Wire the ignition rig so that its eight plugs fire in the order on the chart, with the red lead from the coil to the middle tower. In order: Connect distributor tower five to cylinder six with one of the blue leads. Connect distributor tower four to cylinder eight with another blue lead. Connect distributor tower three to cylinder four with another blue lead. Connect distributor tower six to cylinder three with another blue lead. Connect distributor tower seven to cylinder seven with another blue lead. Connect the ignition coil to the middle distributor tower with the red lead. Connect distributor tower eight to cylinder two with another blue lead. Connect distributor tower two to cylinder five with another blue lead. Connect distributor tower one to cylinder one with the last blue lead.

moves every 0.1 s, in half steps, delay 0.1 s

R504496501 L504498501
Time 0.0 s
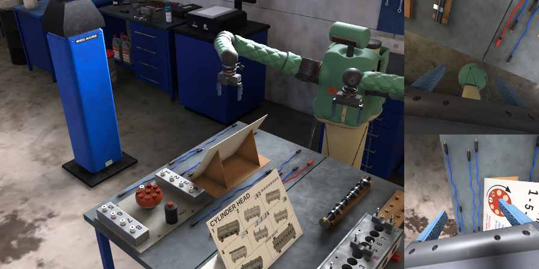C531 R527744751500600500583500444110e529709876 L664753699500600500417500555110e788715678

R504494501 L503496500
R503490500e500494484 L502490501e491498495
R502482501e500486484 L503482503e491490495
R503474503e499478486 L504476501e493482496
R504468501e499472486 L504470501e493476496
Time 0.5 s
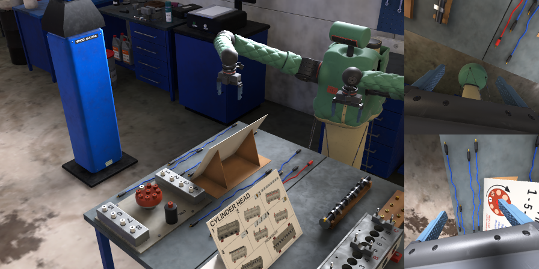C531 R527743750500600500583500444110e529707876 L664751699500600500417500555110e787714678

R504462501e498464483 L504462501e491468495
R503454500e498458483 L502456501e491462495
R503448500e500454484 L502450501e490460497
R504444501e501456483 L503446500e490460497
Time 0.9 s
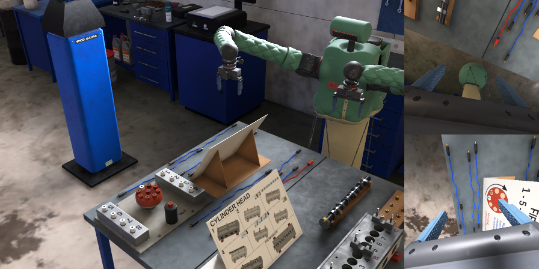C531 R527735750500600500583500444110e529700876 L664744699500600500417500555110e788706678

R503446503e500456484 L504446501e491460498
R503450503e500456484 L504450501e493460496
R504454501e498458483 L504456501e491462495
R503450500e500456482 L503454500e491460495
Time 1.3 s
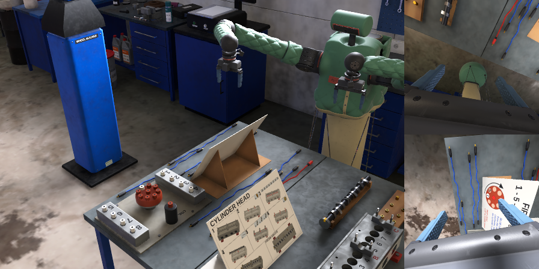C531 R527724751500600500583500444110e530690876 L664733699500600500417500555110e788696679

R503452500e500456484 L503454500e491462495
R504452501e500456484 L502452501e490460497
R504456501e500460484 L503456503e491464495
R503456503e498460483 L504458501e491464495
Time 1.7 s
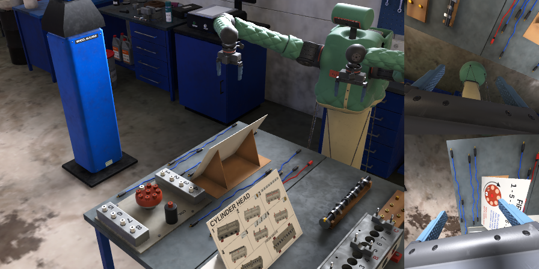C531 R527715750500600500583500444110e530681876 L664724699500600500417500555110e787687679

R503454503e498458483 L504456501e493462496
R504454501e498456483 L504456501e491462495
R504454501e500456482 L504454501e491462495
R504450501e500454482 L503452500e490460497
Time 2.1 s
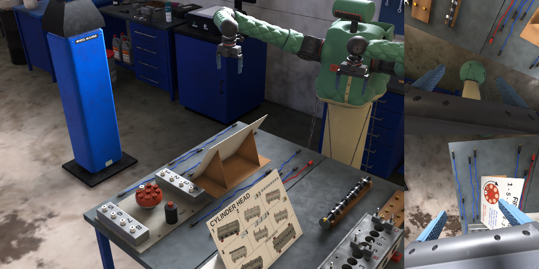C531 R527706751500600500583500444110e529672876 L664715699500600500417500555110e788678679

R504452501e500456482 L502454501e490462497
R503454500e500458482 L503456503e491462495
R503454500e500458482 L504456501e491464495
R504454501e500458482 L504454501e491462495
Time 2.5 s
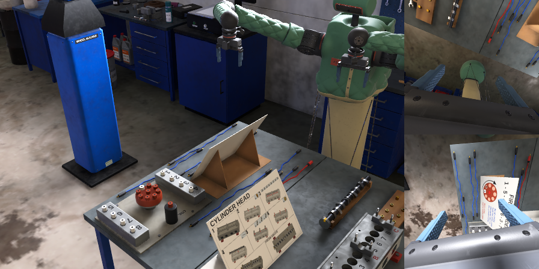C531 R527697750500600500583500444110e529662876 L664705699500600500417500555110e787668679

R504456501e498458483 L504456501e491462495
R503454503e498458483 L504456501e491462495
R504450501e500456482 L503454500e490460497
R504454501e500458482 L504456501e490462497
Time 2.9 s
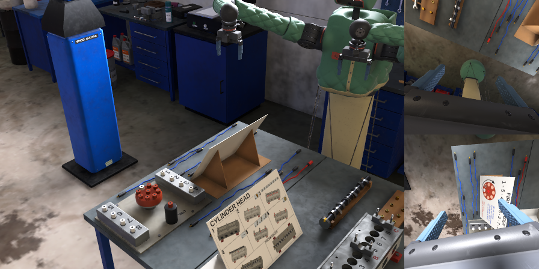C531 R527687750500600500583500444110e529653876 L664696699500600500417500555110e788659679

R504456501e500458482 L504456501e491464495
R504454501e500456482 L504454501e491462495
R504452501e500456482 L503452503e488462496
R504454501e500458482 L503456503e488464496
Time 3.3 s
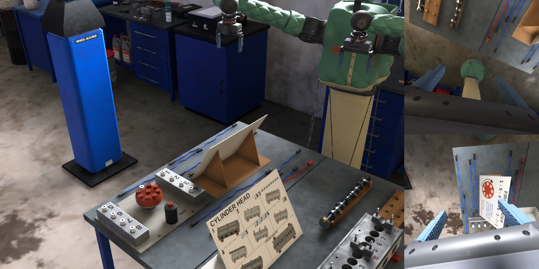C531 R527678750500600500583500444110e529644876 L664687699500600500417500555110e788650679

R504454501e500458482 L503456500e490464497
R504456501e500460482 L504458501e491464495
R504458501e500462482 L504460501e491466495
R504458501e500460482 L504458501e491466495
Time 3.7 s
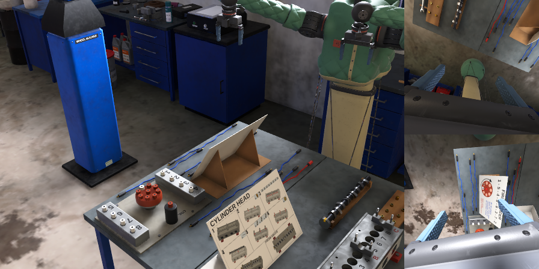C531 R527669750500600500583500444110e529635876 L664678699500600500417500555110e788641679

R504456501e500460482 L504458501e488466496
R503456503e500460482 L504458501e488466496
R504458501e500460482 L504460501e488466496
R504464501e498462480 L504464501e489468494
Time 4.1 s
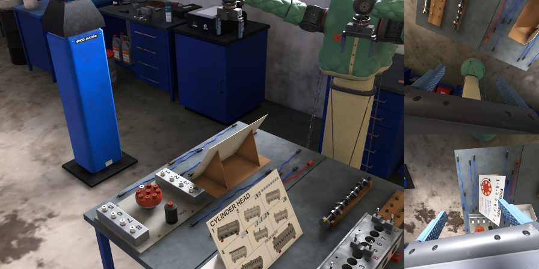C531 R527661750500600500583500444110e530627876 L664670699500600500417500555110e788633679

R504470501e497464482 L504470501e489470494
R504478501e498474480 L503478503e489480494
R504486501 L503486503e488492496
R504492501
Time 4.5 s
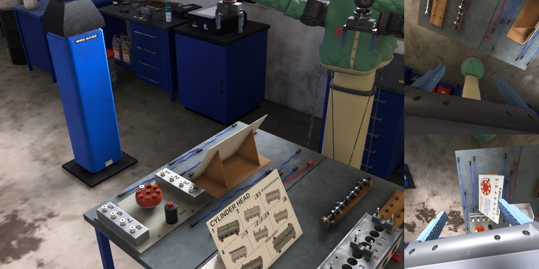C531 R527655750500600500583500444110e529619877 L664664699500600500417500555110e788626678

hold
hold
L504496501
hold
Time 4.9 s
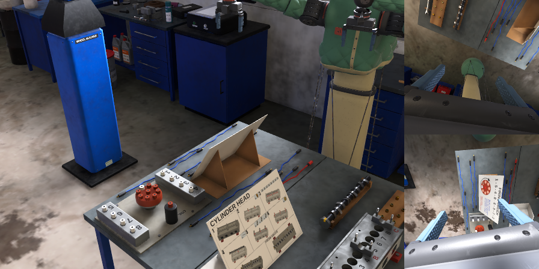C531 R527654750500600500583500444110e529619877 L664663699500600500417500555110e788625678

hold
B500498501
B500495502
B499491504
B499488506
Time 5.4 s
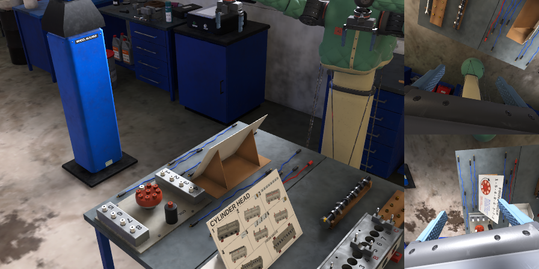C531 R527654750500600500583500445110e528619877 L664663699500600500417500555110e787625679

B499485507
B499481508
B498477510
B498474511
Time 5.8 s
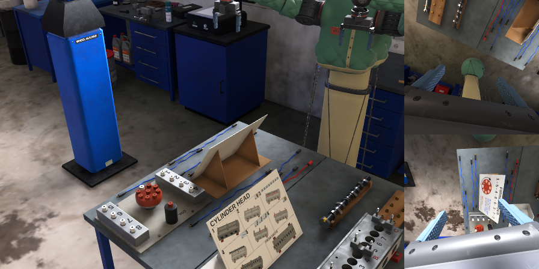C531 R523654750500600500585500447110e523619877 L662663703500600500415500553110e786625685

B498471513
B498468514
B498465515
B498462517
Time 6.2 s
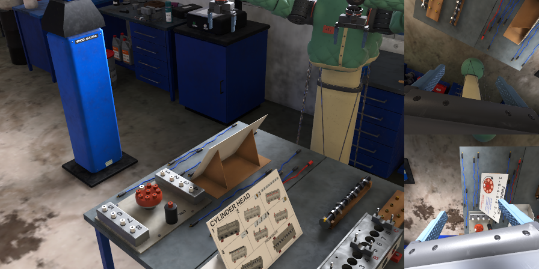C531 R517654751500600500587500450110e512619877 L657663708500600500413500550110e782625695

B497459518
B497456519
B497455520
B497452521
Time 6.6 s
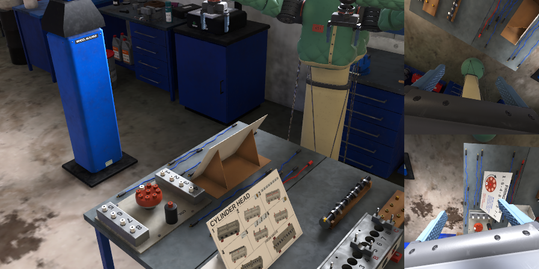C531 R509654751500600500589500455110e497619876 L651663716500600500411500545110e777625709

B497451521
B497449522
B497448523
B497446524
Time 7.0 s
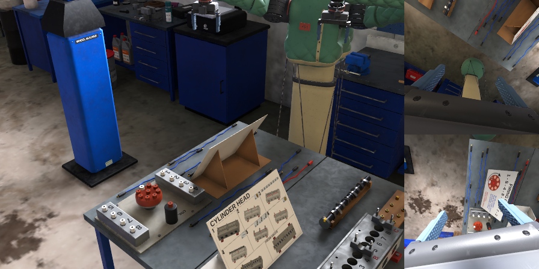C531 R498654750500600500592500461110e479619875 L642663725500600500408500539110e769625726

B497444525
B497444525
B497442525
B497442525
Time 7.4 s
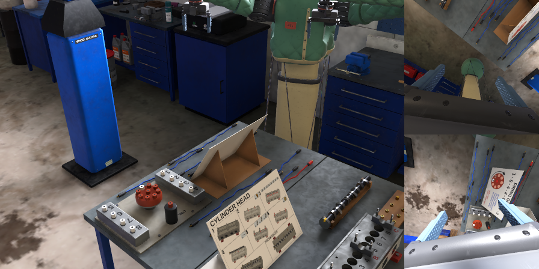C531 R487654748500600500595500468110e459619871 L632663734500600500405500532110e758625744

B497441526
B497441526
B497441526
B497442526
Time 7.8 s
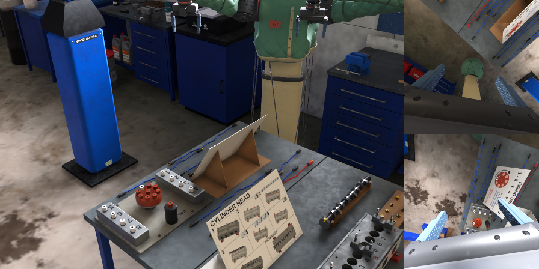C531 R474654746500600500597500475110e437619866 L621663743500600500403500525110e746625762

B497442526
B497441525
B497442525
B497445525
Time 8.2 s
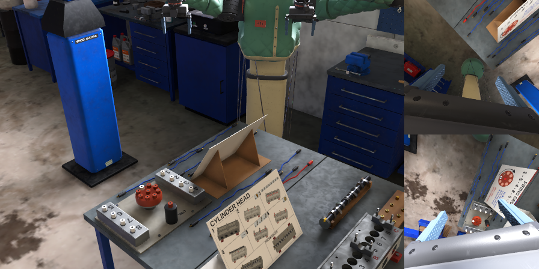C531 R463654742500600500599500483110e417619859 L609663750500600500401500517110e732625780

B497445524
B497446523
B497448523
B497450522
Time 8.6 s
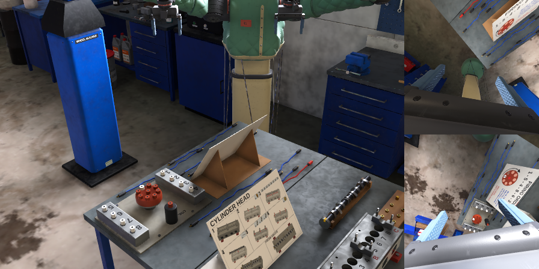C531 R452654738500600500599500490110e398619852 L598663757500600500400500510110e718625795

B497452521
B497454521
B497458519
B498460517
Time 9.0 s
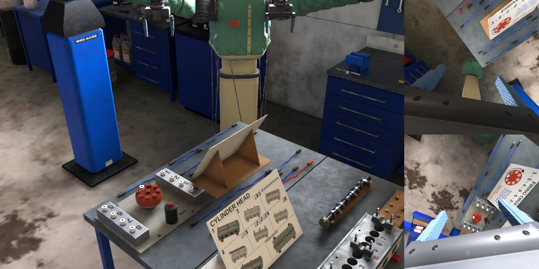C531 R444654734500600500600500496110e382619844 L588663762500600500400500504110e705625808

B498462516
B498464516
B498468514
B498471513
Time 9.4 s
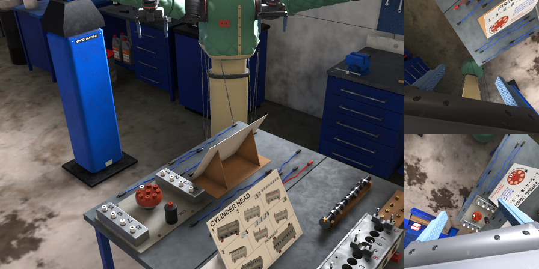C531 R437654731500600500600500501110e369619837 L579663765500600500400500499110e695625817

B498474512
B498477510
B499481508
B499484507
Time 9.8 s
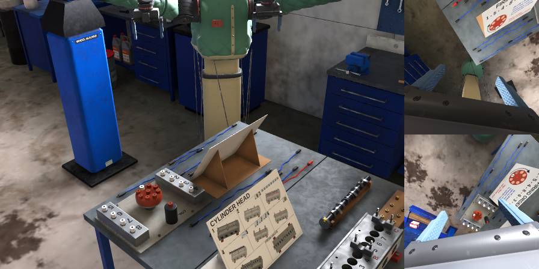C531 R432654728500600500600500504110e361619831 L573663767500600500400500496110e687625824

B499488506
B499491504
B500495502
hold
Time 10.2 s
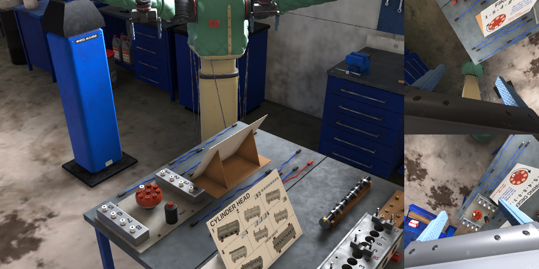C531 R431654727500600500600500506110e357619829 L571663768500600500400500494110e683625827

hold
hold
B501499501
B502495503
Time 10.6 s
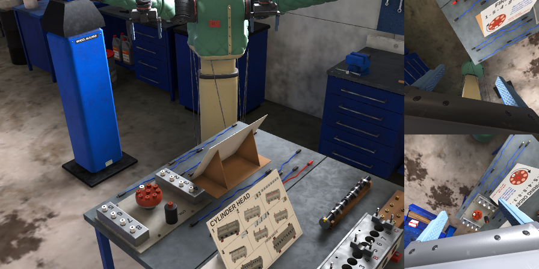C531 R431654727500600500600500506110e356619829 L571663768500600500400500494110e682625827

B505491506
B507487510
B510482513
B512477516
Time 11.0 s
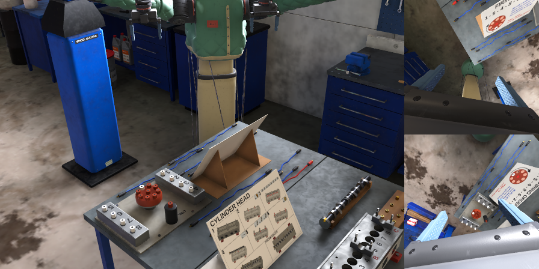C531 R431654722500600500600500508110e355619823 L571663767500600500400500492110e680625827

B515472519
B517469522
B519465525
B522461527
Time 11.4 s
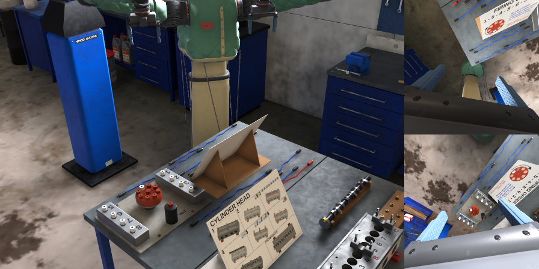C531 R431654709500600500599500514110e349619807 L568663762500600500401500486110e674625829

B523458529
B525454532
B526452534
B528450535
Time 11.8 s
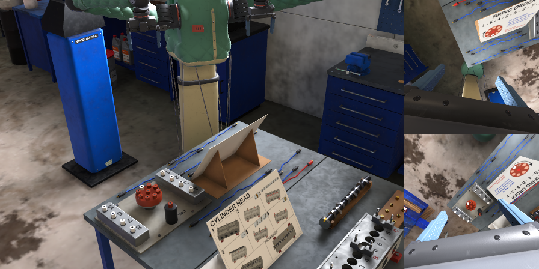C531 R433654691500600500597500523110e343619782 L564663756500600500403500477110e664625832

B530448537
B530447537
B531444539
B532444540
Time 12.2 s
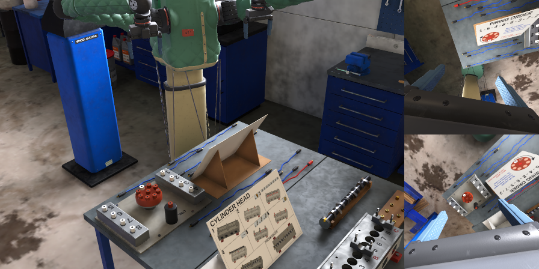C531 R437654668500600500594500534110e338619749 L560663747500600500406500466110e652625834

B531445539
B532444539
B532444540
B531444540
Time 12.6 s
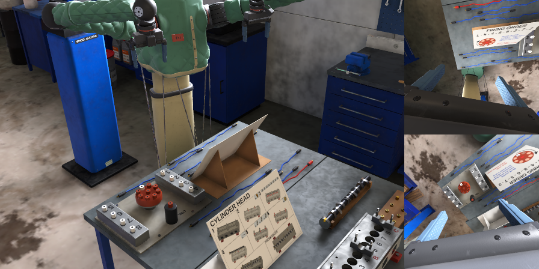C531 R445654644500600500590500544110e337619714 L558663738500600500410500455110e639625835

B531445539
B530447537
B528449535
B527451534
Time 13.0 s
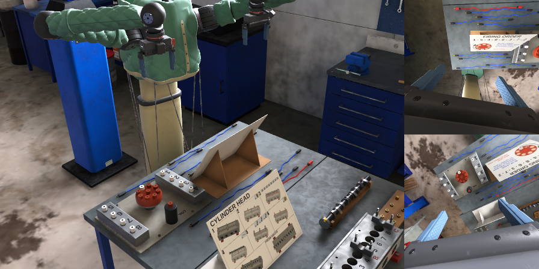C531 R455654623500600500584500554110e339619679 L556663728500600500416500445110e626625834

B525455532
B524456531
B522460528
B520465525
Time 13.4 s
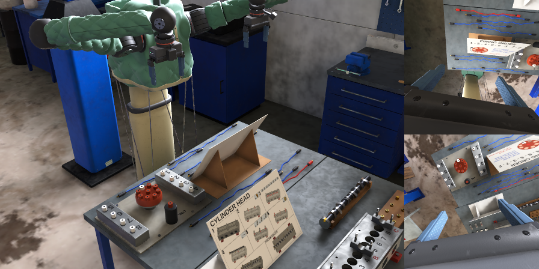C531 R465654606500600500578500562110e345619650 L556663720500600500422500438110e614625833

B519467523
B516471520
B513475517
B510480514
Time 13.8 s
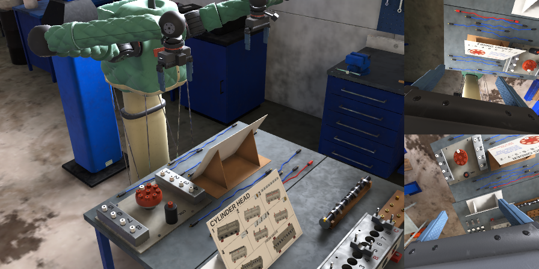C531 R473654594500600500574500567110e350619629 L556663715500600500426500433110e607625831

B508485511
B506489508
B503494504
hold
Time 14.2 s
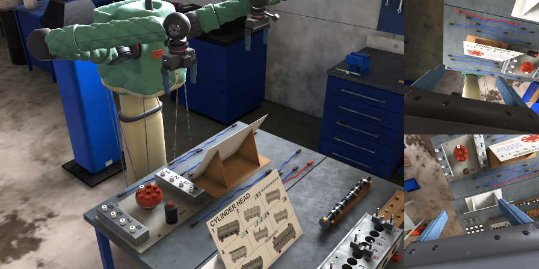C531 R476654590500600500572500569110e353619620 L556663712500600500428500431110e603625830

hold
hold
hold
hold
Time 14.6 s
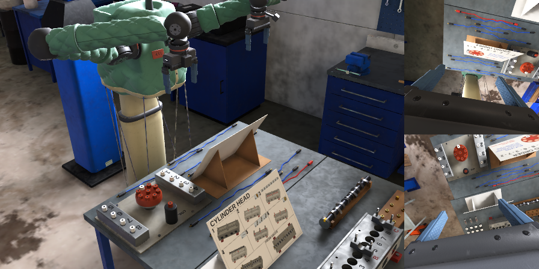C531 R477654590500600500572500569110e354619619 L556663713500600500428500431110e603625829

R503510503505506497460 L499506502499494507460
R511520506509512492460 L500514503497488516460
R514530509516516490460 L502520504497482523460
R517534511520520488460 L503522505499478530460
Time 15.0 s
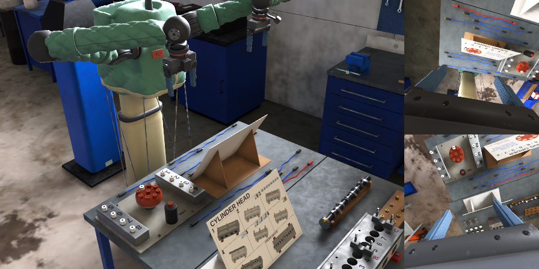C531 R478658590504600505576494565079e353621618 L556665712492600499432494426091e603627830

R517534511520522488460 L503524505500478531460
R515534510522524489473 L502522504500476531460
R512536507522524489500e509524489 L502522501500476531481
R513534506522524489500e510522490 L503520500500476528500
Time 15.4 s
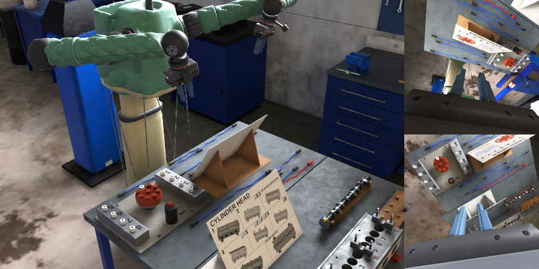C531 R481666591514597519584478549024e352627616 L557671712470595496449481416026e606636835

R513532506522524489500e510524490 L504520498500474528500e505532512
R515532507523524491500 L504520498500474528500
R516532505523526491500 L505520497500472528500
R516532505520526491500 L508520494501472527500
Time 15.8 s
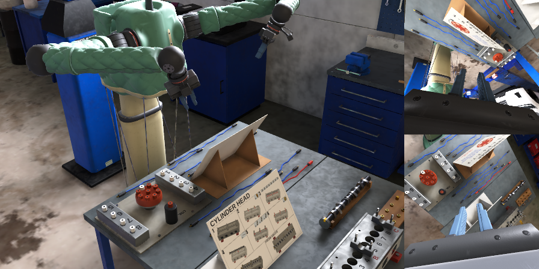C531 R485674592525591532590465528024e350632615 L558676711452587489471473408026e607642841

R515532504520526491500 L509522492501474527500
R516534503522526492500 L509522492501472527500
R517534501521528494500 L509522492501472527500
R517532501519528492500e509518492 L509522489501472527500e502528510
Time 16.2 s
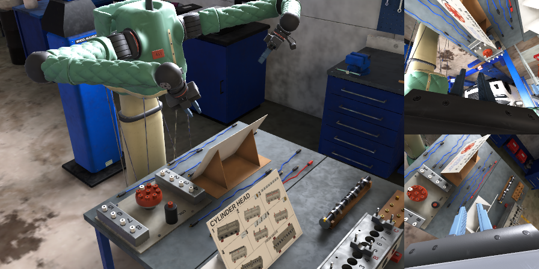C531 R488682591538584539591458504024e348639614 L560681709439576479497471404026e607650846

R516532500519526492500 L510524488503470525500
R516534500519526492500 L510526488502470523500
R516536500519528492500 L513530487502470523500
R517536498518528494500 L514530486503470525500
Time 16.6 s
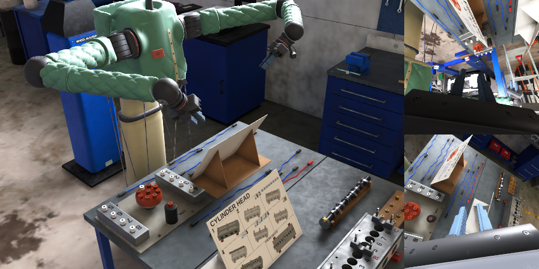C531 R492690591550576542587454479024e346643614 L562687705432565466523475406026e607655850

R518536497519528495500 L513530485503468525500
R518536497518528494500 L513530485502468523500
R517536498519530492500e509520495 L515534484504468521500e503522503
R517536498519530492500 L514532483502470523500e501522498
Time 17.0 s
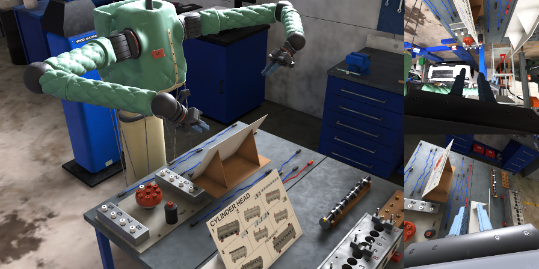C531 R496699589562567541578456455024e344649614 L565694701431554452548484414026e607662855

R517536498518530494500 L511532483502468523500e500522503
R518538497518530494500 L514536483504468521500
R518540497518528494500 L514534483504468521500
R521536496516530493500 L515534481502468523500
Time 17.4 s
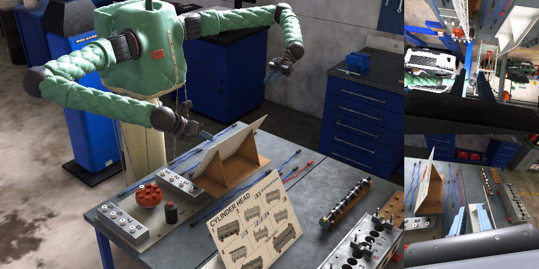C531 R500707588573559535563460434024e342653614 L568702697436544437568495427026e606666858

R520540498516530493500e514516493 L514536483501468521500
R518538500516530493500 L514536483501466521500
R518536500516530493500 L514532483502468520500
R518536500516530493500 L514534483504468521500
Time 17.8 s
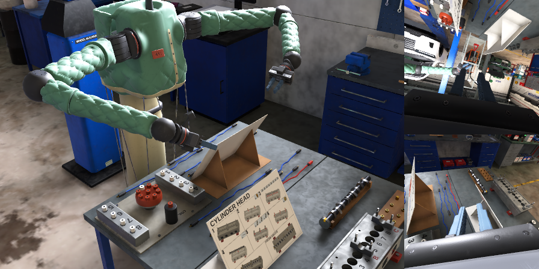C531 R505716587582551524545467417024e342657613 L572710692446536424583509445026e605670860

R518536497518530494500 L514532483501468521500
R518534497516530493500 L514532483501466521500
R518536500516532493500 L515532484502466520500
R518536500516532493500 L515530484502468520500
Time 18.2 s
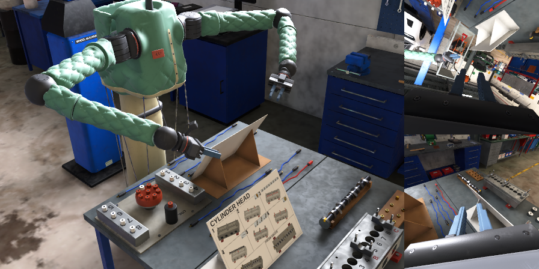C531 R509725586589545511524477406024e343661613 L575718688461530413591523467026e605674860

R518536500516532493500 L515532484501468521500
R517534498516532493500 L515532484501466521500
R518532500516532493500 L517532485502466520500
R518534500516532493500 L520528485503466518500
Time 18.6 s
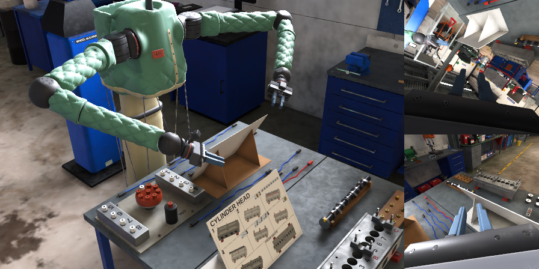C531 R513733585592539495499489401024e346663611 L579725684479526406592538490026e606676858

R517534498515532494500 L520530485503466518500
R515536497517534495500 L520532485503466518500
R514538499517534495500e550520486 L521534486503466518500e507520457
R514538499517534495500e550526489 L521534486505466517500
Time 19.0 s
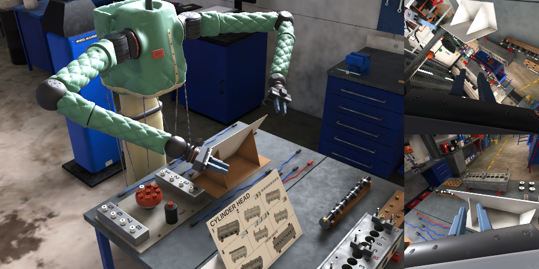C531 R517741584590537478475502403024e353665609 L583732680499527404585551513026e607675852

R514538499515536497500e555524486 L521538486507464516500
R514540499514536499500e565520486 L523538488507464516500
R511540496514536499500e567516488 L524538489509466515500
R510540498513534500500 L523540491510468513500
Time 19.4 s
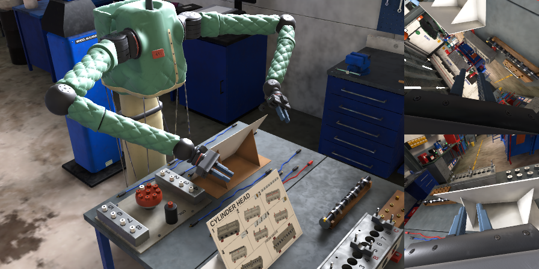C531 R520751583583539460452513414024e361669607 L589741677520533408572560536026e608678843

R508530499510528500500 L519530492510472510500
R506522499507520501500 L511522496506480508500
R502510501 L504508501
R497500503500504500500 L500500503502496501500
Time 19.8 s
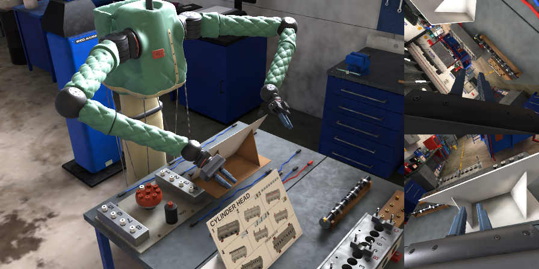C531 R522758582574543448437519425024e370671606 L592748675533540414559562551026e609679835

hold
hold
hold
hold
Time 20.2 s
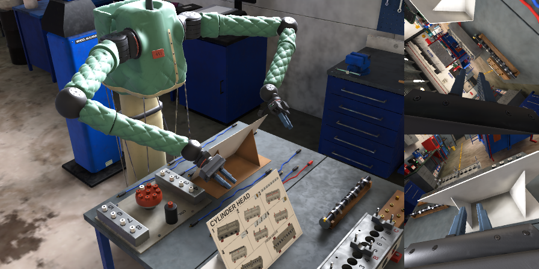C531 R522758583574542447436519426024e370671606 L592748675534540415559562552026e609679835

R502496501 L499496502
R500494503
hold
hold
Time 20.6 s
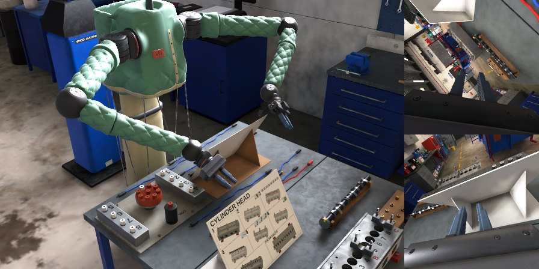C531 R522757582574542447436519426024e371671606 L592748675533540415559562552026e609679834

hold
hold
R502512501504510501500 L506512499503490503500
R504526501509522502500 L514526496508480506500
R508538499510530503500 L521538494512472510500
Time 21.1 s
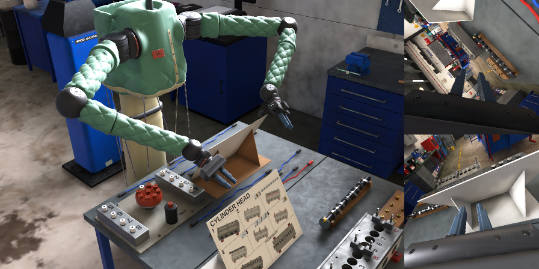C531 R522758583572543446434520428024e372672606 L593749675536541416557562554026e609679833

R508542499510534503500 L525546495515468510500
R507544504511536506500 L523548498516466508500e500506425
R505542504511536506500 L520546498518466510500e498504423
R503542505511536506500 L518544500518466510500e495510424
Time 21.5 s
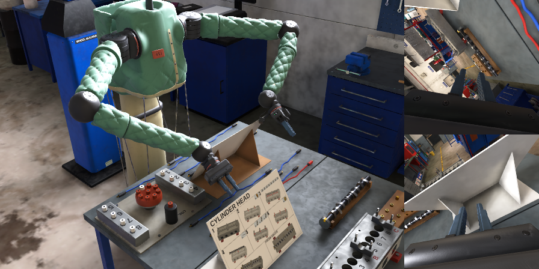C531 R524768582556550434418523447024e384676605 L598759673549552430539559571026e610680822

R502542507511538506500 L519546502519466508500e492514421
R504538508508538506500 L517546504518466507500e491516426
R504538508508538506500 L516546505518466507500
R504536508508536506500e582532513 L513546506521466506500
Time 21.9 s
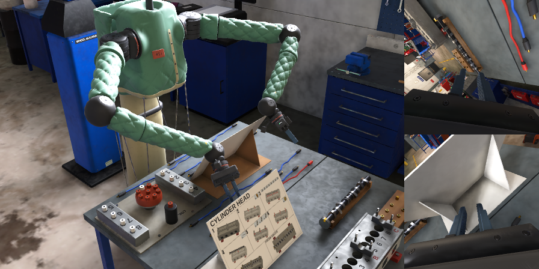C531 R525778583535557426406522473024e398681606 L602769673560564452515550585026e609682808

R501536511508536506500 L513542506521466506500
R501534511508536506500 L512542507519466505500
R500534513508536506500 L510542510517466504500
R499532517506538508500 L504542511519466502500
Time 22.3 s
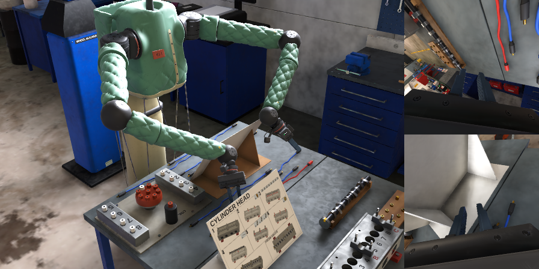C531 R526786584512563423402519501024e411687608 L606779674566572478491537592026e606686796

R500532518505538507500 L503542513520466504500
R498530519505538507500 L501542514520466504500e472538430
R496530520505538507500 L499542517519466502500e470538432
R498528522505536507500 L496538517517466501500e469540436
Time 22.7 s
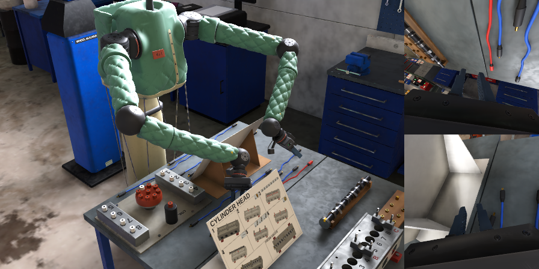C531 R526794587487566426405513529024e423695612 L607789676566575505466523591026e602693784

R495528525505536507500 L492540519519466502500
R494526526505538507500e562544535 L489538520520466501500
R494526529505538507500e565544538 L485538521518466500500
R495524532504534508500 L482534519517470501500
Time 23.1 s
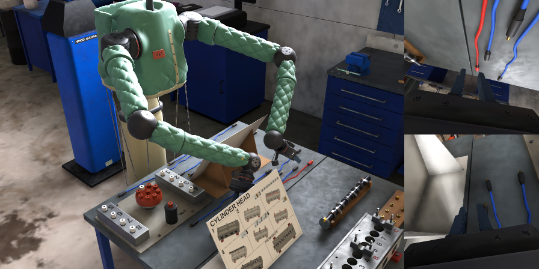C531 R525801592464568436416507554024e433703617 L606799680561573532444511582026e596700774

R493522531504530508500 L480530518517472501500
R495514525503524505500 L484520513513480500500
R496508520502516504500 L486514511508486499500
R496502512500508503500
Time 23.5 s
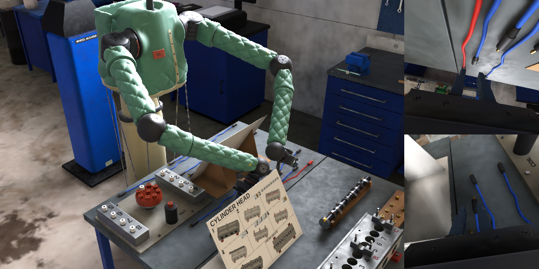C531 R525806598448567448430501572024e440710622 L603806683552568552429501570026e591708766

L497498503501498498500
L499496502
hold
R498500499 L500498503
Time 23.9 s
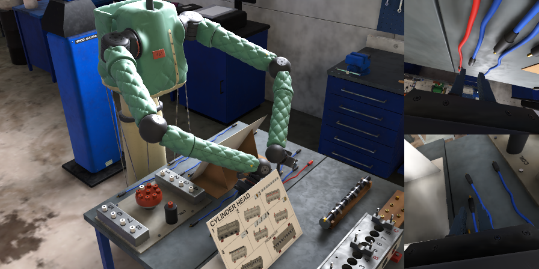C531 R524806599445567450433500574024e441711623 L602806684551567555426500568026e590709765

R486510486 L513508516
R476520473 L526522529
R473534473500498500500 L529536531
R481540482 L519542521
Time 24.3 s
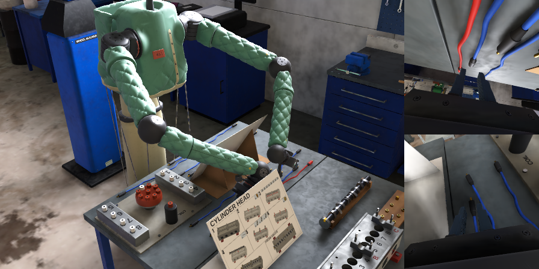C531 R522809596445567450433500574024e439712623 L605809687551567555426500568026e591710768

R488538490 L508538512
R496528499 L502526504
R499516502 L499514502
Le486508479
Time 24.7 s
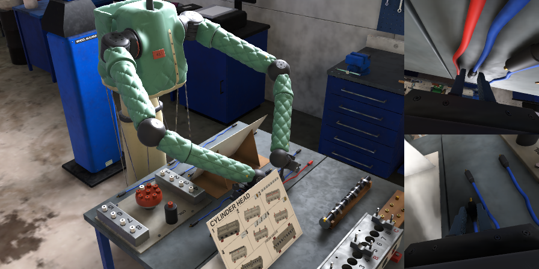C531 R520817593445567450432500574024e439716624 L608817689551567555426500568026e589714768

Re523510513
hold
hold
hold
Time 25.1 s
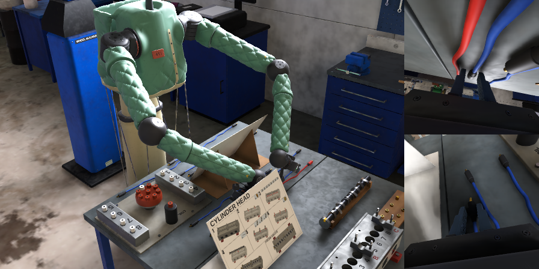C531 R519817593445566449432500574023e440716625 L608817689551566555427500568026e589714767

L497506503499500502500e492490475
Le492466460
Le490456453
Le486458450
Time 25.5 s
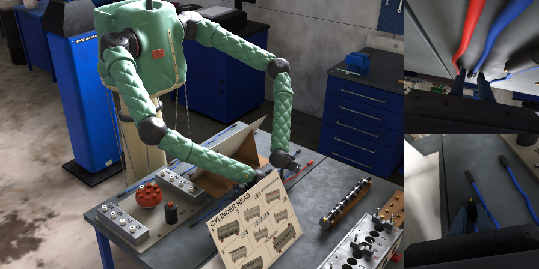C531 R519817593445566449432500574023e440716625 L608817689551567555427500568026e589709764

Le483458448
Le481462451
Le478464448
Le475466449
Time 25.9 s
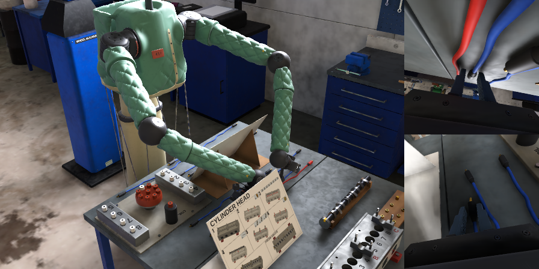C531 R519817593445566449432500574023e441716625 L608817689551566555426500568026e587697755

Le476476457
hold
hold
hold
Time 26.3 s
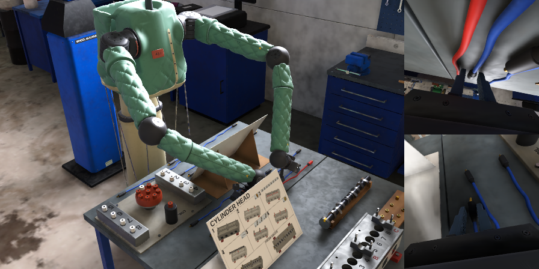C531 R519817593445566449432500574023e441716625 L608817689551566555426500568026e584689748

Re516504508
Re528484507
Re541468507
Re546464510
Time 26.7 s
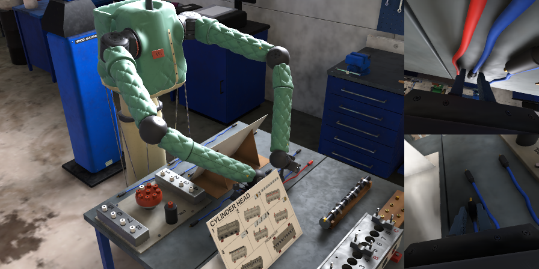C531 R520817593445566449432500574023e442713625 L608817689551566555426500568026e585689748

Re545464511
Re545466514
Re549468516
Re549468519
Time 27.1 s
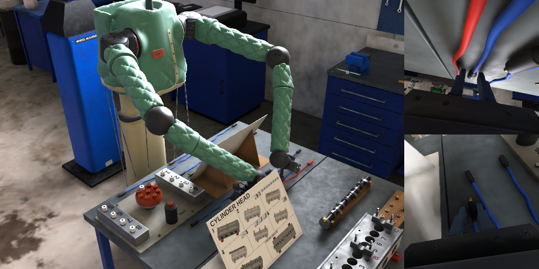C531 R520817593445566449433500574024e449702625 L608817689551566555426500568026e584689748

Re539482519
hold
hold
hold
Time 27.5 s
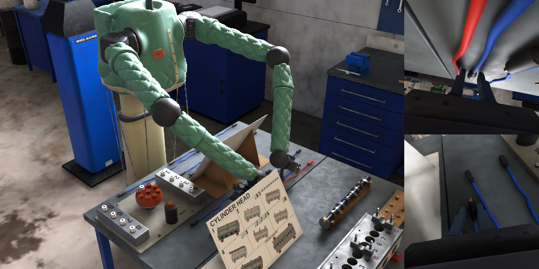C531 R520817593444566449433500574024e455695626 L608817689551566555426500568026e584689748

R499506502503500497477 L499506502499502502474
hold
hold
hold
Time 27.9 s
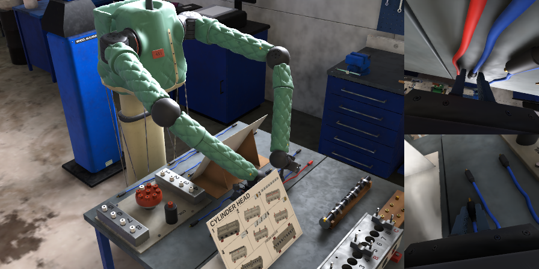C531 R520817593445567450433500574015e455695626 L608817689551566555427500568017e584689748

hold
hold
R493496502 L493494502
R486476501503498497500e476510488 L488472498497500503500e510510516
R466456498506500492500e444494467 L470448486492500506500e522514536
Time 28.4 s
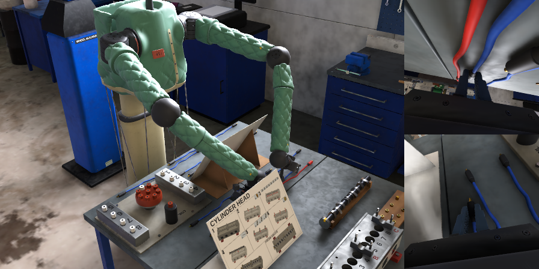C531 R520817593445567450433500574015e454695626 L608817689551567554427500568015e585689748

R438446493512500489500 L446430471488500511500e519508531
R418446490515500484500 L428426459486500514500
R409450488518502481500 L421426451483500517500
R409454485518502481500 L418432446483500517500
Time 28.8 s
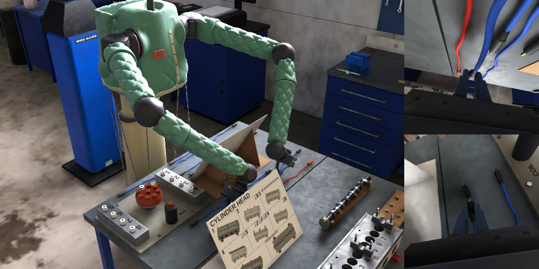C531 R509808591451575455432500573015e435686615 L598805683546574549427500569015e591685756

R413460486518500481500 L419438444483500517500e491486482
R416464489518500481500 L419444444483500517500e488488477
R417462491518502481500 L418442446482500519500e490492481
R421462495517500483500 L415444446483500517500e486496479
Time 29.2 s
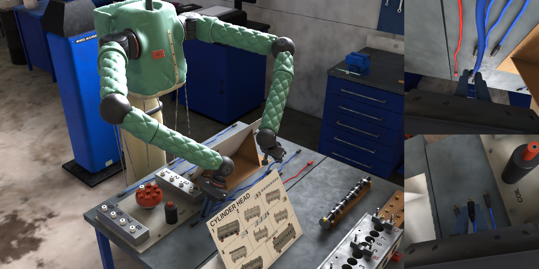C531 R490799588463586465432500574015e406678607 L581791671536585539428499569015e591679756

R424466498517500483500 L414446448483500517500e483500473
R424466498517500483500 L412450446483500517500e480504468
R424468498517500483500 L408452445483502517500e476506463
R427472497517500483500 L408458445485502516500e473512460
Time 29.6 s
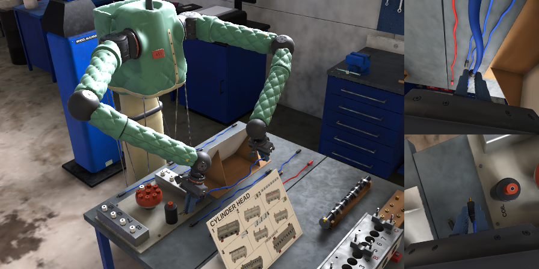C531 R473792587475594477432500574015e378672605 L562780658525593527428499569015e589676753

R427470497517502483500 L405460443483500517500e472514459
R428472500517502483500 L401464445483500517500e472516462
R429476504517500483500 L402468449482500516500e470520460
R428474503518500481500 L400470449483500517500e466526457
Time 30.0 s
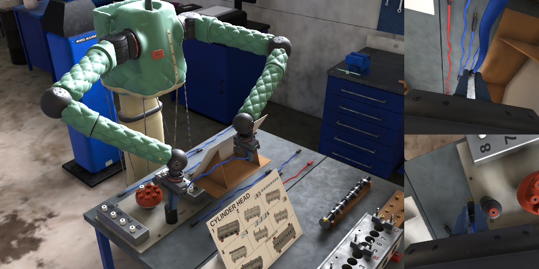C531 R458787586488599489433500574015e354671609 L541772646513598516428498570015e585676747

R429474504518500481500 L401476450483502517500e466526459
R429478504517500483500 L397480452480502518500e465528458
R428480506517500483500 L393484454480502518500e463532460
R430480507518500481500 L390488457482500519500e460542460
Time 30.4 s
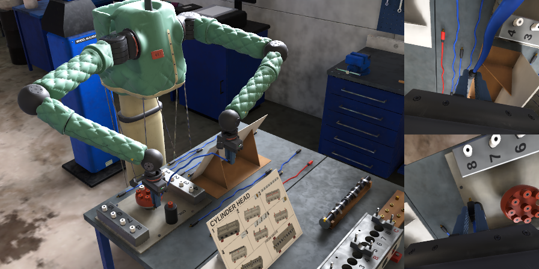C531 R442782586501600501433500574015e331671617 L519766634501600503429498571015e580679740

R430484507518500478500 L390494461481500520500e462544464
R426486509519500480500 L386500466478502521500e463548467
R426488509519500480500 L389502471478502521500e465554474
R427492510519500480500 L387508477477502522500e463558475
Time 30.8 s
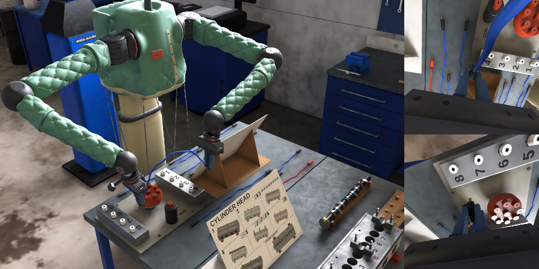C531 R426779587516598515433500574015e312672628 L495765625487599490430498571015e574686734

R430496510519500480500 L384516480477502522500e461562476
R434500511521500478500 L385520483475502524500e460570480
R437502511521500478500 L386524487475502524500e459576484
R439508512521502478500 L387530490475502524500e456580487
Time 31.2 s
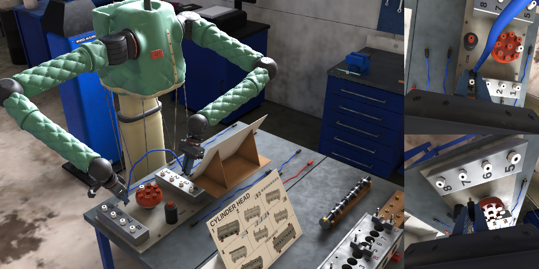C531 R411779588531591528433500574015e299673638 L470769620471592474431499572015e567697730

R444512511521502478500 L390534493475502524500e452586489
R451516512518500478500 L397538493477504522500e449586492
R459524513515500481500 L409542495479502522500e450584495
R476530511512500489500 L436542497485502516500
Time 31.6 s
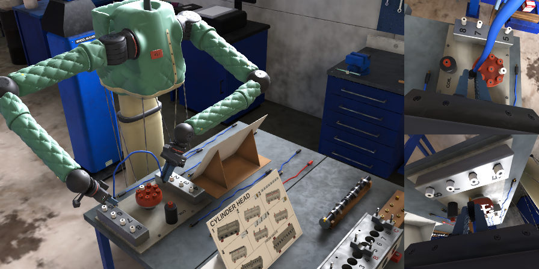C531 R399782590546579541433500574015e293673643 L447776617456580460433499574015e559714729

R492534509 L470542499
R501528508 L493530499
R503512505 L500514503
hold
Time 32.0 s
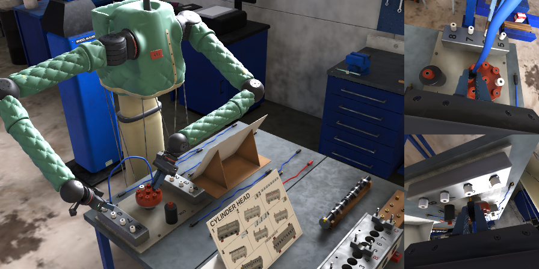C531 R396789591550574545433500575015e295674641 L438785615450574456434500575015e554724729

hold
hold
hold
hold
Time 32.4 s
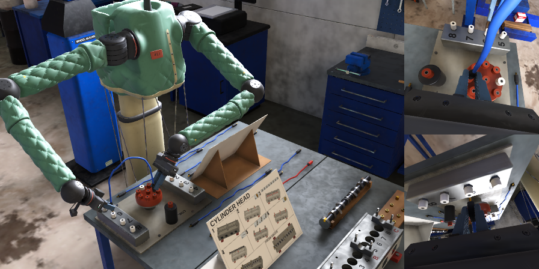C531 R396789592549575545433500575015e295674641 L438785616450574456434500575015e554724729

hold
R501496506 L501496506
hold
R499494504
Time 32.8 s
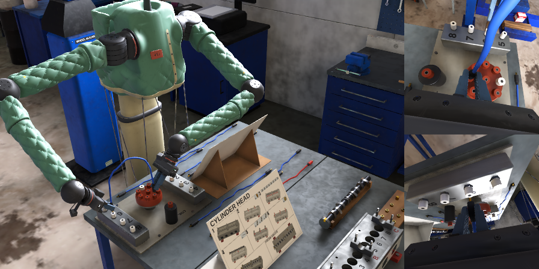C531 R396789592549575545433500574015e295674641 L438785616450574456434500575015e554724729

hold
hold
R500500503500500497500 L499502502
R499506502501500496500 L499508502
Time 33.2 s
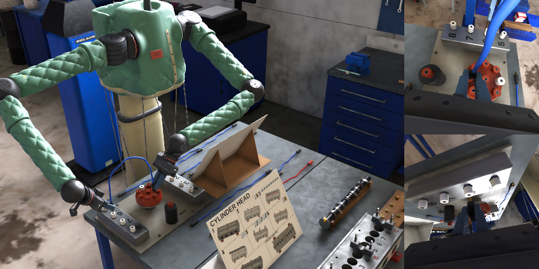C531 R396789592549575545433500574015e295674641 L438785616450574456434500575015e554724730

R499510502501500496500 L500514503
R500510503 L500514503
R500512503 L499514504
R500516503 L499516504
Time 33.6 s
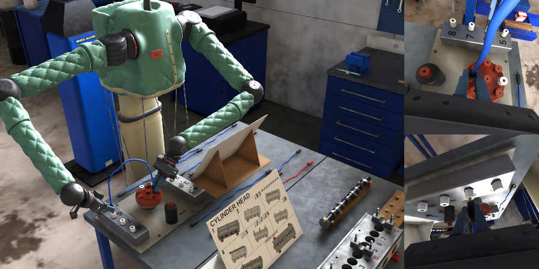C531 R396792592551573545433501574015e296675640 L438788616450574456434500575015e553726730

R500520503 L500522503
R500522503 L500522503
L500522503
L499512502
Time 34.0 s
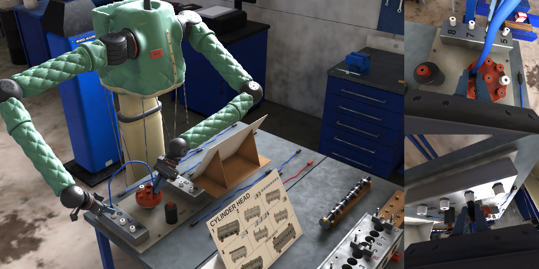C531 R396794592552572545433501574015e298675638 L438790616449573455434500575015e552728730

R500502503 L500504503
R500494503 L500496503
R500492503 L500494503
hold
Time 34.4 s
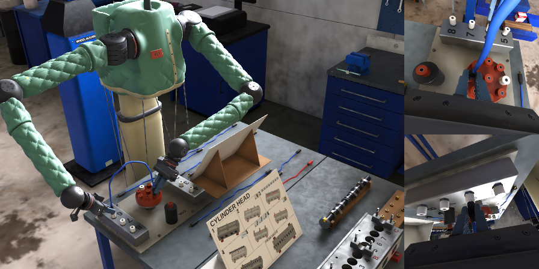C531 R396794592552572546433501574015e298675639 L438791616449574455434500575015e552728730

hold
R500492503497500500512 L500494503498498499514
hold
hold
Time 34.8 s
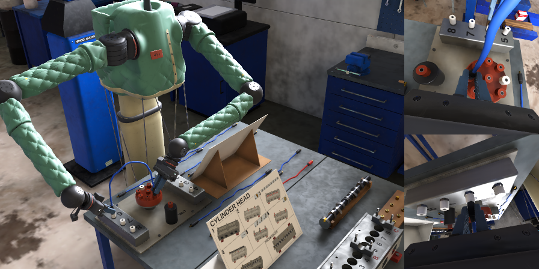C531 R396794592551573545433501574015e297675639 L438791616450575456433500575015e553727730

hold
hold
hold
R491486498 L507486511
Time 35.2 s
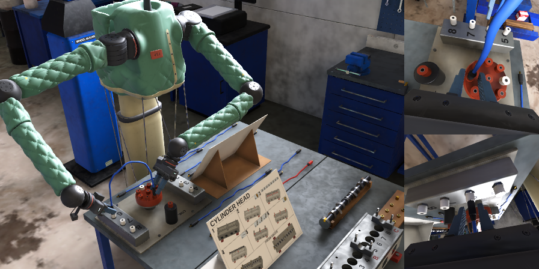C531 R396794591551573545433501574027e297675639 L438790616451575455433500574029e553727730

R479466485 L521466522e519480505
R476454475496500505500 L541450529503500497500e533460507
R484454472491498511500 L566444530510498490500
R503464477486496517500 L579446526518496481500
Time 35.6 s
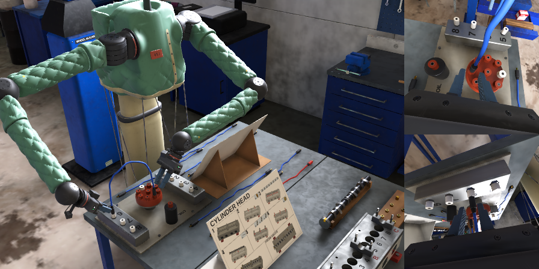C531 R392787587550575544433501574027e294674642 L444783620452576456433500574029e558722732

R517474476481496523500 L596450519525496476500
R530482476477496525500 L601456513527496473500
R542484477476494527500 L606460512528494472500e513410477
R554486482476494527500 L609462515530494473500
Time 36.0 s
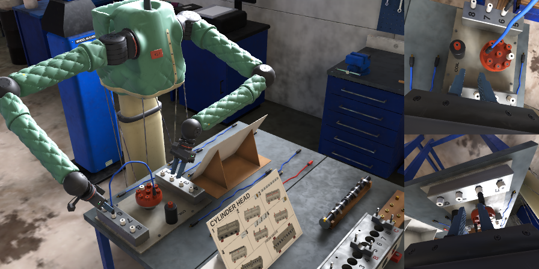C531 R397783581535588533431500572027e295673641 L464773623468589469430500572029e567706732

R567488485474496528500 L614464516530494473500
R577490488473496527500e571496442 L617470518530494473500
R583492493474496525500e586494436 L616476520532494474500
R591496497473498527500e596490434 L620480523532494474500
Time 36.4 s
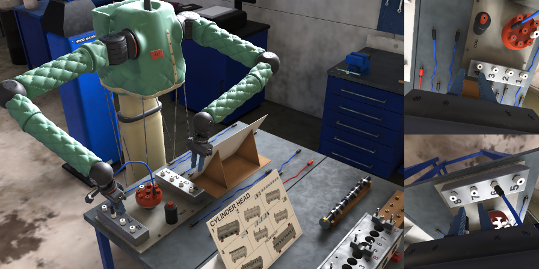C531 R411781577516597517428499570027e304673633 L488767626487598488427498568029e571690732

R594502502471498526500 L621486526530494476500
R599506509471498526500 L620496533530492476500e496468492
R601508515473500527500 L616504541530492476500e495472491
R600512520471500526500 L611512547530494476500
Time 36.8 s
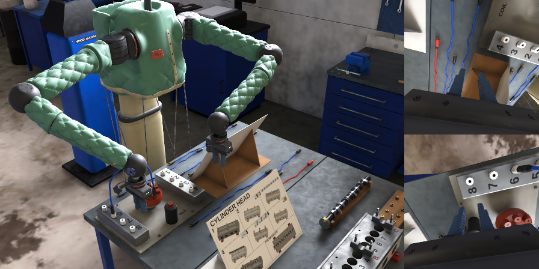C531 R432783578496600497428499569027e323671621 L513766631504599510423497564029e574680733

R595516523471500526500 L605524555529494477500
R591518528474500525500e654504450 L597534561529494477500e494508495
R585518528475500524500 L591540566526494477500e495510496
R580522532475500524500 L582546570525494479500e497516500
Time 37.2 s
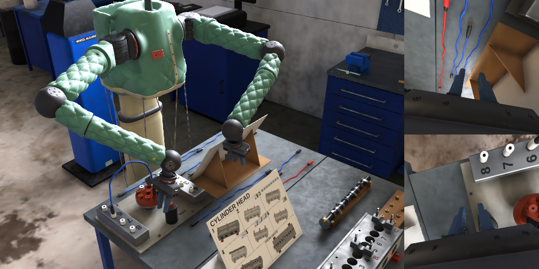C531 R452787582478595478428499569027e351671610 L535772642519593531420496560029e576677735

R575526535477500522500 L577552573524494481500e497528500
R571528537478500521500 L571554574522494482500e497536500
R568530537478502521500 L566560574522496482500e496540502
R563530536478502521500 L560562572521496484500e491542495
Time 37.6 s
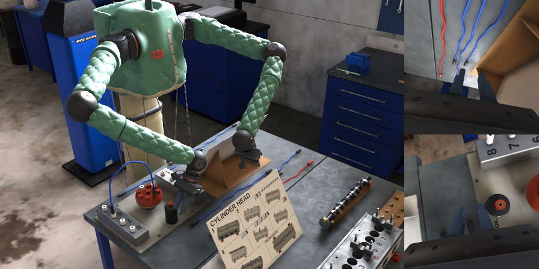C531 R468793589463585463428499570027e380673605 L552784657529584547417498555029e578680738

R559532538479500519500 L557564572521494484500e490544497
R555532537480500518500 L554562570518494484500e490548497
R551530536482500516500 L548560568517496485500
R537528528486500511500 L535550552513498490500
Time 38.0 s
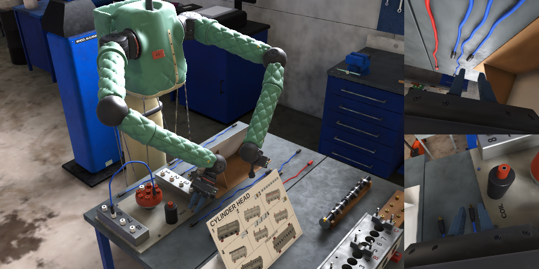C531 R481801596451572451429500570027e407680607 L564799672536572560415500552029e579687740

R522528518491500508500 L520540532508498494500
R508518506 L507524514
R501508506
hold
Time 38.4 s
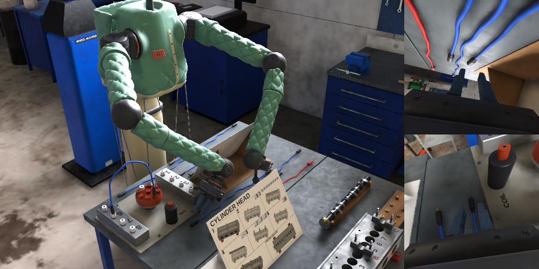C531 R486806599448567447429500570027e419686610 L568806678538567564414500551029e578693741

R500496503 L499498504
hold
hold
Le484508482
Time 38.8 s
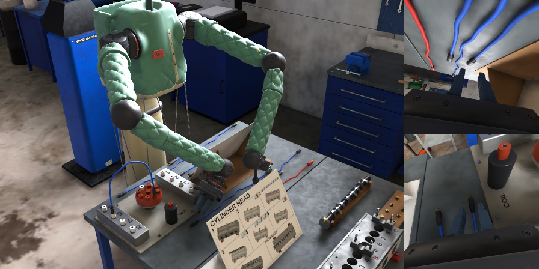C531 R486806599448567447429500570027e419687610 L568806678538567564414500551029e578693741

L499498502502500501500e477492471
Le472476462
Le469470456
Le467470458
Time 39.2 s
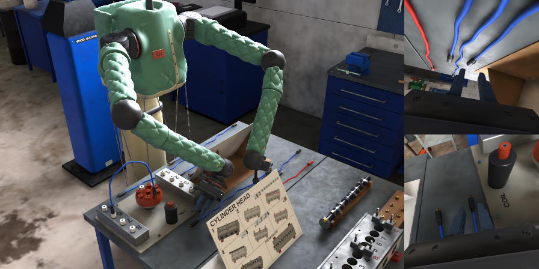C531 R486806599448567447429500570027e419687610 L568807678538567564414500551029e576689737

hold
hold
hold
hold
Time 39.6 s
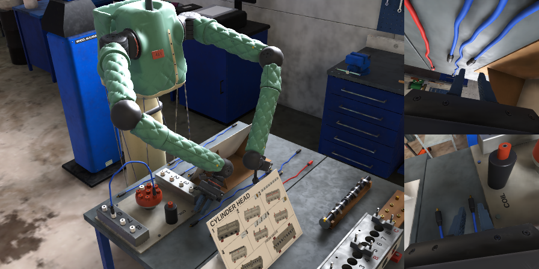C531 R485806599448567447429500570027e419687610 L568806678538567564414500551029e574683733

hold
R486508489 L509508520e505534512
R475518474500502500500 L521518535500502500500e517546527
R473532473 L524532537e513550526
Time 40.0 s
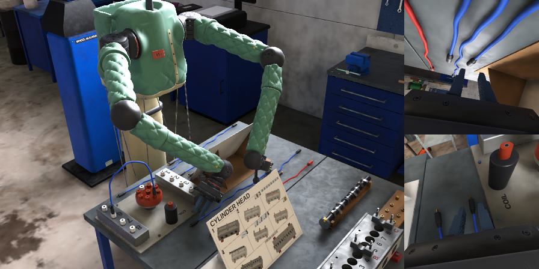C531 R484808597448567448429500571027e418687610 L569808680538567564414500551029e575684735

R482538480e499546507 L517538527498502499500e503560518
R491538492e500556510 L507540516e496564512
R496528499e502552510 L504530508e491558505
R499512502 L500514503e488538498
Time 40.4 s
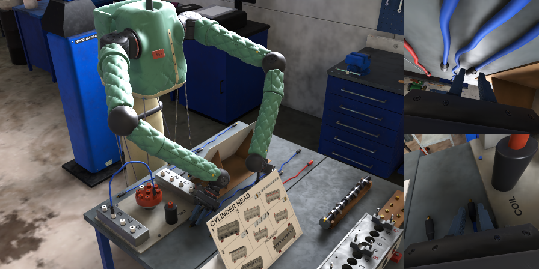C531 R481816593447567448430499571027e415693610 L572816685539567564415500552029e578693741

hold
hold
hold
R500500503500500500473 L499500504500500500472
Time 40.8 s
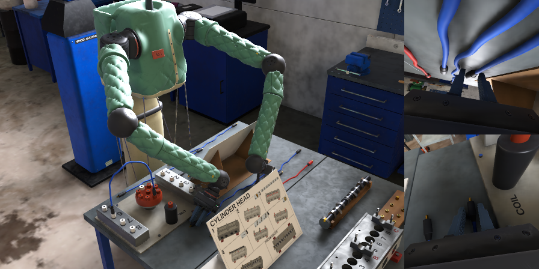C531 R481817593447567448430500571027e414696611 L572817684539567564415500552028e578696742

hold
hold
hold
R496488502 L500488500499500502500
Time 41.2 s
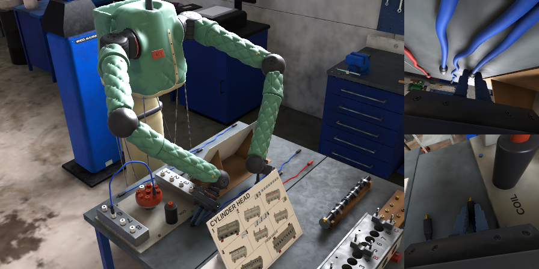C531 R481817593447567448430500571015e415696611 L572817685539567564415500552015e578696741

R493468499503500497500 L497466495497500503500
R482450490506502492500 L488440477492502506500
R466444482514502486500 L474424456486504511500e504462495
R454448478518500481500 L465418438481504513500e497458487
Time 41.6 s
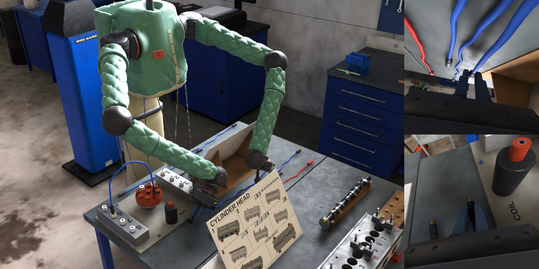C531 R478811591450571451430500571015e409692609 L571809680537571560415499553015e580692743

R449452474519500480500 L462420433479504516500
R452454474521502478500 L458426432479504516500
R452454474523502478500 L454426429478506518500
R452458476522500479500 L449432433478506518500e490482484
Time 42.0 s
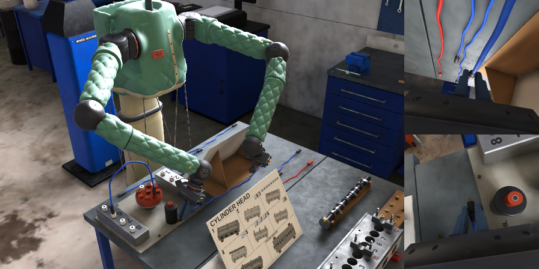C531 R467801585462585463430500572015e386684606 L562792665530583547417498556015e582681742

R449460477521500478500e410480506 L442434435478504518500e485480480
R448462478521500478500e414482510 L433438437478504518500
R445462479522502476500e416488514 L424442438476506519500
R443466482522502476500 L417446440476506519500
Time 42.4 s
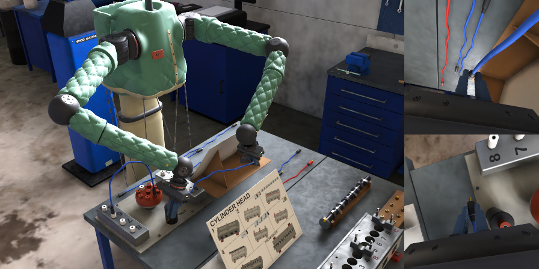C531 R457793579477594477430500572015e363678607 L548779650520593532420497560015e581675741

R444468483522500476500 L415450443475504518500
R443470482525500476500 L407458447474504520500e481516476
R441470483525502476500 L402464449475504521500e477516474
R443472484523502475500 L399472453475504521500e476522473
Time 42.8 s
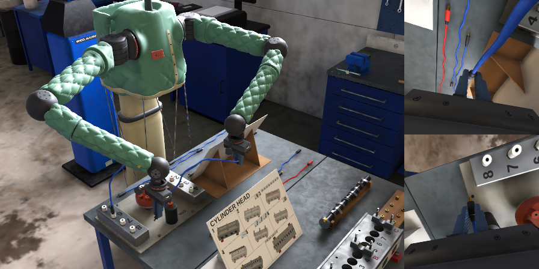C531 R444787575494600494431500572015e341676613 L529769638508599514423497564015e580674739

R445478486522502476500 L395480461475506521500e478530477
R446480487522502476500 L390484467474506523500e480540481
R451484491522500476500 L389490474474504523500e478542479
R454488493522500476500 L387500480475504521500
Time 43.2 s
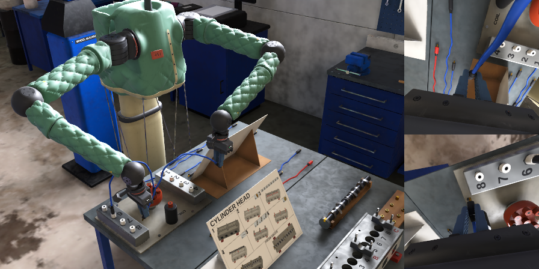C531 R432783571511599510432500573015e325675620 L506766629492600496426497567015e577678736

R457490493521502478500 L383506485474504523500
R461492494521502478500 L385510489474504523500
R468494497521500478500 L384514493474506523500e471562482
R474496500519500480500 L386520497475506521500e470562483
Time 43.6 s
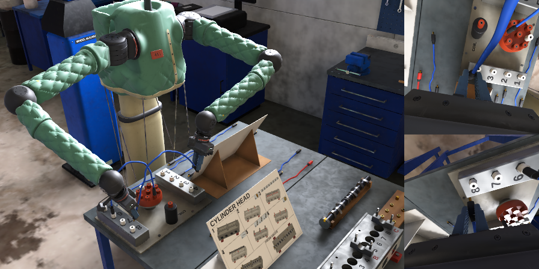C531 R423782569528593525432500574015e316676625 L481768625476595478428498570015e574687734

R482496500519502480500 L389524500474504523500e467572486
R486498501519502480500 L389530503475504524500
R492500504518500478500 L394532504477506522500
R493506505515500481500 L402536503478504521500
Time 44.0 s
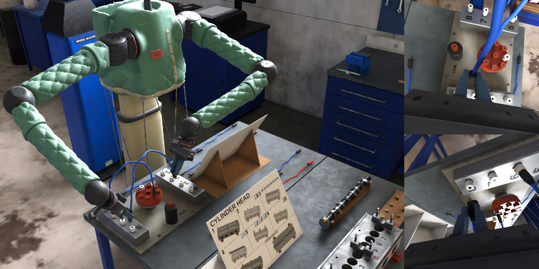C531 R419782569542583538433500574015e314677627 L457773624461585464431499573015e568700732

R496512505515502484500 L412540503481504520500
R499522507510502490500 L439540502486502514500
R504530508504500495500 L470540502e471540492
R505524507 L493528502e480514489
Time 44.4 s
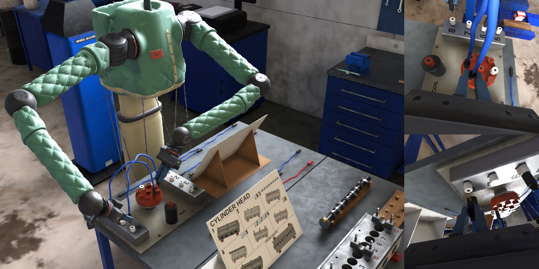C531 R419786569550574545433500575015e315680626 L441782624450574455433500574015e561718733

R502510507 Le485506490
hold
hold
L499498504
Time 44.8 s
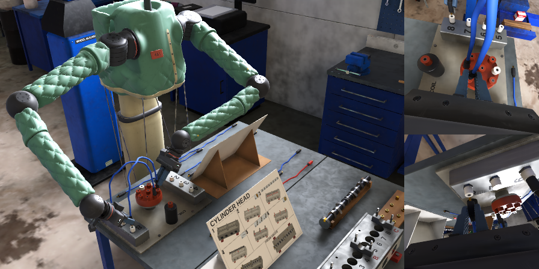C531 R419789570550574545433500574015e317681625 L441785624450574455433500574015e560719732

hold
hold
R502500501501500498500 L499498504
R500504500503500497500 L498500506
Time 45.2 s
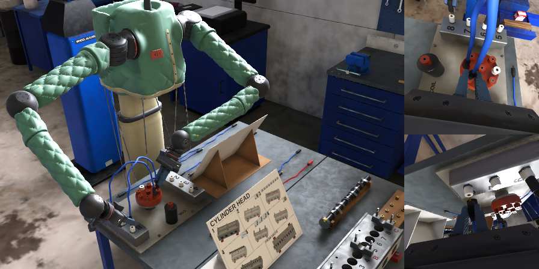C531 R419789570550574545433500574015e317681625 L441785624450574455433500574015e560719732

R499508502 L499506504
R499510504 L499512504
R501514506 L499516504
R500518503 L499518504
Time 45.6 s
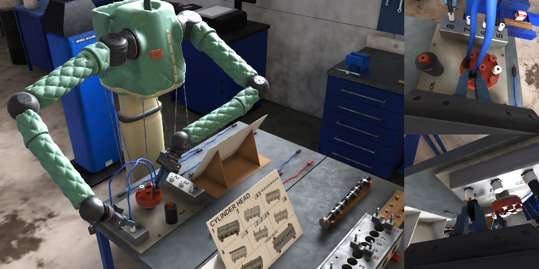C531 R419792570551573546433500574015e318682625 L441787624450574455433500574015e560720733

R500522503 L499522504
R500522503 L499524504
hold
hold
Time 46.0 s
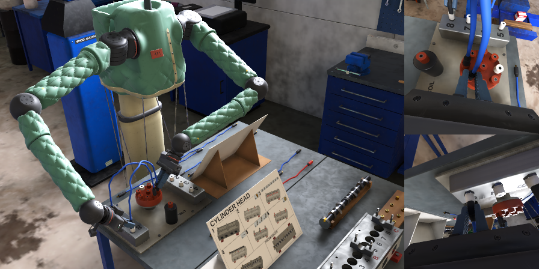C531 R419794570552572546433500574015e320684624 L441789624450573454433501574015e559723733

R500504503 L499506504
R500496503 L499496504
R499494504
Re515498491 L499494504
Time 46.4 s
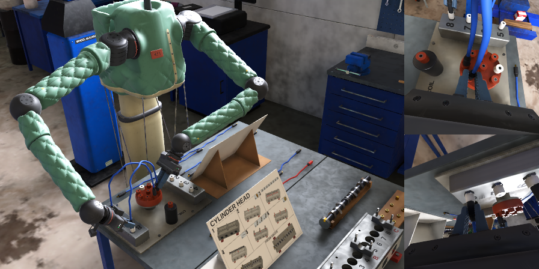C531 R419794570551573546433500574015e320684624 L441789624450574455433500574015e559723733

hold
hold
R500494503498500499514 L499494504500500500512
hold
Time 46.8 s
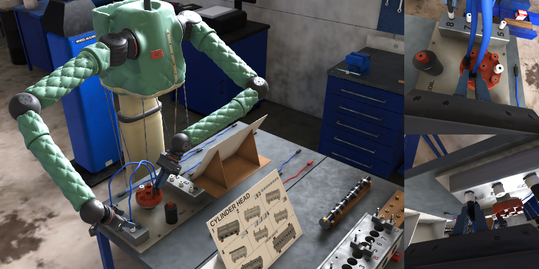C531 R419794570551573546433500574015e319683624 L441789624450574455433500574015e559722733

hold
hold
R496492502 L503496505
R485476490 L516478515
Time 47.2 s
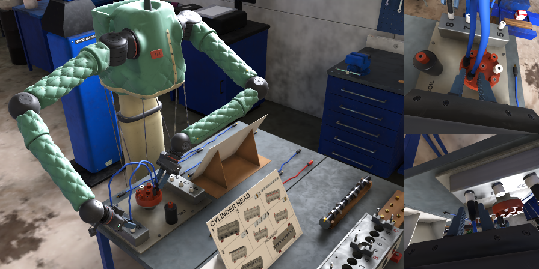C531 R419794570551573545433501574029e319683624 L441789624450574455433500574027e559722733

R475458480499500502500 L528458528
R485450480496500505500 L545444540503500497500
R503450484494500508500 L559440545506500492500e545438514
R522456489491500514500 L572438548512500489500
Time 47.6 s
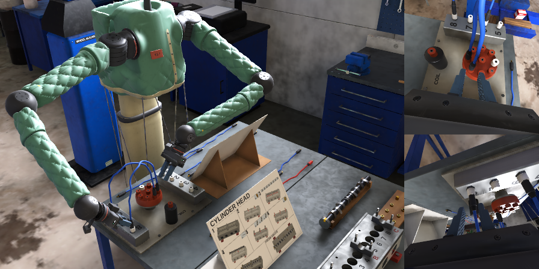C531 R416786565550575544433501574029e316680626 L448780630452576456433500574027e566717737

R533460491489500517500 L579438552514500486500
R541464494486500517500 L586438552515500484500
R542466499486500517500 L586440552517498483500e544418523
R547468502486500517500e544490474 L588440554517498483500e539418524
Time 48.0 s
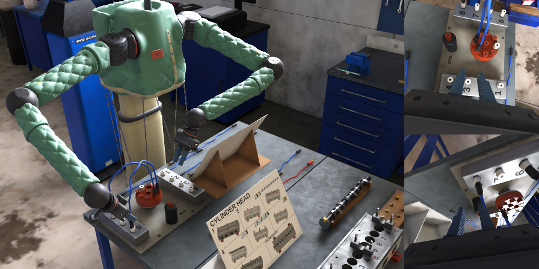C531 R423778563541584537433499574029e318678624 L466768640460584464432500574027e578701743

R552470506486498517500 L591442553517498483500e539424532
R556472510485500519500 L596446553518498481500e535428533
R557478516485500519500 L598452551520498482500e529434531
R563482521485500519500 L600454548518498484500e526436534
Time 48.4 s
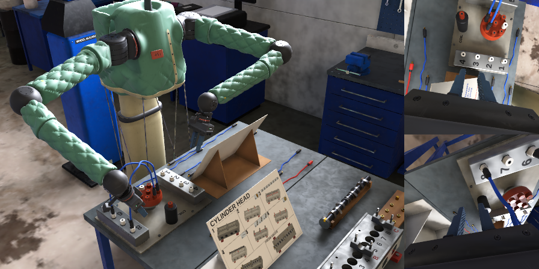C531 R435773564529592528433498575029e323675621 L486756651473593474431500572027e588683752

R565488525485500519500 L600458548518498484500e525448539
R572488528482502519500e552492478 L607460549518496481500e522448539
R572494533482502519500e575498468 L607472549520496482500e517456532
R573498537484500520500e586492467 L608476545520496482500e515462533
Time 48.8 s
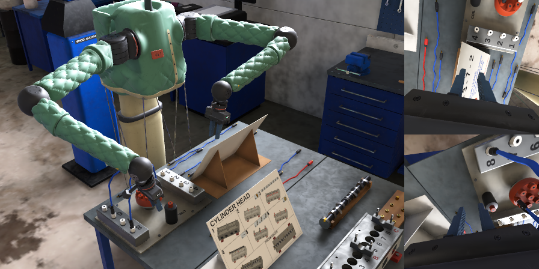C531 R449771569516597516434498575029e333672616 L508748661485598485429499570027e595670763

R575500541485500519500e593490468 L610480543520496482500e513466531
R576506546482502519500e598498469 L615492545520494482500e512472530
R576508549482502519500e604498471 L615494542520494482500
R575512554483502517500e612500473 L612502543518496484500
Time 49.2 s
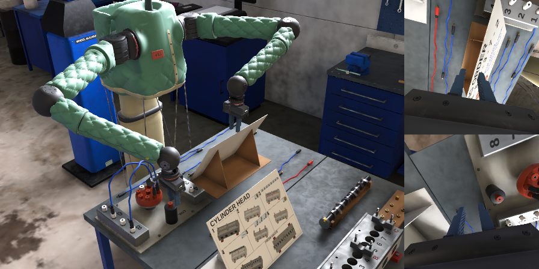C531 R466772577502600504435498576029e349670611 L532745669497600499426499568027e600661773

R574514555483502517500e617502477 L611510541518496484500
R574516558484504520500e625502480 L610520543520496485500
R576518559484504520500 L610526546520496485500
R576522559482502519500 L604536549518496484500
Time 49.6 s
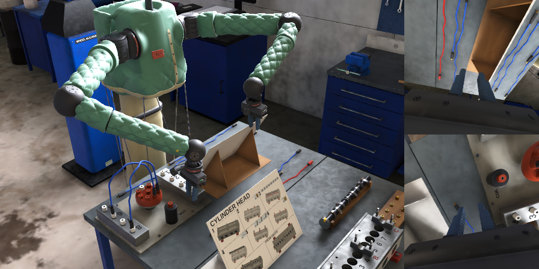C531 R482776589488599492437498578029e370669606 L555749678507599513424497565027e602657781

R573522559483502517500 L599540550518496484500e502512501
R573524562485502519500 L595548552520498485500e499514494
R570524560485504519500 L588552551520498485500e499518494
R569526561484504520500 L582560554518498484500e499528492
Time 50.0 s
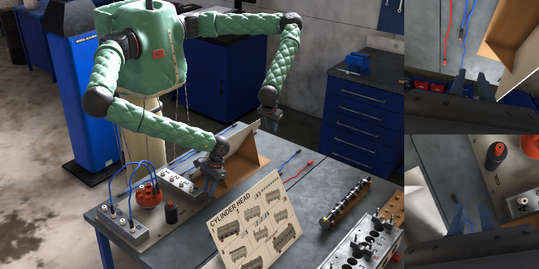C531 R498782601474595481439499579029e395670605 L577759688517595527422496563027e604658785

R569526561484502520500 L578562553518500484500e499530492
R572528564485502519500 L574568558518502484500e497534485
R569532564485504519500e648540546 L567572560518502484500
R571532565484504520500e648542556 L560574562518502481500
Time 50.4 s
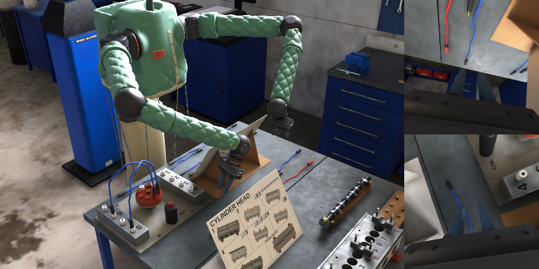C531 R513789614460587471441500581029e423675610 L594774700527588540422496562027e604663786

R572534564484502520500e643550565 L553574561518504481500
R566540562486502520500e632560572 L545580562518506481500e498562480
R566538562486502520500e629562579 L542580563518506481500e495584496
R561536558486502517500e618566583 L537578559516506480500e494584495
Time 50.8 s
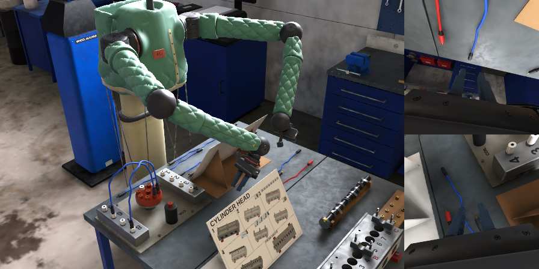C531 R529797627447576463443499582029e451683622 L605791713540577550423498564027e604670785

R555534553487502515500e602564584 L532570552514506483500e491566482
R533530532491502511500 L517552532509504489500
R513528516 L505536517505502494500
R502514504499500502500 L497516503
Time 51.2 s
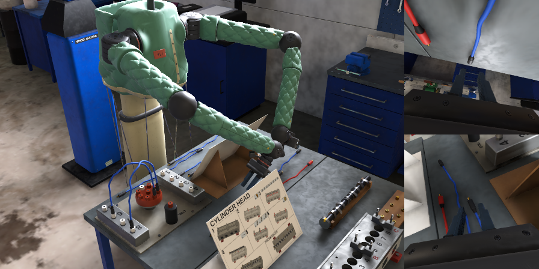C531 R539805636438567459444500583029e470693636 L612805722548568555425499566027e604682785

hold
L497496500
hold
hold
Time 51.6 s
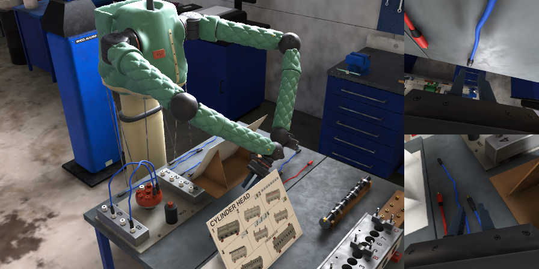C531 R539806636438567459444500583029e471695638 L612807722549567555425500567027e603684785

L499498502
R496498499
R494498498 L494496498
R494498498 L494496498
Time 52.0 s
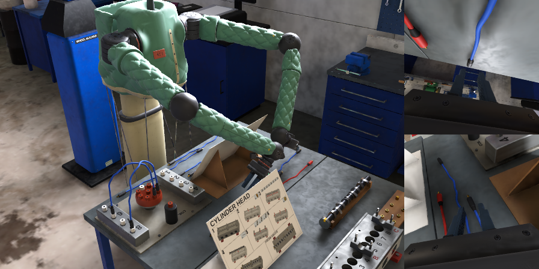C531 R540806637438567458444500583029e472695638 L612807723549567555425500566027e603684785

hold
hold
hold
R482506490 L516506515e500534516
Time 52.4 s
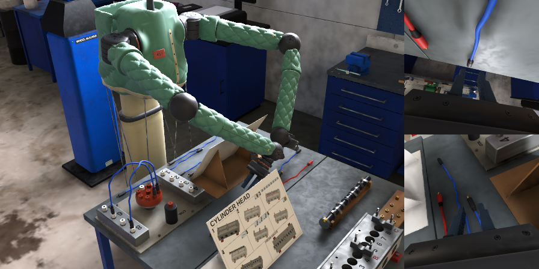C531 R539806636438567459444500583029e471695637 L612807722549567555425500567027e603684785

R467518481 L531516528e502548530
R465532479500498500500 L533530535501498498500
R474538484 L527536524
R482538488 L514538514
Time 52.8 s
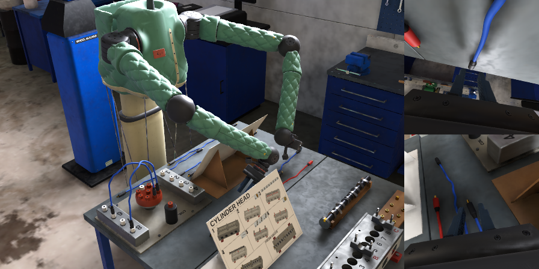C531 R534812633438567458443500582029e468696636 L618812728549567556425500566027e604689791

R491528495 L503528503
R496516499 L497514500
hold
R497500500
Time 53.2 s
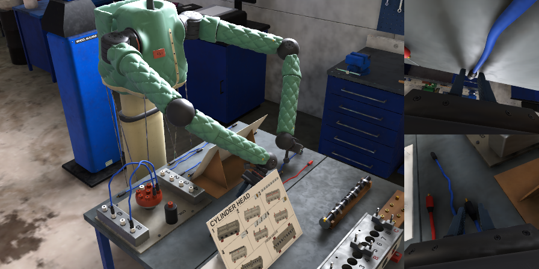C531 R533817632438567458443500582028e468701636 L619817729549566556425500566027e603693791

hold
R497500500501500498472 L497500500499500502473
hold
hold
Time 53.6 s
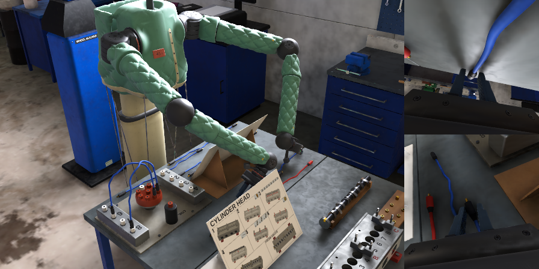C531 R533817632439567458443500582016e468701636 L619817729549567556425500566027e603694791

R497500500500500500500
hold
hold
R494496501 L496496502
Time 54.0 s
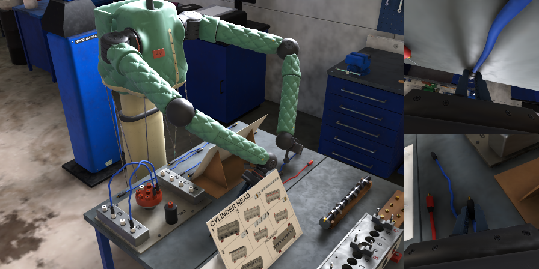C531 R533817632439567458443500582015e468701637 L619817728549567556425500566015e603694791

R491476498503500497500e503492497 L491478498499500502500
R485452493504502495500e488472483 L485454490493498505500e506482499
R471432482509504486500e457456457 L467434468484494510500e508470506
R453426472514506480500e427450441 L451430450476490517500e506476508
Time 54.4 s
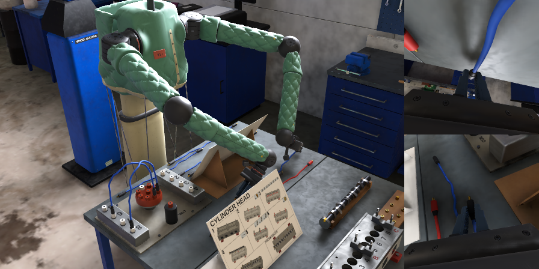C531 R531811631440569459444500583015e465696633 L618812726547570554424500565015e604691792

R445424463516508477500 L441430439472488518500e504486508
R446424461515508476500 L438432434471488520500e504486508
R449428464515508476500 L439434432471488520500e502492504
R452432471516508477500 L442438432469488519500e502494504
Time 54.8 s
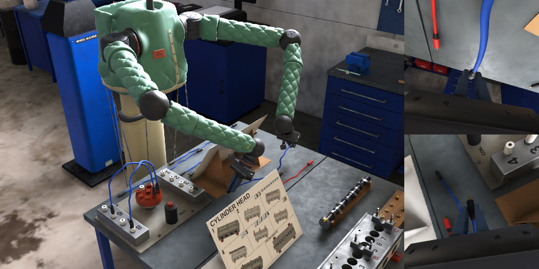C531 R521796623452582470448501585015e444682618 L606797713532585541419502558015e607684797

R450432472515508476500 L437438428466488519500e500498500
R448436475515510476500 L432438429468488517500e499498494
R448440481515510476500 L430440430470488514500e497502487
R449442484513512475500 L427442428470488514500e495508481
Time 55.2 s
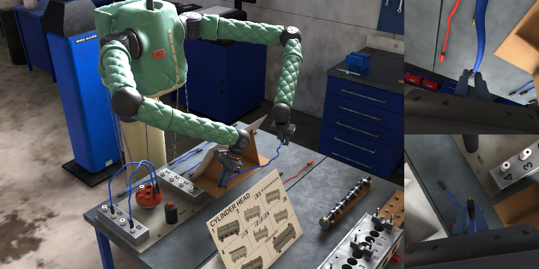C531 R511782617466592482454500589015e420674609 L592785698518596522414504550015e607681800

R450448488512512476500 L426446426470488514500e495508478
R454452490512512479500 L427450428470488512500e495508475
R455454495509512479500 L426452426471488510500e493512468
R454456499509512479500 L427452428471488510500e491512464
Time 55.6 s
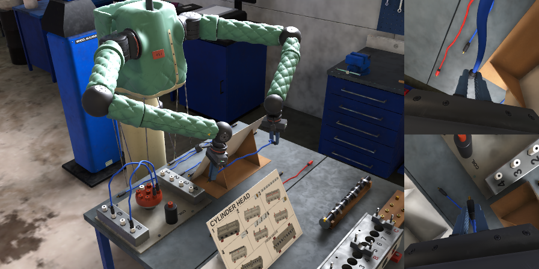C531 R500771615482598492462500592015e395669605 L577773682508600502409506541015e607681798

R453460503508514478500 L423456430474488510500e489514457
R452462508508514478500 L420458430475488508500e487518453
R450466511508514478500 L420460430475486505500e485518449
R450466514506514477500 L419462429475484505500e483516445
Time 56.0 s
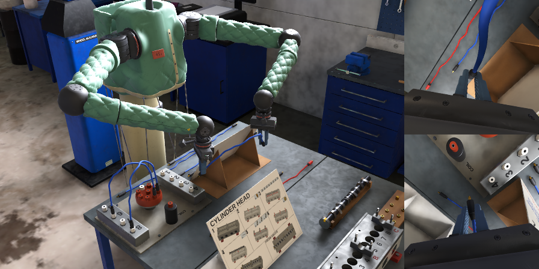C531 R490763615498600499471500596015e374668606 L560765666502599484405507531015e605682791

R449470518505514478500 L419466431477484507500e480516440
R449472521504514480500 L419470434478484505500
R447474524504516480500 L417472434479484504500
R446478525503516477500 L415476436480482502500
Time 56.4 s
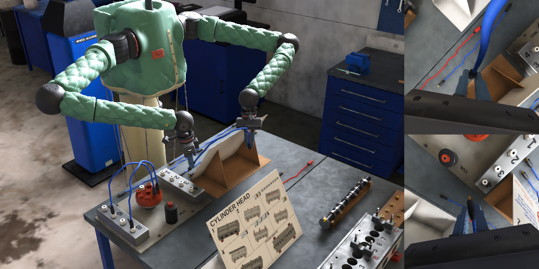C531 R479757618514599502482501598015e352668610 L542758651502595468402508518015e602684780

R446484525502516478500 L413478439480482502500e464520421
R444488527502516478500 L409482441480480502500
R443494528501516477500 L408488445482478500500
R445498530499518479500 L408494451484478500500e449530417
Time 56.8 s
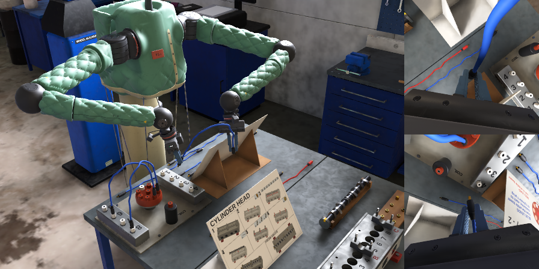C531 R467755623530595500494502600015e330671618 L523754637506590456400508502015e595688765

R445506530499518479500 L406500457484476500500
R446514528499518479500 L405508464484474500500
R443524526498518477500 L407522475487474500500
R443532523498518477500 L412536485487472500500e432554432
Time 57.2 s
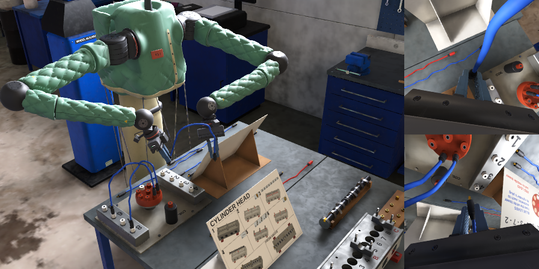C531 R455757629545589494508502600015e311673629 L503756627515584448402507483015e584695748

R446542518498518480500 L419552498484470500500e433566446
R450552514498518480500 L426564512484470500500e436574458
R455558507498518480500 L437576526484472500500e440580472
R459562506497516482500 L446580531487474500500e443582482
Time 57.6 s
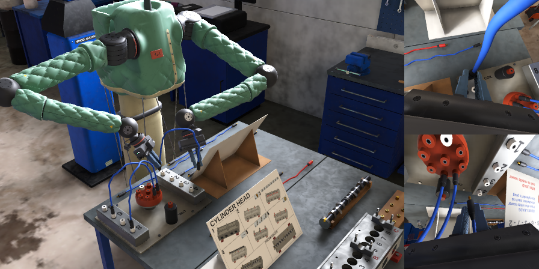C531 R443768631557581486522501597015e297674639 L486768627526579444408503461015e571709738

R468562505497512485500 L457578527490478500500e448574488
R475560503499510489500 L467574522491482498500e452564489
R489550501499506494500 L483560512e467544493
R499538502 L495542503497496500500e480526496
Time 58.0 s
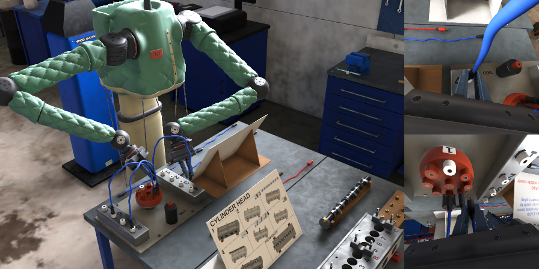C531 R437781631564575480531499595015e294674643 L477785632535575443415501448015e561724735

R505518504 L503518500e488512498
hold
R499498504
hold
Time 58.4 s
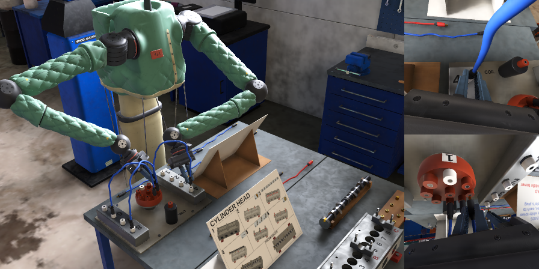C531 R437785631564574480531499595015e296676640 L477789631535574443415500447015e559727736

L497496503
hold
R503498503
hold
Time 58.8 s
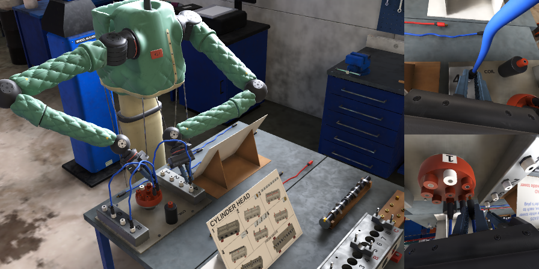C531 R437785631564574480531499595015e296676640 L477789632535574443415500447015e559727736

hold
hold
hold
hold
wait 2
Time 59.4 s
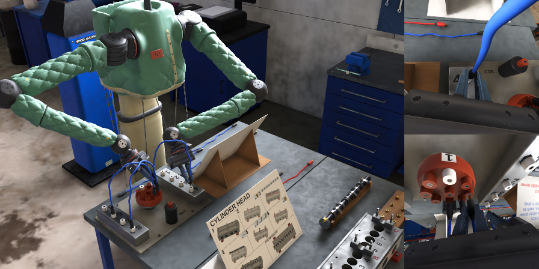C531 R437785631564574480531499595015e296676640 L477789632535574443415500447015e559727736

hold
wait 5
R501498506498500499500 L502504504500500497500
R501500506 L502512504
R502504504500500497500 L501516506498500499500
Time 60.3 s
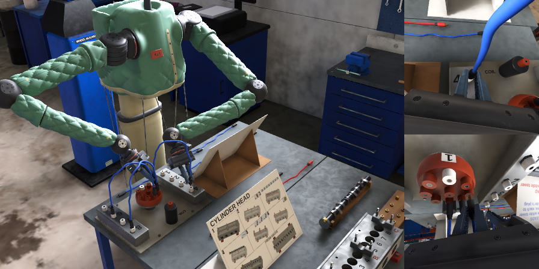C531 R437785632564574479531500595015e296676640 L477790632536574443415501447015e559728736

R502510504 L499514504
R502516504 L500514503
R501518506 L499518504
R502520504 L499522504e491508495
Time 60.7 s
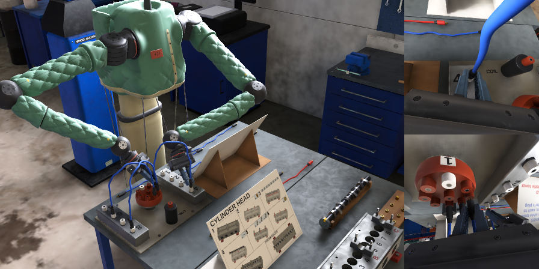C531 R438788631565573479531500595015e297677639 L477794632537573442415501447015e558730736

R499524504 L499522504
L500520503
L500512503
R499504504 L500504503
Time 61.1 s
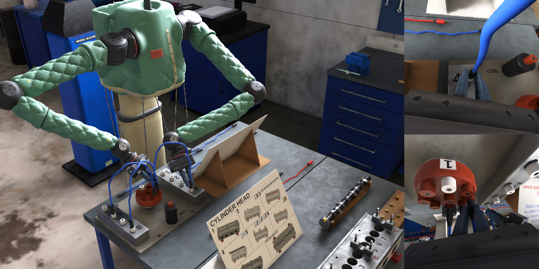C531 R438789631566572478531500595015e298677638 L477795632537572442415501447015e557730736

R501496506 L500496503
R501494506 L500494503
hold
hold
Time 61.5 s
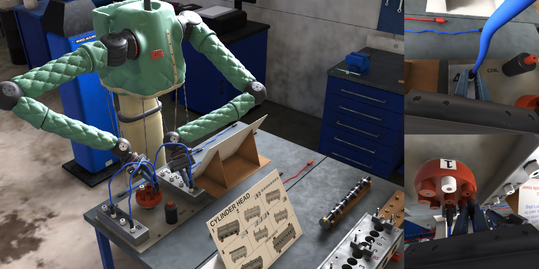C531 R438789631565573479531499595015e298678639 L477795632536574443415501447015e557730736

hold
R501494506500500500513 L499494504498500499512
hold
hold
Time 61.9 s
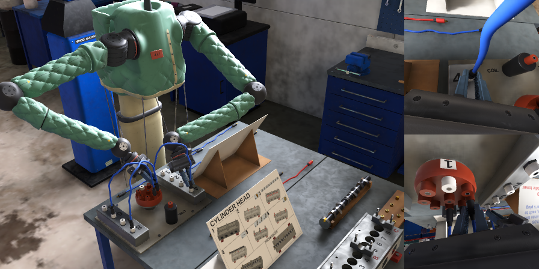C531 R438789631564574479531500595015e298677639 L477795632537573443415501447016e558730737

hold
R497496503 L499496504
R484480507 L492480516
R468460510 L483458530502502501500e504486495
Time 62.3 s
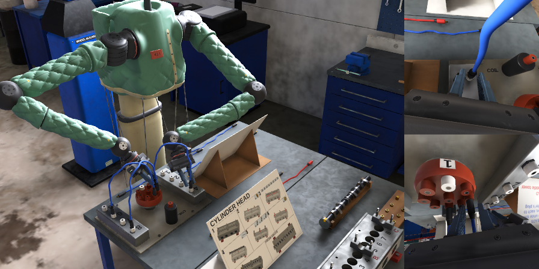C531 R437788632565573479531499595028e298677639 L477794632537573443415501447027e558730736

R468444510501496506500 L487442538505506504500e518472500
R478436508501490511500 L501436537509508505500e529466506
R489434504503486515500 L512434536514512509500e535464513
R496430499504484521500 L522428531518516510500e543454517
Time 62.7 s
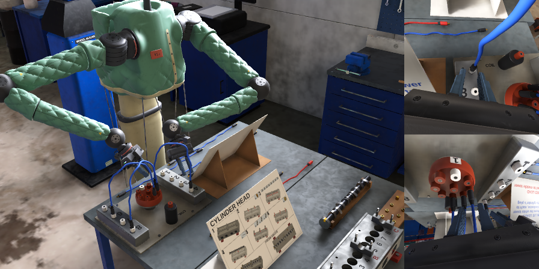C531 R431776633561577483527500596028e289672647 L475782640532577445413501451027e562725738

R501428496504480524500e501484498 L527428530521518512500e544448518
R506424492505478525500 L536422529524520512500e549440522
R509424492504476527500 L542418531527522512500e549436525
R514428486502474530500 L547422531530524511500e547436528
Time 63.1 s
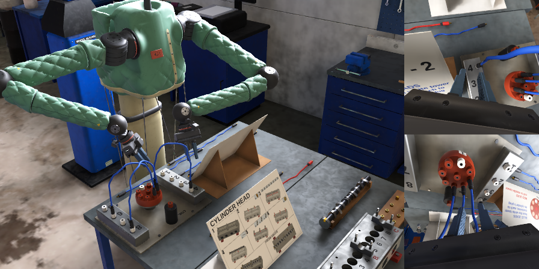C531 R431761631549587493513501599028e287669649 L482767646518587454407500464027e573714743

R520436482500474531500 L557426528531524510500
R527444476500474531500 L567432526531526507500
R531458471499476530500 L572444523531524507500
R537468468496476530500 L576452518529524506500
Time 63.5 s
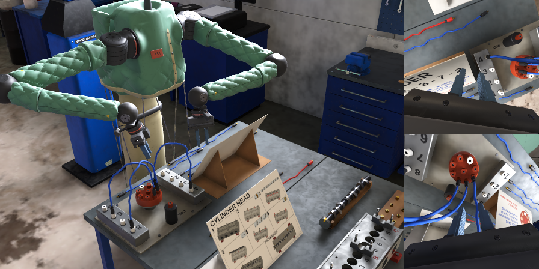C531 R436748626529596502493501600028e295671641 L494752651505596472402500482027e584700751

R541478466496476530500 L579460518530524504500
R548490464494476529500 L580472519532524503500
R553500461493476531500 L582480520531526500500
R558512457490476531500e624518431 L584492520530526498500e507470504
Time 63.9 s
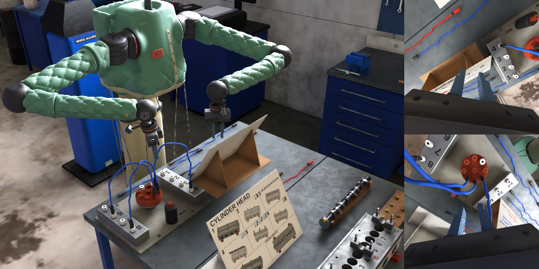C531 R445745618507600502474500597028e313675627 L511745654500600494400500500027e590691756

R563520458490476528500e625518439 L584500520530524498500
R564530459488476527500e630516446 L584512520529524496500
R568540460486476527500e636518451 L586524521529524493500
R568548460484476529500e636510456 L585538523529524493500
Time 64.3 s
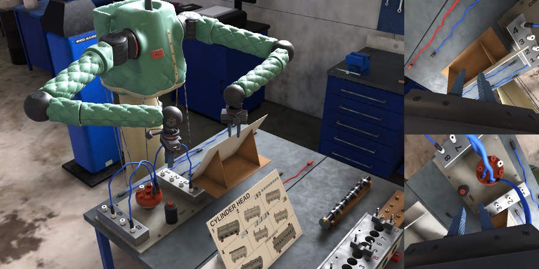C531 R459751608486599495457499590028e338678615 L530747658503599516402500519027e592685759

R568554465484476526500 L581548525528524492500
R570562464483476524500 L581562527529526490500e486498476
R571570467481476523500 L578568528527526489500e484478469
R567574469479476522500 L574574527526524487500e481488466
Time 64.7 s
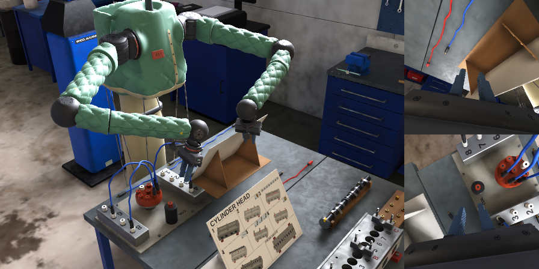C531 R474764600470593480442498582028e364681607 L548759662513593535407499537027e592684758

R568576470479476522500 L574580527525524485500e477514465
R564576472479478519500 L568584527523524485500e475532467
R564578475478478518500 L567588526523524485500e472534464
R560580477478478518500 L562588525520522485500
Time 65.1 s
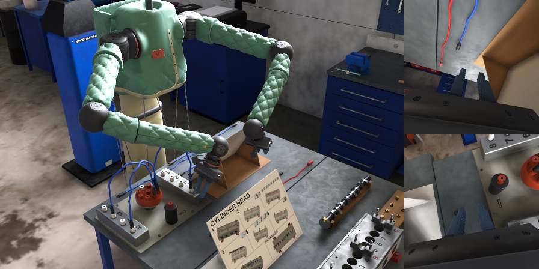C531 R488781593460584462430499571028e389686606 L563777667529583548415499552027e589684753

R562578478477478515500 L558588524518522484500
R556576482479478514500 L553586523518522484500
R548570482480480512500 L546580520515520484500e464546462
R536558488485486509500 L534564515510514488500e467540468
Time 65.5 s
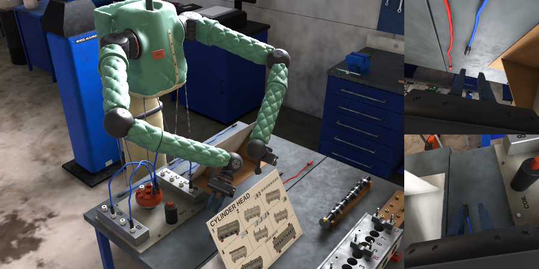C531 R501797588458571444420499560028e410695610 L576797672545571554424499565027e584692749

R519542495492492504500 L516546508505508494500
R506524499 L506526505
R502508501
R500498503 L497498503
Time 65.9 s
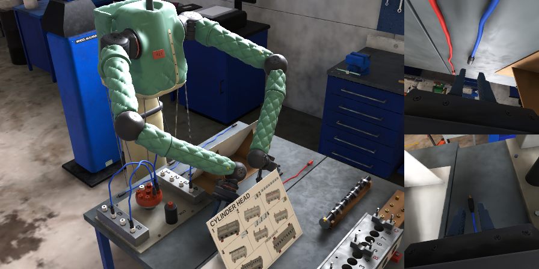C531 R505806586458567438417500556028e420700613 L580806673551567554427500569027e581697745

hold
hold
hold
L500498503
hold
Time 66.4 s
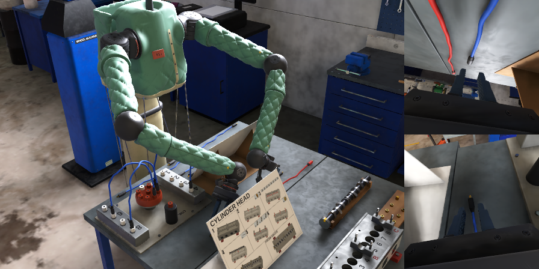C531 R505806586459567438417500555028e420701613 L580806673551567554427500569027e581697746

hold
R490508484 L517508517500502500500
R481520466 L533520527
R480534468e515524510 L533536527500502500500
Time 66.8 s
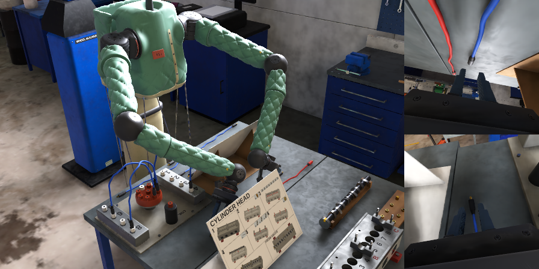C531 R504807583459567438417500555028e419701613 L582807675552567554428500569027e582697746

R488542477 L525544520
R493538489 L514540511
R497526497 L503528505
R497512503 L497514503
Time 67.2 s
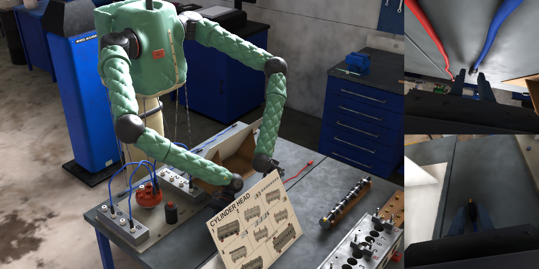C531 R501816579459567438417500556028e419705614 L587816678552567553429500570027e582702749

R499502504
hold
R499500504500502500500
hold
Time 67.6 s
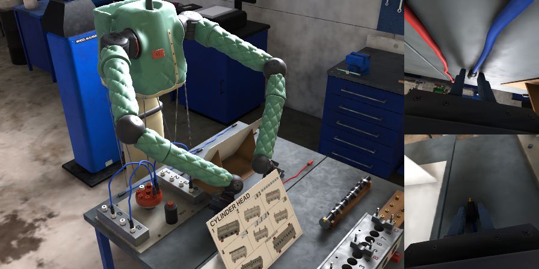C531 R501817579459567438417500556028e420706614 L586817678552567553429500570026e581704748

hold
R499500504500500500473 L500500503500500500474
hold
hold
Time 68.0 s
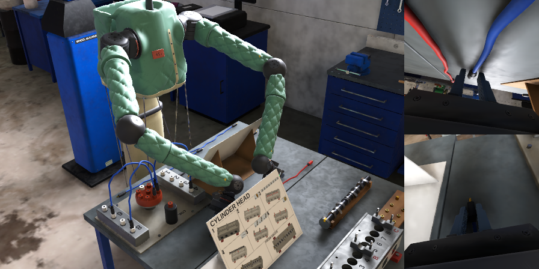C531 R501817579458567438417500556015e420706615 L586817678552566553429500570022e581704748

hold
R499496504501500498500 L499496504
R495474506504502498500 L495472503497500503500e501488496
R487446510507506495500 L489444501493498505500e512470502
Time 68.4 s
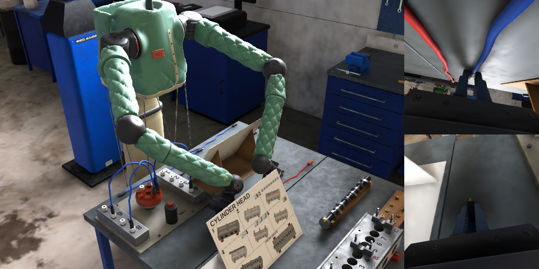C531 R501817579458567439417500556015e420706614 L586817678552567553429500570015e581704748

R471418520512514492500 L477414497487494510500e524454517
R455410530517520485500 L461402497482492516500
R449404534521524481500e424462479 L455396495478492521500
R448408532522526482500e427466485 L455400495478492521500
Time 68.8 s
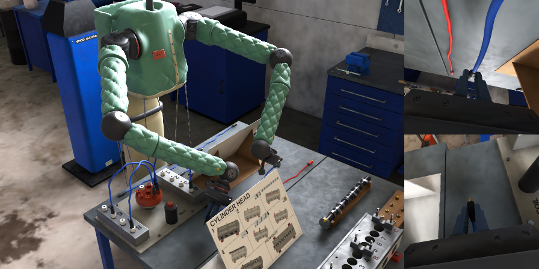C531 R494801583459576450424501565015e407698610 L581799676544577547426501567015e588693754

R451410535522526482500e424472489 L455402492476492519500
R450414536522528479500e418474493 L450404488475490521500
R450416536519528477500e416472496 L449408487476490519500
R448414538519528477500 L445406486475492518500
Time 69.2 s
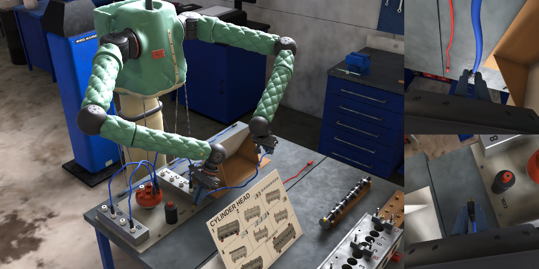C531 R483782590464588470438501578015e387690607 L570779674530589535422502562015e595683765

R449420544516526477500 L440410488475492518500
R448420545515526476500 L436410487473492517500e511484522
R448424545515528476500 L435418488473490517500e505488512
R448428545515528476500 L433424484473490517500e504492508
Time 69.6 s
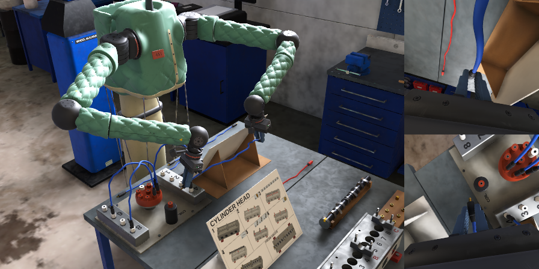C531 R472766599476596486454501589015e364684608 L557760671517597518418504557015e600677773

R449436546513528475500 L433434484475492515500e504498508
R448444545512528473500 L432440486475492515500e500506503
R448448545509528474500 L430448484476490514500e500506500
R446456547507528475500 L432460486476490514500
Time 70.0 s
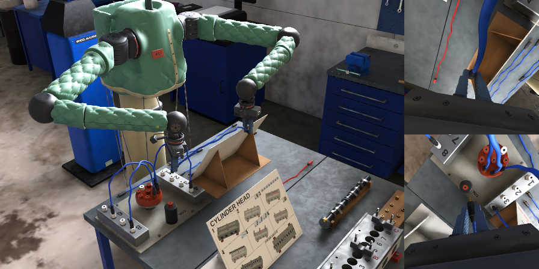C531 R461753608493600498473501596015e342679613 L543746667505600500414504551015e601675776

R446462547506530474500 L427468485476488514500
R449468544503528474500 L429474486477488512500
R449478541503528474500 L426488486476488511500
R452488536502530476500 L426496486476488511500
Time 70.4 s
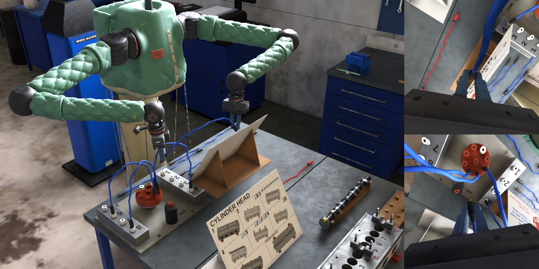C531 R450746617512599500494501600015e320676623 L527740663497599483409505542015e601677776

R456496531500530474500 L425508485478488511500e488538477
R459506528499530476500 L423520484478486511500e484540472
R460514524498530477500 L420530484478484508500
R464522519496530479500 L422538485478484508500
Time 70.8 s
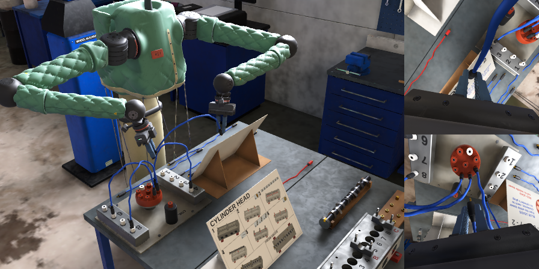C531 R440747623530595495517500599015e302673635 L511744659493594467405504532015e599684773

R468530510496532479500 L422544485480486509500
R472538506494532479500 L421552482481484508500
R477542497491532480500 L423556481481484505500
R480548489490532481500 L424560479481484505500
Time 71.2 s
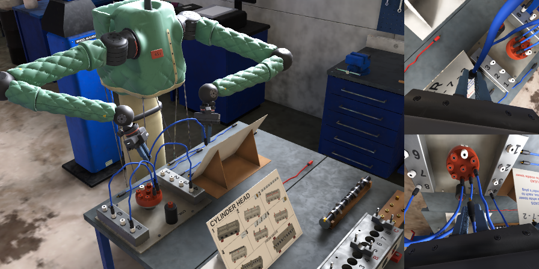C531 R434754624541589483539500592015e291670645 L494754655493588453402502520015e593698766

R485554483490532484500 L427566476481484505500e446586459
R491558477488532483500 L429572476482482503500e440588459
R493562474488532483500 L429576476482482503500e435592462
R494566472487532484500 L432576476483484502500
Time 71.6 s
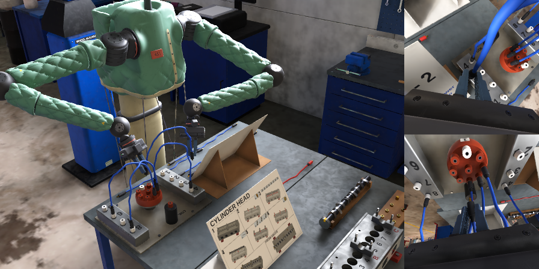C531 R431767619546582466560499580015e290670646 L478769649497581441400501507015e582717757

R496564473487528487500 L439574476486486501500
R498560477489522491500 L454566480489488501500
R500550487493514496500 L475556490e461546491
R503536497 L493542496497498500500e480522496
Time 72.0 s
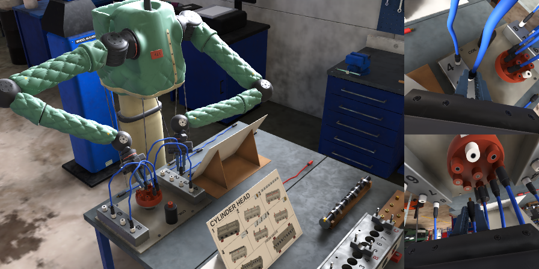C531 R430781613545574451574499567015e295675641 L466785644502575434400500497015e569735753

R503518500 L500520500
hold
hold
hold
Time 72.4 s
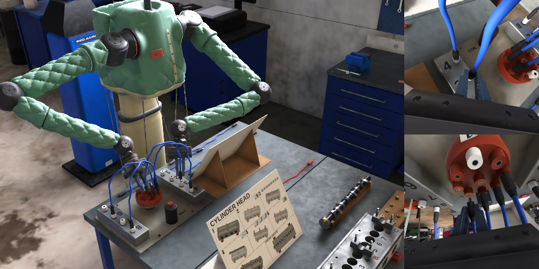C531 R430785613545574450575500567015e299678638 L466789643502575433400500497015e567738753

R500498503
R500498503
hold
hold
hold
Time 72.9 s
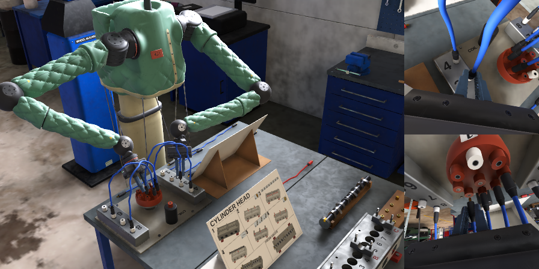C531 R430785612545574450575500567015e299678638 L466789643502575433400500497015e567738753

hold
hold
R499502502 L502502501495500496500
R500506500 L502508501492500494500
R502510501 L500512503494500495500
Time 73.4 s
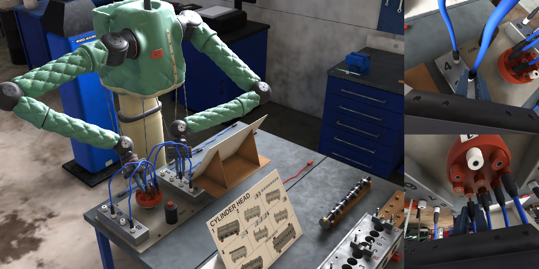C531 R430786612545574450575500567015e299678638 L466790643503573432400501497015e566738753

R500512503 L500512503
R499516504 L500514503
R499518504 L500518503
R499522504 L500522503
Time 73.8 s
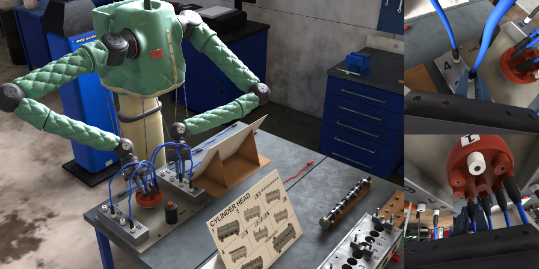C531 R430789612545574450574500567015e300679637 L466793643504572430400503497015e565741754

R500522503 L500524503e492504494
R500520503
R500512503
R500504503 L502504501
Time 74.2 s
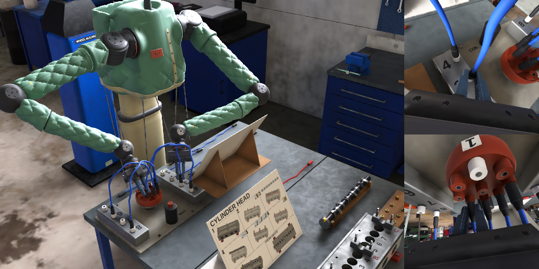C531 R430790612545573449575500567015e301680637 L466794643504571429400503497015e565741754

R500496503 L500496503
R500494503 L500494503
hold
hold
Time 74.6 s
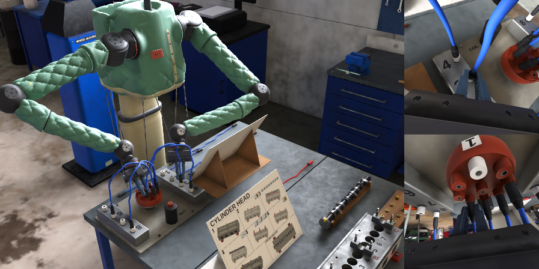C531 R430790612545574450574500567015e300680637 L466794643504572431400503497015e565741754

R500494503500500500510 L502494504498500499512
R500494503500500500507
hold
hold
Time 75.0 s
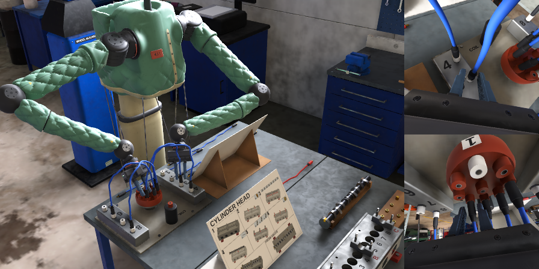C531 R430790612545575451574500567024e300680637 L466794643504572431400503497027e565741754

R493486512 L500486513
R481466523 L497468532
R481454539498494499500 L504456555506502499500e524478509
R493454553498484496500 L516458578516506500500e542462519
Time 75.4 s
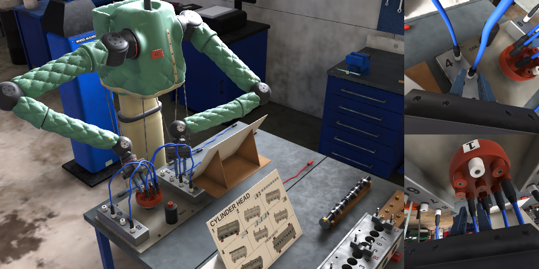C531 R428786615545575451574500567022e298678639 L466790647504572431400503497027e567740755

R512464564498474493500 L531470592524510502500e554450529
R528476567499468492500 L541480601532514503500e561442537
R540488568502464491500 L549488602536516501500e558438537
R547498569502462494500 L551494599537516499500e555438537
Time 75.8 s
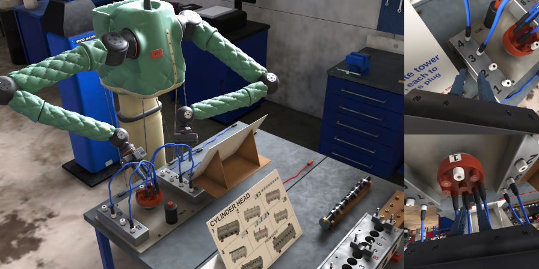C531 R432779628557571460559497581022e293674643 L473784667498584446400502506027e578731763

R555508576504462498500 L553498600538516498500e549440538
R564518583507462504500 L556500602537518496500e547442541
R568522584508462509500e566540448 L556502602535516495500e541446541
R568524581507464514500e578538442 L557504598533516494500e535452539
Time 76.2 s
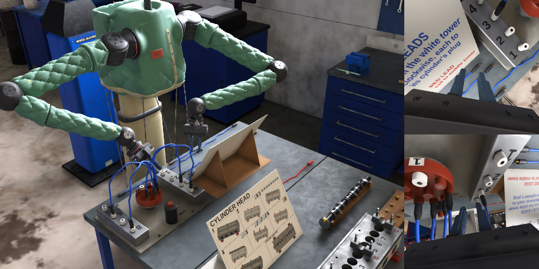C531 R444782644566573481535494594022e298678639 L484784687495595469402501519027e589718772

R560522575507466516500e584532442 L553504590533514494500e531458535
R551524570506466521500e587528444 L553506584531514494500e524462530
R542518563505468522500e591520445 L549506579528512492500e521466528
R533516558503470525500 L546506574525512492500e518470525
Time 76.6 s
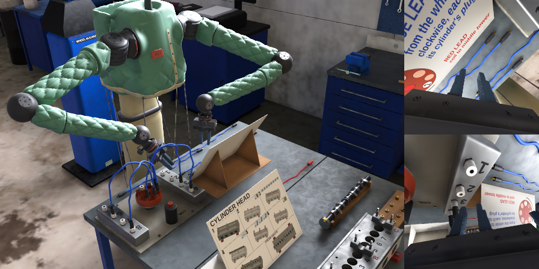C531 R456787659558582500511492599022e315686627 L495785705498600491404500529027e597709781

R528514551501472527500 L546508571525512492500e515474523
R525510546500474528500 L544508567523510493500e512478523
R521510543499474530500 L543508564522510492500e512480523
R518510541497474532500 L542508563520510491500e509480518
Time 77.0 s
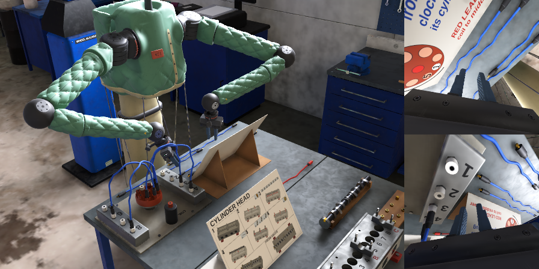C531 R462791669540591511492492599022e334688617 L505787719503600508407500537027e600704788

R514510537495474532500 L540508561520510491500
R512508533493476531500 L540508559520510491500
R509510533492476529500 L538510557520510491500
R507508529489476530500 L538510554518510491500
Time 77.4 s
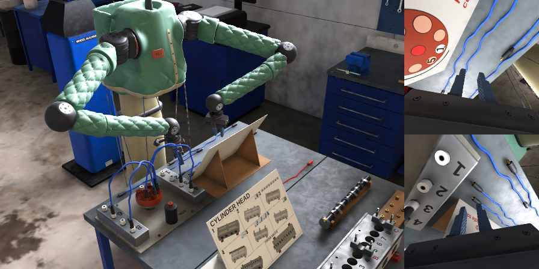C531 R465793676516598513476492597022e357688610 L514790732511597522410500544027e603700793

R507508526488476531500 L538510554518510491500
R504508524486478530500 L538510554519508490500e507488511
R504508521486478530500 L537510553517508488500e505486504
R502506520483478530500 L537510553516510490500
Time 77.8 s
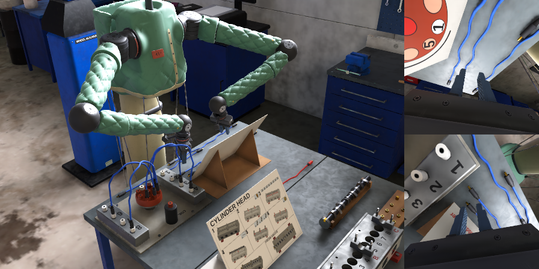C531 R467796681493600504461493592022e380688607 L522793743519592533413500550027e604698797

R502508520482480529500 L536510550516510490500
R500508518483480527500e619500512 L535512549516508490500
R502508517481480526500 L535512549517508488500
R501508514478480526500 L535514546516510487500
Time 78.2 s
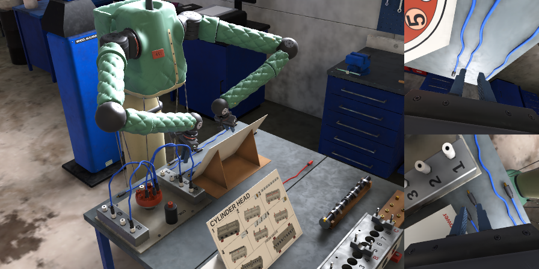C531 R467798685473596489448495585022e404688607 L530795753528586542417500556027e605696799

R500510513478480526500 L533514545514510489500
R498510512477480525500 L535514546514508489500e498496499
R500512510475480524500 L533514545516508487500
R500512510475482524500 L533516542516510487500
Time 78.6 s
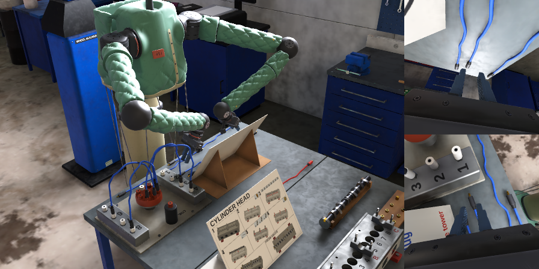C531 R468801687458585469437498577022e428690613 L538799763539578549421500561027e605696801

R501510508475482524500 L530516542514510489500
R500510510475484521500 L528516538514508489500
R501514508480486515500 L522518531510506490500
R498520506488492508500 L513520519505504494500
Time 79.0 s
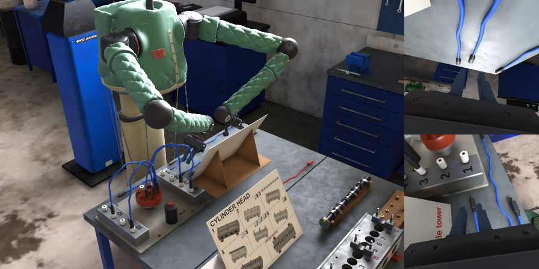C531 R468803689451571449428500569022e447695622 L545803772548569554425500566027e605697801

R496516502495496503500 L504516508503502497500
R496508499
hold
R497498500500500500500 L496498502
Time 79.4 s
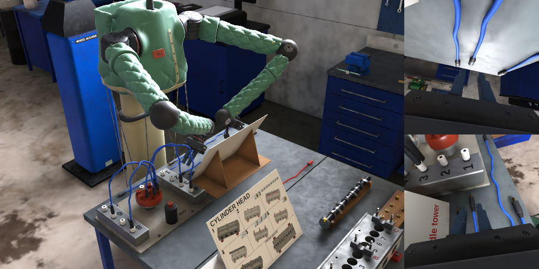C531 R468806689450567445426500567022e453698626 L546806773550567555426500567027e605699800

hold
L499498502
hold
R496498499 L497496497
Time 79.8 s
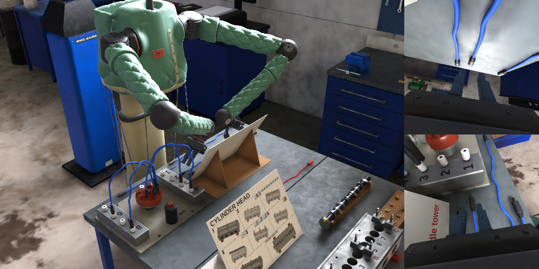C531 R468806689450567445426500567022e453698626 L546806774550567555426500567027e605699801

hold
hold
hold
R497498500
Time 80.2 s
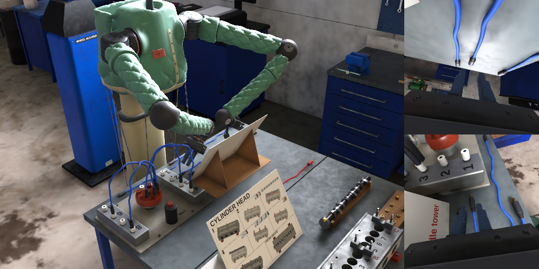C531 R468806689450567445426500567022e453698626 L546806773550567555426500567027e605699801

R494500498500500500506 L500500503
R484508485500502500500e489498494 L510508513
R474520471e479498488 L522518523501502498500
R473532470e478506489 L524530525
R476540478500502500500 L518540520500502500500
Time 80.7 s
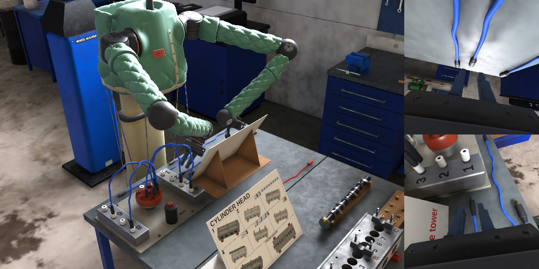C531 R466809686450567445426500568028e450698624 L549809776550567555426500568027e605699803

R488538490 L508536509
R494530495 L502528504e495514491
R498512499 L497514500e497504487
R497502500
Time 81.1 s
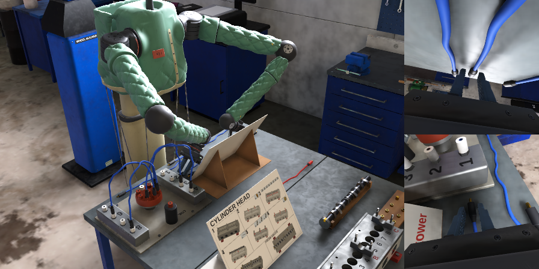C531 R463817683449567446427500568028e448702624 L552817778551567555427500568027e604702804

hold
hold
R497500500500500500472 L497500500500500500473
hold
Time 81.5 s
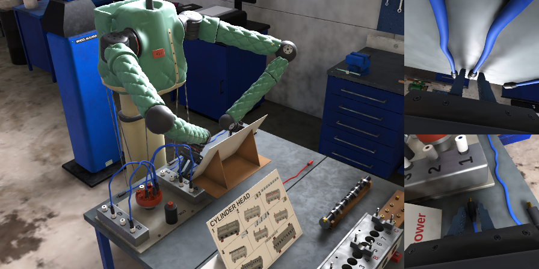C531 R463817683449567446427500568028e448702624 L552817778551566555427500568027e604702803

hold
hold
hold
hold
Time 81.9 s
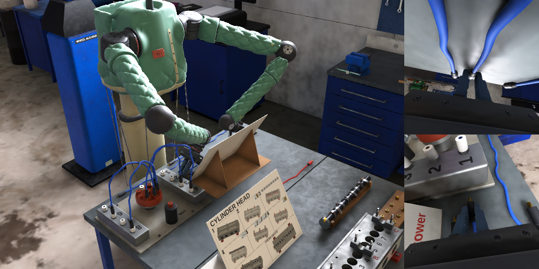C531 R463817683449566445427500568015e448702624 L552817778551566555427500568015e604702803

R496488499501500498500 L494488498499498502500
R495464496 L492470494497498503500
R490436487503500497500 L481454485493496505500
R483414473505502497500 L466450472488492508500
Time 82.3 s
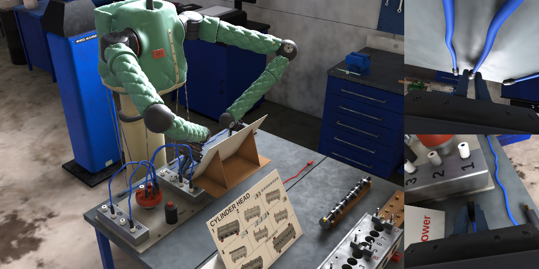C531 R463812682450567446427500568015e447700623 L551813777549568554426500568015e605700804

R476404463508504496500e439410455 L456452462484490513500
R476404460509504495500 L455456458484490513500
R477402458508502494500 L453458456483488515500e503482500
R477404458507502495500 L453458454483488515500
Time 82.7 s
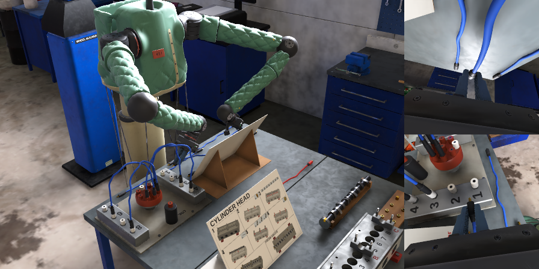C531 R458792674451573451428499570015e434683614 L542804769539578549422500562015e606696807

R476404457508504496500 L451458452481488513500
R475406454509504495500 L450458451480488515500
R472406452508504494500e387420480 L446458449479488514500
R469408449508504494500e385422489 L442456445479486514500
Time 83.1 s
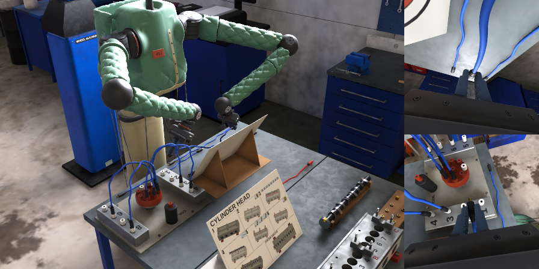C531 R454772664454578457430497571015e413665608 L532795758526588541416500555015e607694807

R469412446509502492500 L440456441479486514500
R469414443510502490500 L438456437477486512500e497498475
R468420441510502490500 L437458435476488514500e496498471
R467420437509502489500 L432456429474486513500
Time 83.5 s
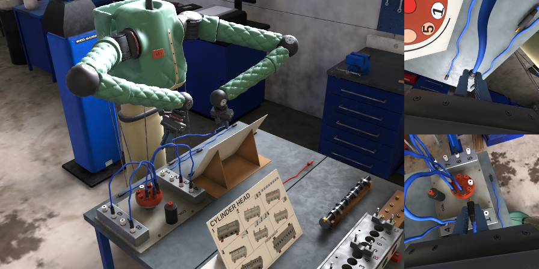C531 R447754652458584464431496572015e385649606 L519786745514595528411500546015e606694803

R466426434509502489500 L430458427474486513500
R468432432510502488500 L429458426474486513500
R467440429510502488500 L430460425473486511500e484516450
R469448428511502486500e378536535 L428464423474484510500e483512439
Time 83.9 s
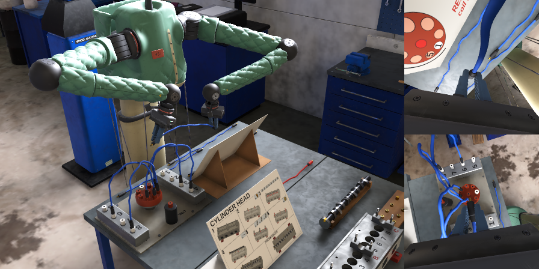C531 R440739637466590472432497573015e351645612 L504777728504599510407500536015e604696794

R469456428511502486500e393546536 L428468421474486510500
R468464425511500483500e406538539 L428468421475486508500
R471472425511500483500 L429470419474486507500
R471478425512500482500 L428474418474486507500
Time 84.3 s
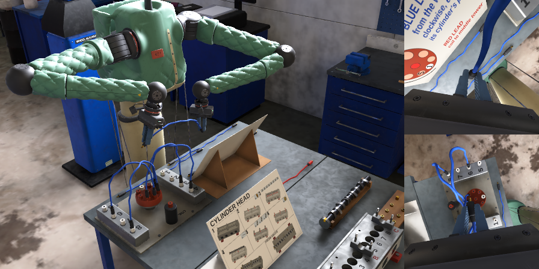C531 R433730620476595481432498573015e325653621 L488770711497600492403500526015e599699779

R472488430512500482500 L428478418475486505500
R471498435512500482500 L428480418476486504500
R470506439515500481500 L428484418477486502500e448528419
R469514443516500480500 L427490415477486502500e442526416
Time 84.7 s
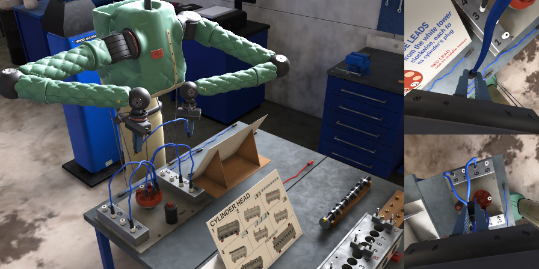C531 R427729605489599491432499573015e310661630 L473766692496597475401499516015e590706763

R469524449518500478500 L427494415477486502500e436528420
R470532458518500478500 L429496416480488502500e433530424
R471536463518500478500 L433500417482488500500e432528429
R473544467518500478500 L436504417482488500500e428528431
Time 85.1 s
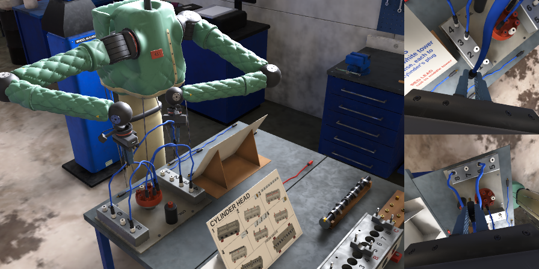C531 R420736594505600505432500573015e300667636 L457765673497592461400500506015e576712746

R474552468518500478500 L436508414480488499500e424528432
R476556473518502478500 L437512413483488499500e421526435
R478562477521502478500 L440514412483488499500e420524440
R477570481521500478500 L444518413483488499500e419524444
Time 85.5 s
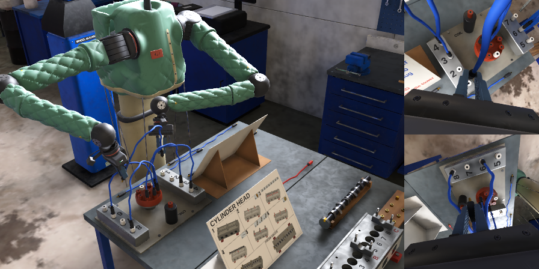C531 R414748586521596519432500573015e296670640 L443767654502587450400500496015e561717732

R480574484519500477500 L446522412484488497500e418524449
R482580488520502475500 L448526411484488497500e414524450
R485582490522502476500 L451528411484488497500e413522455
R484586492521502478500 L453532412486490499500e410522458
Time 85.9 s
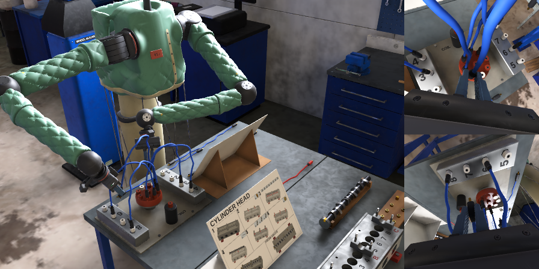C531 R410766582537587534432500574015e297671640 L431773634508580441401500487015e544722721

R485582493518502481500 L456532421487490497500e415520464
R488576496515502481500 L465536432490492497500e423520471
R496562499510500488500e552514462 L478536454493494499500e440520482
R501548506504500495500e542520470 L492536478496498499500e464520494
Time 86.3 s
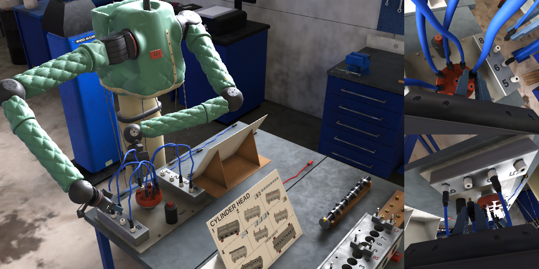C531 R407784580549575544433500574015e304671633 L422781617513575436402500480015e527726713

R504528511 L504526495e480516499
R504508508 L503512503e486510499
L502502504e488502496
hold
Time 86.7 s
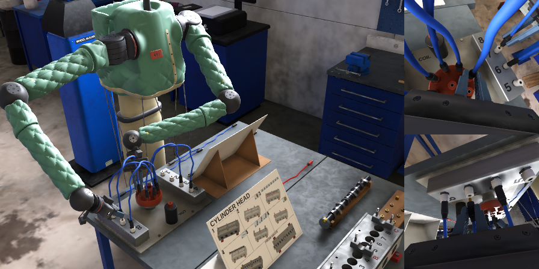C531 R408789580550574545433500574015e308674631 L422785615514574435402500480015e524729713

hold
hold
hold
R501494506 L501498506
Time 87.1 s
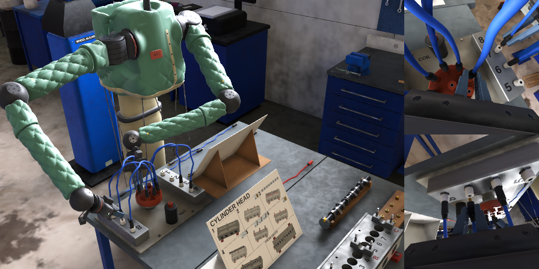C531 R408790580550574545433500574015e308674631 L422786615514574435402500480015e524729713

L502496507
hold
hold
hold
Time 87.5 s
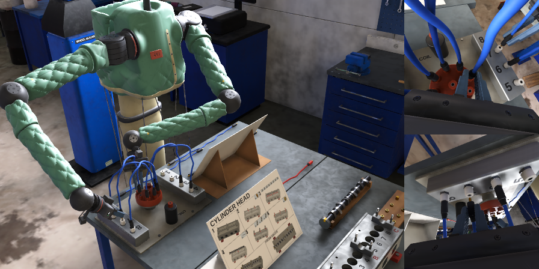C531 R408789581550574545433500574015e308674631 L422786616514574435402500480015e524729713

R500496503
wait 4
L500498503
R499498504501500498500 L500502503
R499504504 L500506503
R499508504e521514486 L500510503
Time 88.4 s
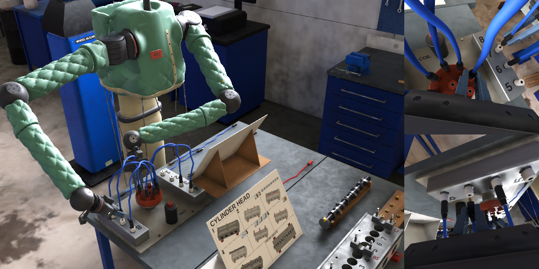C531 R408790581550574545433500574015e308674631 L422786615514574435402500480015e524729713

R499510504e523516485 L502512501
R497514503e521516486 L500514503
R499516504 L500516503
R499520504 L500522503
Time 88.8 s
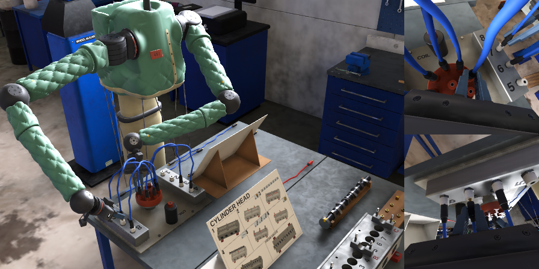C531 R408792581551573545433500574015e309676630 L422789615514574434402500480015e524730714

R499520504 L500522503
R499520504 L500520503
R499510504
R499502504499500502500 L500504503
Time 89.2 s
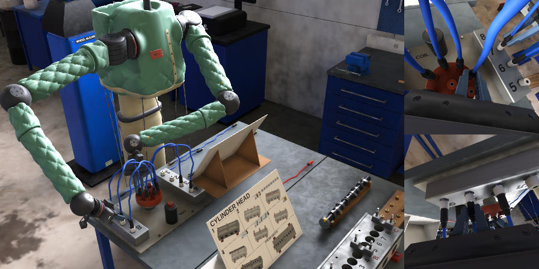C531 R408794581551573546433500574015e310677629 L422791615514573433402500480015e523732715

R499494504 L500496503
R499492504 L500494503
hold
hold
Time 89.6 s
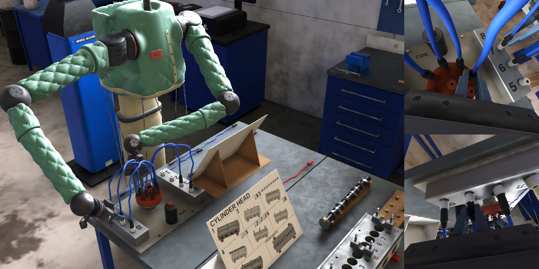C531 R408794581551573546433500574015e309677630 L422791615514575435402500480015e523732714

R499492504499500502513 L500494503500500500510
L500494503500500500507e489494494
R499492504500500500500 Le489494494
hold
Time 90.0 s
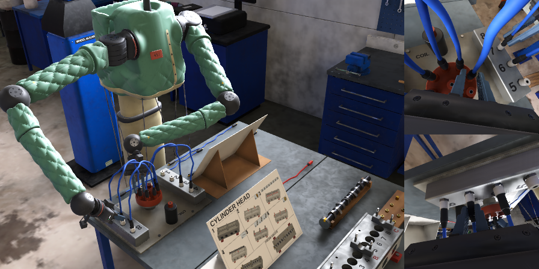C531 R408794581550574545433500574016e309676630 L422790615514575435402500480025e523731714

R497494503 L499496504
R489482494 L497482516
R477464481 L493462533
R483452473497500503500 L506448549503502500500e524484502
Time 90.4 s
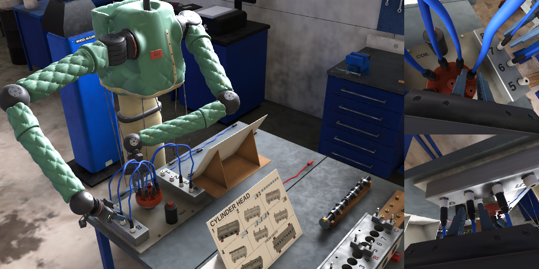C531 R407793580551573545433500574028e308676631 L422789616514575435402500480022e524731714

R500452472494500508500 L527444558509504502500e545474508
R520458470490498512500 L552444563517508504500e564472519
R537462468487498515500 L568442568523510503500e577466526
R545468470485498516500 L575446566525512505500e575464528
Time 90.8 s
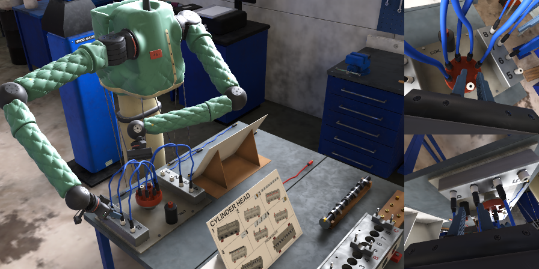C531 R406784573547578542433500574028e307674631 L427778628511579440401500483022e535726717

R547470471483498517500 L577446563526512503500e577460532
R546472475485498519500 L582448561526512503500e575460535
R551472479483498517500 L586446560527512502500e575456538
R553478486485498516500 L589450552526512500500e571458540
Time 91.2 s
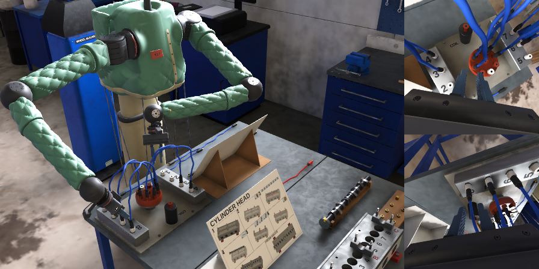C531 R416778566535587534432499573028e314672627 L444767641504589454400500492022e553717725

R557478487485498516500 L594452549526512500500e570456544
R560482492483498517500e565498465 L600456543526512500500e566456546
R564486498483498517500e568498465 L603456538526512500500e560456547
R563492505485500516500e570494464 L606462532526512500500e556458546
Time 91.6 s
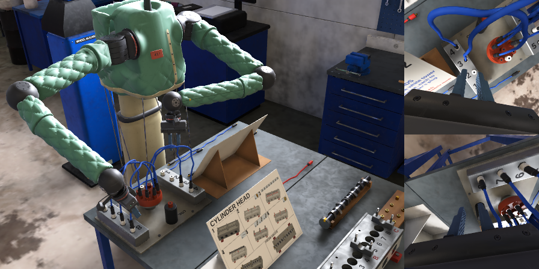C531 R428774563524594524431500572028e323670621 L463757651500596470400500501022e569707736

R566490508485500516500 L607464530524512499500
R566492510485498516500 L607468528524514499500
R568496514485498516500 L609470527524514496500
R567500519485500516500 L608476526524512496500
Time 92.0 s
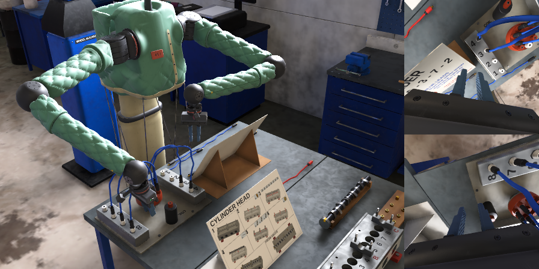C531 R443773564512598513430499572028e335667616 L486750657498599488401500511022e582699747

R572502523483500515500e596490468 L611480526524512496500
R575504528482500516500e602486470 L613484526522512495500
R579506533483498517500e608492472 L613488526522514495500
R579510536483498517500e617500474 L615496527522514495500
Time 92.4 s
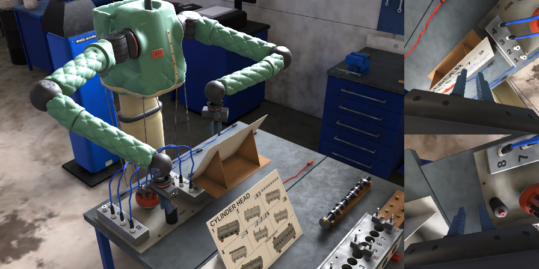C531 R458774567501600501430500572028e350664610 L510746661501600504402500520022e590691757

R580510535485500516500e621498478 L613498526522512495500
R578512538485500516500e622498483 L611508526522512492500
R578514540483500515500e627508487 L608516526520514491500
R581516543482500516500e627522493 L607524530520514491500e510464510
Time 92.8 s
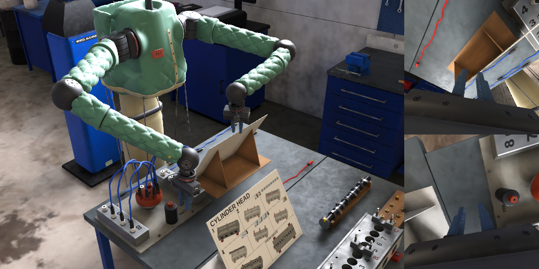C531 R475777574488599490430499571028e372662606 L535747666506598521404499529022e595686765

R581516543482500516500e622538496 L607528530520514491500e507452504
R577522545485498516500 L604540534519514492500e505482504
R577520545485500516500 L601542531518514491500e502500504
R577520545483500515500 L599550534518514491500
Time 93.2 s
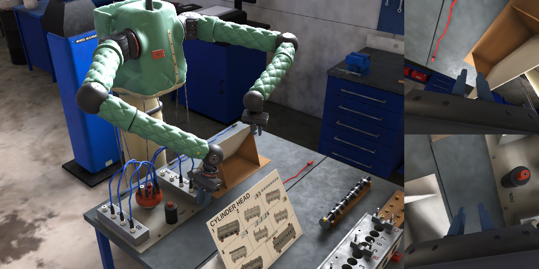C531 R492782583477595478430499571028e394666605 L557754672514593534408499539022e598679769

R576522546483500515500 L596554534518514491500
R573524544486500514500 L591558533516512490500
R573522544486498514500 L588560531514512489500e493522489
R570524544486498514500 L587564532516514487500e491522485
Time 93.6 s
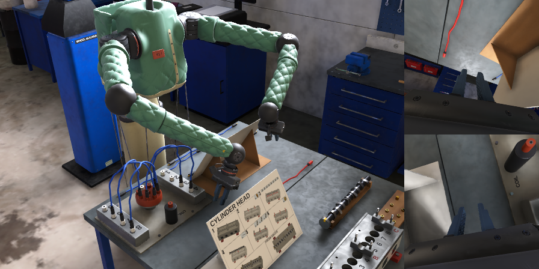C531 R509787592467589467430500571028e419670609 L578766679523587544412499548022e599681772

R567524542486500514500e625538546 L584564533514514489500e490526484
R567526542484500513500 L582568533514514489500e488530480
R565526543484500513500 L580572532514514489500
R564526542486500514500 L578574530513514490500
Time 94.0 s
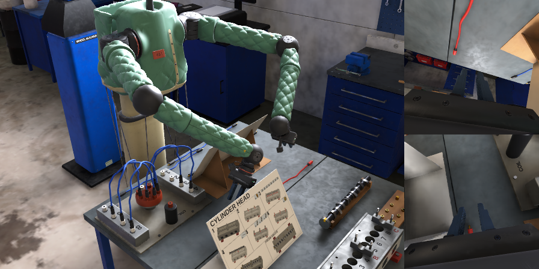C531 R524793600458581458429500571028e442675617 L597780685534579551417500556022e599684772

R562526538487500513500 L577572529512512489500
R559528538487498513500e601560572 L572570528512512489500
R553528536488498511500e593560573 L565566525510512490500
R537524525491500508500e569554561 L544552518506508492500
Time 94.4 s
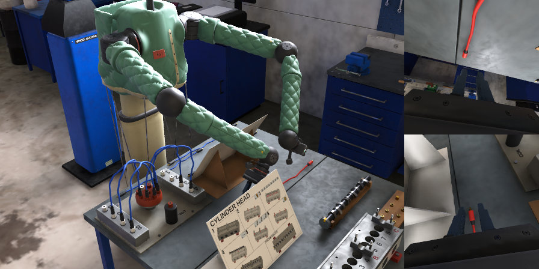C531 R538800609450571451429499571028e462684629 L615797691544571555422499563022e597691771

R517524514495500503500 L521540509502506494500
R505516504 L504520501
L497506500
hold
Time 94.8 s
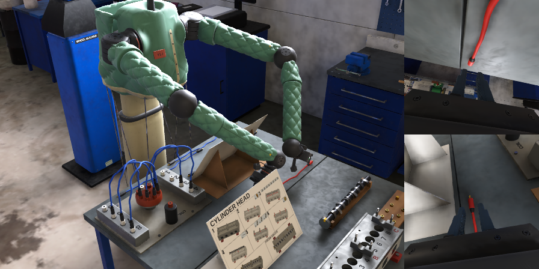C531 R544805612447567448429500571028e470690636 L622806694549567555425500567022e595696769

hold
hold
hold
hold
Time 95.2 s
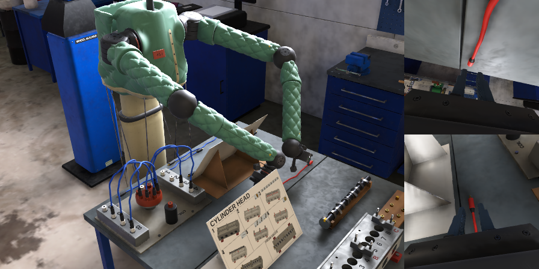C531 R544805612448567448429500571028e471691636 L622806694550567555425500567022e595696770

R493500499 L494496498
hold
hold
R497496500
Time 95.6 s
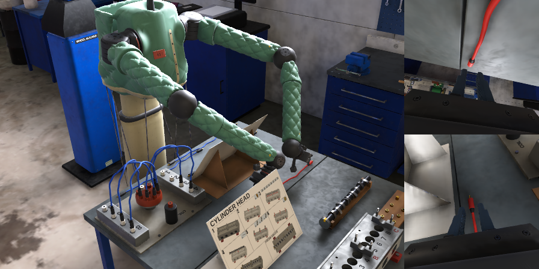C531 R544806612448567448429500571028e470691636 L622806694550567555425500567022e595697769

hold
R495500496 L503498505501500498506
R484508482 L518508520501502498500e492512491
R474520471e489550504 L529520531500504500500e497516497
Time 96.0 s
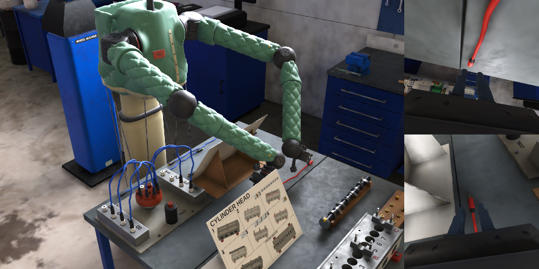C531 R544806612448567448429500571028e470691636 L622806694550567555425500567022e595697769

R474536471e485570506 L530530532
R478544479e502566517 L522538523500502500500
R487538487e514552524 L511536512500502500500
R497526497 L502524504
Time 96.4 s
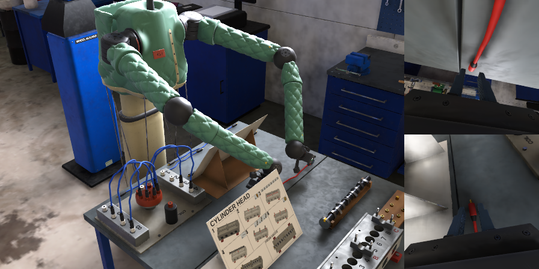C531 R539813606447567448430500571028e466698634 L628813700551567554427500568028e596699772

L496510502
R496500502
R496500502500500500500 L497498500
hold
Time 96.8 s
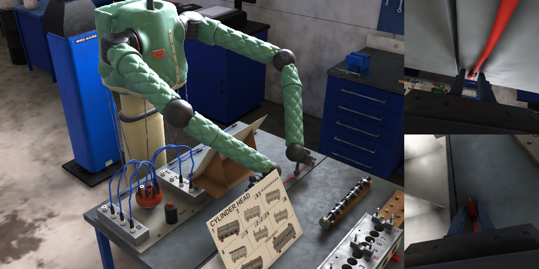C531 R539817606447567448429500571028e466701635 L629817701551567554427500569027e595701772

R497500500500500500473 L497498500500500500473
hold
hold
hold
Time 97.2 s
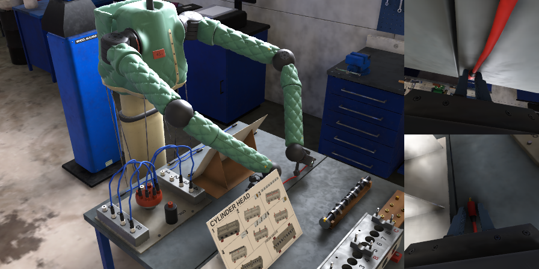C531 R539817606447566447429500571021e467701636 L629817701551567554427500569015e595701772

hold
hold
R494494501501500498500 L497490500
R493476499503500497500 L490468500
R488456496504500495500 L478440498499498502500
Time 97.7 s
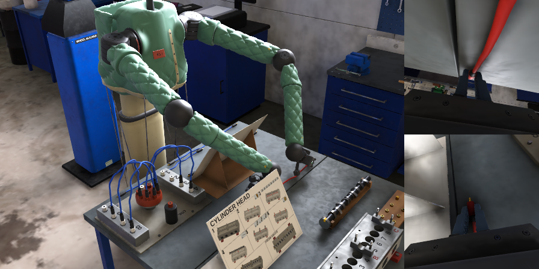C531 R539817606448567447429500571015e466701635 L629816700551567554427500569015e595701772

R476446491509498492500 L457418496495494503500
R463450488513494487500 L440408495493490505500e509466505
R461452484514494486500 L429406491495488506500e506464499
R461456484516496487500 L428404490495488506500e504466495
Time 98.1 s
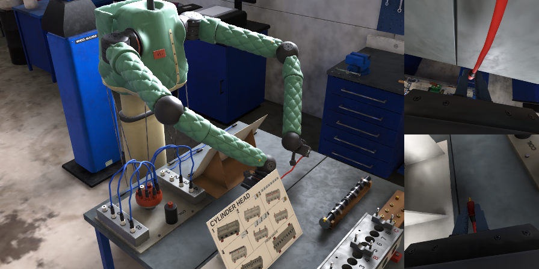C531 R534807604454574451427501569015e457692627 L619800699547570553424501566015e599692777

R461458484516496487500 L428410490492488506500e504472498
R464460484516494487500 L431414490492488506500e503474497
R464460484517494485500 L429414491492488506500
R462458487517494485500e437478472 L425414490492490506500e499468486
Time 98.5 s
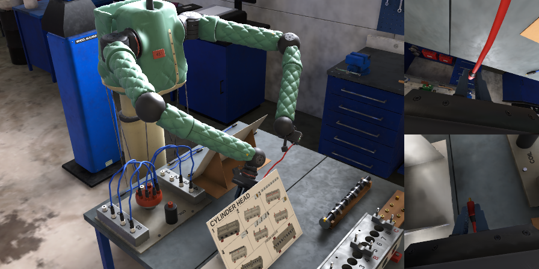C531 R526798600464583458424500565015e441683617 L604781697540575553419501559015e602683780

R460458486516494487500 L421418490492490506500e494448472
R460458488517494488500 L415420487492488506500
R460460488519494487500 L410422486491486508500
R459462490519494487500 L409430488491486508500
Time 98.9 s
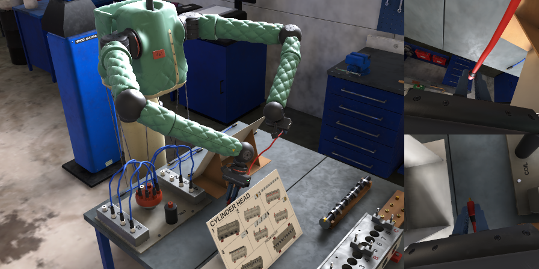C531 R518790597474591468421500562015e424676610 L588764695532580550415501553015e603672780

R461462491519494487500 L408434489489488507500
R461462491519494487500 L404438488489488507500
R461464494517494488500 L402442487489486507500
R461464494517494488500e443496494 L398448486486486507500e481434456
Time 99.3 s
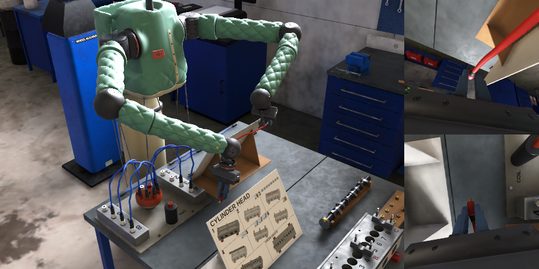C531 R510782594485597479419500558015e405673606 L568750692524585546411501545015e603669780

R461466494519494487500e447498495 L395454486486488507500
R460468496519492487500 L393456485485486506500
R460472498517492488500 L391468485484486507500
R462472500519492490500 L392472484484486507500
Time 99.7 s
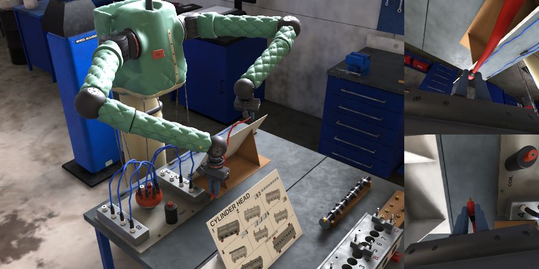C531 R501776593495600492415500553015e389671605 L545741688517591539407502536015e600659773

R464474499519494490500 L390480483484488507500
R463478501518494491500 L391488481481488508500e480510455
R463480501515492491500 L387494480479486506500
R465484502515492491500 L389500481479486506500
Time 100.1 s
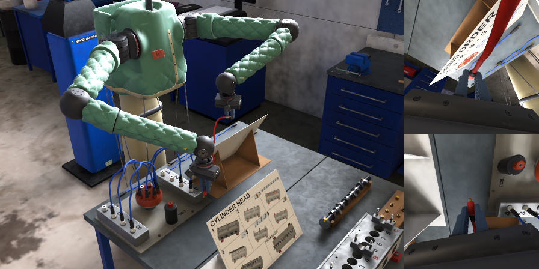C531 R494771592502600505413500549015e375672606 L522738684510596528404502527015e596660765

R463486504516492493500 L388506479478488505500e473540447
R465488505516492493500e476510504 L392512477478488505500e470554445
R467488506516492493500e479508504 L391514475478486505500e467546439
R467490506515492491500e475510505 L393516472476486504500
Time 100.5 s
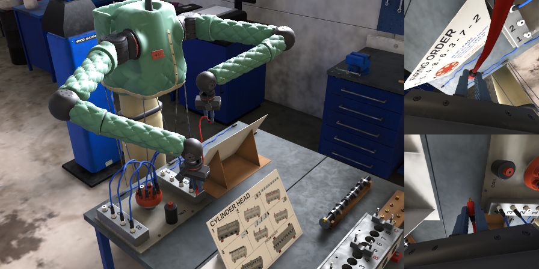C531 R486769592508598517410500543015e364673607 L498740678504599513401502517015e591666754

R465494505514492493500 L395518471475488503500
R465494505515492494500 L396520469475488503500
R465498508515492494500 L399526466475486503500
R465496508515492494500 L399526462473486501500
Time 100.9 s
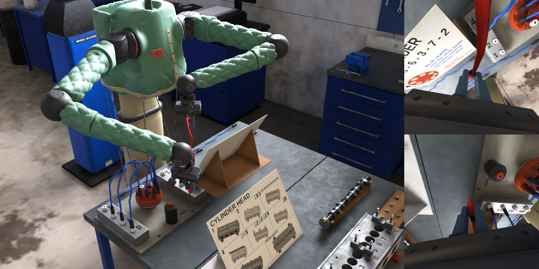C531 R478769593511595528407500538015e356674609 L475745671502600496400503506015e581671741

R467500509515492494500 L401528460472486500500
R467502509515492494500 L408530458470486499500
R467504509515490494500 L410536452470484499500e427540435
R467506509515490494500e499514502 L417538447470484499500e423536437
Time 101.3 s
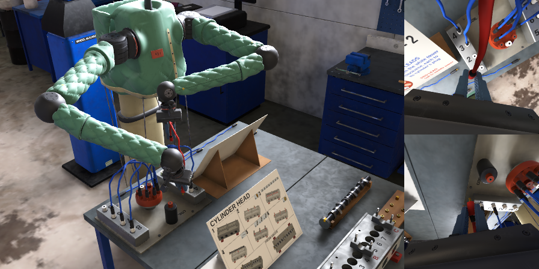C531 R471769594514591540405500532015e350676610 L454752661504597476400503495015e567679726

R467506509517490495500 L426544439471484497500
R468506510517490495500 L435550431470482496500
R469512513518488497500 L447554426468480495500
R470512512518488497500 L458556422470482496500e425548462
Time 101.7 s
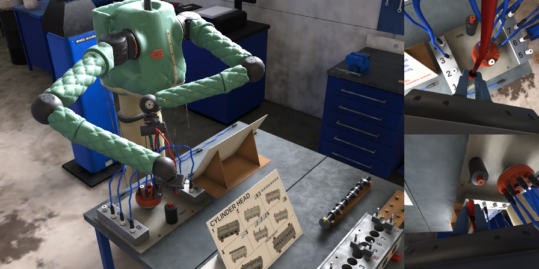C531 R464772595514585551403501525015e346679612 L438762647511590457402503481015e550688714

R473514511518488497500 L468560419471482494500e423548465
R476518511515490497500 L474562422472480493500e422552470
R479524514514492499500 L480560432475482493500e427552476
R483526512511494499500 L487558446481488495500e439546483
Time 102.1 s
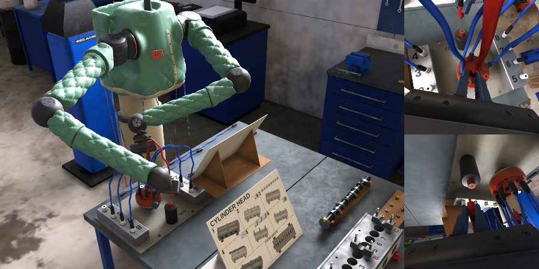C531 R458776597511577563401500516015e346682612 L430776629521579442406501467015e534698706

R491532511506496499500 L497550469490494497500e459538493
R500530510 L503536490e480528499
R502514507 L506516502e492516501
R501502506 L505502504e493508499
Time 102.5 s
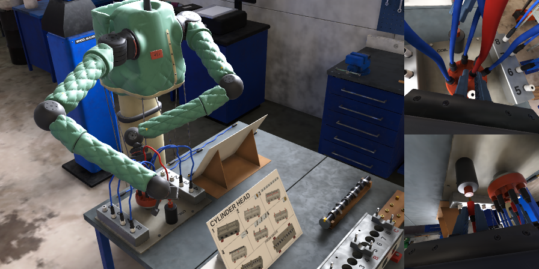C531 R456783598509574566401500514015e348685612 L429785623525574438407500463015e526705704

R499496504 Le493506499
hold
hold
hold
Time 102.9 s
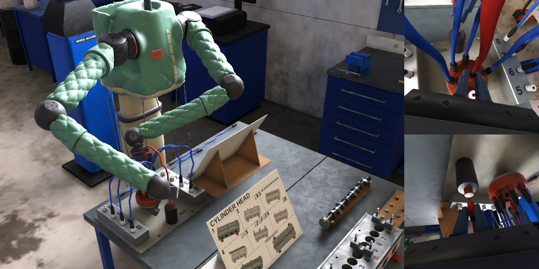C531 R456783599510574566401500514015e348686612 L429785623525574438407501463015e526705704

R502496504 L503498503
hold
L502496504
hold
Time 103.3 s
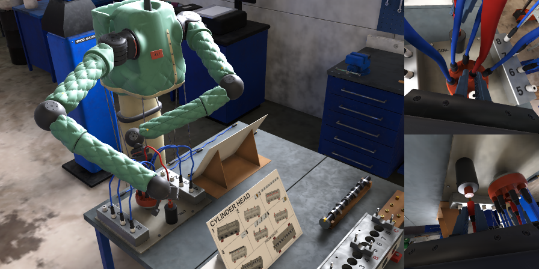C531 R456783599510574566401500514015e348686612 L430786623525575438407501463015e526705705

hold
R499498504503500500500 L499500504498500499500e493516502
R499504504 L501504506497500497500e495528506
R500510503503500500500 L502508504e494540511
R500512503 L502512504e494538511
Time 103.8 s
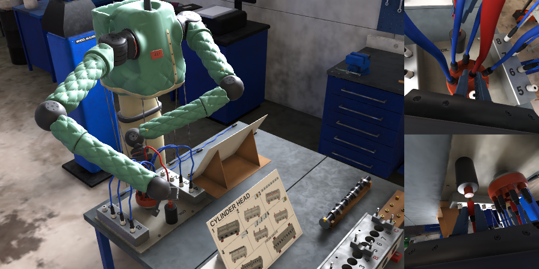C531 R456784599510573567401500514015e348686612 L430786623526574438407501463015e526708705

R500512503 L502514504e492528506
R499516504 L499518504
R499520504 L500520503
R499522504 L500522503
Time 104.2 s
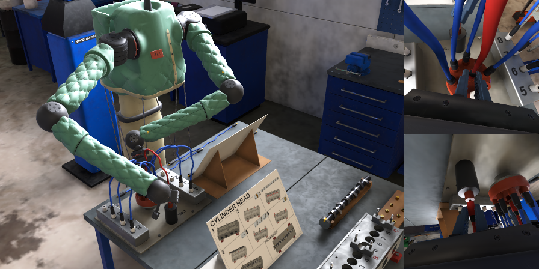C531 R456787599510573568401500514015e349688612 L430789624526573437407501463015e526713707

hold
hold
R500502503 L500504503
R499494504 L500494503
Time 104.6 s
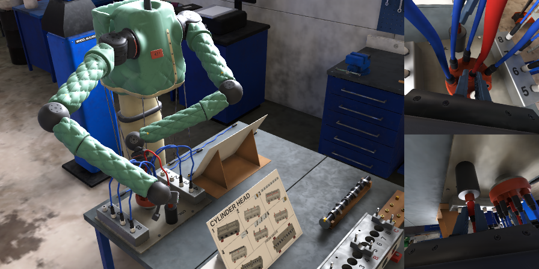C531 R456788599510572568401500514015e350689612 L430790624527572436407501463015e526714707

R499492504
hold
hold
R499492504499500502510 L501492506498500499510
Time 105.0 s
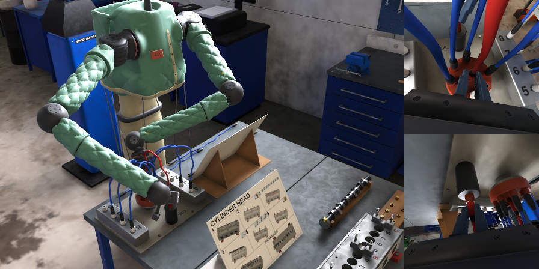C531 R456788599510573568401500514015e349689612 L430790623526574438407501463015e526714707

R500492503499500502509 L502492504498500499507
hold
hold
R499496504 L499498504
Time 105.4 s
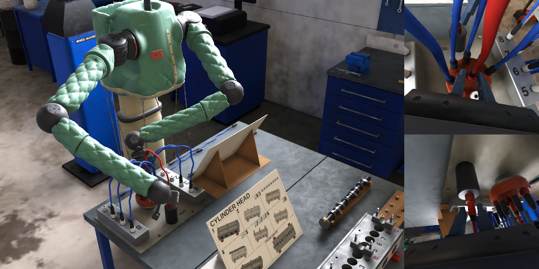C531 R456788599510573567401500514024e349688612 L430790623526574438407502463024e526714707

hold
R498488493 L496488512
R496468476e518494494 L490468528e498488496
R504450473497502500500e519486492 L492456548504502501500e513482500
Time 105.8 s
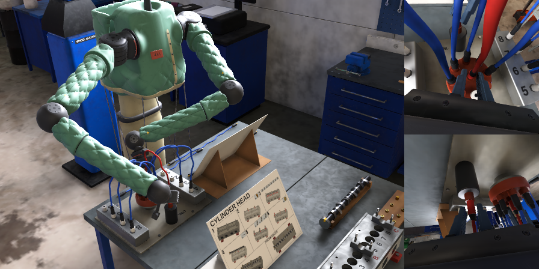C531 R456787598509573568401500514024e349688612 L430789624526573437407502463022e526714707

R520444485493504502500e518484494 L504458565512504504500e534484509
R537440505488508505500e519482492 L520466583519506508500e552490522
R556436523482510506500e522478492 L536472599526508509500e569492533
R565438535479512506500e525476492 L548476606531510510500e578490540
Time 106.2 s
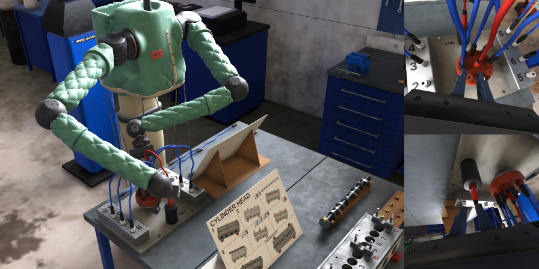C531 R460776594510576564402499517024e349683611 L430781637522579443406501465022e534709710

R563442543480512509500e529478490 L550482606534510509500e577492545
R559446548480514509500e530476491 L550486606535512511500e576492549
R552454553480514509500e530478491 L550488606534512509500e573492552
R546460558480512509500e533478491 L553492605533512507500e571494555
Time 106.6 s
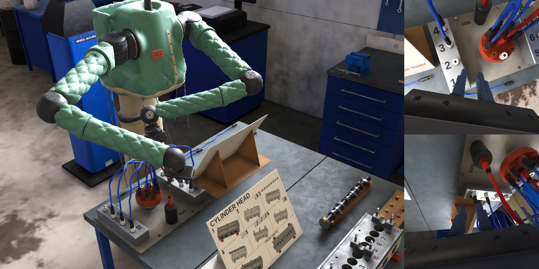C531 R474764603510586550404496527024e352676610 L441777659512591461404502474022e552707720

R539466566478512511500 L557494604533514507500e572494561
R536470573477514509500 L562496605533514507500e573490565
R530476577477512509500 L562498605531514507500e569488567
R524482579478512511500 L563502603529516506500e565490569
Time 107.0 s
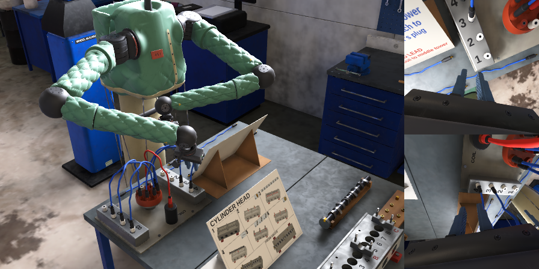C531 R482757616508593535407494537024e357670608 L453776681505598483401502484022e567705733

R517488581480512512500 L566506603529516503500e562488569
R511496581479512514500 L564508602529516503500e558486568
R505500582477510512500 L564508599527516502500
R499506584477510512500 L566510600527518502500
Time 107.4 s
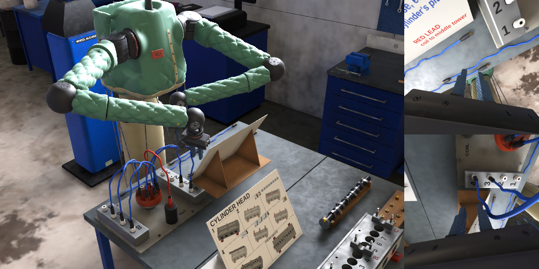C531 R487755632502598519412493546024e365665607 L467777702501600502400501496022e581702747

R492510586479510514500 L567512601527520502500
R489514586479510514500 L567514601526520500500
R486520587479508514500 L567516598524518499500e541480567
R482524586479508516500e591502497 L568518600523520498500
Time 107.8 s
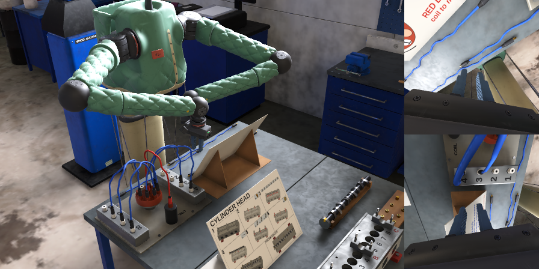C531 R486758650494600502416493554024e377663605 L481780723501598520400499510022e591700763

R476528583479508516500e600504501 L568520600524520496500
R473532581477508515500 L566520596522520495500
R469538583477506515500 L564520596522522495500
R464542585479506516500 L567524598522522495500
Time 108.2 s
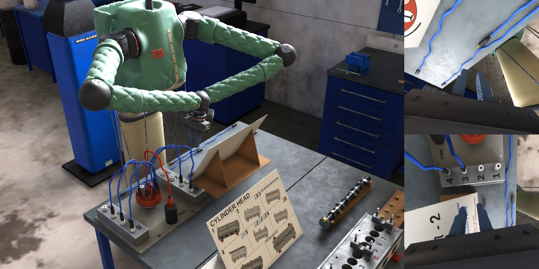C531 R481764667482598487420494560024e396664605 L495784743507593535403499523022e598695776

R461546582479506516500 L565526597522522492500
R459550582476504517500e621548526 L564526596520524491500e516486541
R457554581475504518500e626558536 L562526595520524491500
R457558578476504517500e618568542 L559528592520524488500
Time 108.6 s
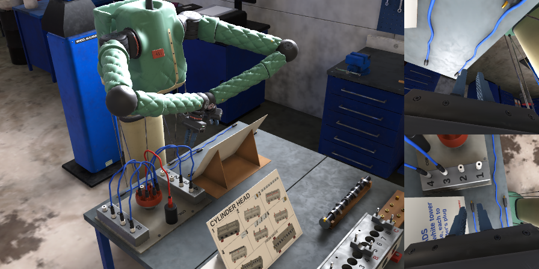C531 R473775685470591472423495564024e420673609 L509790764518586547408498539022e603694788

R454562576476504517500e610578549 L556528590519524487500
R452564572476504517500 L551528583519524487500
R450566570476502517500 L549528582519524487500
R452564564480502515500 L545528575516522487500
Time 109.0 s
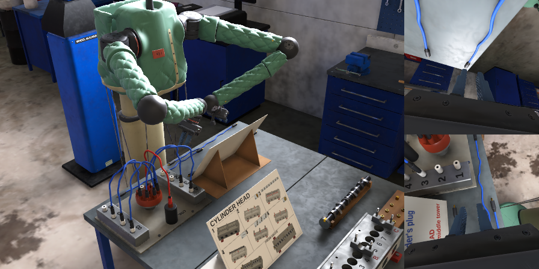C531 R464788701458580457426498567024e445690620 L522796783534577554416499555022e604693794

R455562559481502513500 L540526568513520487500
R465552543486502511500 L529524550510516488500
R478542526491502505500 L517526530506510492500e495510488
R488528511496500502500 L507520514
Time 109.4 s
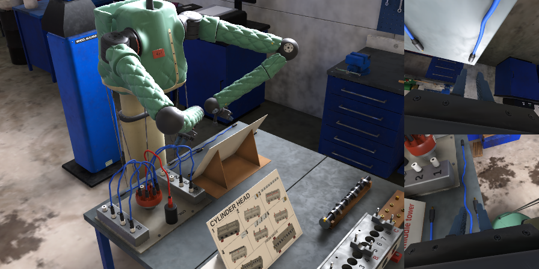C531 R455802713450568447427500568024e458710633 L531802797548568555425500566022e604696796

R495512503 L499508504501502498500
hold
hold
hold
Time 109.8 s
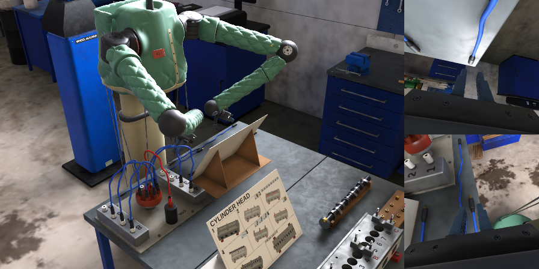C531 R454806715449567446427500568024e460714635 L532805799551567555427500568022e603698795

hold
hold
R494500498 L494498498
hold
R496498499
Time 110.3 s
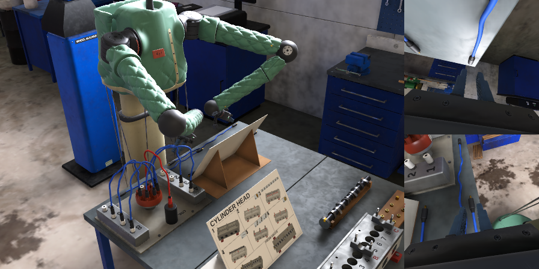C531 R454806714449567446427500568024e459713635 L532806799551567555427500568022e603698794

hold
hold
R486510486 L513508513500500500505
R473522470 L528522526e509500549
R472536472 L528536526e508512556
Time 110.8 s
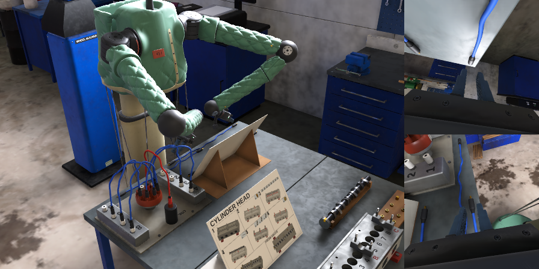C531 R453807713449567446427500568024e458713634 L533806799551567555427500568022e604698796

R478544479 L520544519e502524545
R489540488 L508538509e497526526
R495530496 L502528501e496524520
R497516500 L497514500e499514514
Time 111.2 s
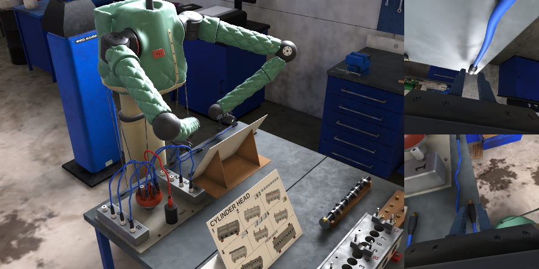C531 R449815708449567446427500568024e454716632 L538815804550567555427500568027e604703805

hold
hold
R497500500500500500477 L497498500500500500473
hold
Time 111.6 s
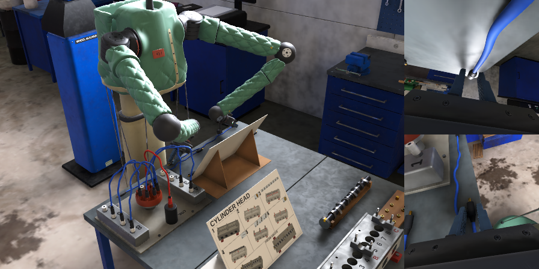C531 R449817708449567445427500568024e454717633 L538817803551567555427500568027e604705807

hold
hold
hold
hold
R497488497501500498500 L494488498499500502500e501496511
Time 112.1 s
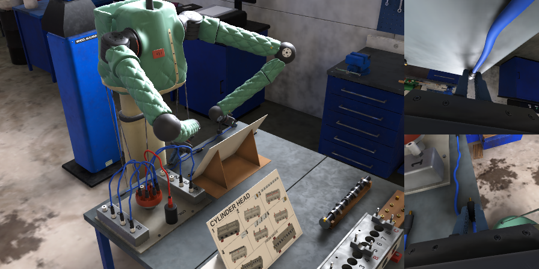C531 R449817708449566445427500568015e454717633 L538817803551567555427500568015e604705807

R494468492503502497500 L492468491e507494536
R490450474509504492500 L484454469492500506500e507486536
R483444448516508487500 L470452439486502511500e508478509
R477442424521510481500 L459454415480502518500e504474485
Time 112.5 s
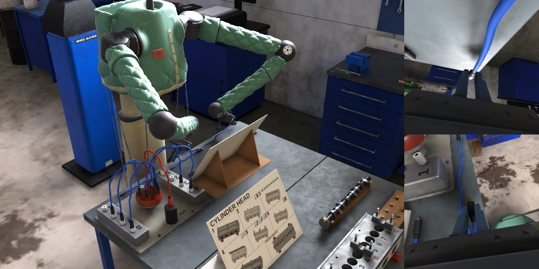C531 R448810704451571449428500570015e450712629 L536811799548571552427500568015e605704812

R474444414523512478500 L453458402479502519500e505474475
R476448419522512476500 L452460401478500521500e503472471
R478452425521514478500 L453464402478500521500
R478460433519514480500e340420462 L455468406478502521500
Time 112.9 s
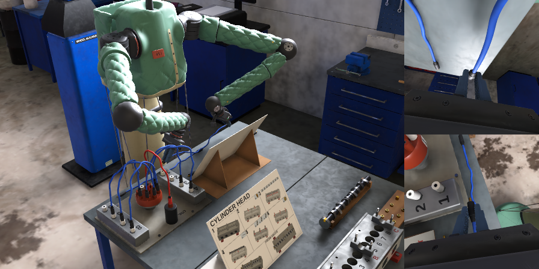C531 R443799687460585466435499576015e420691611 L526802778537584540427500569015e605700807

R479464434518514478500 L452468404478502521500
R478468435519516477500 L449470401478502521500
R475472439519516477500 L449472401478502521500
R474474440516516474500 L446472399478502521500e493494458
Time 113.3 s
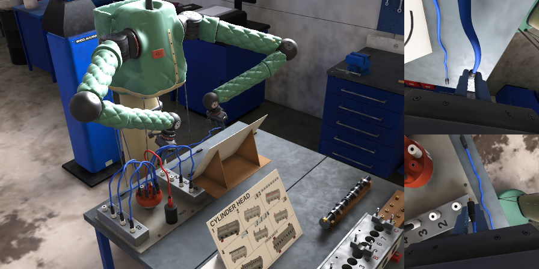C531 R438792672472595484443497582015e383676605 L516796756524594525428500570015e605698800

R474476443515516476500 L443474399478502521500e491498457
R473476447513516475500 L443476399478502521500e490502458
R475474449512516473500 L444476400477502522500e489504463
R474474453513518472500 L443476399477502522500
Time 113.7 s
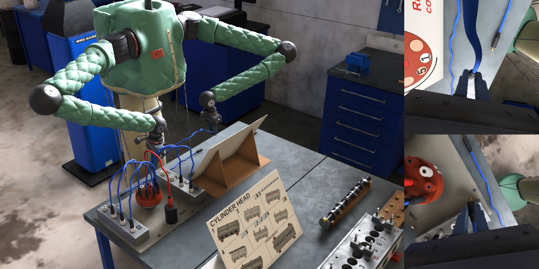C531 R433787660489599497453498588015e346670612 L504790734510599510429500571015e602698790

R474476456511518470500 L443478402477502522500
R474478453508518471500e366522579 L442480401477502522500
R475480454508516471500e383526580 L442480401477502522500
R477480455508516471500e402514575 L439482401478500524500
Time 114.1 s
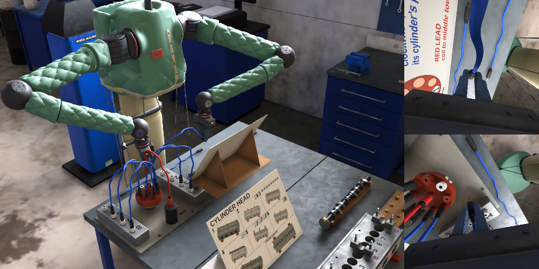C531 R427782649510599505465499594015e312672627 L491786713494600494430500572015e599701781

R477480455508516471500 L437484400478500524500
R479484457507518469500 L439486401477502522500e473530457
R481486456507518469500 L439490401475502524500
R483488458504516470500 L439492401475502524500
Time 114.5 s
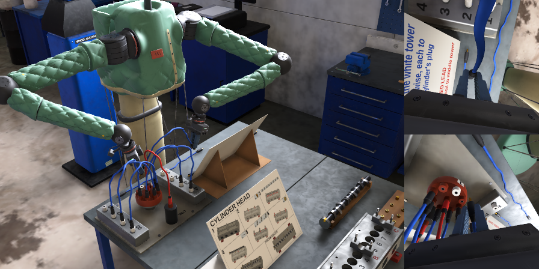C531 R422779639533594508477500597015e292674644 L478782690478595479431500573015e594707772

R486492460504516470500 L438496403477502522500
R487494459504516470500 L435498403475502524500e459550459
R489498460504516470500e481492520 L435502403477502525500
R492504465503516471500e491494511 L441508411478502524500
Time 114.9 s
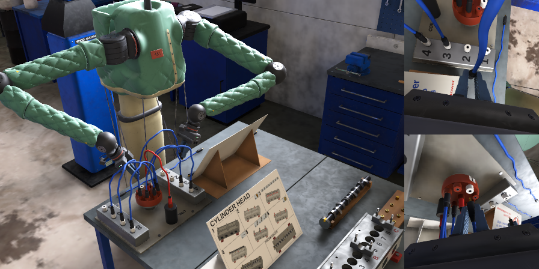C531 R419778629554584506488500599015e282674655 L464782669461585464433500574015e586717764

R496512471502514476500 L448516424481500520500
R501520477500510482500 L462526446486500514500
R504528493 L480534474492500506500
R506526502e528494463 L492532494
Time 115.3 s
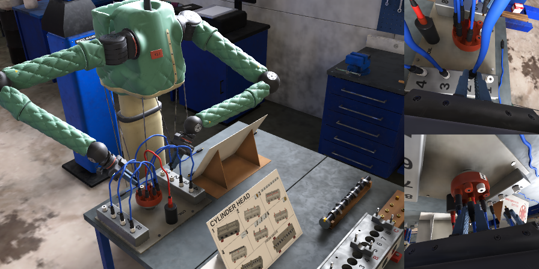C531 R418782623567575502497500600015e280673658 L454786654451575456433500575015e578727759

R503514505500500500500
hold
R501496506
L499498504
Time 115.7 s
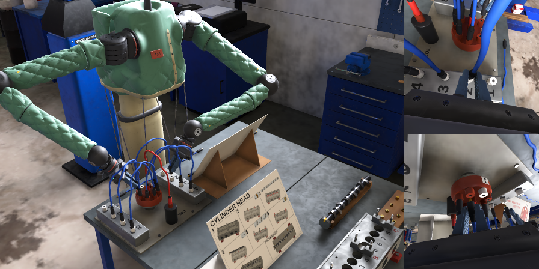C531 R419785623567574502497500600015e283673654 L454789653450575455433500574015e576730759

hold
hold
R505496507 L502498504
L503498505
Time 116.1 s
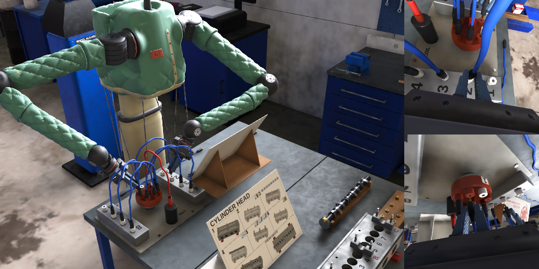C531 R419785623567574502497500600015e283673654 L453789653451575455433500574015e576730759

L503498505
hold
hold
R502496504
R502496504498500499500 L499498504496500505500
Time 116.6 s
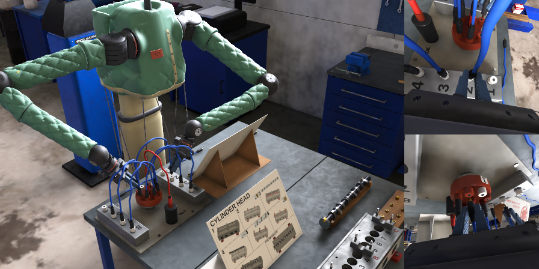C531 R419785623567574502497500600015e283673654 L454790654451575455433500574015e576730759

R499496504498500496500 L499498504490500510500
R498498506498500496500 L501498506488500511500
R501502506 L501502506492500506500
R502506504498500499500 L500508503
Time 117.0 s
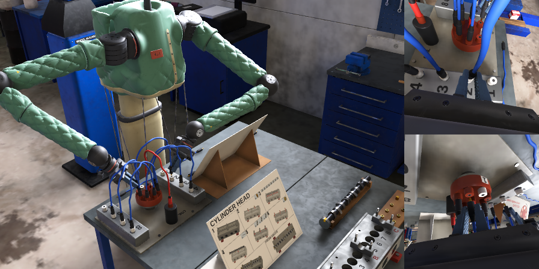C531 R419785623568573502497501600015e282673655 L454790654447570452433501574015e577734764

R500510503 L499510502
R500514503 L499514502
R500516503 L500516503
R501518506 L499520504
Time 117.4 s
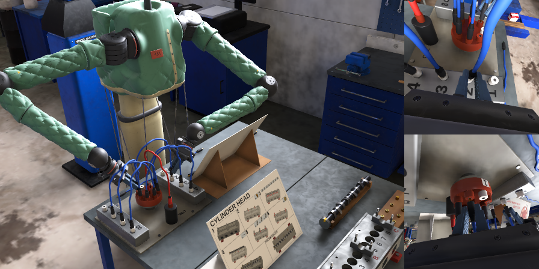C531 R419788623569572501497502600015e284673653 L454792654446569451433501574015e576735765

R501520506 L499522504
R502520504 L500524503
hold
R499508504 L499516504
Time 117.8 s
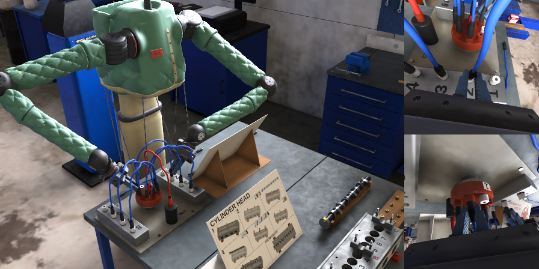C531 R419790623570572500497502600015e285673651 L454794654445567449433502574015e576737766

R499498504 L499506504
R499492504 L499496504
hold
hold
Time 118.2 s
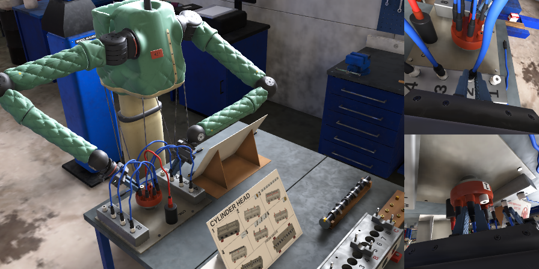C531 R419790623569572502497501600015e285673652 L454794654446568451433501574015e576737765

hold
R499492504500500500510 L501494506499500502513
R499492504500500500507
L501494506500500500500
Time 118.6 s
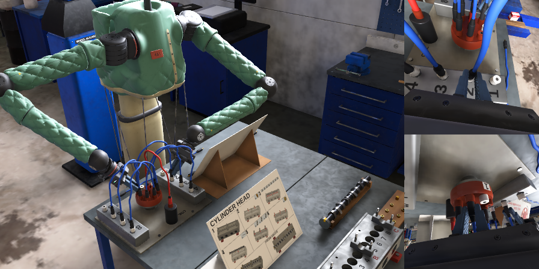C531 R419790623569573502496501600015e285673652 L454794654446568451433501574015e576737765

hold
hold
R492486504 L508488509
R473468504 L524470522
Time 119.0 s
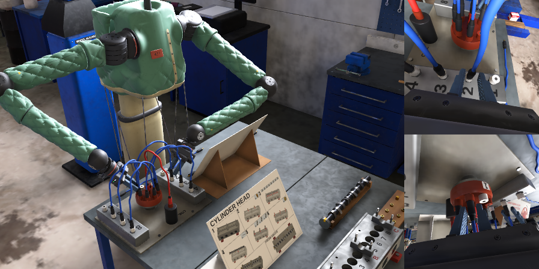C531 R419790623569573502497501600022e284673652 L454794654446568451433501574028e576737765

R469460516500498503500e473486533 L536460538503500497500e534458515
R478468534501496506500 L545462552506500492500e539450519
R498484560501490511500 L556470564511500486500e542442521
R515502582503484518500 L569482577519498480500e545434521
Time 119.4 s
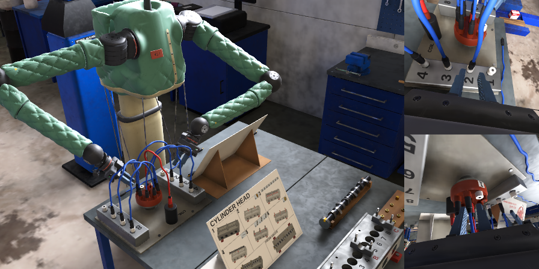C531 R413783626567574503495501600022e279670659 L461787661448571452433501574028e583730771

R531514595504482521500 L577488583525498476500
R537518597504480524500 L578492587527498473500
R541518595503478525500 L577496589527498473500
R543518592501478527500 L577498592527498473500e532434524
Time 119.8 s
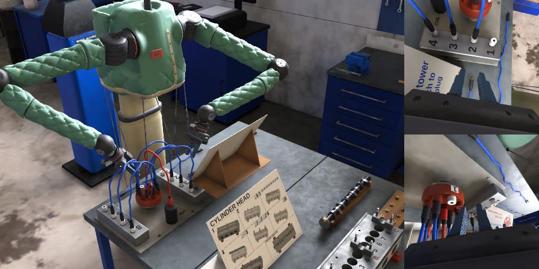C531 R419786645555583513483497598022e284671653 L477785678462585464432501573028e593716778

R548516586500478528500 L579500593527500473500e528436523
R552516581499478530500 L579502593526500472500e524442522
R556514577495476532500 L577506592527498473500e521450522
R556510567493476531500e647538403 L574506589526498475500e517456524
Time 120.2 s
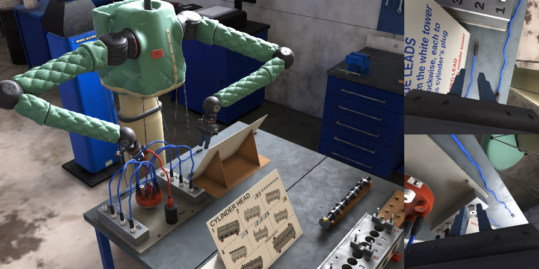C531 R429790663534592520468491594022e302678636 L494785697480596481431501573028e600703785

R558508558492478529500 L571506584525498476500e515462523
R558506550489478530500 L566508580523498475500e512468517
R559502545486476530500 L564510580523498475500e510472516
R556500538483478527500 L562510576523500478500e509478518
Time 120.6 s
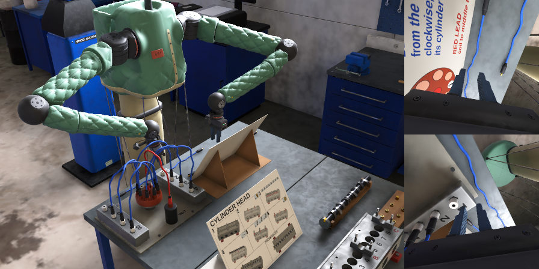C531 R441793675509598517455488588022e333685617 L509787715498600497430500571028e604695792

R555502537481478526500 L562510576522500479500e509478520
R552502535481478526500 L560510575522498479500e509480520
R550504528481478523500 L558510571521498478500e506484515
R548506524478478524500 L557512570521498478500e504488514
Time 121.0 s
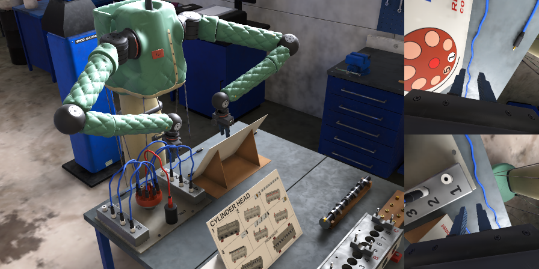C531 R453794682488599504443489581022e369690608 L522789730513598513429500571028e606690798

R544506523477478522500 L554514567521498481500e504490514
R543506520475478521500 L554514567521498481500e505494517
R543508517474480520500 L554516567519500480500e504494514
R539510516473480517500 L552516566519500480500e502496510
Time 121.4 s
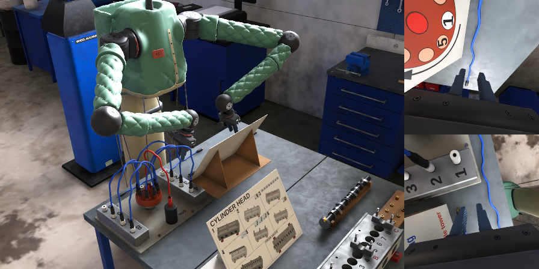C531 R464795686472595484431492572022e404693608 L535792745527592527428500570028e607688802

R535514513473478517500 L551516565521498481500e501498508
R534514509473478517500 L549518563521498481500
R532516508472480516500 L549520560519498480500
R531518507470480514500 L547520559519498480500
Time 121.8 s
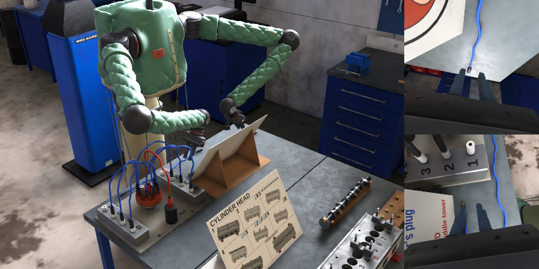C531 R472798689465585462422496562022e431696615 L546797758539583540428500569028e607687806

R528518507471480513500 L543520555520498482500
R525516505473482511500 L539520550518500484500e498508493
R517518504481486508500 L529520537513500487500
R510522500489490504500 L515522523508500491500
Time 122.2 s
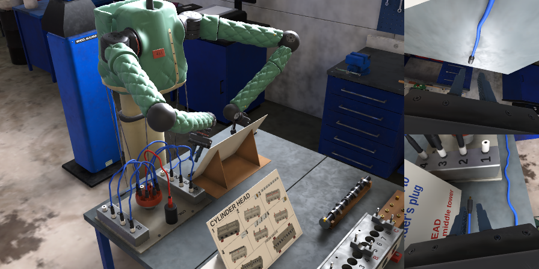C531 R479803690463571440414499551022e452700626 L556802770548571551427500569028e607689807

R503518500494496501500 L504516511
L499506504501500498500
R496500502500500500500
hold
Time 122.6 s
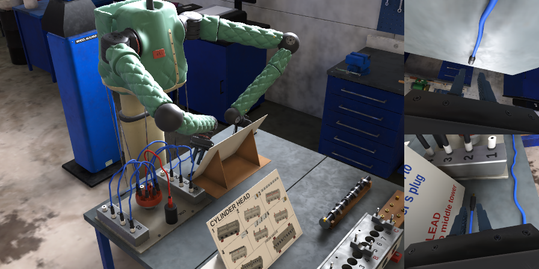C531 R481806690465567435412500548022e457703629 L559806773551567554427500568028e607691807

hold
hold
hold
R494500498 L494496498
L493496496
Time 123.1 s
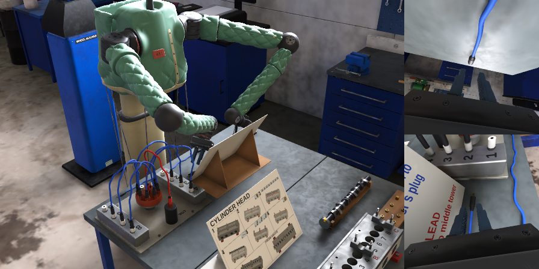C531 R480806691465567435412500547022e457703629 L559806774551567554427500568028e607691807

hold
hold
hold
R488508483500502500511 L514508514
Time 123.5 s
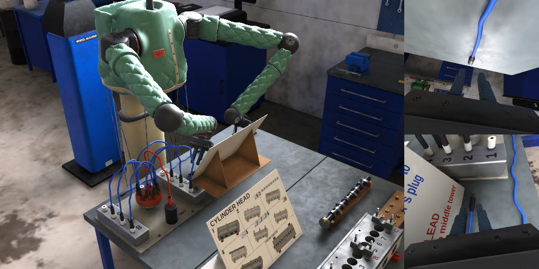C531 R480807690465567435412500547022e456703629 L559805773551567554427500568028e607692806

R479520465 L528520526
R478532467500502500500 L528534526501498498500
R483540476 L519544518
R490536487 L509540508500500500500
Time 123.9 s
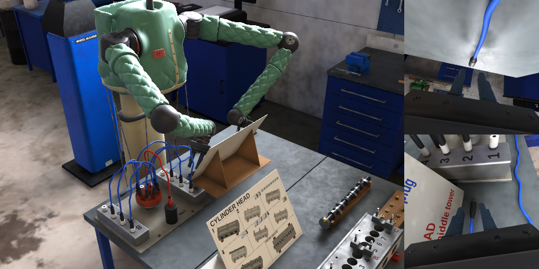C531 R477811685464567435413500549033e452704627 L563810777551567555427500568028e607692811

R495526493 L503528503e496522502
R497514500 L499514502e496518505
hold
hold
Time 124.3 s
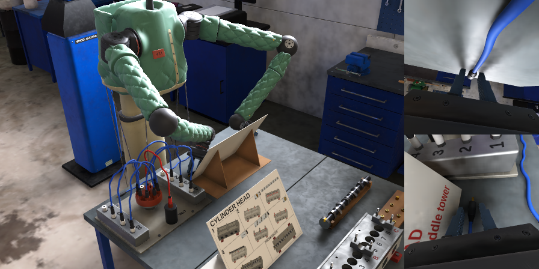C531 R476817683463567435413500549033e451707627 L565817778551567555427500568027e606697812

L497498500
R499500502501500498467 L497498500500500500473
hold
hold
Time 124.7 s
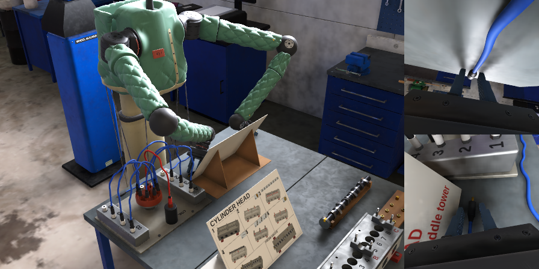C531 R476817683464567435413500549026e451707628 L565817778551567555427500568028e606697812

hold
R498496499 L497496500
R495474496 L493478496499498502500
R492448491503502500500e490460481 L486458491495496503500
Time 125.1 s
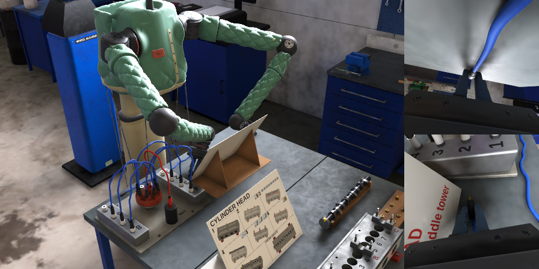C531 R476817683464567435413500549015e451707627 L565817778551567555427500568015e606697812

R486422479504504498500e471436466 L472448480491494508500
R481406466508504496500e449422455 L457448470487490513500
R477398458509506495500e434412451 L449450461484486513500
R477400458509506495500 L449456461483486515500
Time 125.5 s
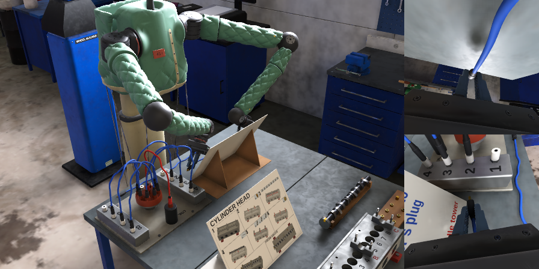C531 R474802679464570438414500550015e444695620 L560808774544573552423500564015e608692815

R479402457508506496500 L450456460480486515500
R479400457508506496500 L450456457480486515500
R479402457509506495500 L449456455480486515500
R475400454509506492500 L441454452479484514500e502488494
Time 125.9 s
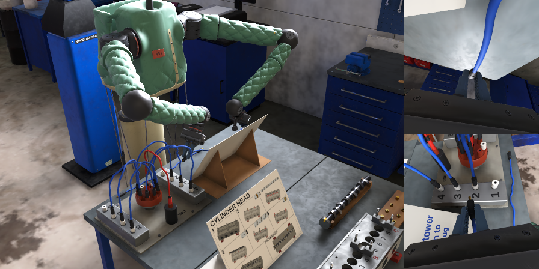C531 R470781670464575445416499554015e427677611 L550799765531584546417500556015e608690819

R470406455509506492500 L436454448479484514500
R468408453511506493500e391430485 L433454443477486512500
R465406448511508493500e383430492 L428454439476484514500
R464410450511508493500 L427454438474482513500
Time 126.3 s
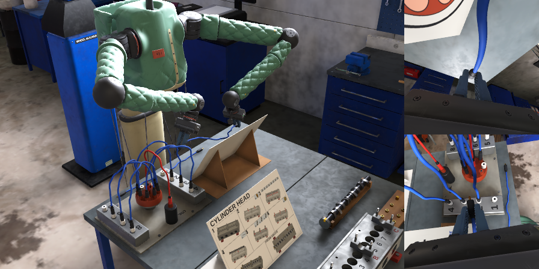C531 R465761659466581452418500558015e403661606 L537789754517593534411500546015e608689817

R461412450512508492500 L422452431473482514500
R458420450513508490500 L419454429473484511500e495510455
R457430452513506490500 L419458429473482511500e492510447
R454440452514508489500 L415462428471482510500
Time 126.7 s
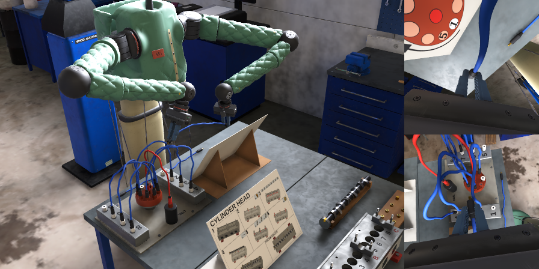C531 R456742648469587462422499562015e373650607 L521779739505598517406499535015e608690810

R451450452514508486500 L413464426472482508500
R447460454514508486500 L415468428474484507500
R443472456514508486500 L413470426472484506500e475528417
R443482459515508484500 L413474429473484504500
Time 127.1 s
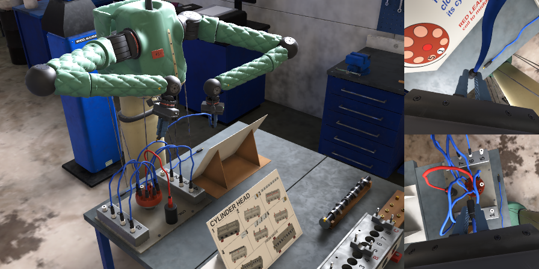C531 R446732638476594474425500566015e342652614 L502772723498600498403499522015e604696795

R444492462517506483500 L415478430475484503500
R441500462517506483500 L415482430475484503500
R438510462516508480500 L413484429476484501500e450538403
R437516464518508478500 L415486428476484501500e442536401
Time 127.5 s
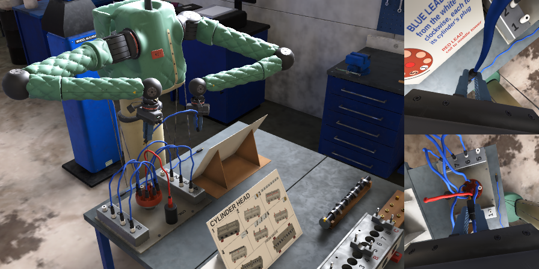C531 R433730628487598487429500570015e316660626 L483767707498598479401500510015e596704775

R436524468518508478500 L416492426477484499500e433540402
R434532470518508478500 L417496427477484499500e428540405
R435540472519508477500 L420500427478484498500e425534408
R435546472519508477500 L421502425480486496500
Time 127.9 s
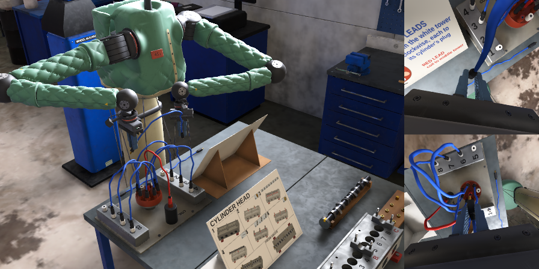C531 R419736620503600501433501574015e294671642 L465766690501593464400501498015e582712754

R435554472517508476500e444540568 L424506422480486496500
R437560472519506474500 L428510421480484496500
R439566473519506474500 L436514417481484498500e414530432
R441572475520508475500 L442518414481484498500e415524436
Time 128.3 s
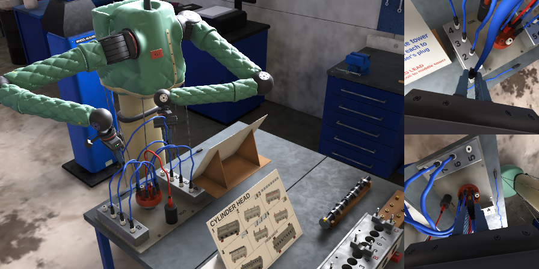C531 R405748613522596515438502578015e280680659 L448767673508587451401502486015e564719736

R445576476522508474500 L448524411483482496500e417524443
R448580475519508474500e495490506 L455526409484482497500e417524450
R451582475517508476500e507464485 L461528412486484499500e422520457
R454582478517508476500e519460467 L466532415487486497500e424520461
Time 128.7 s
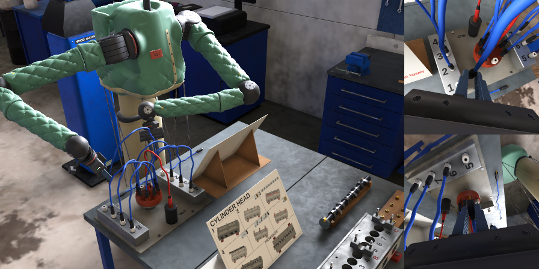C531 R393765607541587528442501582015e274682667 L436773653517580443404501473015e547724724

R464576481515508479500e528470456 L471534425490488497500e428520467
R470572486511506483500e535480448 L478536438491488498500e438520475
R485558496506502489500e536484449 L491538464493494499500e459518487
R499538504e533490457 L503536487
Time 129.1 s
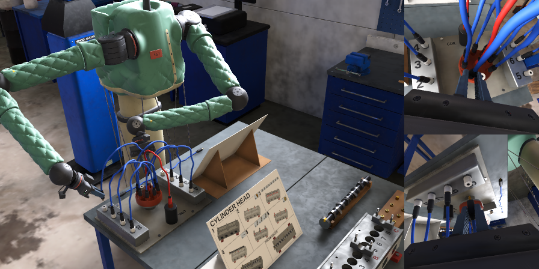C531 R384783602556575535447500585015e278675661 L429780636524575439407500463015e532728717

R505518507e525492466 L506520499
L503506505500500500500
hold
hold
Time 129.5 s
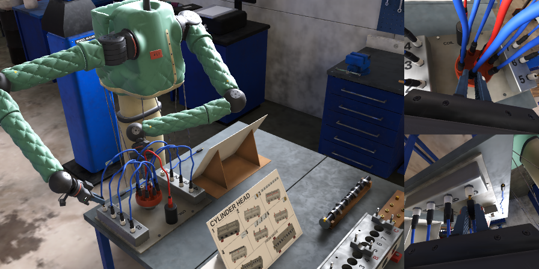C531 R384789602557574535447500585015e280674657 L429785634525574438407500463015e531730718

hold
hold
R505496504
R506494505 L505496504
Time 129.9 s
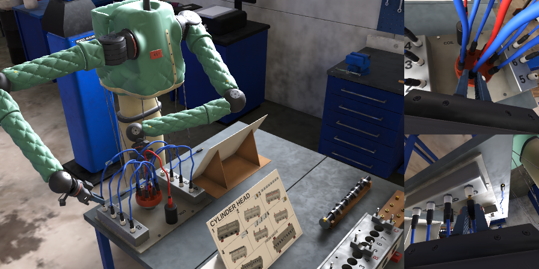C531 R384789602557574535447500585015e281674657 L429786634525574438407500463015e531731718

hold
hold
hold
hold
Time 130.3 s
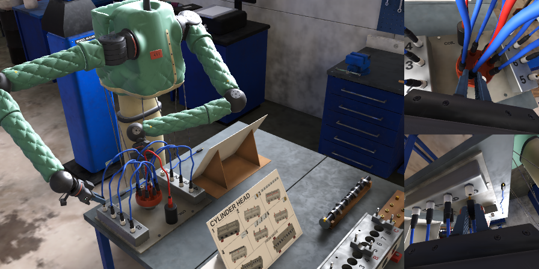C531 R385789602557574535447500585015e281674657 L430785634525574438407500463015e532730718

R496496505503500500500 L498506506498500499500
R496498505507500498500 L498516506497500497500
R496504505 L499516504
R499510504 L500514503
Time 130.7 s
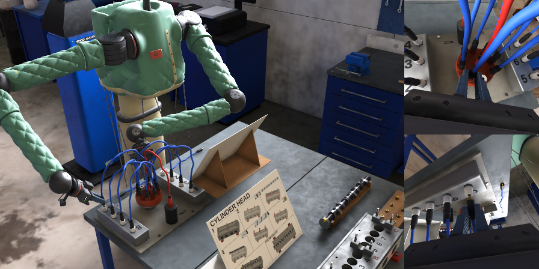C531 R384789602557573537447499585015e281674656 L429787635526574437407501463015e531732718

R499514504 L500516503
R499518504 L499518504
R499520504 L499520504e488506498
R499520504 L499522504
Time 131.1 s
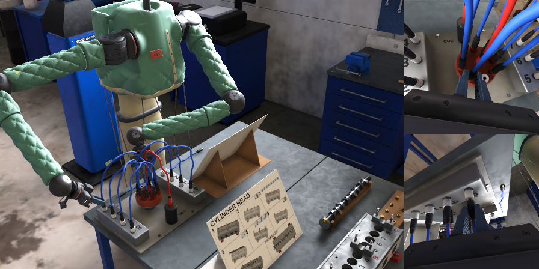C531 R384792602558572538447499585015e283674654 L429790634526573436407501463015e530733719

R499518504 L499520504
R497510503 L499514504
R497502503 L499506504
R497494503 L499496504
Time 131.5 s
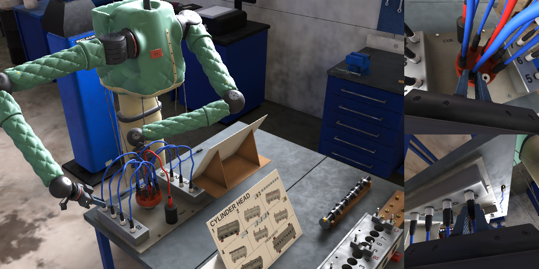C531 R384793602559572538447499585015e284674653 L429792634526572435407500463015e530733719

R497492503
L499494504
hold
hold
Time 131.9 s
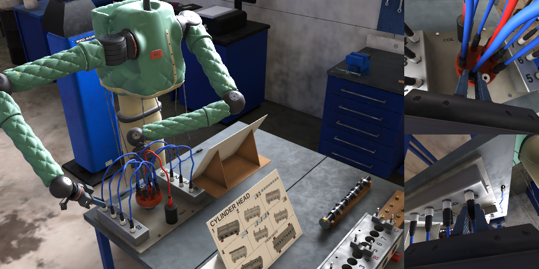C531 R384793602558572538447498585015e283674654 L430792634526574437407501463015e530733719

R497492503499500502512 L499494504498500499510
L499494504498500499508
hold
hold
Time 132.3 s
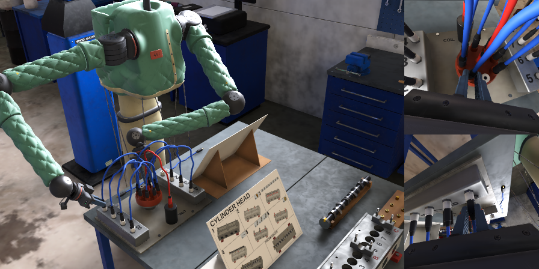C531 R384793602558573538447498585023e283674654 L429792634526573437407501463016e530733719

hold
R502498504
R494486498 L498488512
R476466488 L489468530e497492495
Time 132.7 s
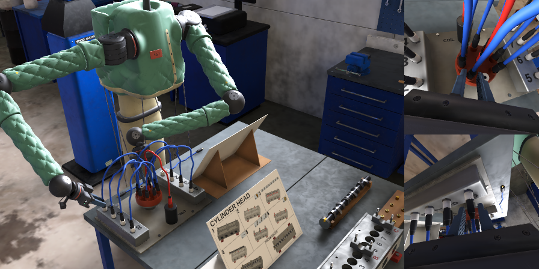C531 R384793602558573537447498585027e283674654 L429791635526573437407501463023e530733719

R464456484496498505500 L487452544500506500500e507484495
R464462491489496514500 L494452549500516500500e526476500
R473476501484494523500 L506460546502524501500e543472507
R481488510480492528500 L516470541502530501500e552468512
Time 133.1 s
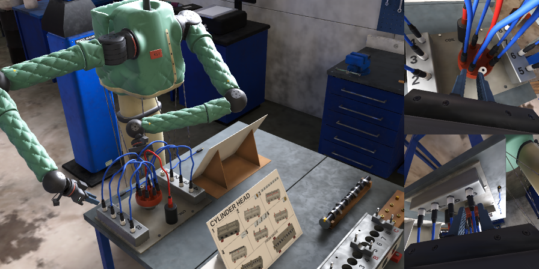C531 R378786599553577536446499584027e278672660 L427783642522573436405501468023e534730719

R487500528477490528500e497486503 L525480536502532501500e560464518
R486508545473492530500 L532484534502534501500
R489512561473496530500 L536486535502534501500
R493514575473498527500 L542490537500536500500e573456537
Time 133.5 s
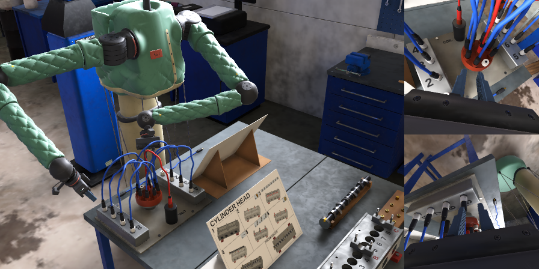C531 R374786604534591524441501581027e275669664 L432779650506574433400500491023e548722724

R501518584473498527500 L546492535500534500500e574452539
R511520584473500530500 L550496530500534500500e570452541
R522522580473500530500 L551502523502532501500e565450540
R532524575473500530500 L551506516502532501500
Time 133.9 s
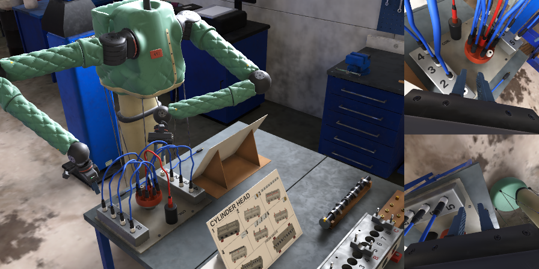C531 R374790621514599505440504580027e273666667 L442777657489574434401501516023e565713733

R537524569478502531500 L547508512500532500500
R542522565478502534500 L544510510500530500500
R543520558478500534500 L538510508500528500500
R542518553476500532500 L532512505503528500500
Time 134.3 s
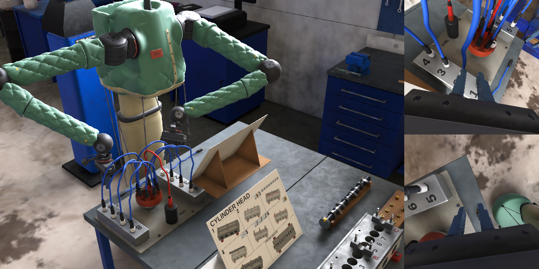C531 R382796636491599488439504579027e284670653 L452779659474574438408500539023e577703742

R540514546478498531500 L525512505501526498500
R537514540479496532500e627560402 L522508502500524500500e506444492
R535512536478494534500 L516508503500526500500e501436483
R530510530476492532500 L512506502500524500500e493438477
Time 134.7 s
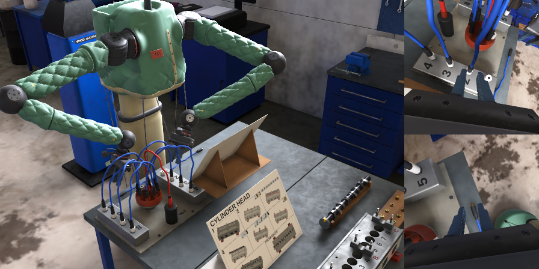C531 R391800645469591471437503578027e306682633 L458782659463575445417500556023e581692744

R525510526476492532500 L504508501500524500500e486442470
R524510522478492531500 L500512500500524500500e476444463
R519512518481492526500 L489522494500520500500e467458455
R513514516485494519500 L480534484500514500500e458486450
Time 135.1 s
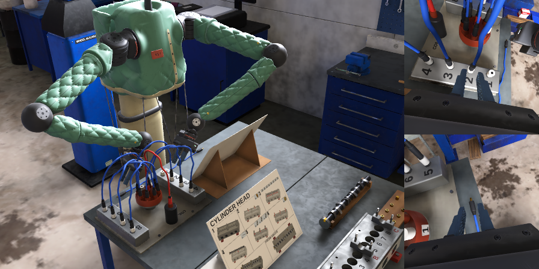C531 R397803650452575455432501573027e333695619 L459785659454575452428500570023e580681740

R508514509491496511500 L472540480500508500500e458508453
R502512504 L476534483
R500506503499500502500 L480522489
hold
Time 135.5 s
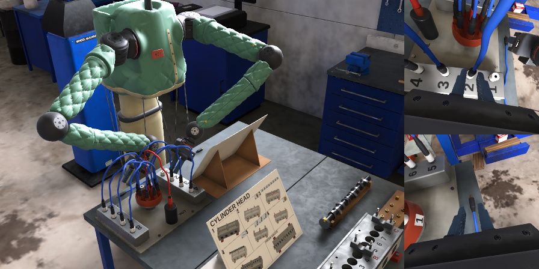C531 R399806652447567448430500571027e344702616 L455793654450574455433500575023e573683732

L500498503
hold
L500498503
hold
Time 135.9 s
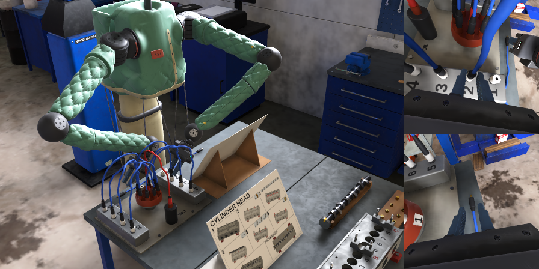C531 R399806652447567448430500571027e345702616 L454794654451574455433500574023e572684732

hold
R496498502 L497498503
hold
hold
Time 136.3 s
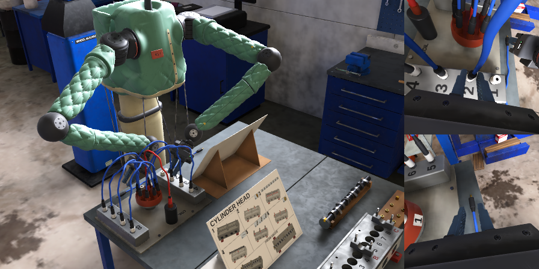C531 R399806651447567448430500571027e345702616 L454794653451575455433500574023e572684732

hold
L499496504500500500478
hold
hold
hold
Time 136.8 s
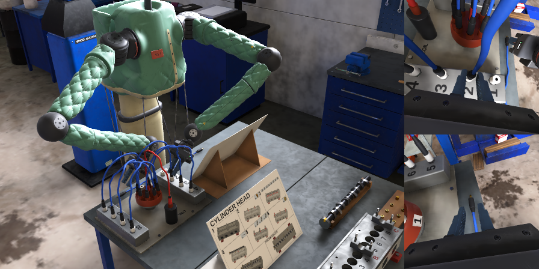C531 R399806652447567448430500571027e344702616 L454794654451575455433500574016e572684732

hold
hold
L500502503
L497508503
L497514503
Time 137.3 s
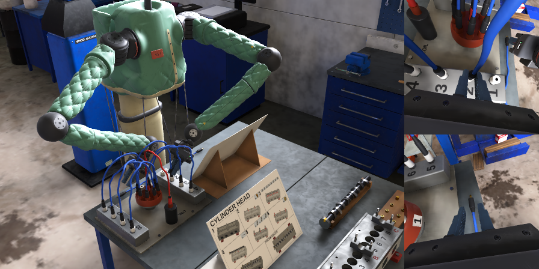C531 R399806652447567448430500571027e344702616 L454794653450574455433500574015e572684732

L497516503
L499518504
hold
L499512504
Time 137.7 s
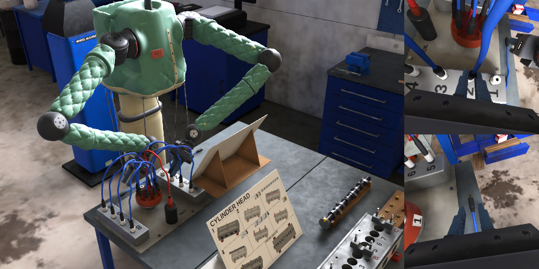C531 R399806652447567448430500571027e345702616 L454795653450573454433501574015e572686732

L499500504
L499496504
L499494504
hold
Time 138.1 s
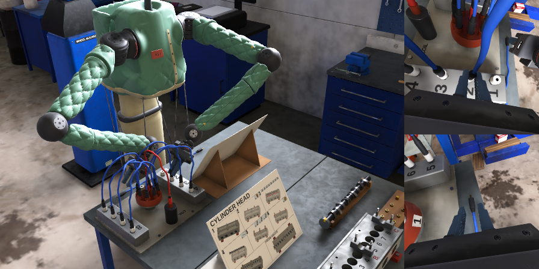C531 R399807651447567448430500571027e344702616 L454795653450575455433500574015e572685732

hold
hold
hold
L499492507
L499490507
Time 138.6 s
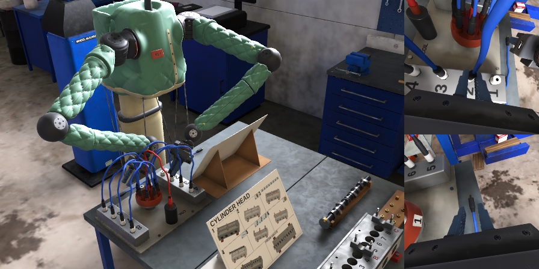C531 R399806652447567448430500571027e344702616 L454795653451575455433500574015e572684731

hold
hold
L499492507500500503512
hold
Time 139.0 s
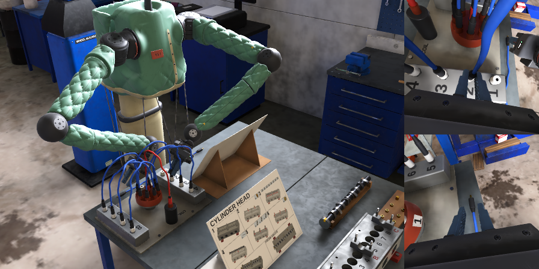C531 R399806651447567448430500571027e344702616 L454794653451575455433501574015e572685732

hold
hold
L502498504
L512484510
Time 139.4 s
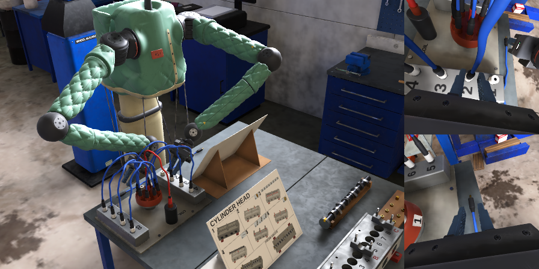C531 R399806652447567448430500571027e344702616 L453794654450574455433500574027e572684732

L525464523
L536456545505498491500
Re501498498 L538462567514496483500e495390488
L533474576520496475500
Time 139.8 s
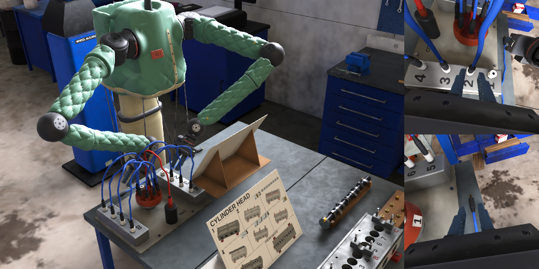C531 R399807651447567448430500571027e344702616 L458788658452576456433500574027e576677735

L528490577523496472500
L525500580527494470500
L525506583528494469500
L525510583527496470500
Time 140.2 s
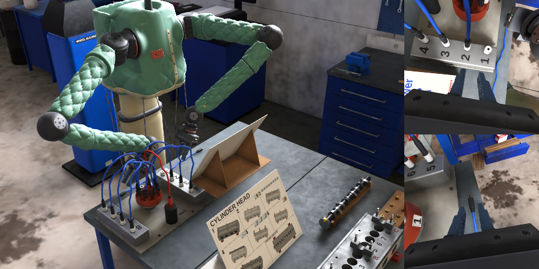C531 R398806652447567448430500571027e344702616 L465785674469590468430502571027e570654730

L524514587530496470500e446454461
L521516585530496470500e473500476
L519518588531498471500e479518478
L517520584530498473500e466514469
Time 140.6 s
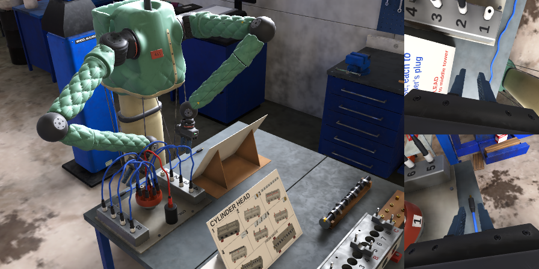C531 R398807651447567448430500571027e345702616 L470788691490599486428503569027e562646724

L515522579530498473500e473532473
L512522574530500473500e473542473
L511522571530500473500e473548473
L511522569531500471500e481560476
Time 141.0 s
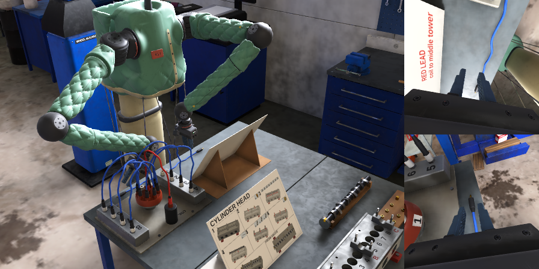C531 R399807652447567448430500571027e344702616 L473793707509599507428502569027e557651719

L511522566531502471500e481576479
L510522560530502473500e492586488
L508520553530502473500e500602497
L509518546528502472500e488592493
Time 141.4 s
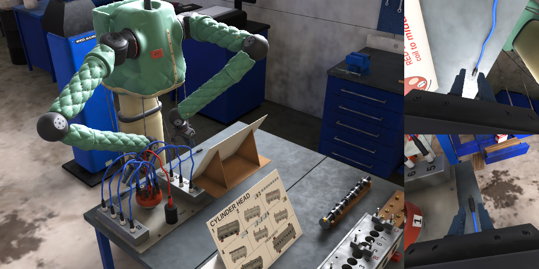C531 R399806651447567448430500571027e345702616 L476798720529591528428501570027e554665715

L508516540528502472500e484590495
L505514532526502475500e483590499
L503514528525502476500e486590504
L505516519518502481500e487566503
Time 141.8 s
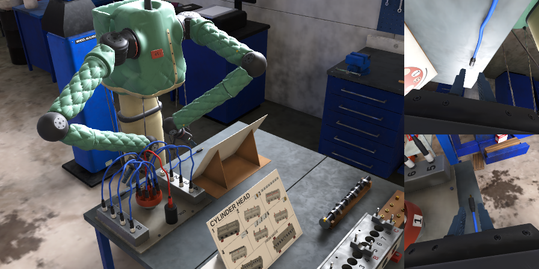C531 R399807652447567448430500571027e345702616 L477802728546576545429500571027e552685715

L504522514510502490500
L501518508504502495500
hold
hold
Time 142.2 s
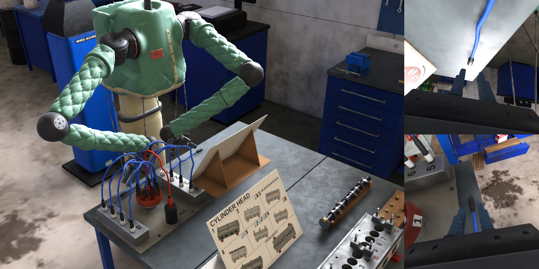C531 R399807652447567448430500571027e345702616 L478806731553567552430500572027e549695715

L500498503500500500500
hold
R496500499 L506500508
R486508486 L522508521
R476518475 L537520530500498500500
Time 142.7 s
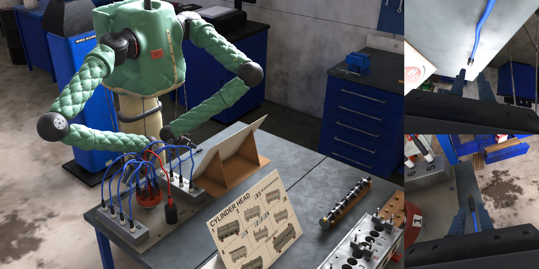C531 R398807651447567448430500571027e344702616 L478806731553567552430500572027e550695715

R475532477 L537534533
R478540482 L530544527
R489538491 L516540515
R496526499 L506528505
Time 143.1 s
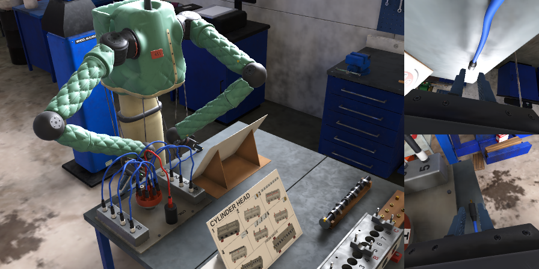C531 R394813646447567448430500571027e341702618 L486813737553567552430500571027e554698719

R500512503 L499512502
hold
hold
L500498503
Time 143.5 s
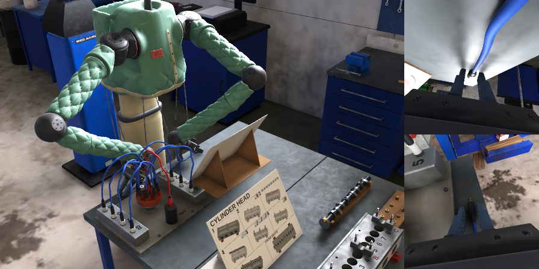C531 R393817646447567448430500571027e342703618 L486817738553567552430500571027e554701719

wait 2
L502500501
L502502501
hold
L502502501
hold
R500500503501500498473 L502502501499500502474
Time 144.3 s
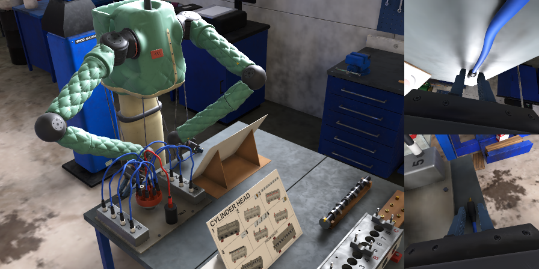C531 R393817646447566448430500571027e342703618 L486817738553566553430500571026e554701719

hold
hold
hold
hold
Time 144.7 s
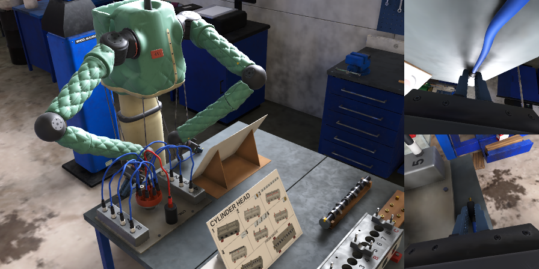C531 R393817646447567448430500571015e341703618 L487817737553567552430500571015e554701720

R499486502501502498500 L497488503499498502500
R499468502504504495500 L496468499495496503500
R499456504510508488500 L492458494490494510500e524464509
R501458506516512480500 L486460489483490515500
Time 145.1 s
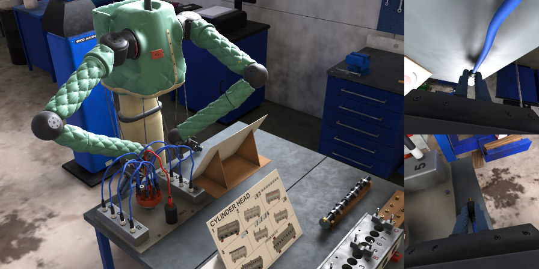C531 R393813645448570451431500573015e339701618 L486813736551569552429500570015e556699720

R501468506520514475500 L484466482478488518500
R503472503521516471500 L482470480476488519500
R506474502520518470500 L482472478476486519500
R506474502520518470500 L480470471476486519500
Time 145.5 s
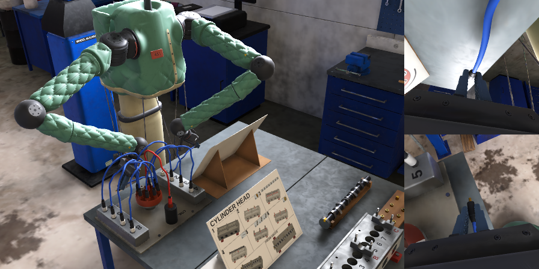C531 R393807646458585467440501580015e323691623 L482806732537582543423501564015e564692725

R507472501520516470500 L477470465475486518500
R507472501518516468500 L472468464473486517500
R509474502515518469500 L470468460473486517500e522484521
R510474500514518467500 L467466455472486516500
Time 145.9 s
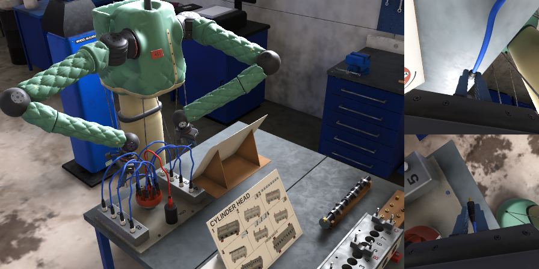C531 R395801645475596484451502587015e306682632 L477800724521593530416502555015e572688732

R513472500514518467500 L465466451473486514500
R514472499512520469500 L464466452473486514500
R515472497511522468500 L462466448473484514500
R515472497511522468500 L463468444471484513500
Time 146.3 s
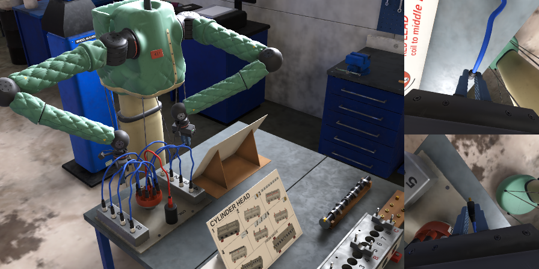C531 R398796645497600495465503594015e294675642 L469793713509599513411502545015e575686735

R517474498510522469500 L462470443471484513500e496510499
R519474495507524469500 L460472444471484510500e492512494
R519474492506524471500e469494534 L460474444471482510500e491516492
R521474494506526471500 L462474443471482510500e486522491
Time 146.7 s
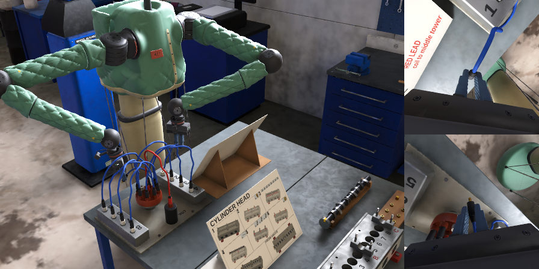C531 R401791643519598500482503598015e285670651 L461787701501600493406503533015e575688735

R523474493504528470500 L462478443471482507500e483524486
R525474492503528474500 L463480444472480506500e480528484
R527476489502528476500 L466484444472480506500e477534484
R529476487500530474500 L467488445472480506500e476540485
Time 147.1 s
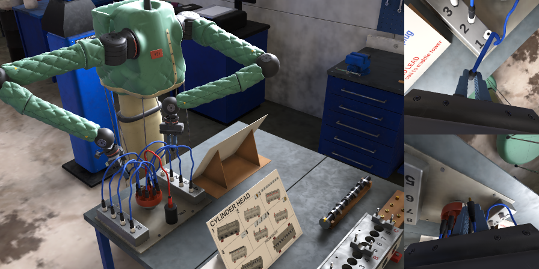C531 R407786641538592497504502600015e279669658 L453783688498596473402503518015e571693733

R526478487499532476500 L471490450472480506500e471540484
R527480489498532477500 L474492456472480503500e470538483
R529482487495534481500 L477496458473478501500e466542482
R527484486495534483500e513510485 L479498462475478503500e469540485
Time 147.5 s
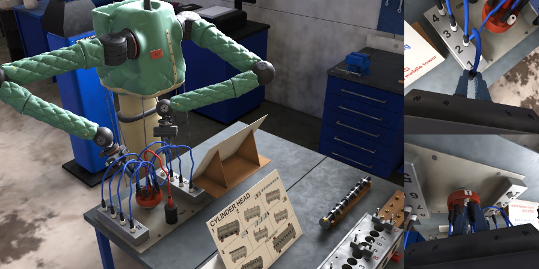C531 R412782637551585486527500596015e277670661 L447781676501589454400502503015e566701730

R530486486494536485500e521504471 L484502466474480500500e467542486
R529488487493536486500e529504462 L488504470476480498500e467540486
R527494486492534488500e535506457 L490510471477480499500
R524504486490530490500e542508449 L490518474480482499500
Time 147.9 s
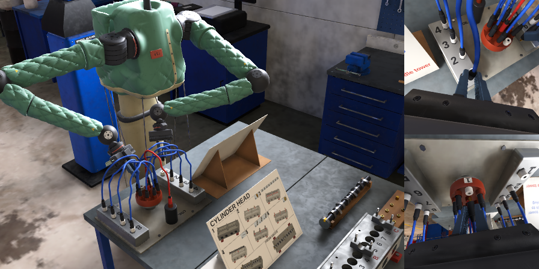C531 R418780633554578468551500586015e280672657 L443782668508580440401501487015e560709727

R519516492494522492500e543508450 L494524482486488499500
R511528496 L499532492
R506524499 L501526498
L500512503
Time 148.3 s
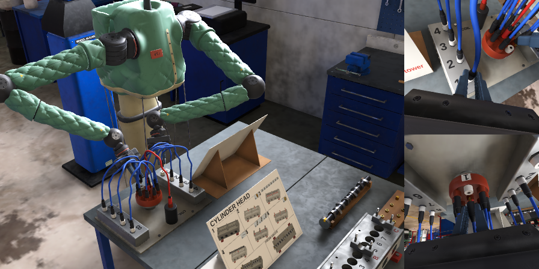C531 R422784631553574459562500579015e288673648 L443789664514575435402500479015e554717726

hold
R499496504
L500496503498500499500
hold
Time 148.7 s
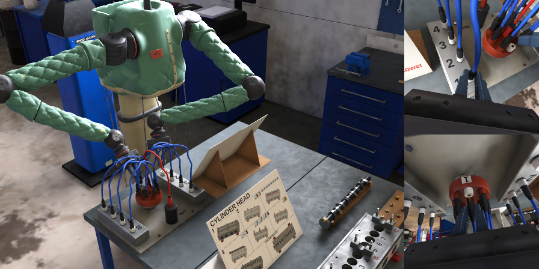C531 R422785631552575459562500579015e289674647 L443790665514575435402500479015e554718727

hold
R503498503
hold
hold
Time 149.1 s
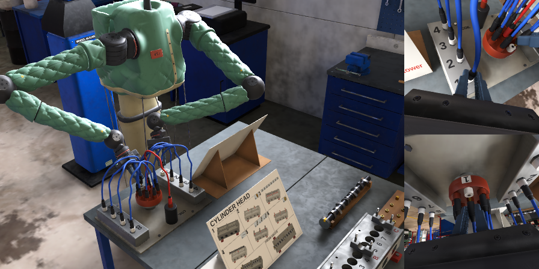C531 R422785631553575459562500579015e289674647 L443790664514574434402500479015e554718727

hold
hold
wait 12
R499498502495500496500 L497498503490500497500
R499498502491500492500 L496498505481500495500e486506491
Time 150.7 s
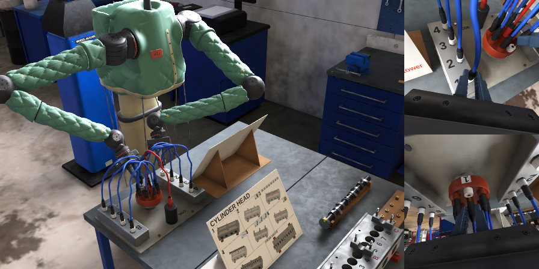C531 R422785631553574459562500579015e289674647 L443790664514574434402500479015e554718726

R499500504 L496500505485500496500
R499504504 L500504503
R500510503 L500510503498500499500
R500514503 L500514503
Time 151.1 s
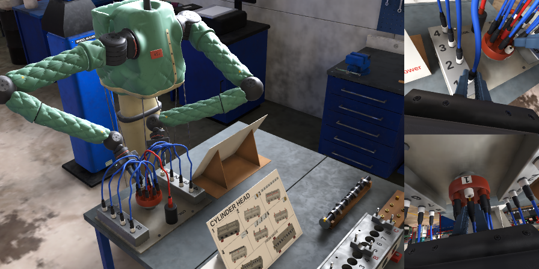C531 R422786631555571456562501579015e289674647 L442791664516568428402501479015e553719726

R500516503 L500514503
R500518503 L500518503
R500520503 L500522503
R500522503 L500522503e494506498
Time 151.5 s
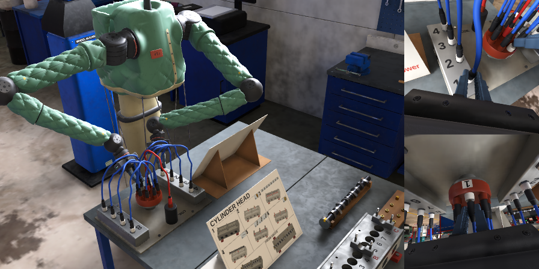C531 R422789631555570455562501579015e291675645 L442793665516566427402501479015e552721726

R500520503 L499522502
R499512502 L499516502
R499504502 L500504503
R500496503 L499496504
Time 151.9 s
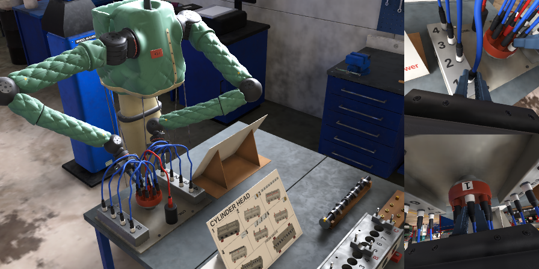C531 R422790631556570455562501579015e292676644 L442795664517566427402501479015e551722726

R499494504 L499494504
hold
L499492504
hold
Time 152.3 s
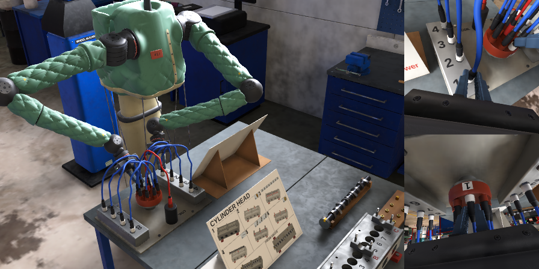C531 R422790631555571456562500579015e292676645 L442795664516568428402501479015e552722726

R499494504498500499510 L499492504500500500510
R499494504498500499507 L499492504498500499509
hold
hold
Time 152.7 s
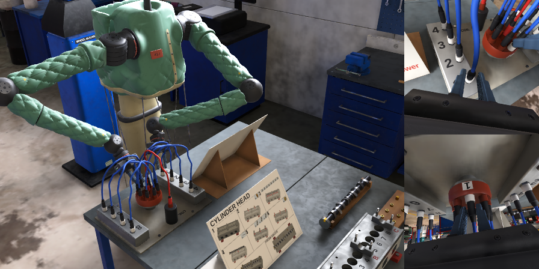C531 R422790631556571456562501579022e292675645 L442794664516568428402501479025e552721726

R497494503 L501498506
R487480513 L496482520
R472466521 L492466538499502502500e504488498
R456472519500498500500 L491460542499506502500e510480498
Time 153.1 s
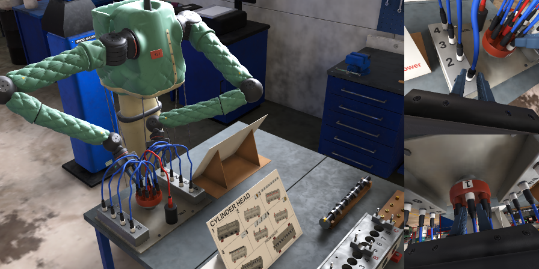C531 R420787632555571456562501579022e289674647 L442792667516567428402501479024e552721726

R447492505500494497500e460474545 L494464536502512501500e518472500
R439524483499490494500 L499474523503520500500e526464503
R433546466498488493500 L507482511503528500500e533452507
R436554461498486493500e489496514 L516486500504532501500e545440511
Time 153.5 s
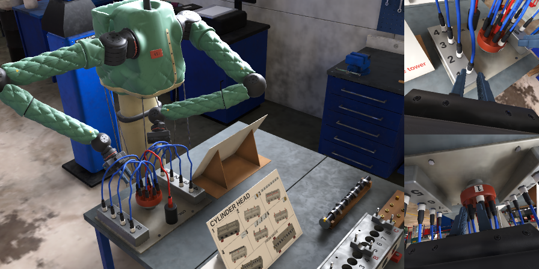C531 R408789631559569459558499582022e280669657 L441785673508568427400501491024e556716727

R444554464498486493500e497500503 L522484495504536501500e551428516
R456542475499488494500e503504497 L533484491504538501500e555420521
R470526483499492494500e504506495 L539484488504538501500e555414524
R482512493499494494500e504508495 L544488481503538500500e545412521
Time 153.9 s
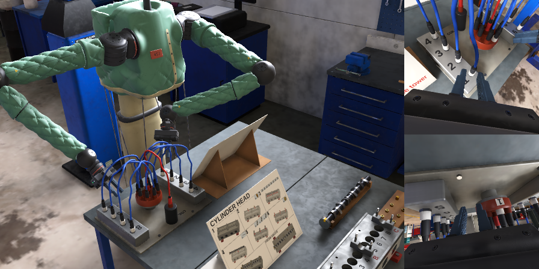C531 R397799623566565464550498587022e278669660 L446783671488571430402501517024e567701731

R492502501501494496500e504506495 L546492475503538500500e537408518
R496498505503496497500 L545500470503538500500e525412510
R502490510503500500500 L540504470504538498500
R508472525502506501500 L527506476504534498500
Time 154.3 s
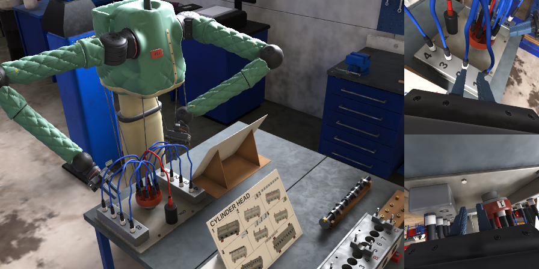C531 R395800623569564467547495588022e278669661 L456782665470572438410500544024e576683735

R516452541500510503500 L518506481503528500500
R523434555499512507500 L512506489503524500500
R526424563500514510500 L506504492501522498500
R528420570500514510500 L502508491501520498500
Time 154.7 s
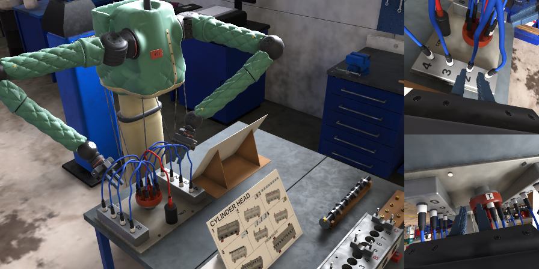C531 R399790632564567462553497585022e277664662 L459784661458574447421500561024e575671734

R527422568500514510500 L496514492501518498500
R521440551499512507500 L490524484501512498500
R512464530499506504500e508490491 L478534477501508498500
R505486512500502503500e509494486 L475536477
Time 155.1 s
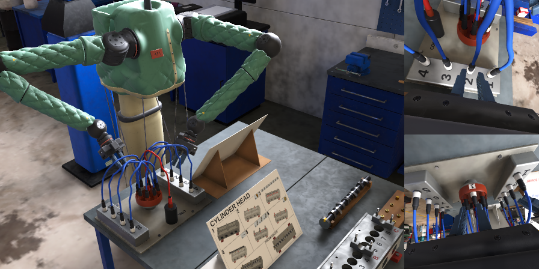C531 R404776644556570456561500579022e276657664 L458788658453574452429500570024e571666729

R502494504e508500491 L480530481
L486520491
hold
L502496504
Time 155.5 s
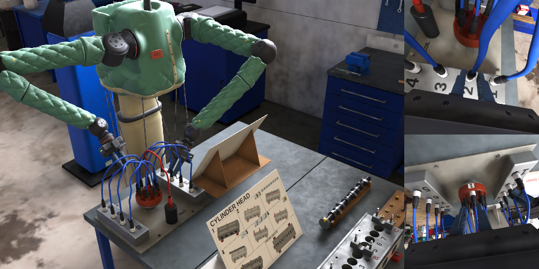C531 R404775644555571456562501579022e277656663 L454795653453575453429500571024e565672724

hold
hold
hold
L499498502500500500477
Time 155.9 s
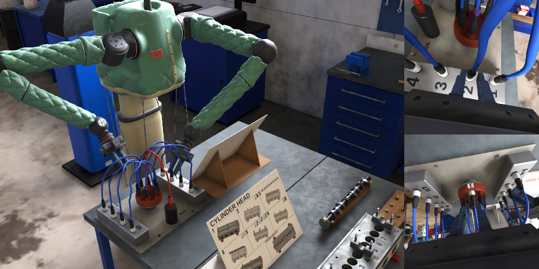C531 R404775645555571456561501579022e277656663 L454794654453575453429500571024e566672724

hold
hold
hold
hold
L500492503
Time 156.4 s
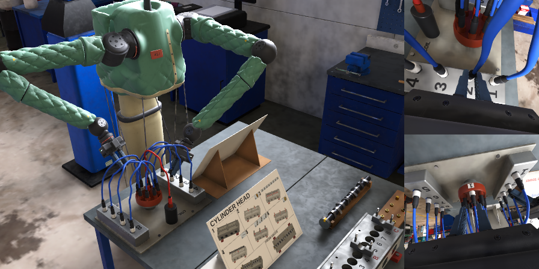C531 R404775644555571456561501579022e277656663 L454794654453575453429500571015e565672724

L500490503
hold
hold
hold
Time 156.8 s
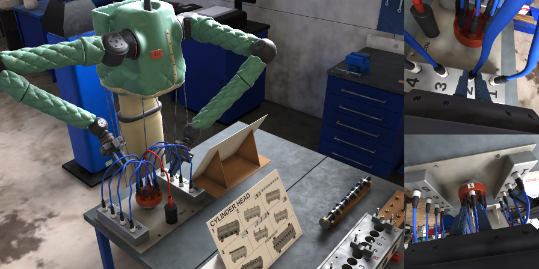C531 R404775644555571456561501579022e277656663 L454794654453575454429500571015e565671723

L502490504499500502512
hold
hold
L499500504
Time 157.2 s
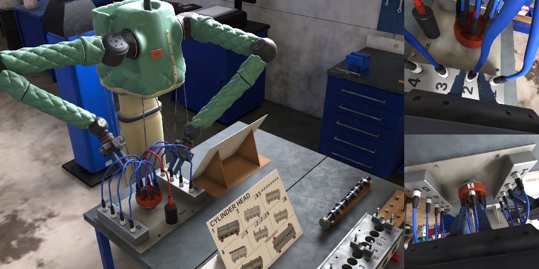C531 R404775644555571456561501579022e277656663 L454793654453575453429500571027e565670724

L503494505
R500498503 L516474518
L530450532
L542432547e532430534
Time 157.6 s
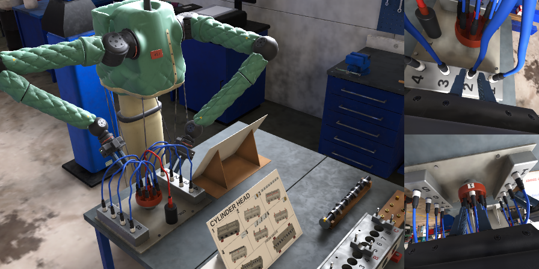C531 R404775644555571456561501579022e277656663 L456790656453575453429500571027e567668725

L549420553e533420542
L546422551e530418542
L541430544e522424539
L530448532e511444527
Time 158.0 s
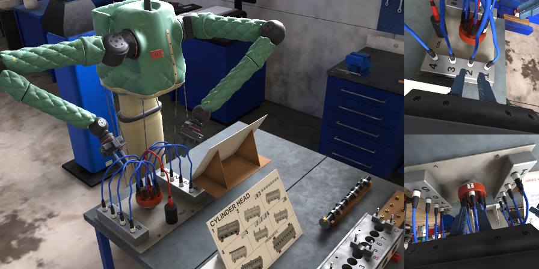C531 R404775645555571456561501579022e277656663 L466774666453575453429500571027e576653736

L519470524500500500500e507462516
L508482512
hold
hold
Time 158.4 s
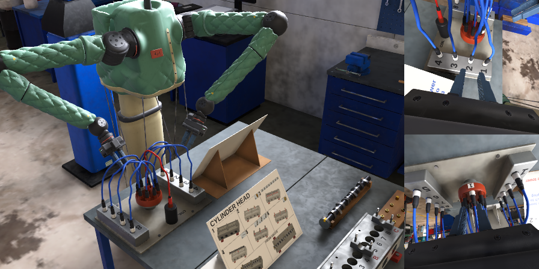C531 R404775644555571456562501579022e277655662 L470768670453575453429500571027e579644742

hold
hold
hold
hold
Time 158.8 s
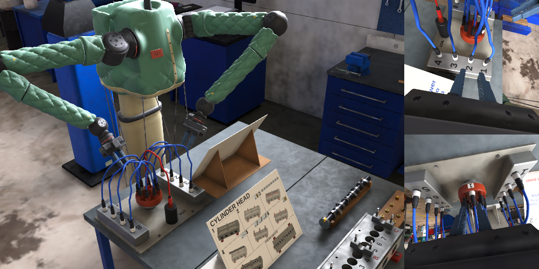C531 R404775644555571456561501579022e277656662 L470768670453575453429500571027e579645742

L499496504
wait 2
L489518491
L475540477
L464556465
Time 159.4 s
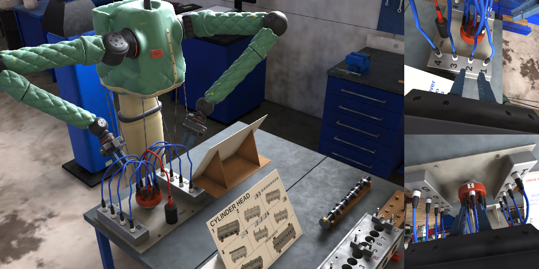C531 R404775645555571456562501579022e277656662 L469770669453575453429500571027e579646740

L458564460
L458568460
L461562463
L467550471e462550458
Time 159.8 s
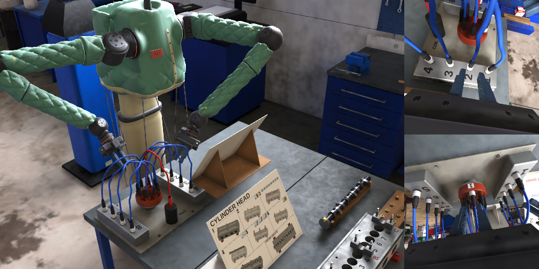C531 R404775644555571456561501579022e277656662 L460784660453575453429500571027e572661730

L475538480e462538464
L483524486
L489516491
hold
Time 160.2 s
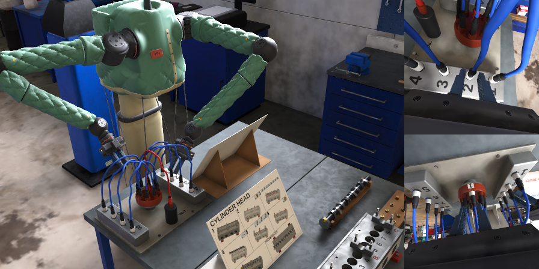C531 R404775644555571456561501579022e277656662 L455793654453575453429500571027e566670724

hold
L500498503
L500498503
hold
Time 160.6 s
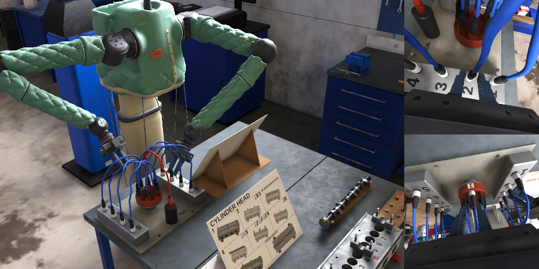C531 R404775644555571456561501579022e277656662 L454794654453575453429500571027e565671724

hold
hold
L502498501
hold
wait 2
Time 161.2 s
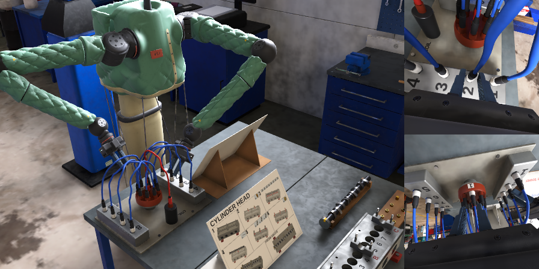C531 R404775644555571456561501579022e277656662 L454794653453575453429500571027e565671724

L499496504500500500473
hold
hold
hold
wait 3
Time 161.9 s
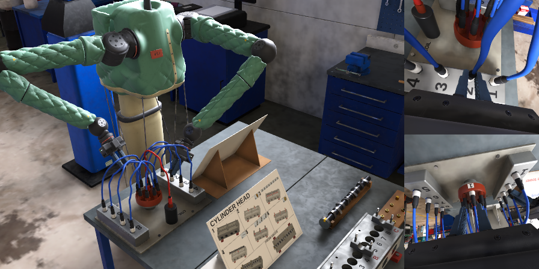C531 R404775644555571456561501579022e277656662 L454794653453575453429500571015e565671724

hold
L500496503
L500492503
L500488503
L499484504
L499478504
L499476504
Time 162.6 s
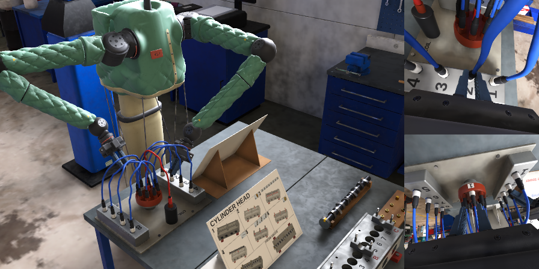C531 R404775644555571456561501579022e277656662 L454794653453575454429500571015e565669723

L499480504
L500488503
L502490501
hold
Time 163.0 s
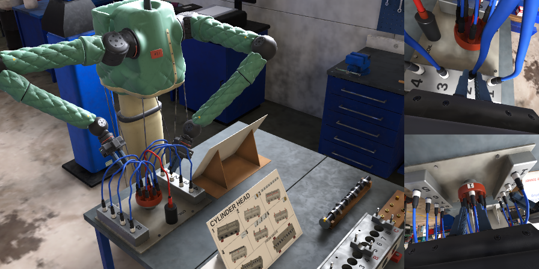C531 R404775645555571456561501579022e277656662 L454790654453575453429500571015e565667724

hold
hold
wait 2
L499502504
L500508503
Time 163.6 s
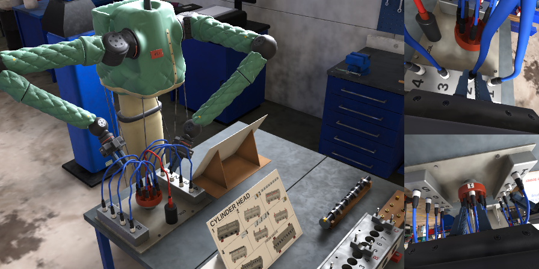C531 R404775644555571456561501579022e277656662 L454789653453575453429500571015e565666724

L500512503
L500514503
L500516503
L502518504
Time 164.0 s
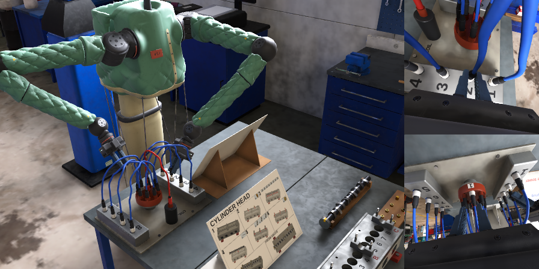C531 R404775644555571456561501579022e277656662 L454792653453575453429500571015e565669724

L500522503
L500524503
L500520503
hold
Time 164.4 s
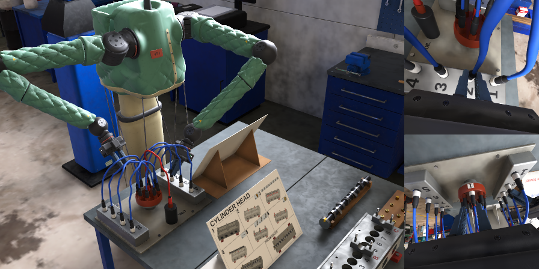C531 R404775645555571456561501579022e277656662 L454795653452574452429500571015e566674725

hold
L502514504
L502506504
L502496504
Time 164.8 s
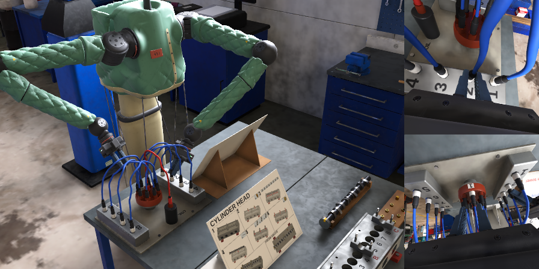C531 R404775644555571456561501579022e277656662 L454795653452573452429500571015e567674725

L502494504
hold
hold
L502494504
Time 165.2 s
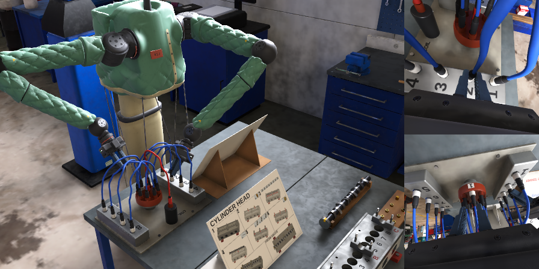C531 R404775644555571456561501579022e277656662 L454795653453575453429499571015e566672724

L502494504498500499513
hold
hold
hold
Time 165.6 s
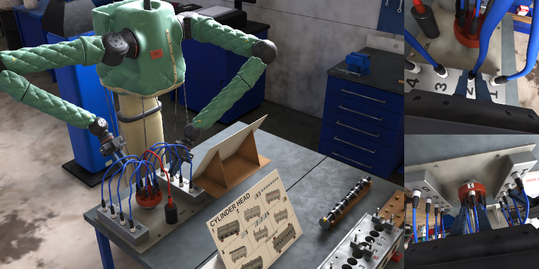C531 R404775644555571456561501579022e277656662 L454794653453574453429500571026e566672724

L503494505
L513476516
L527454530e513452513
L540432546e526430529
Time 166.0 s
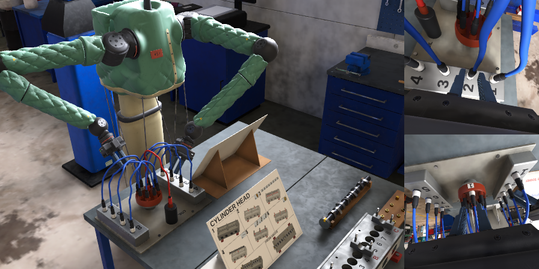C531 R404775644555571456561501579022e277656662 L456791655453575453429500571028e567670726

L548420552e534418541
L548418555e533414545
L543424548
L532448537
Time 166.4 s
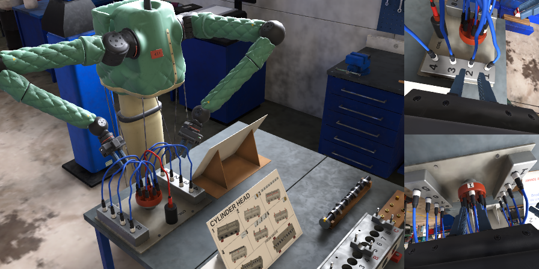C531 R404775645555571456562501579022e277655663 L466775666453574452429501571028e576654735

L522460523
L510480513
hold
hold
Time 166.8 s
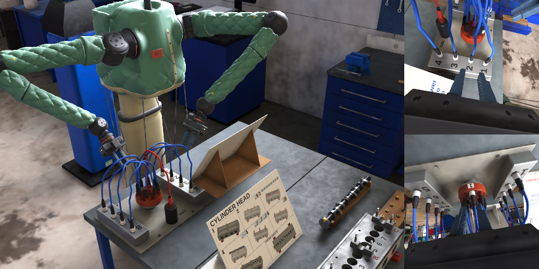C531 R404775644555571456562501579022e277656663 L470768670453575453429500571028e579645742

hold
hold
hold
hold
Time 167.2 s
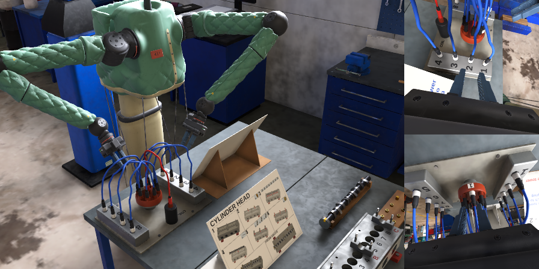C531 R404775644555571456561501579022e277656662 L470768670453575453429500571028e579645742

L499498504
hold
hold
hold
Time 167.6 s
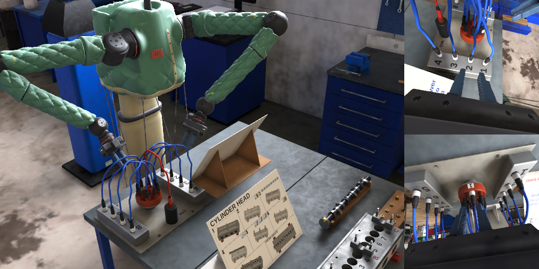C531 R404775644555571456561501579022e277656663 L470768670453575453429500571028e579645742

hold
hold
hold
hold
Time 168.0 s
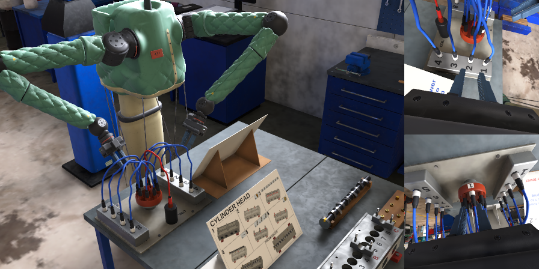C531 R404775644555571456561501579022e277656663 L470768670453575453429500571028e579645742

done
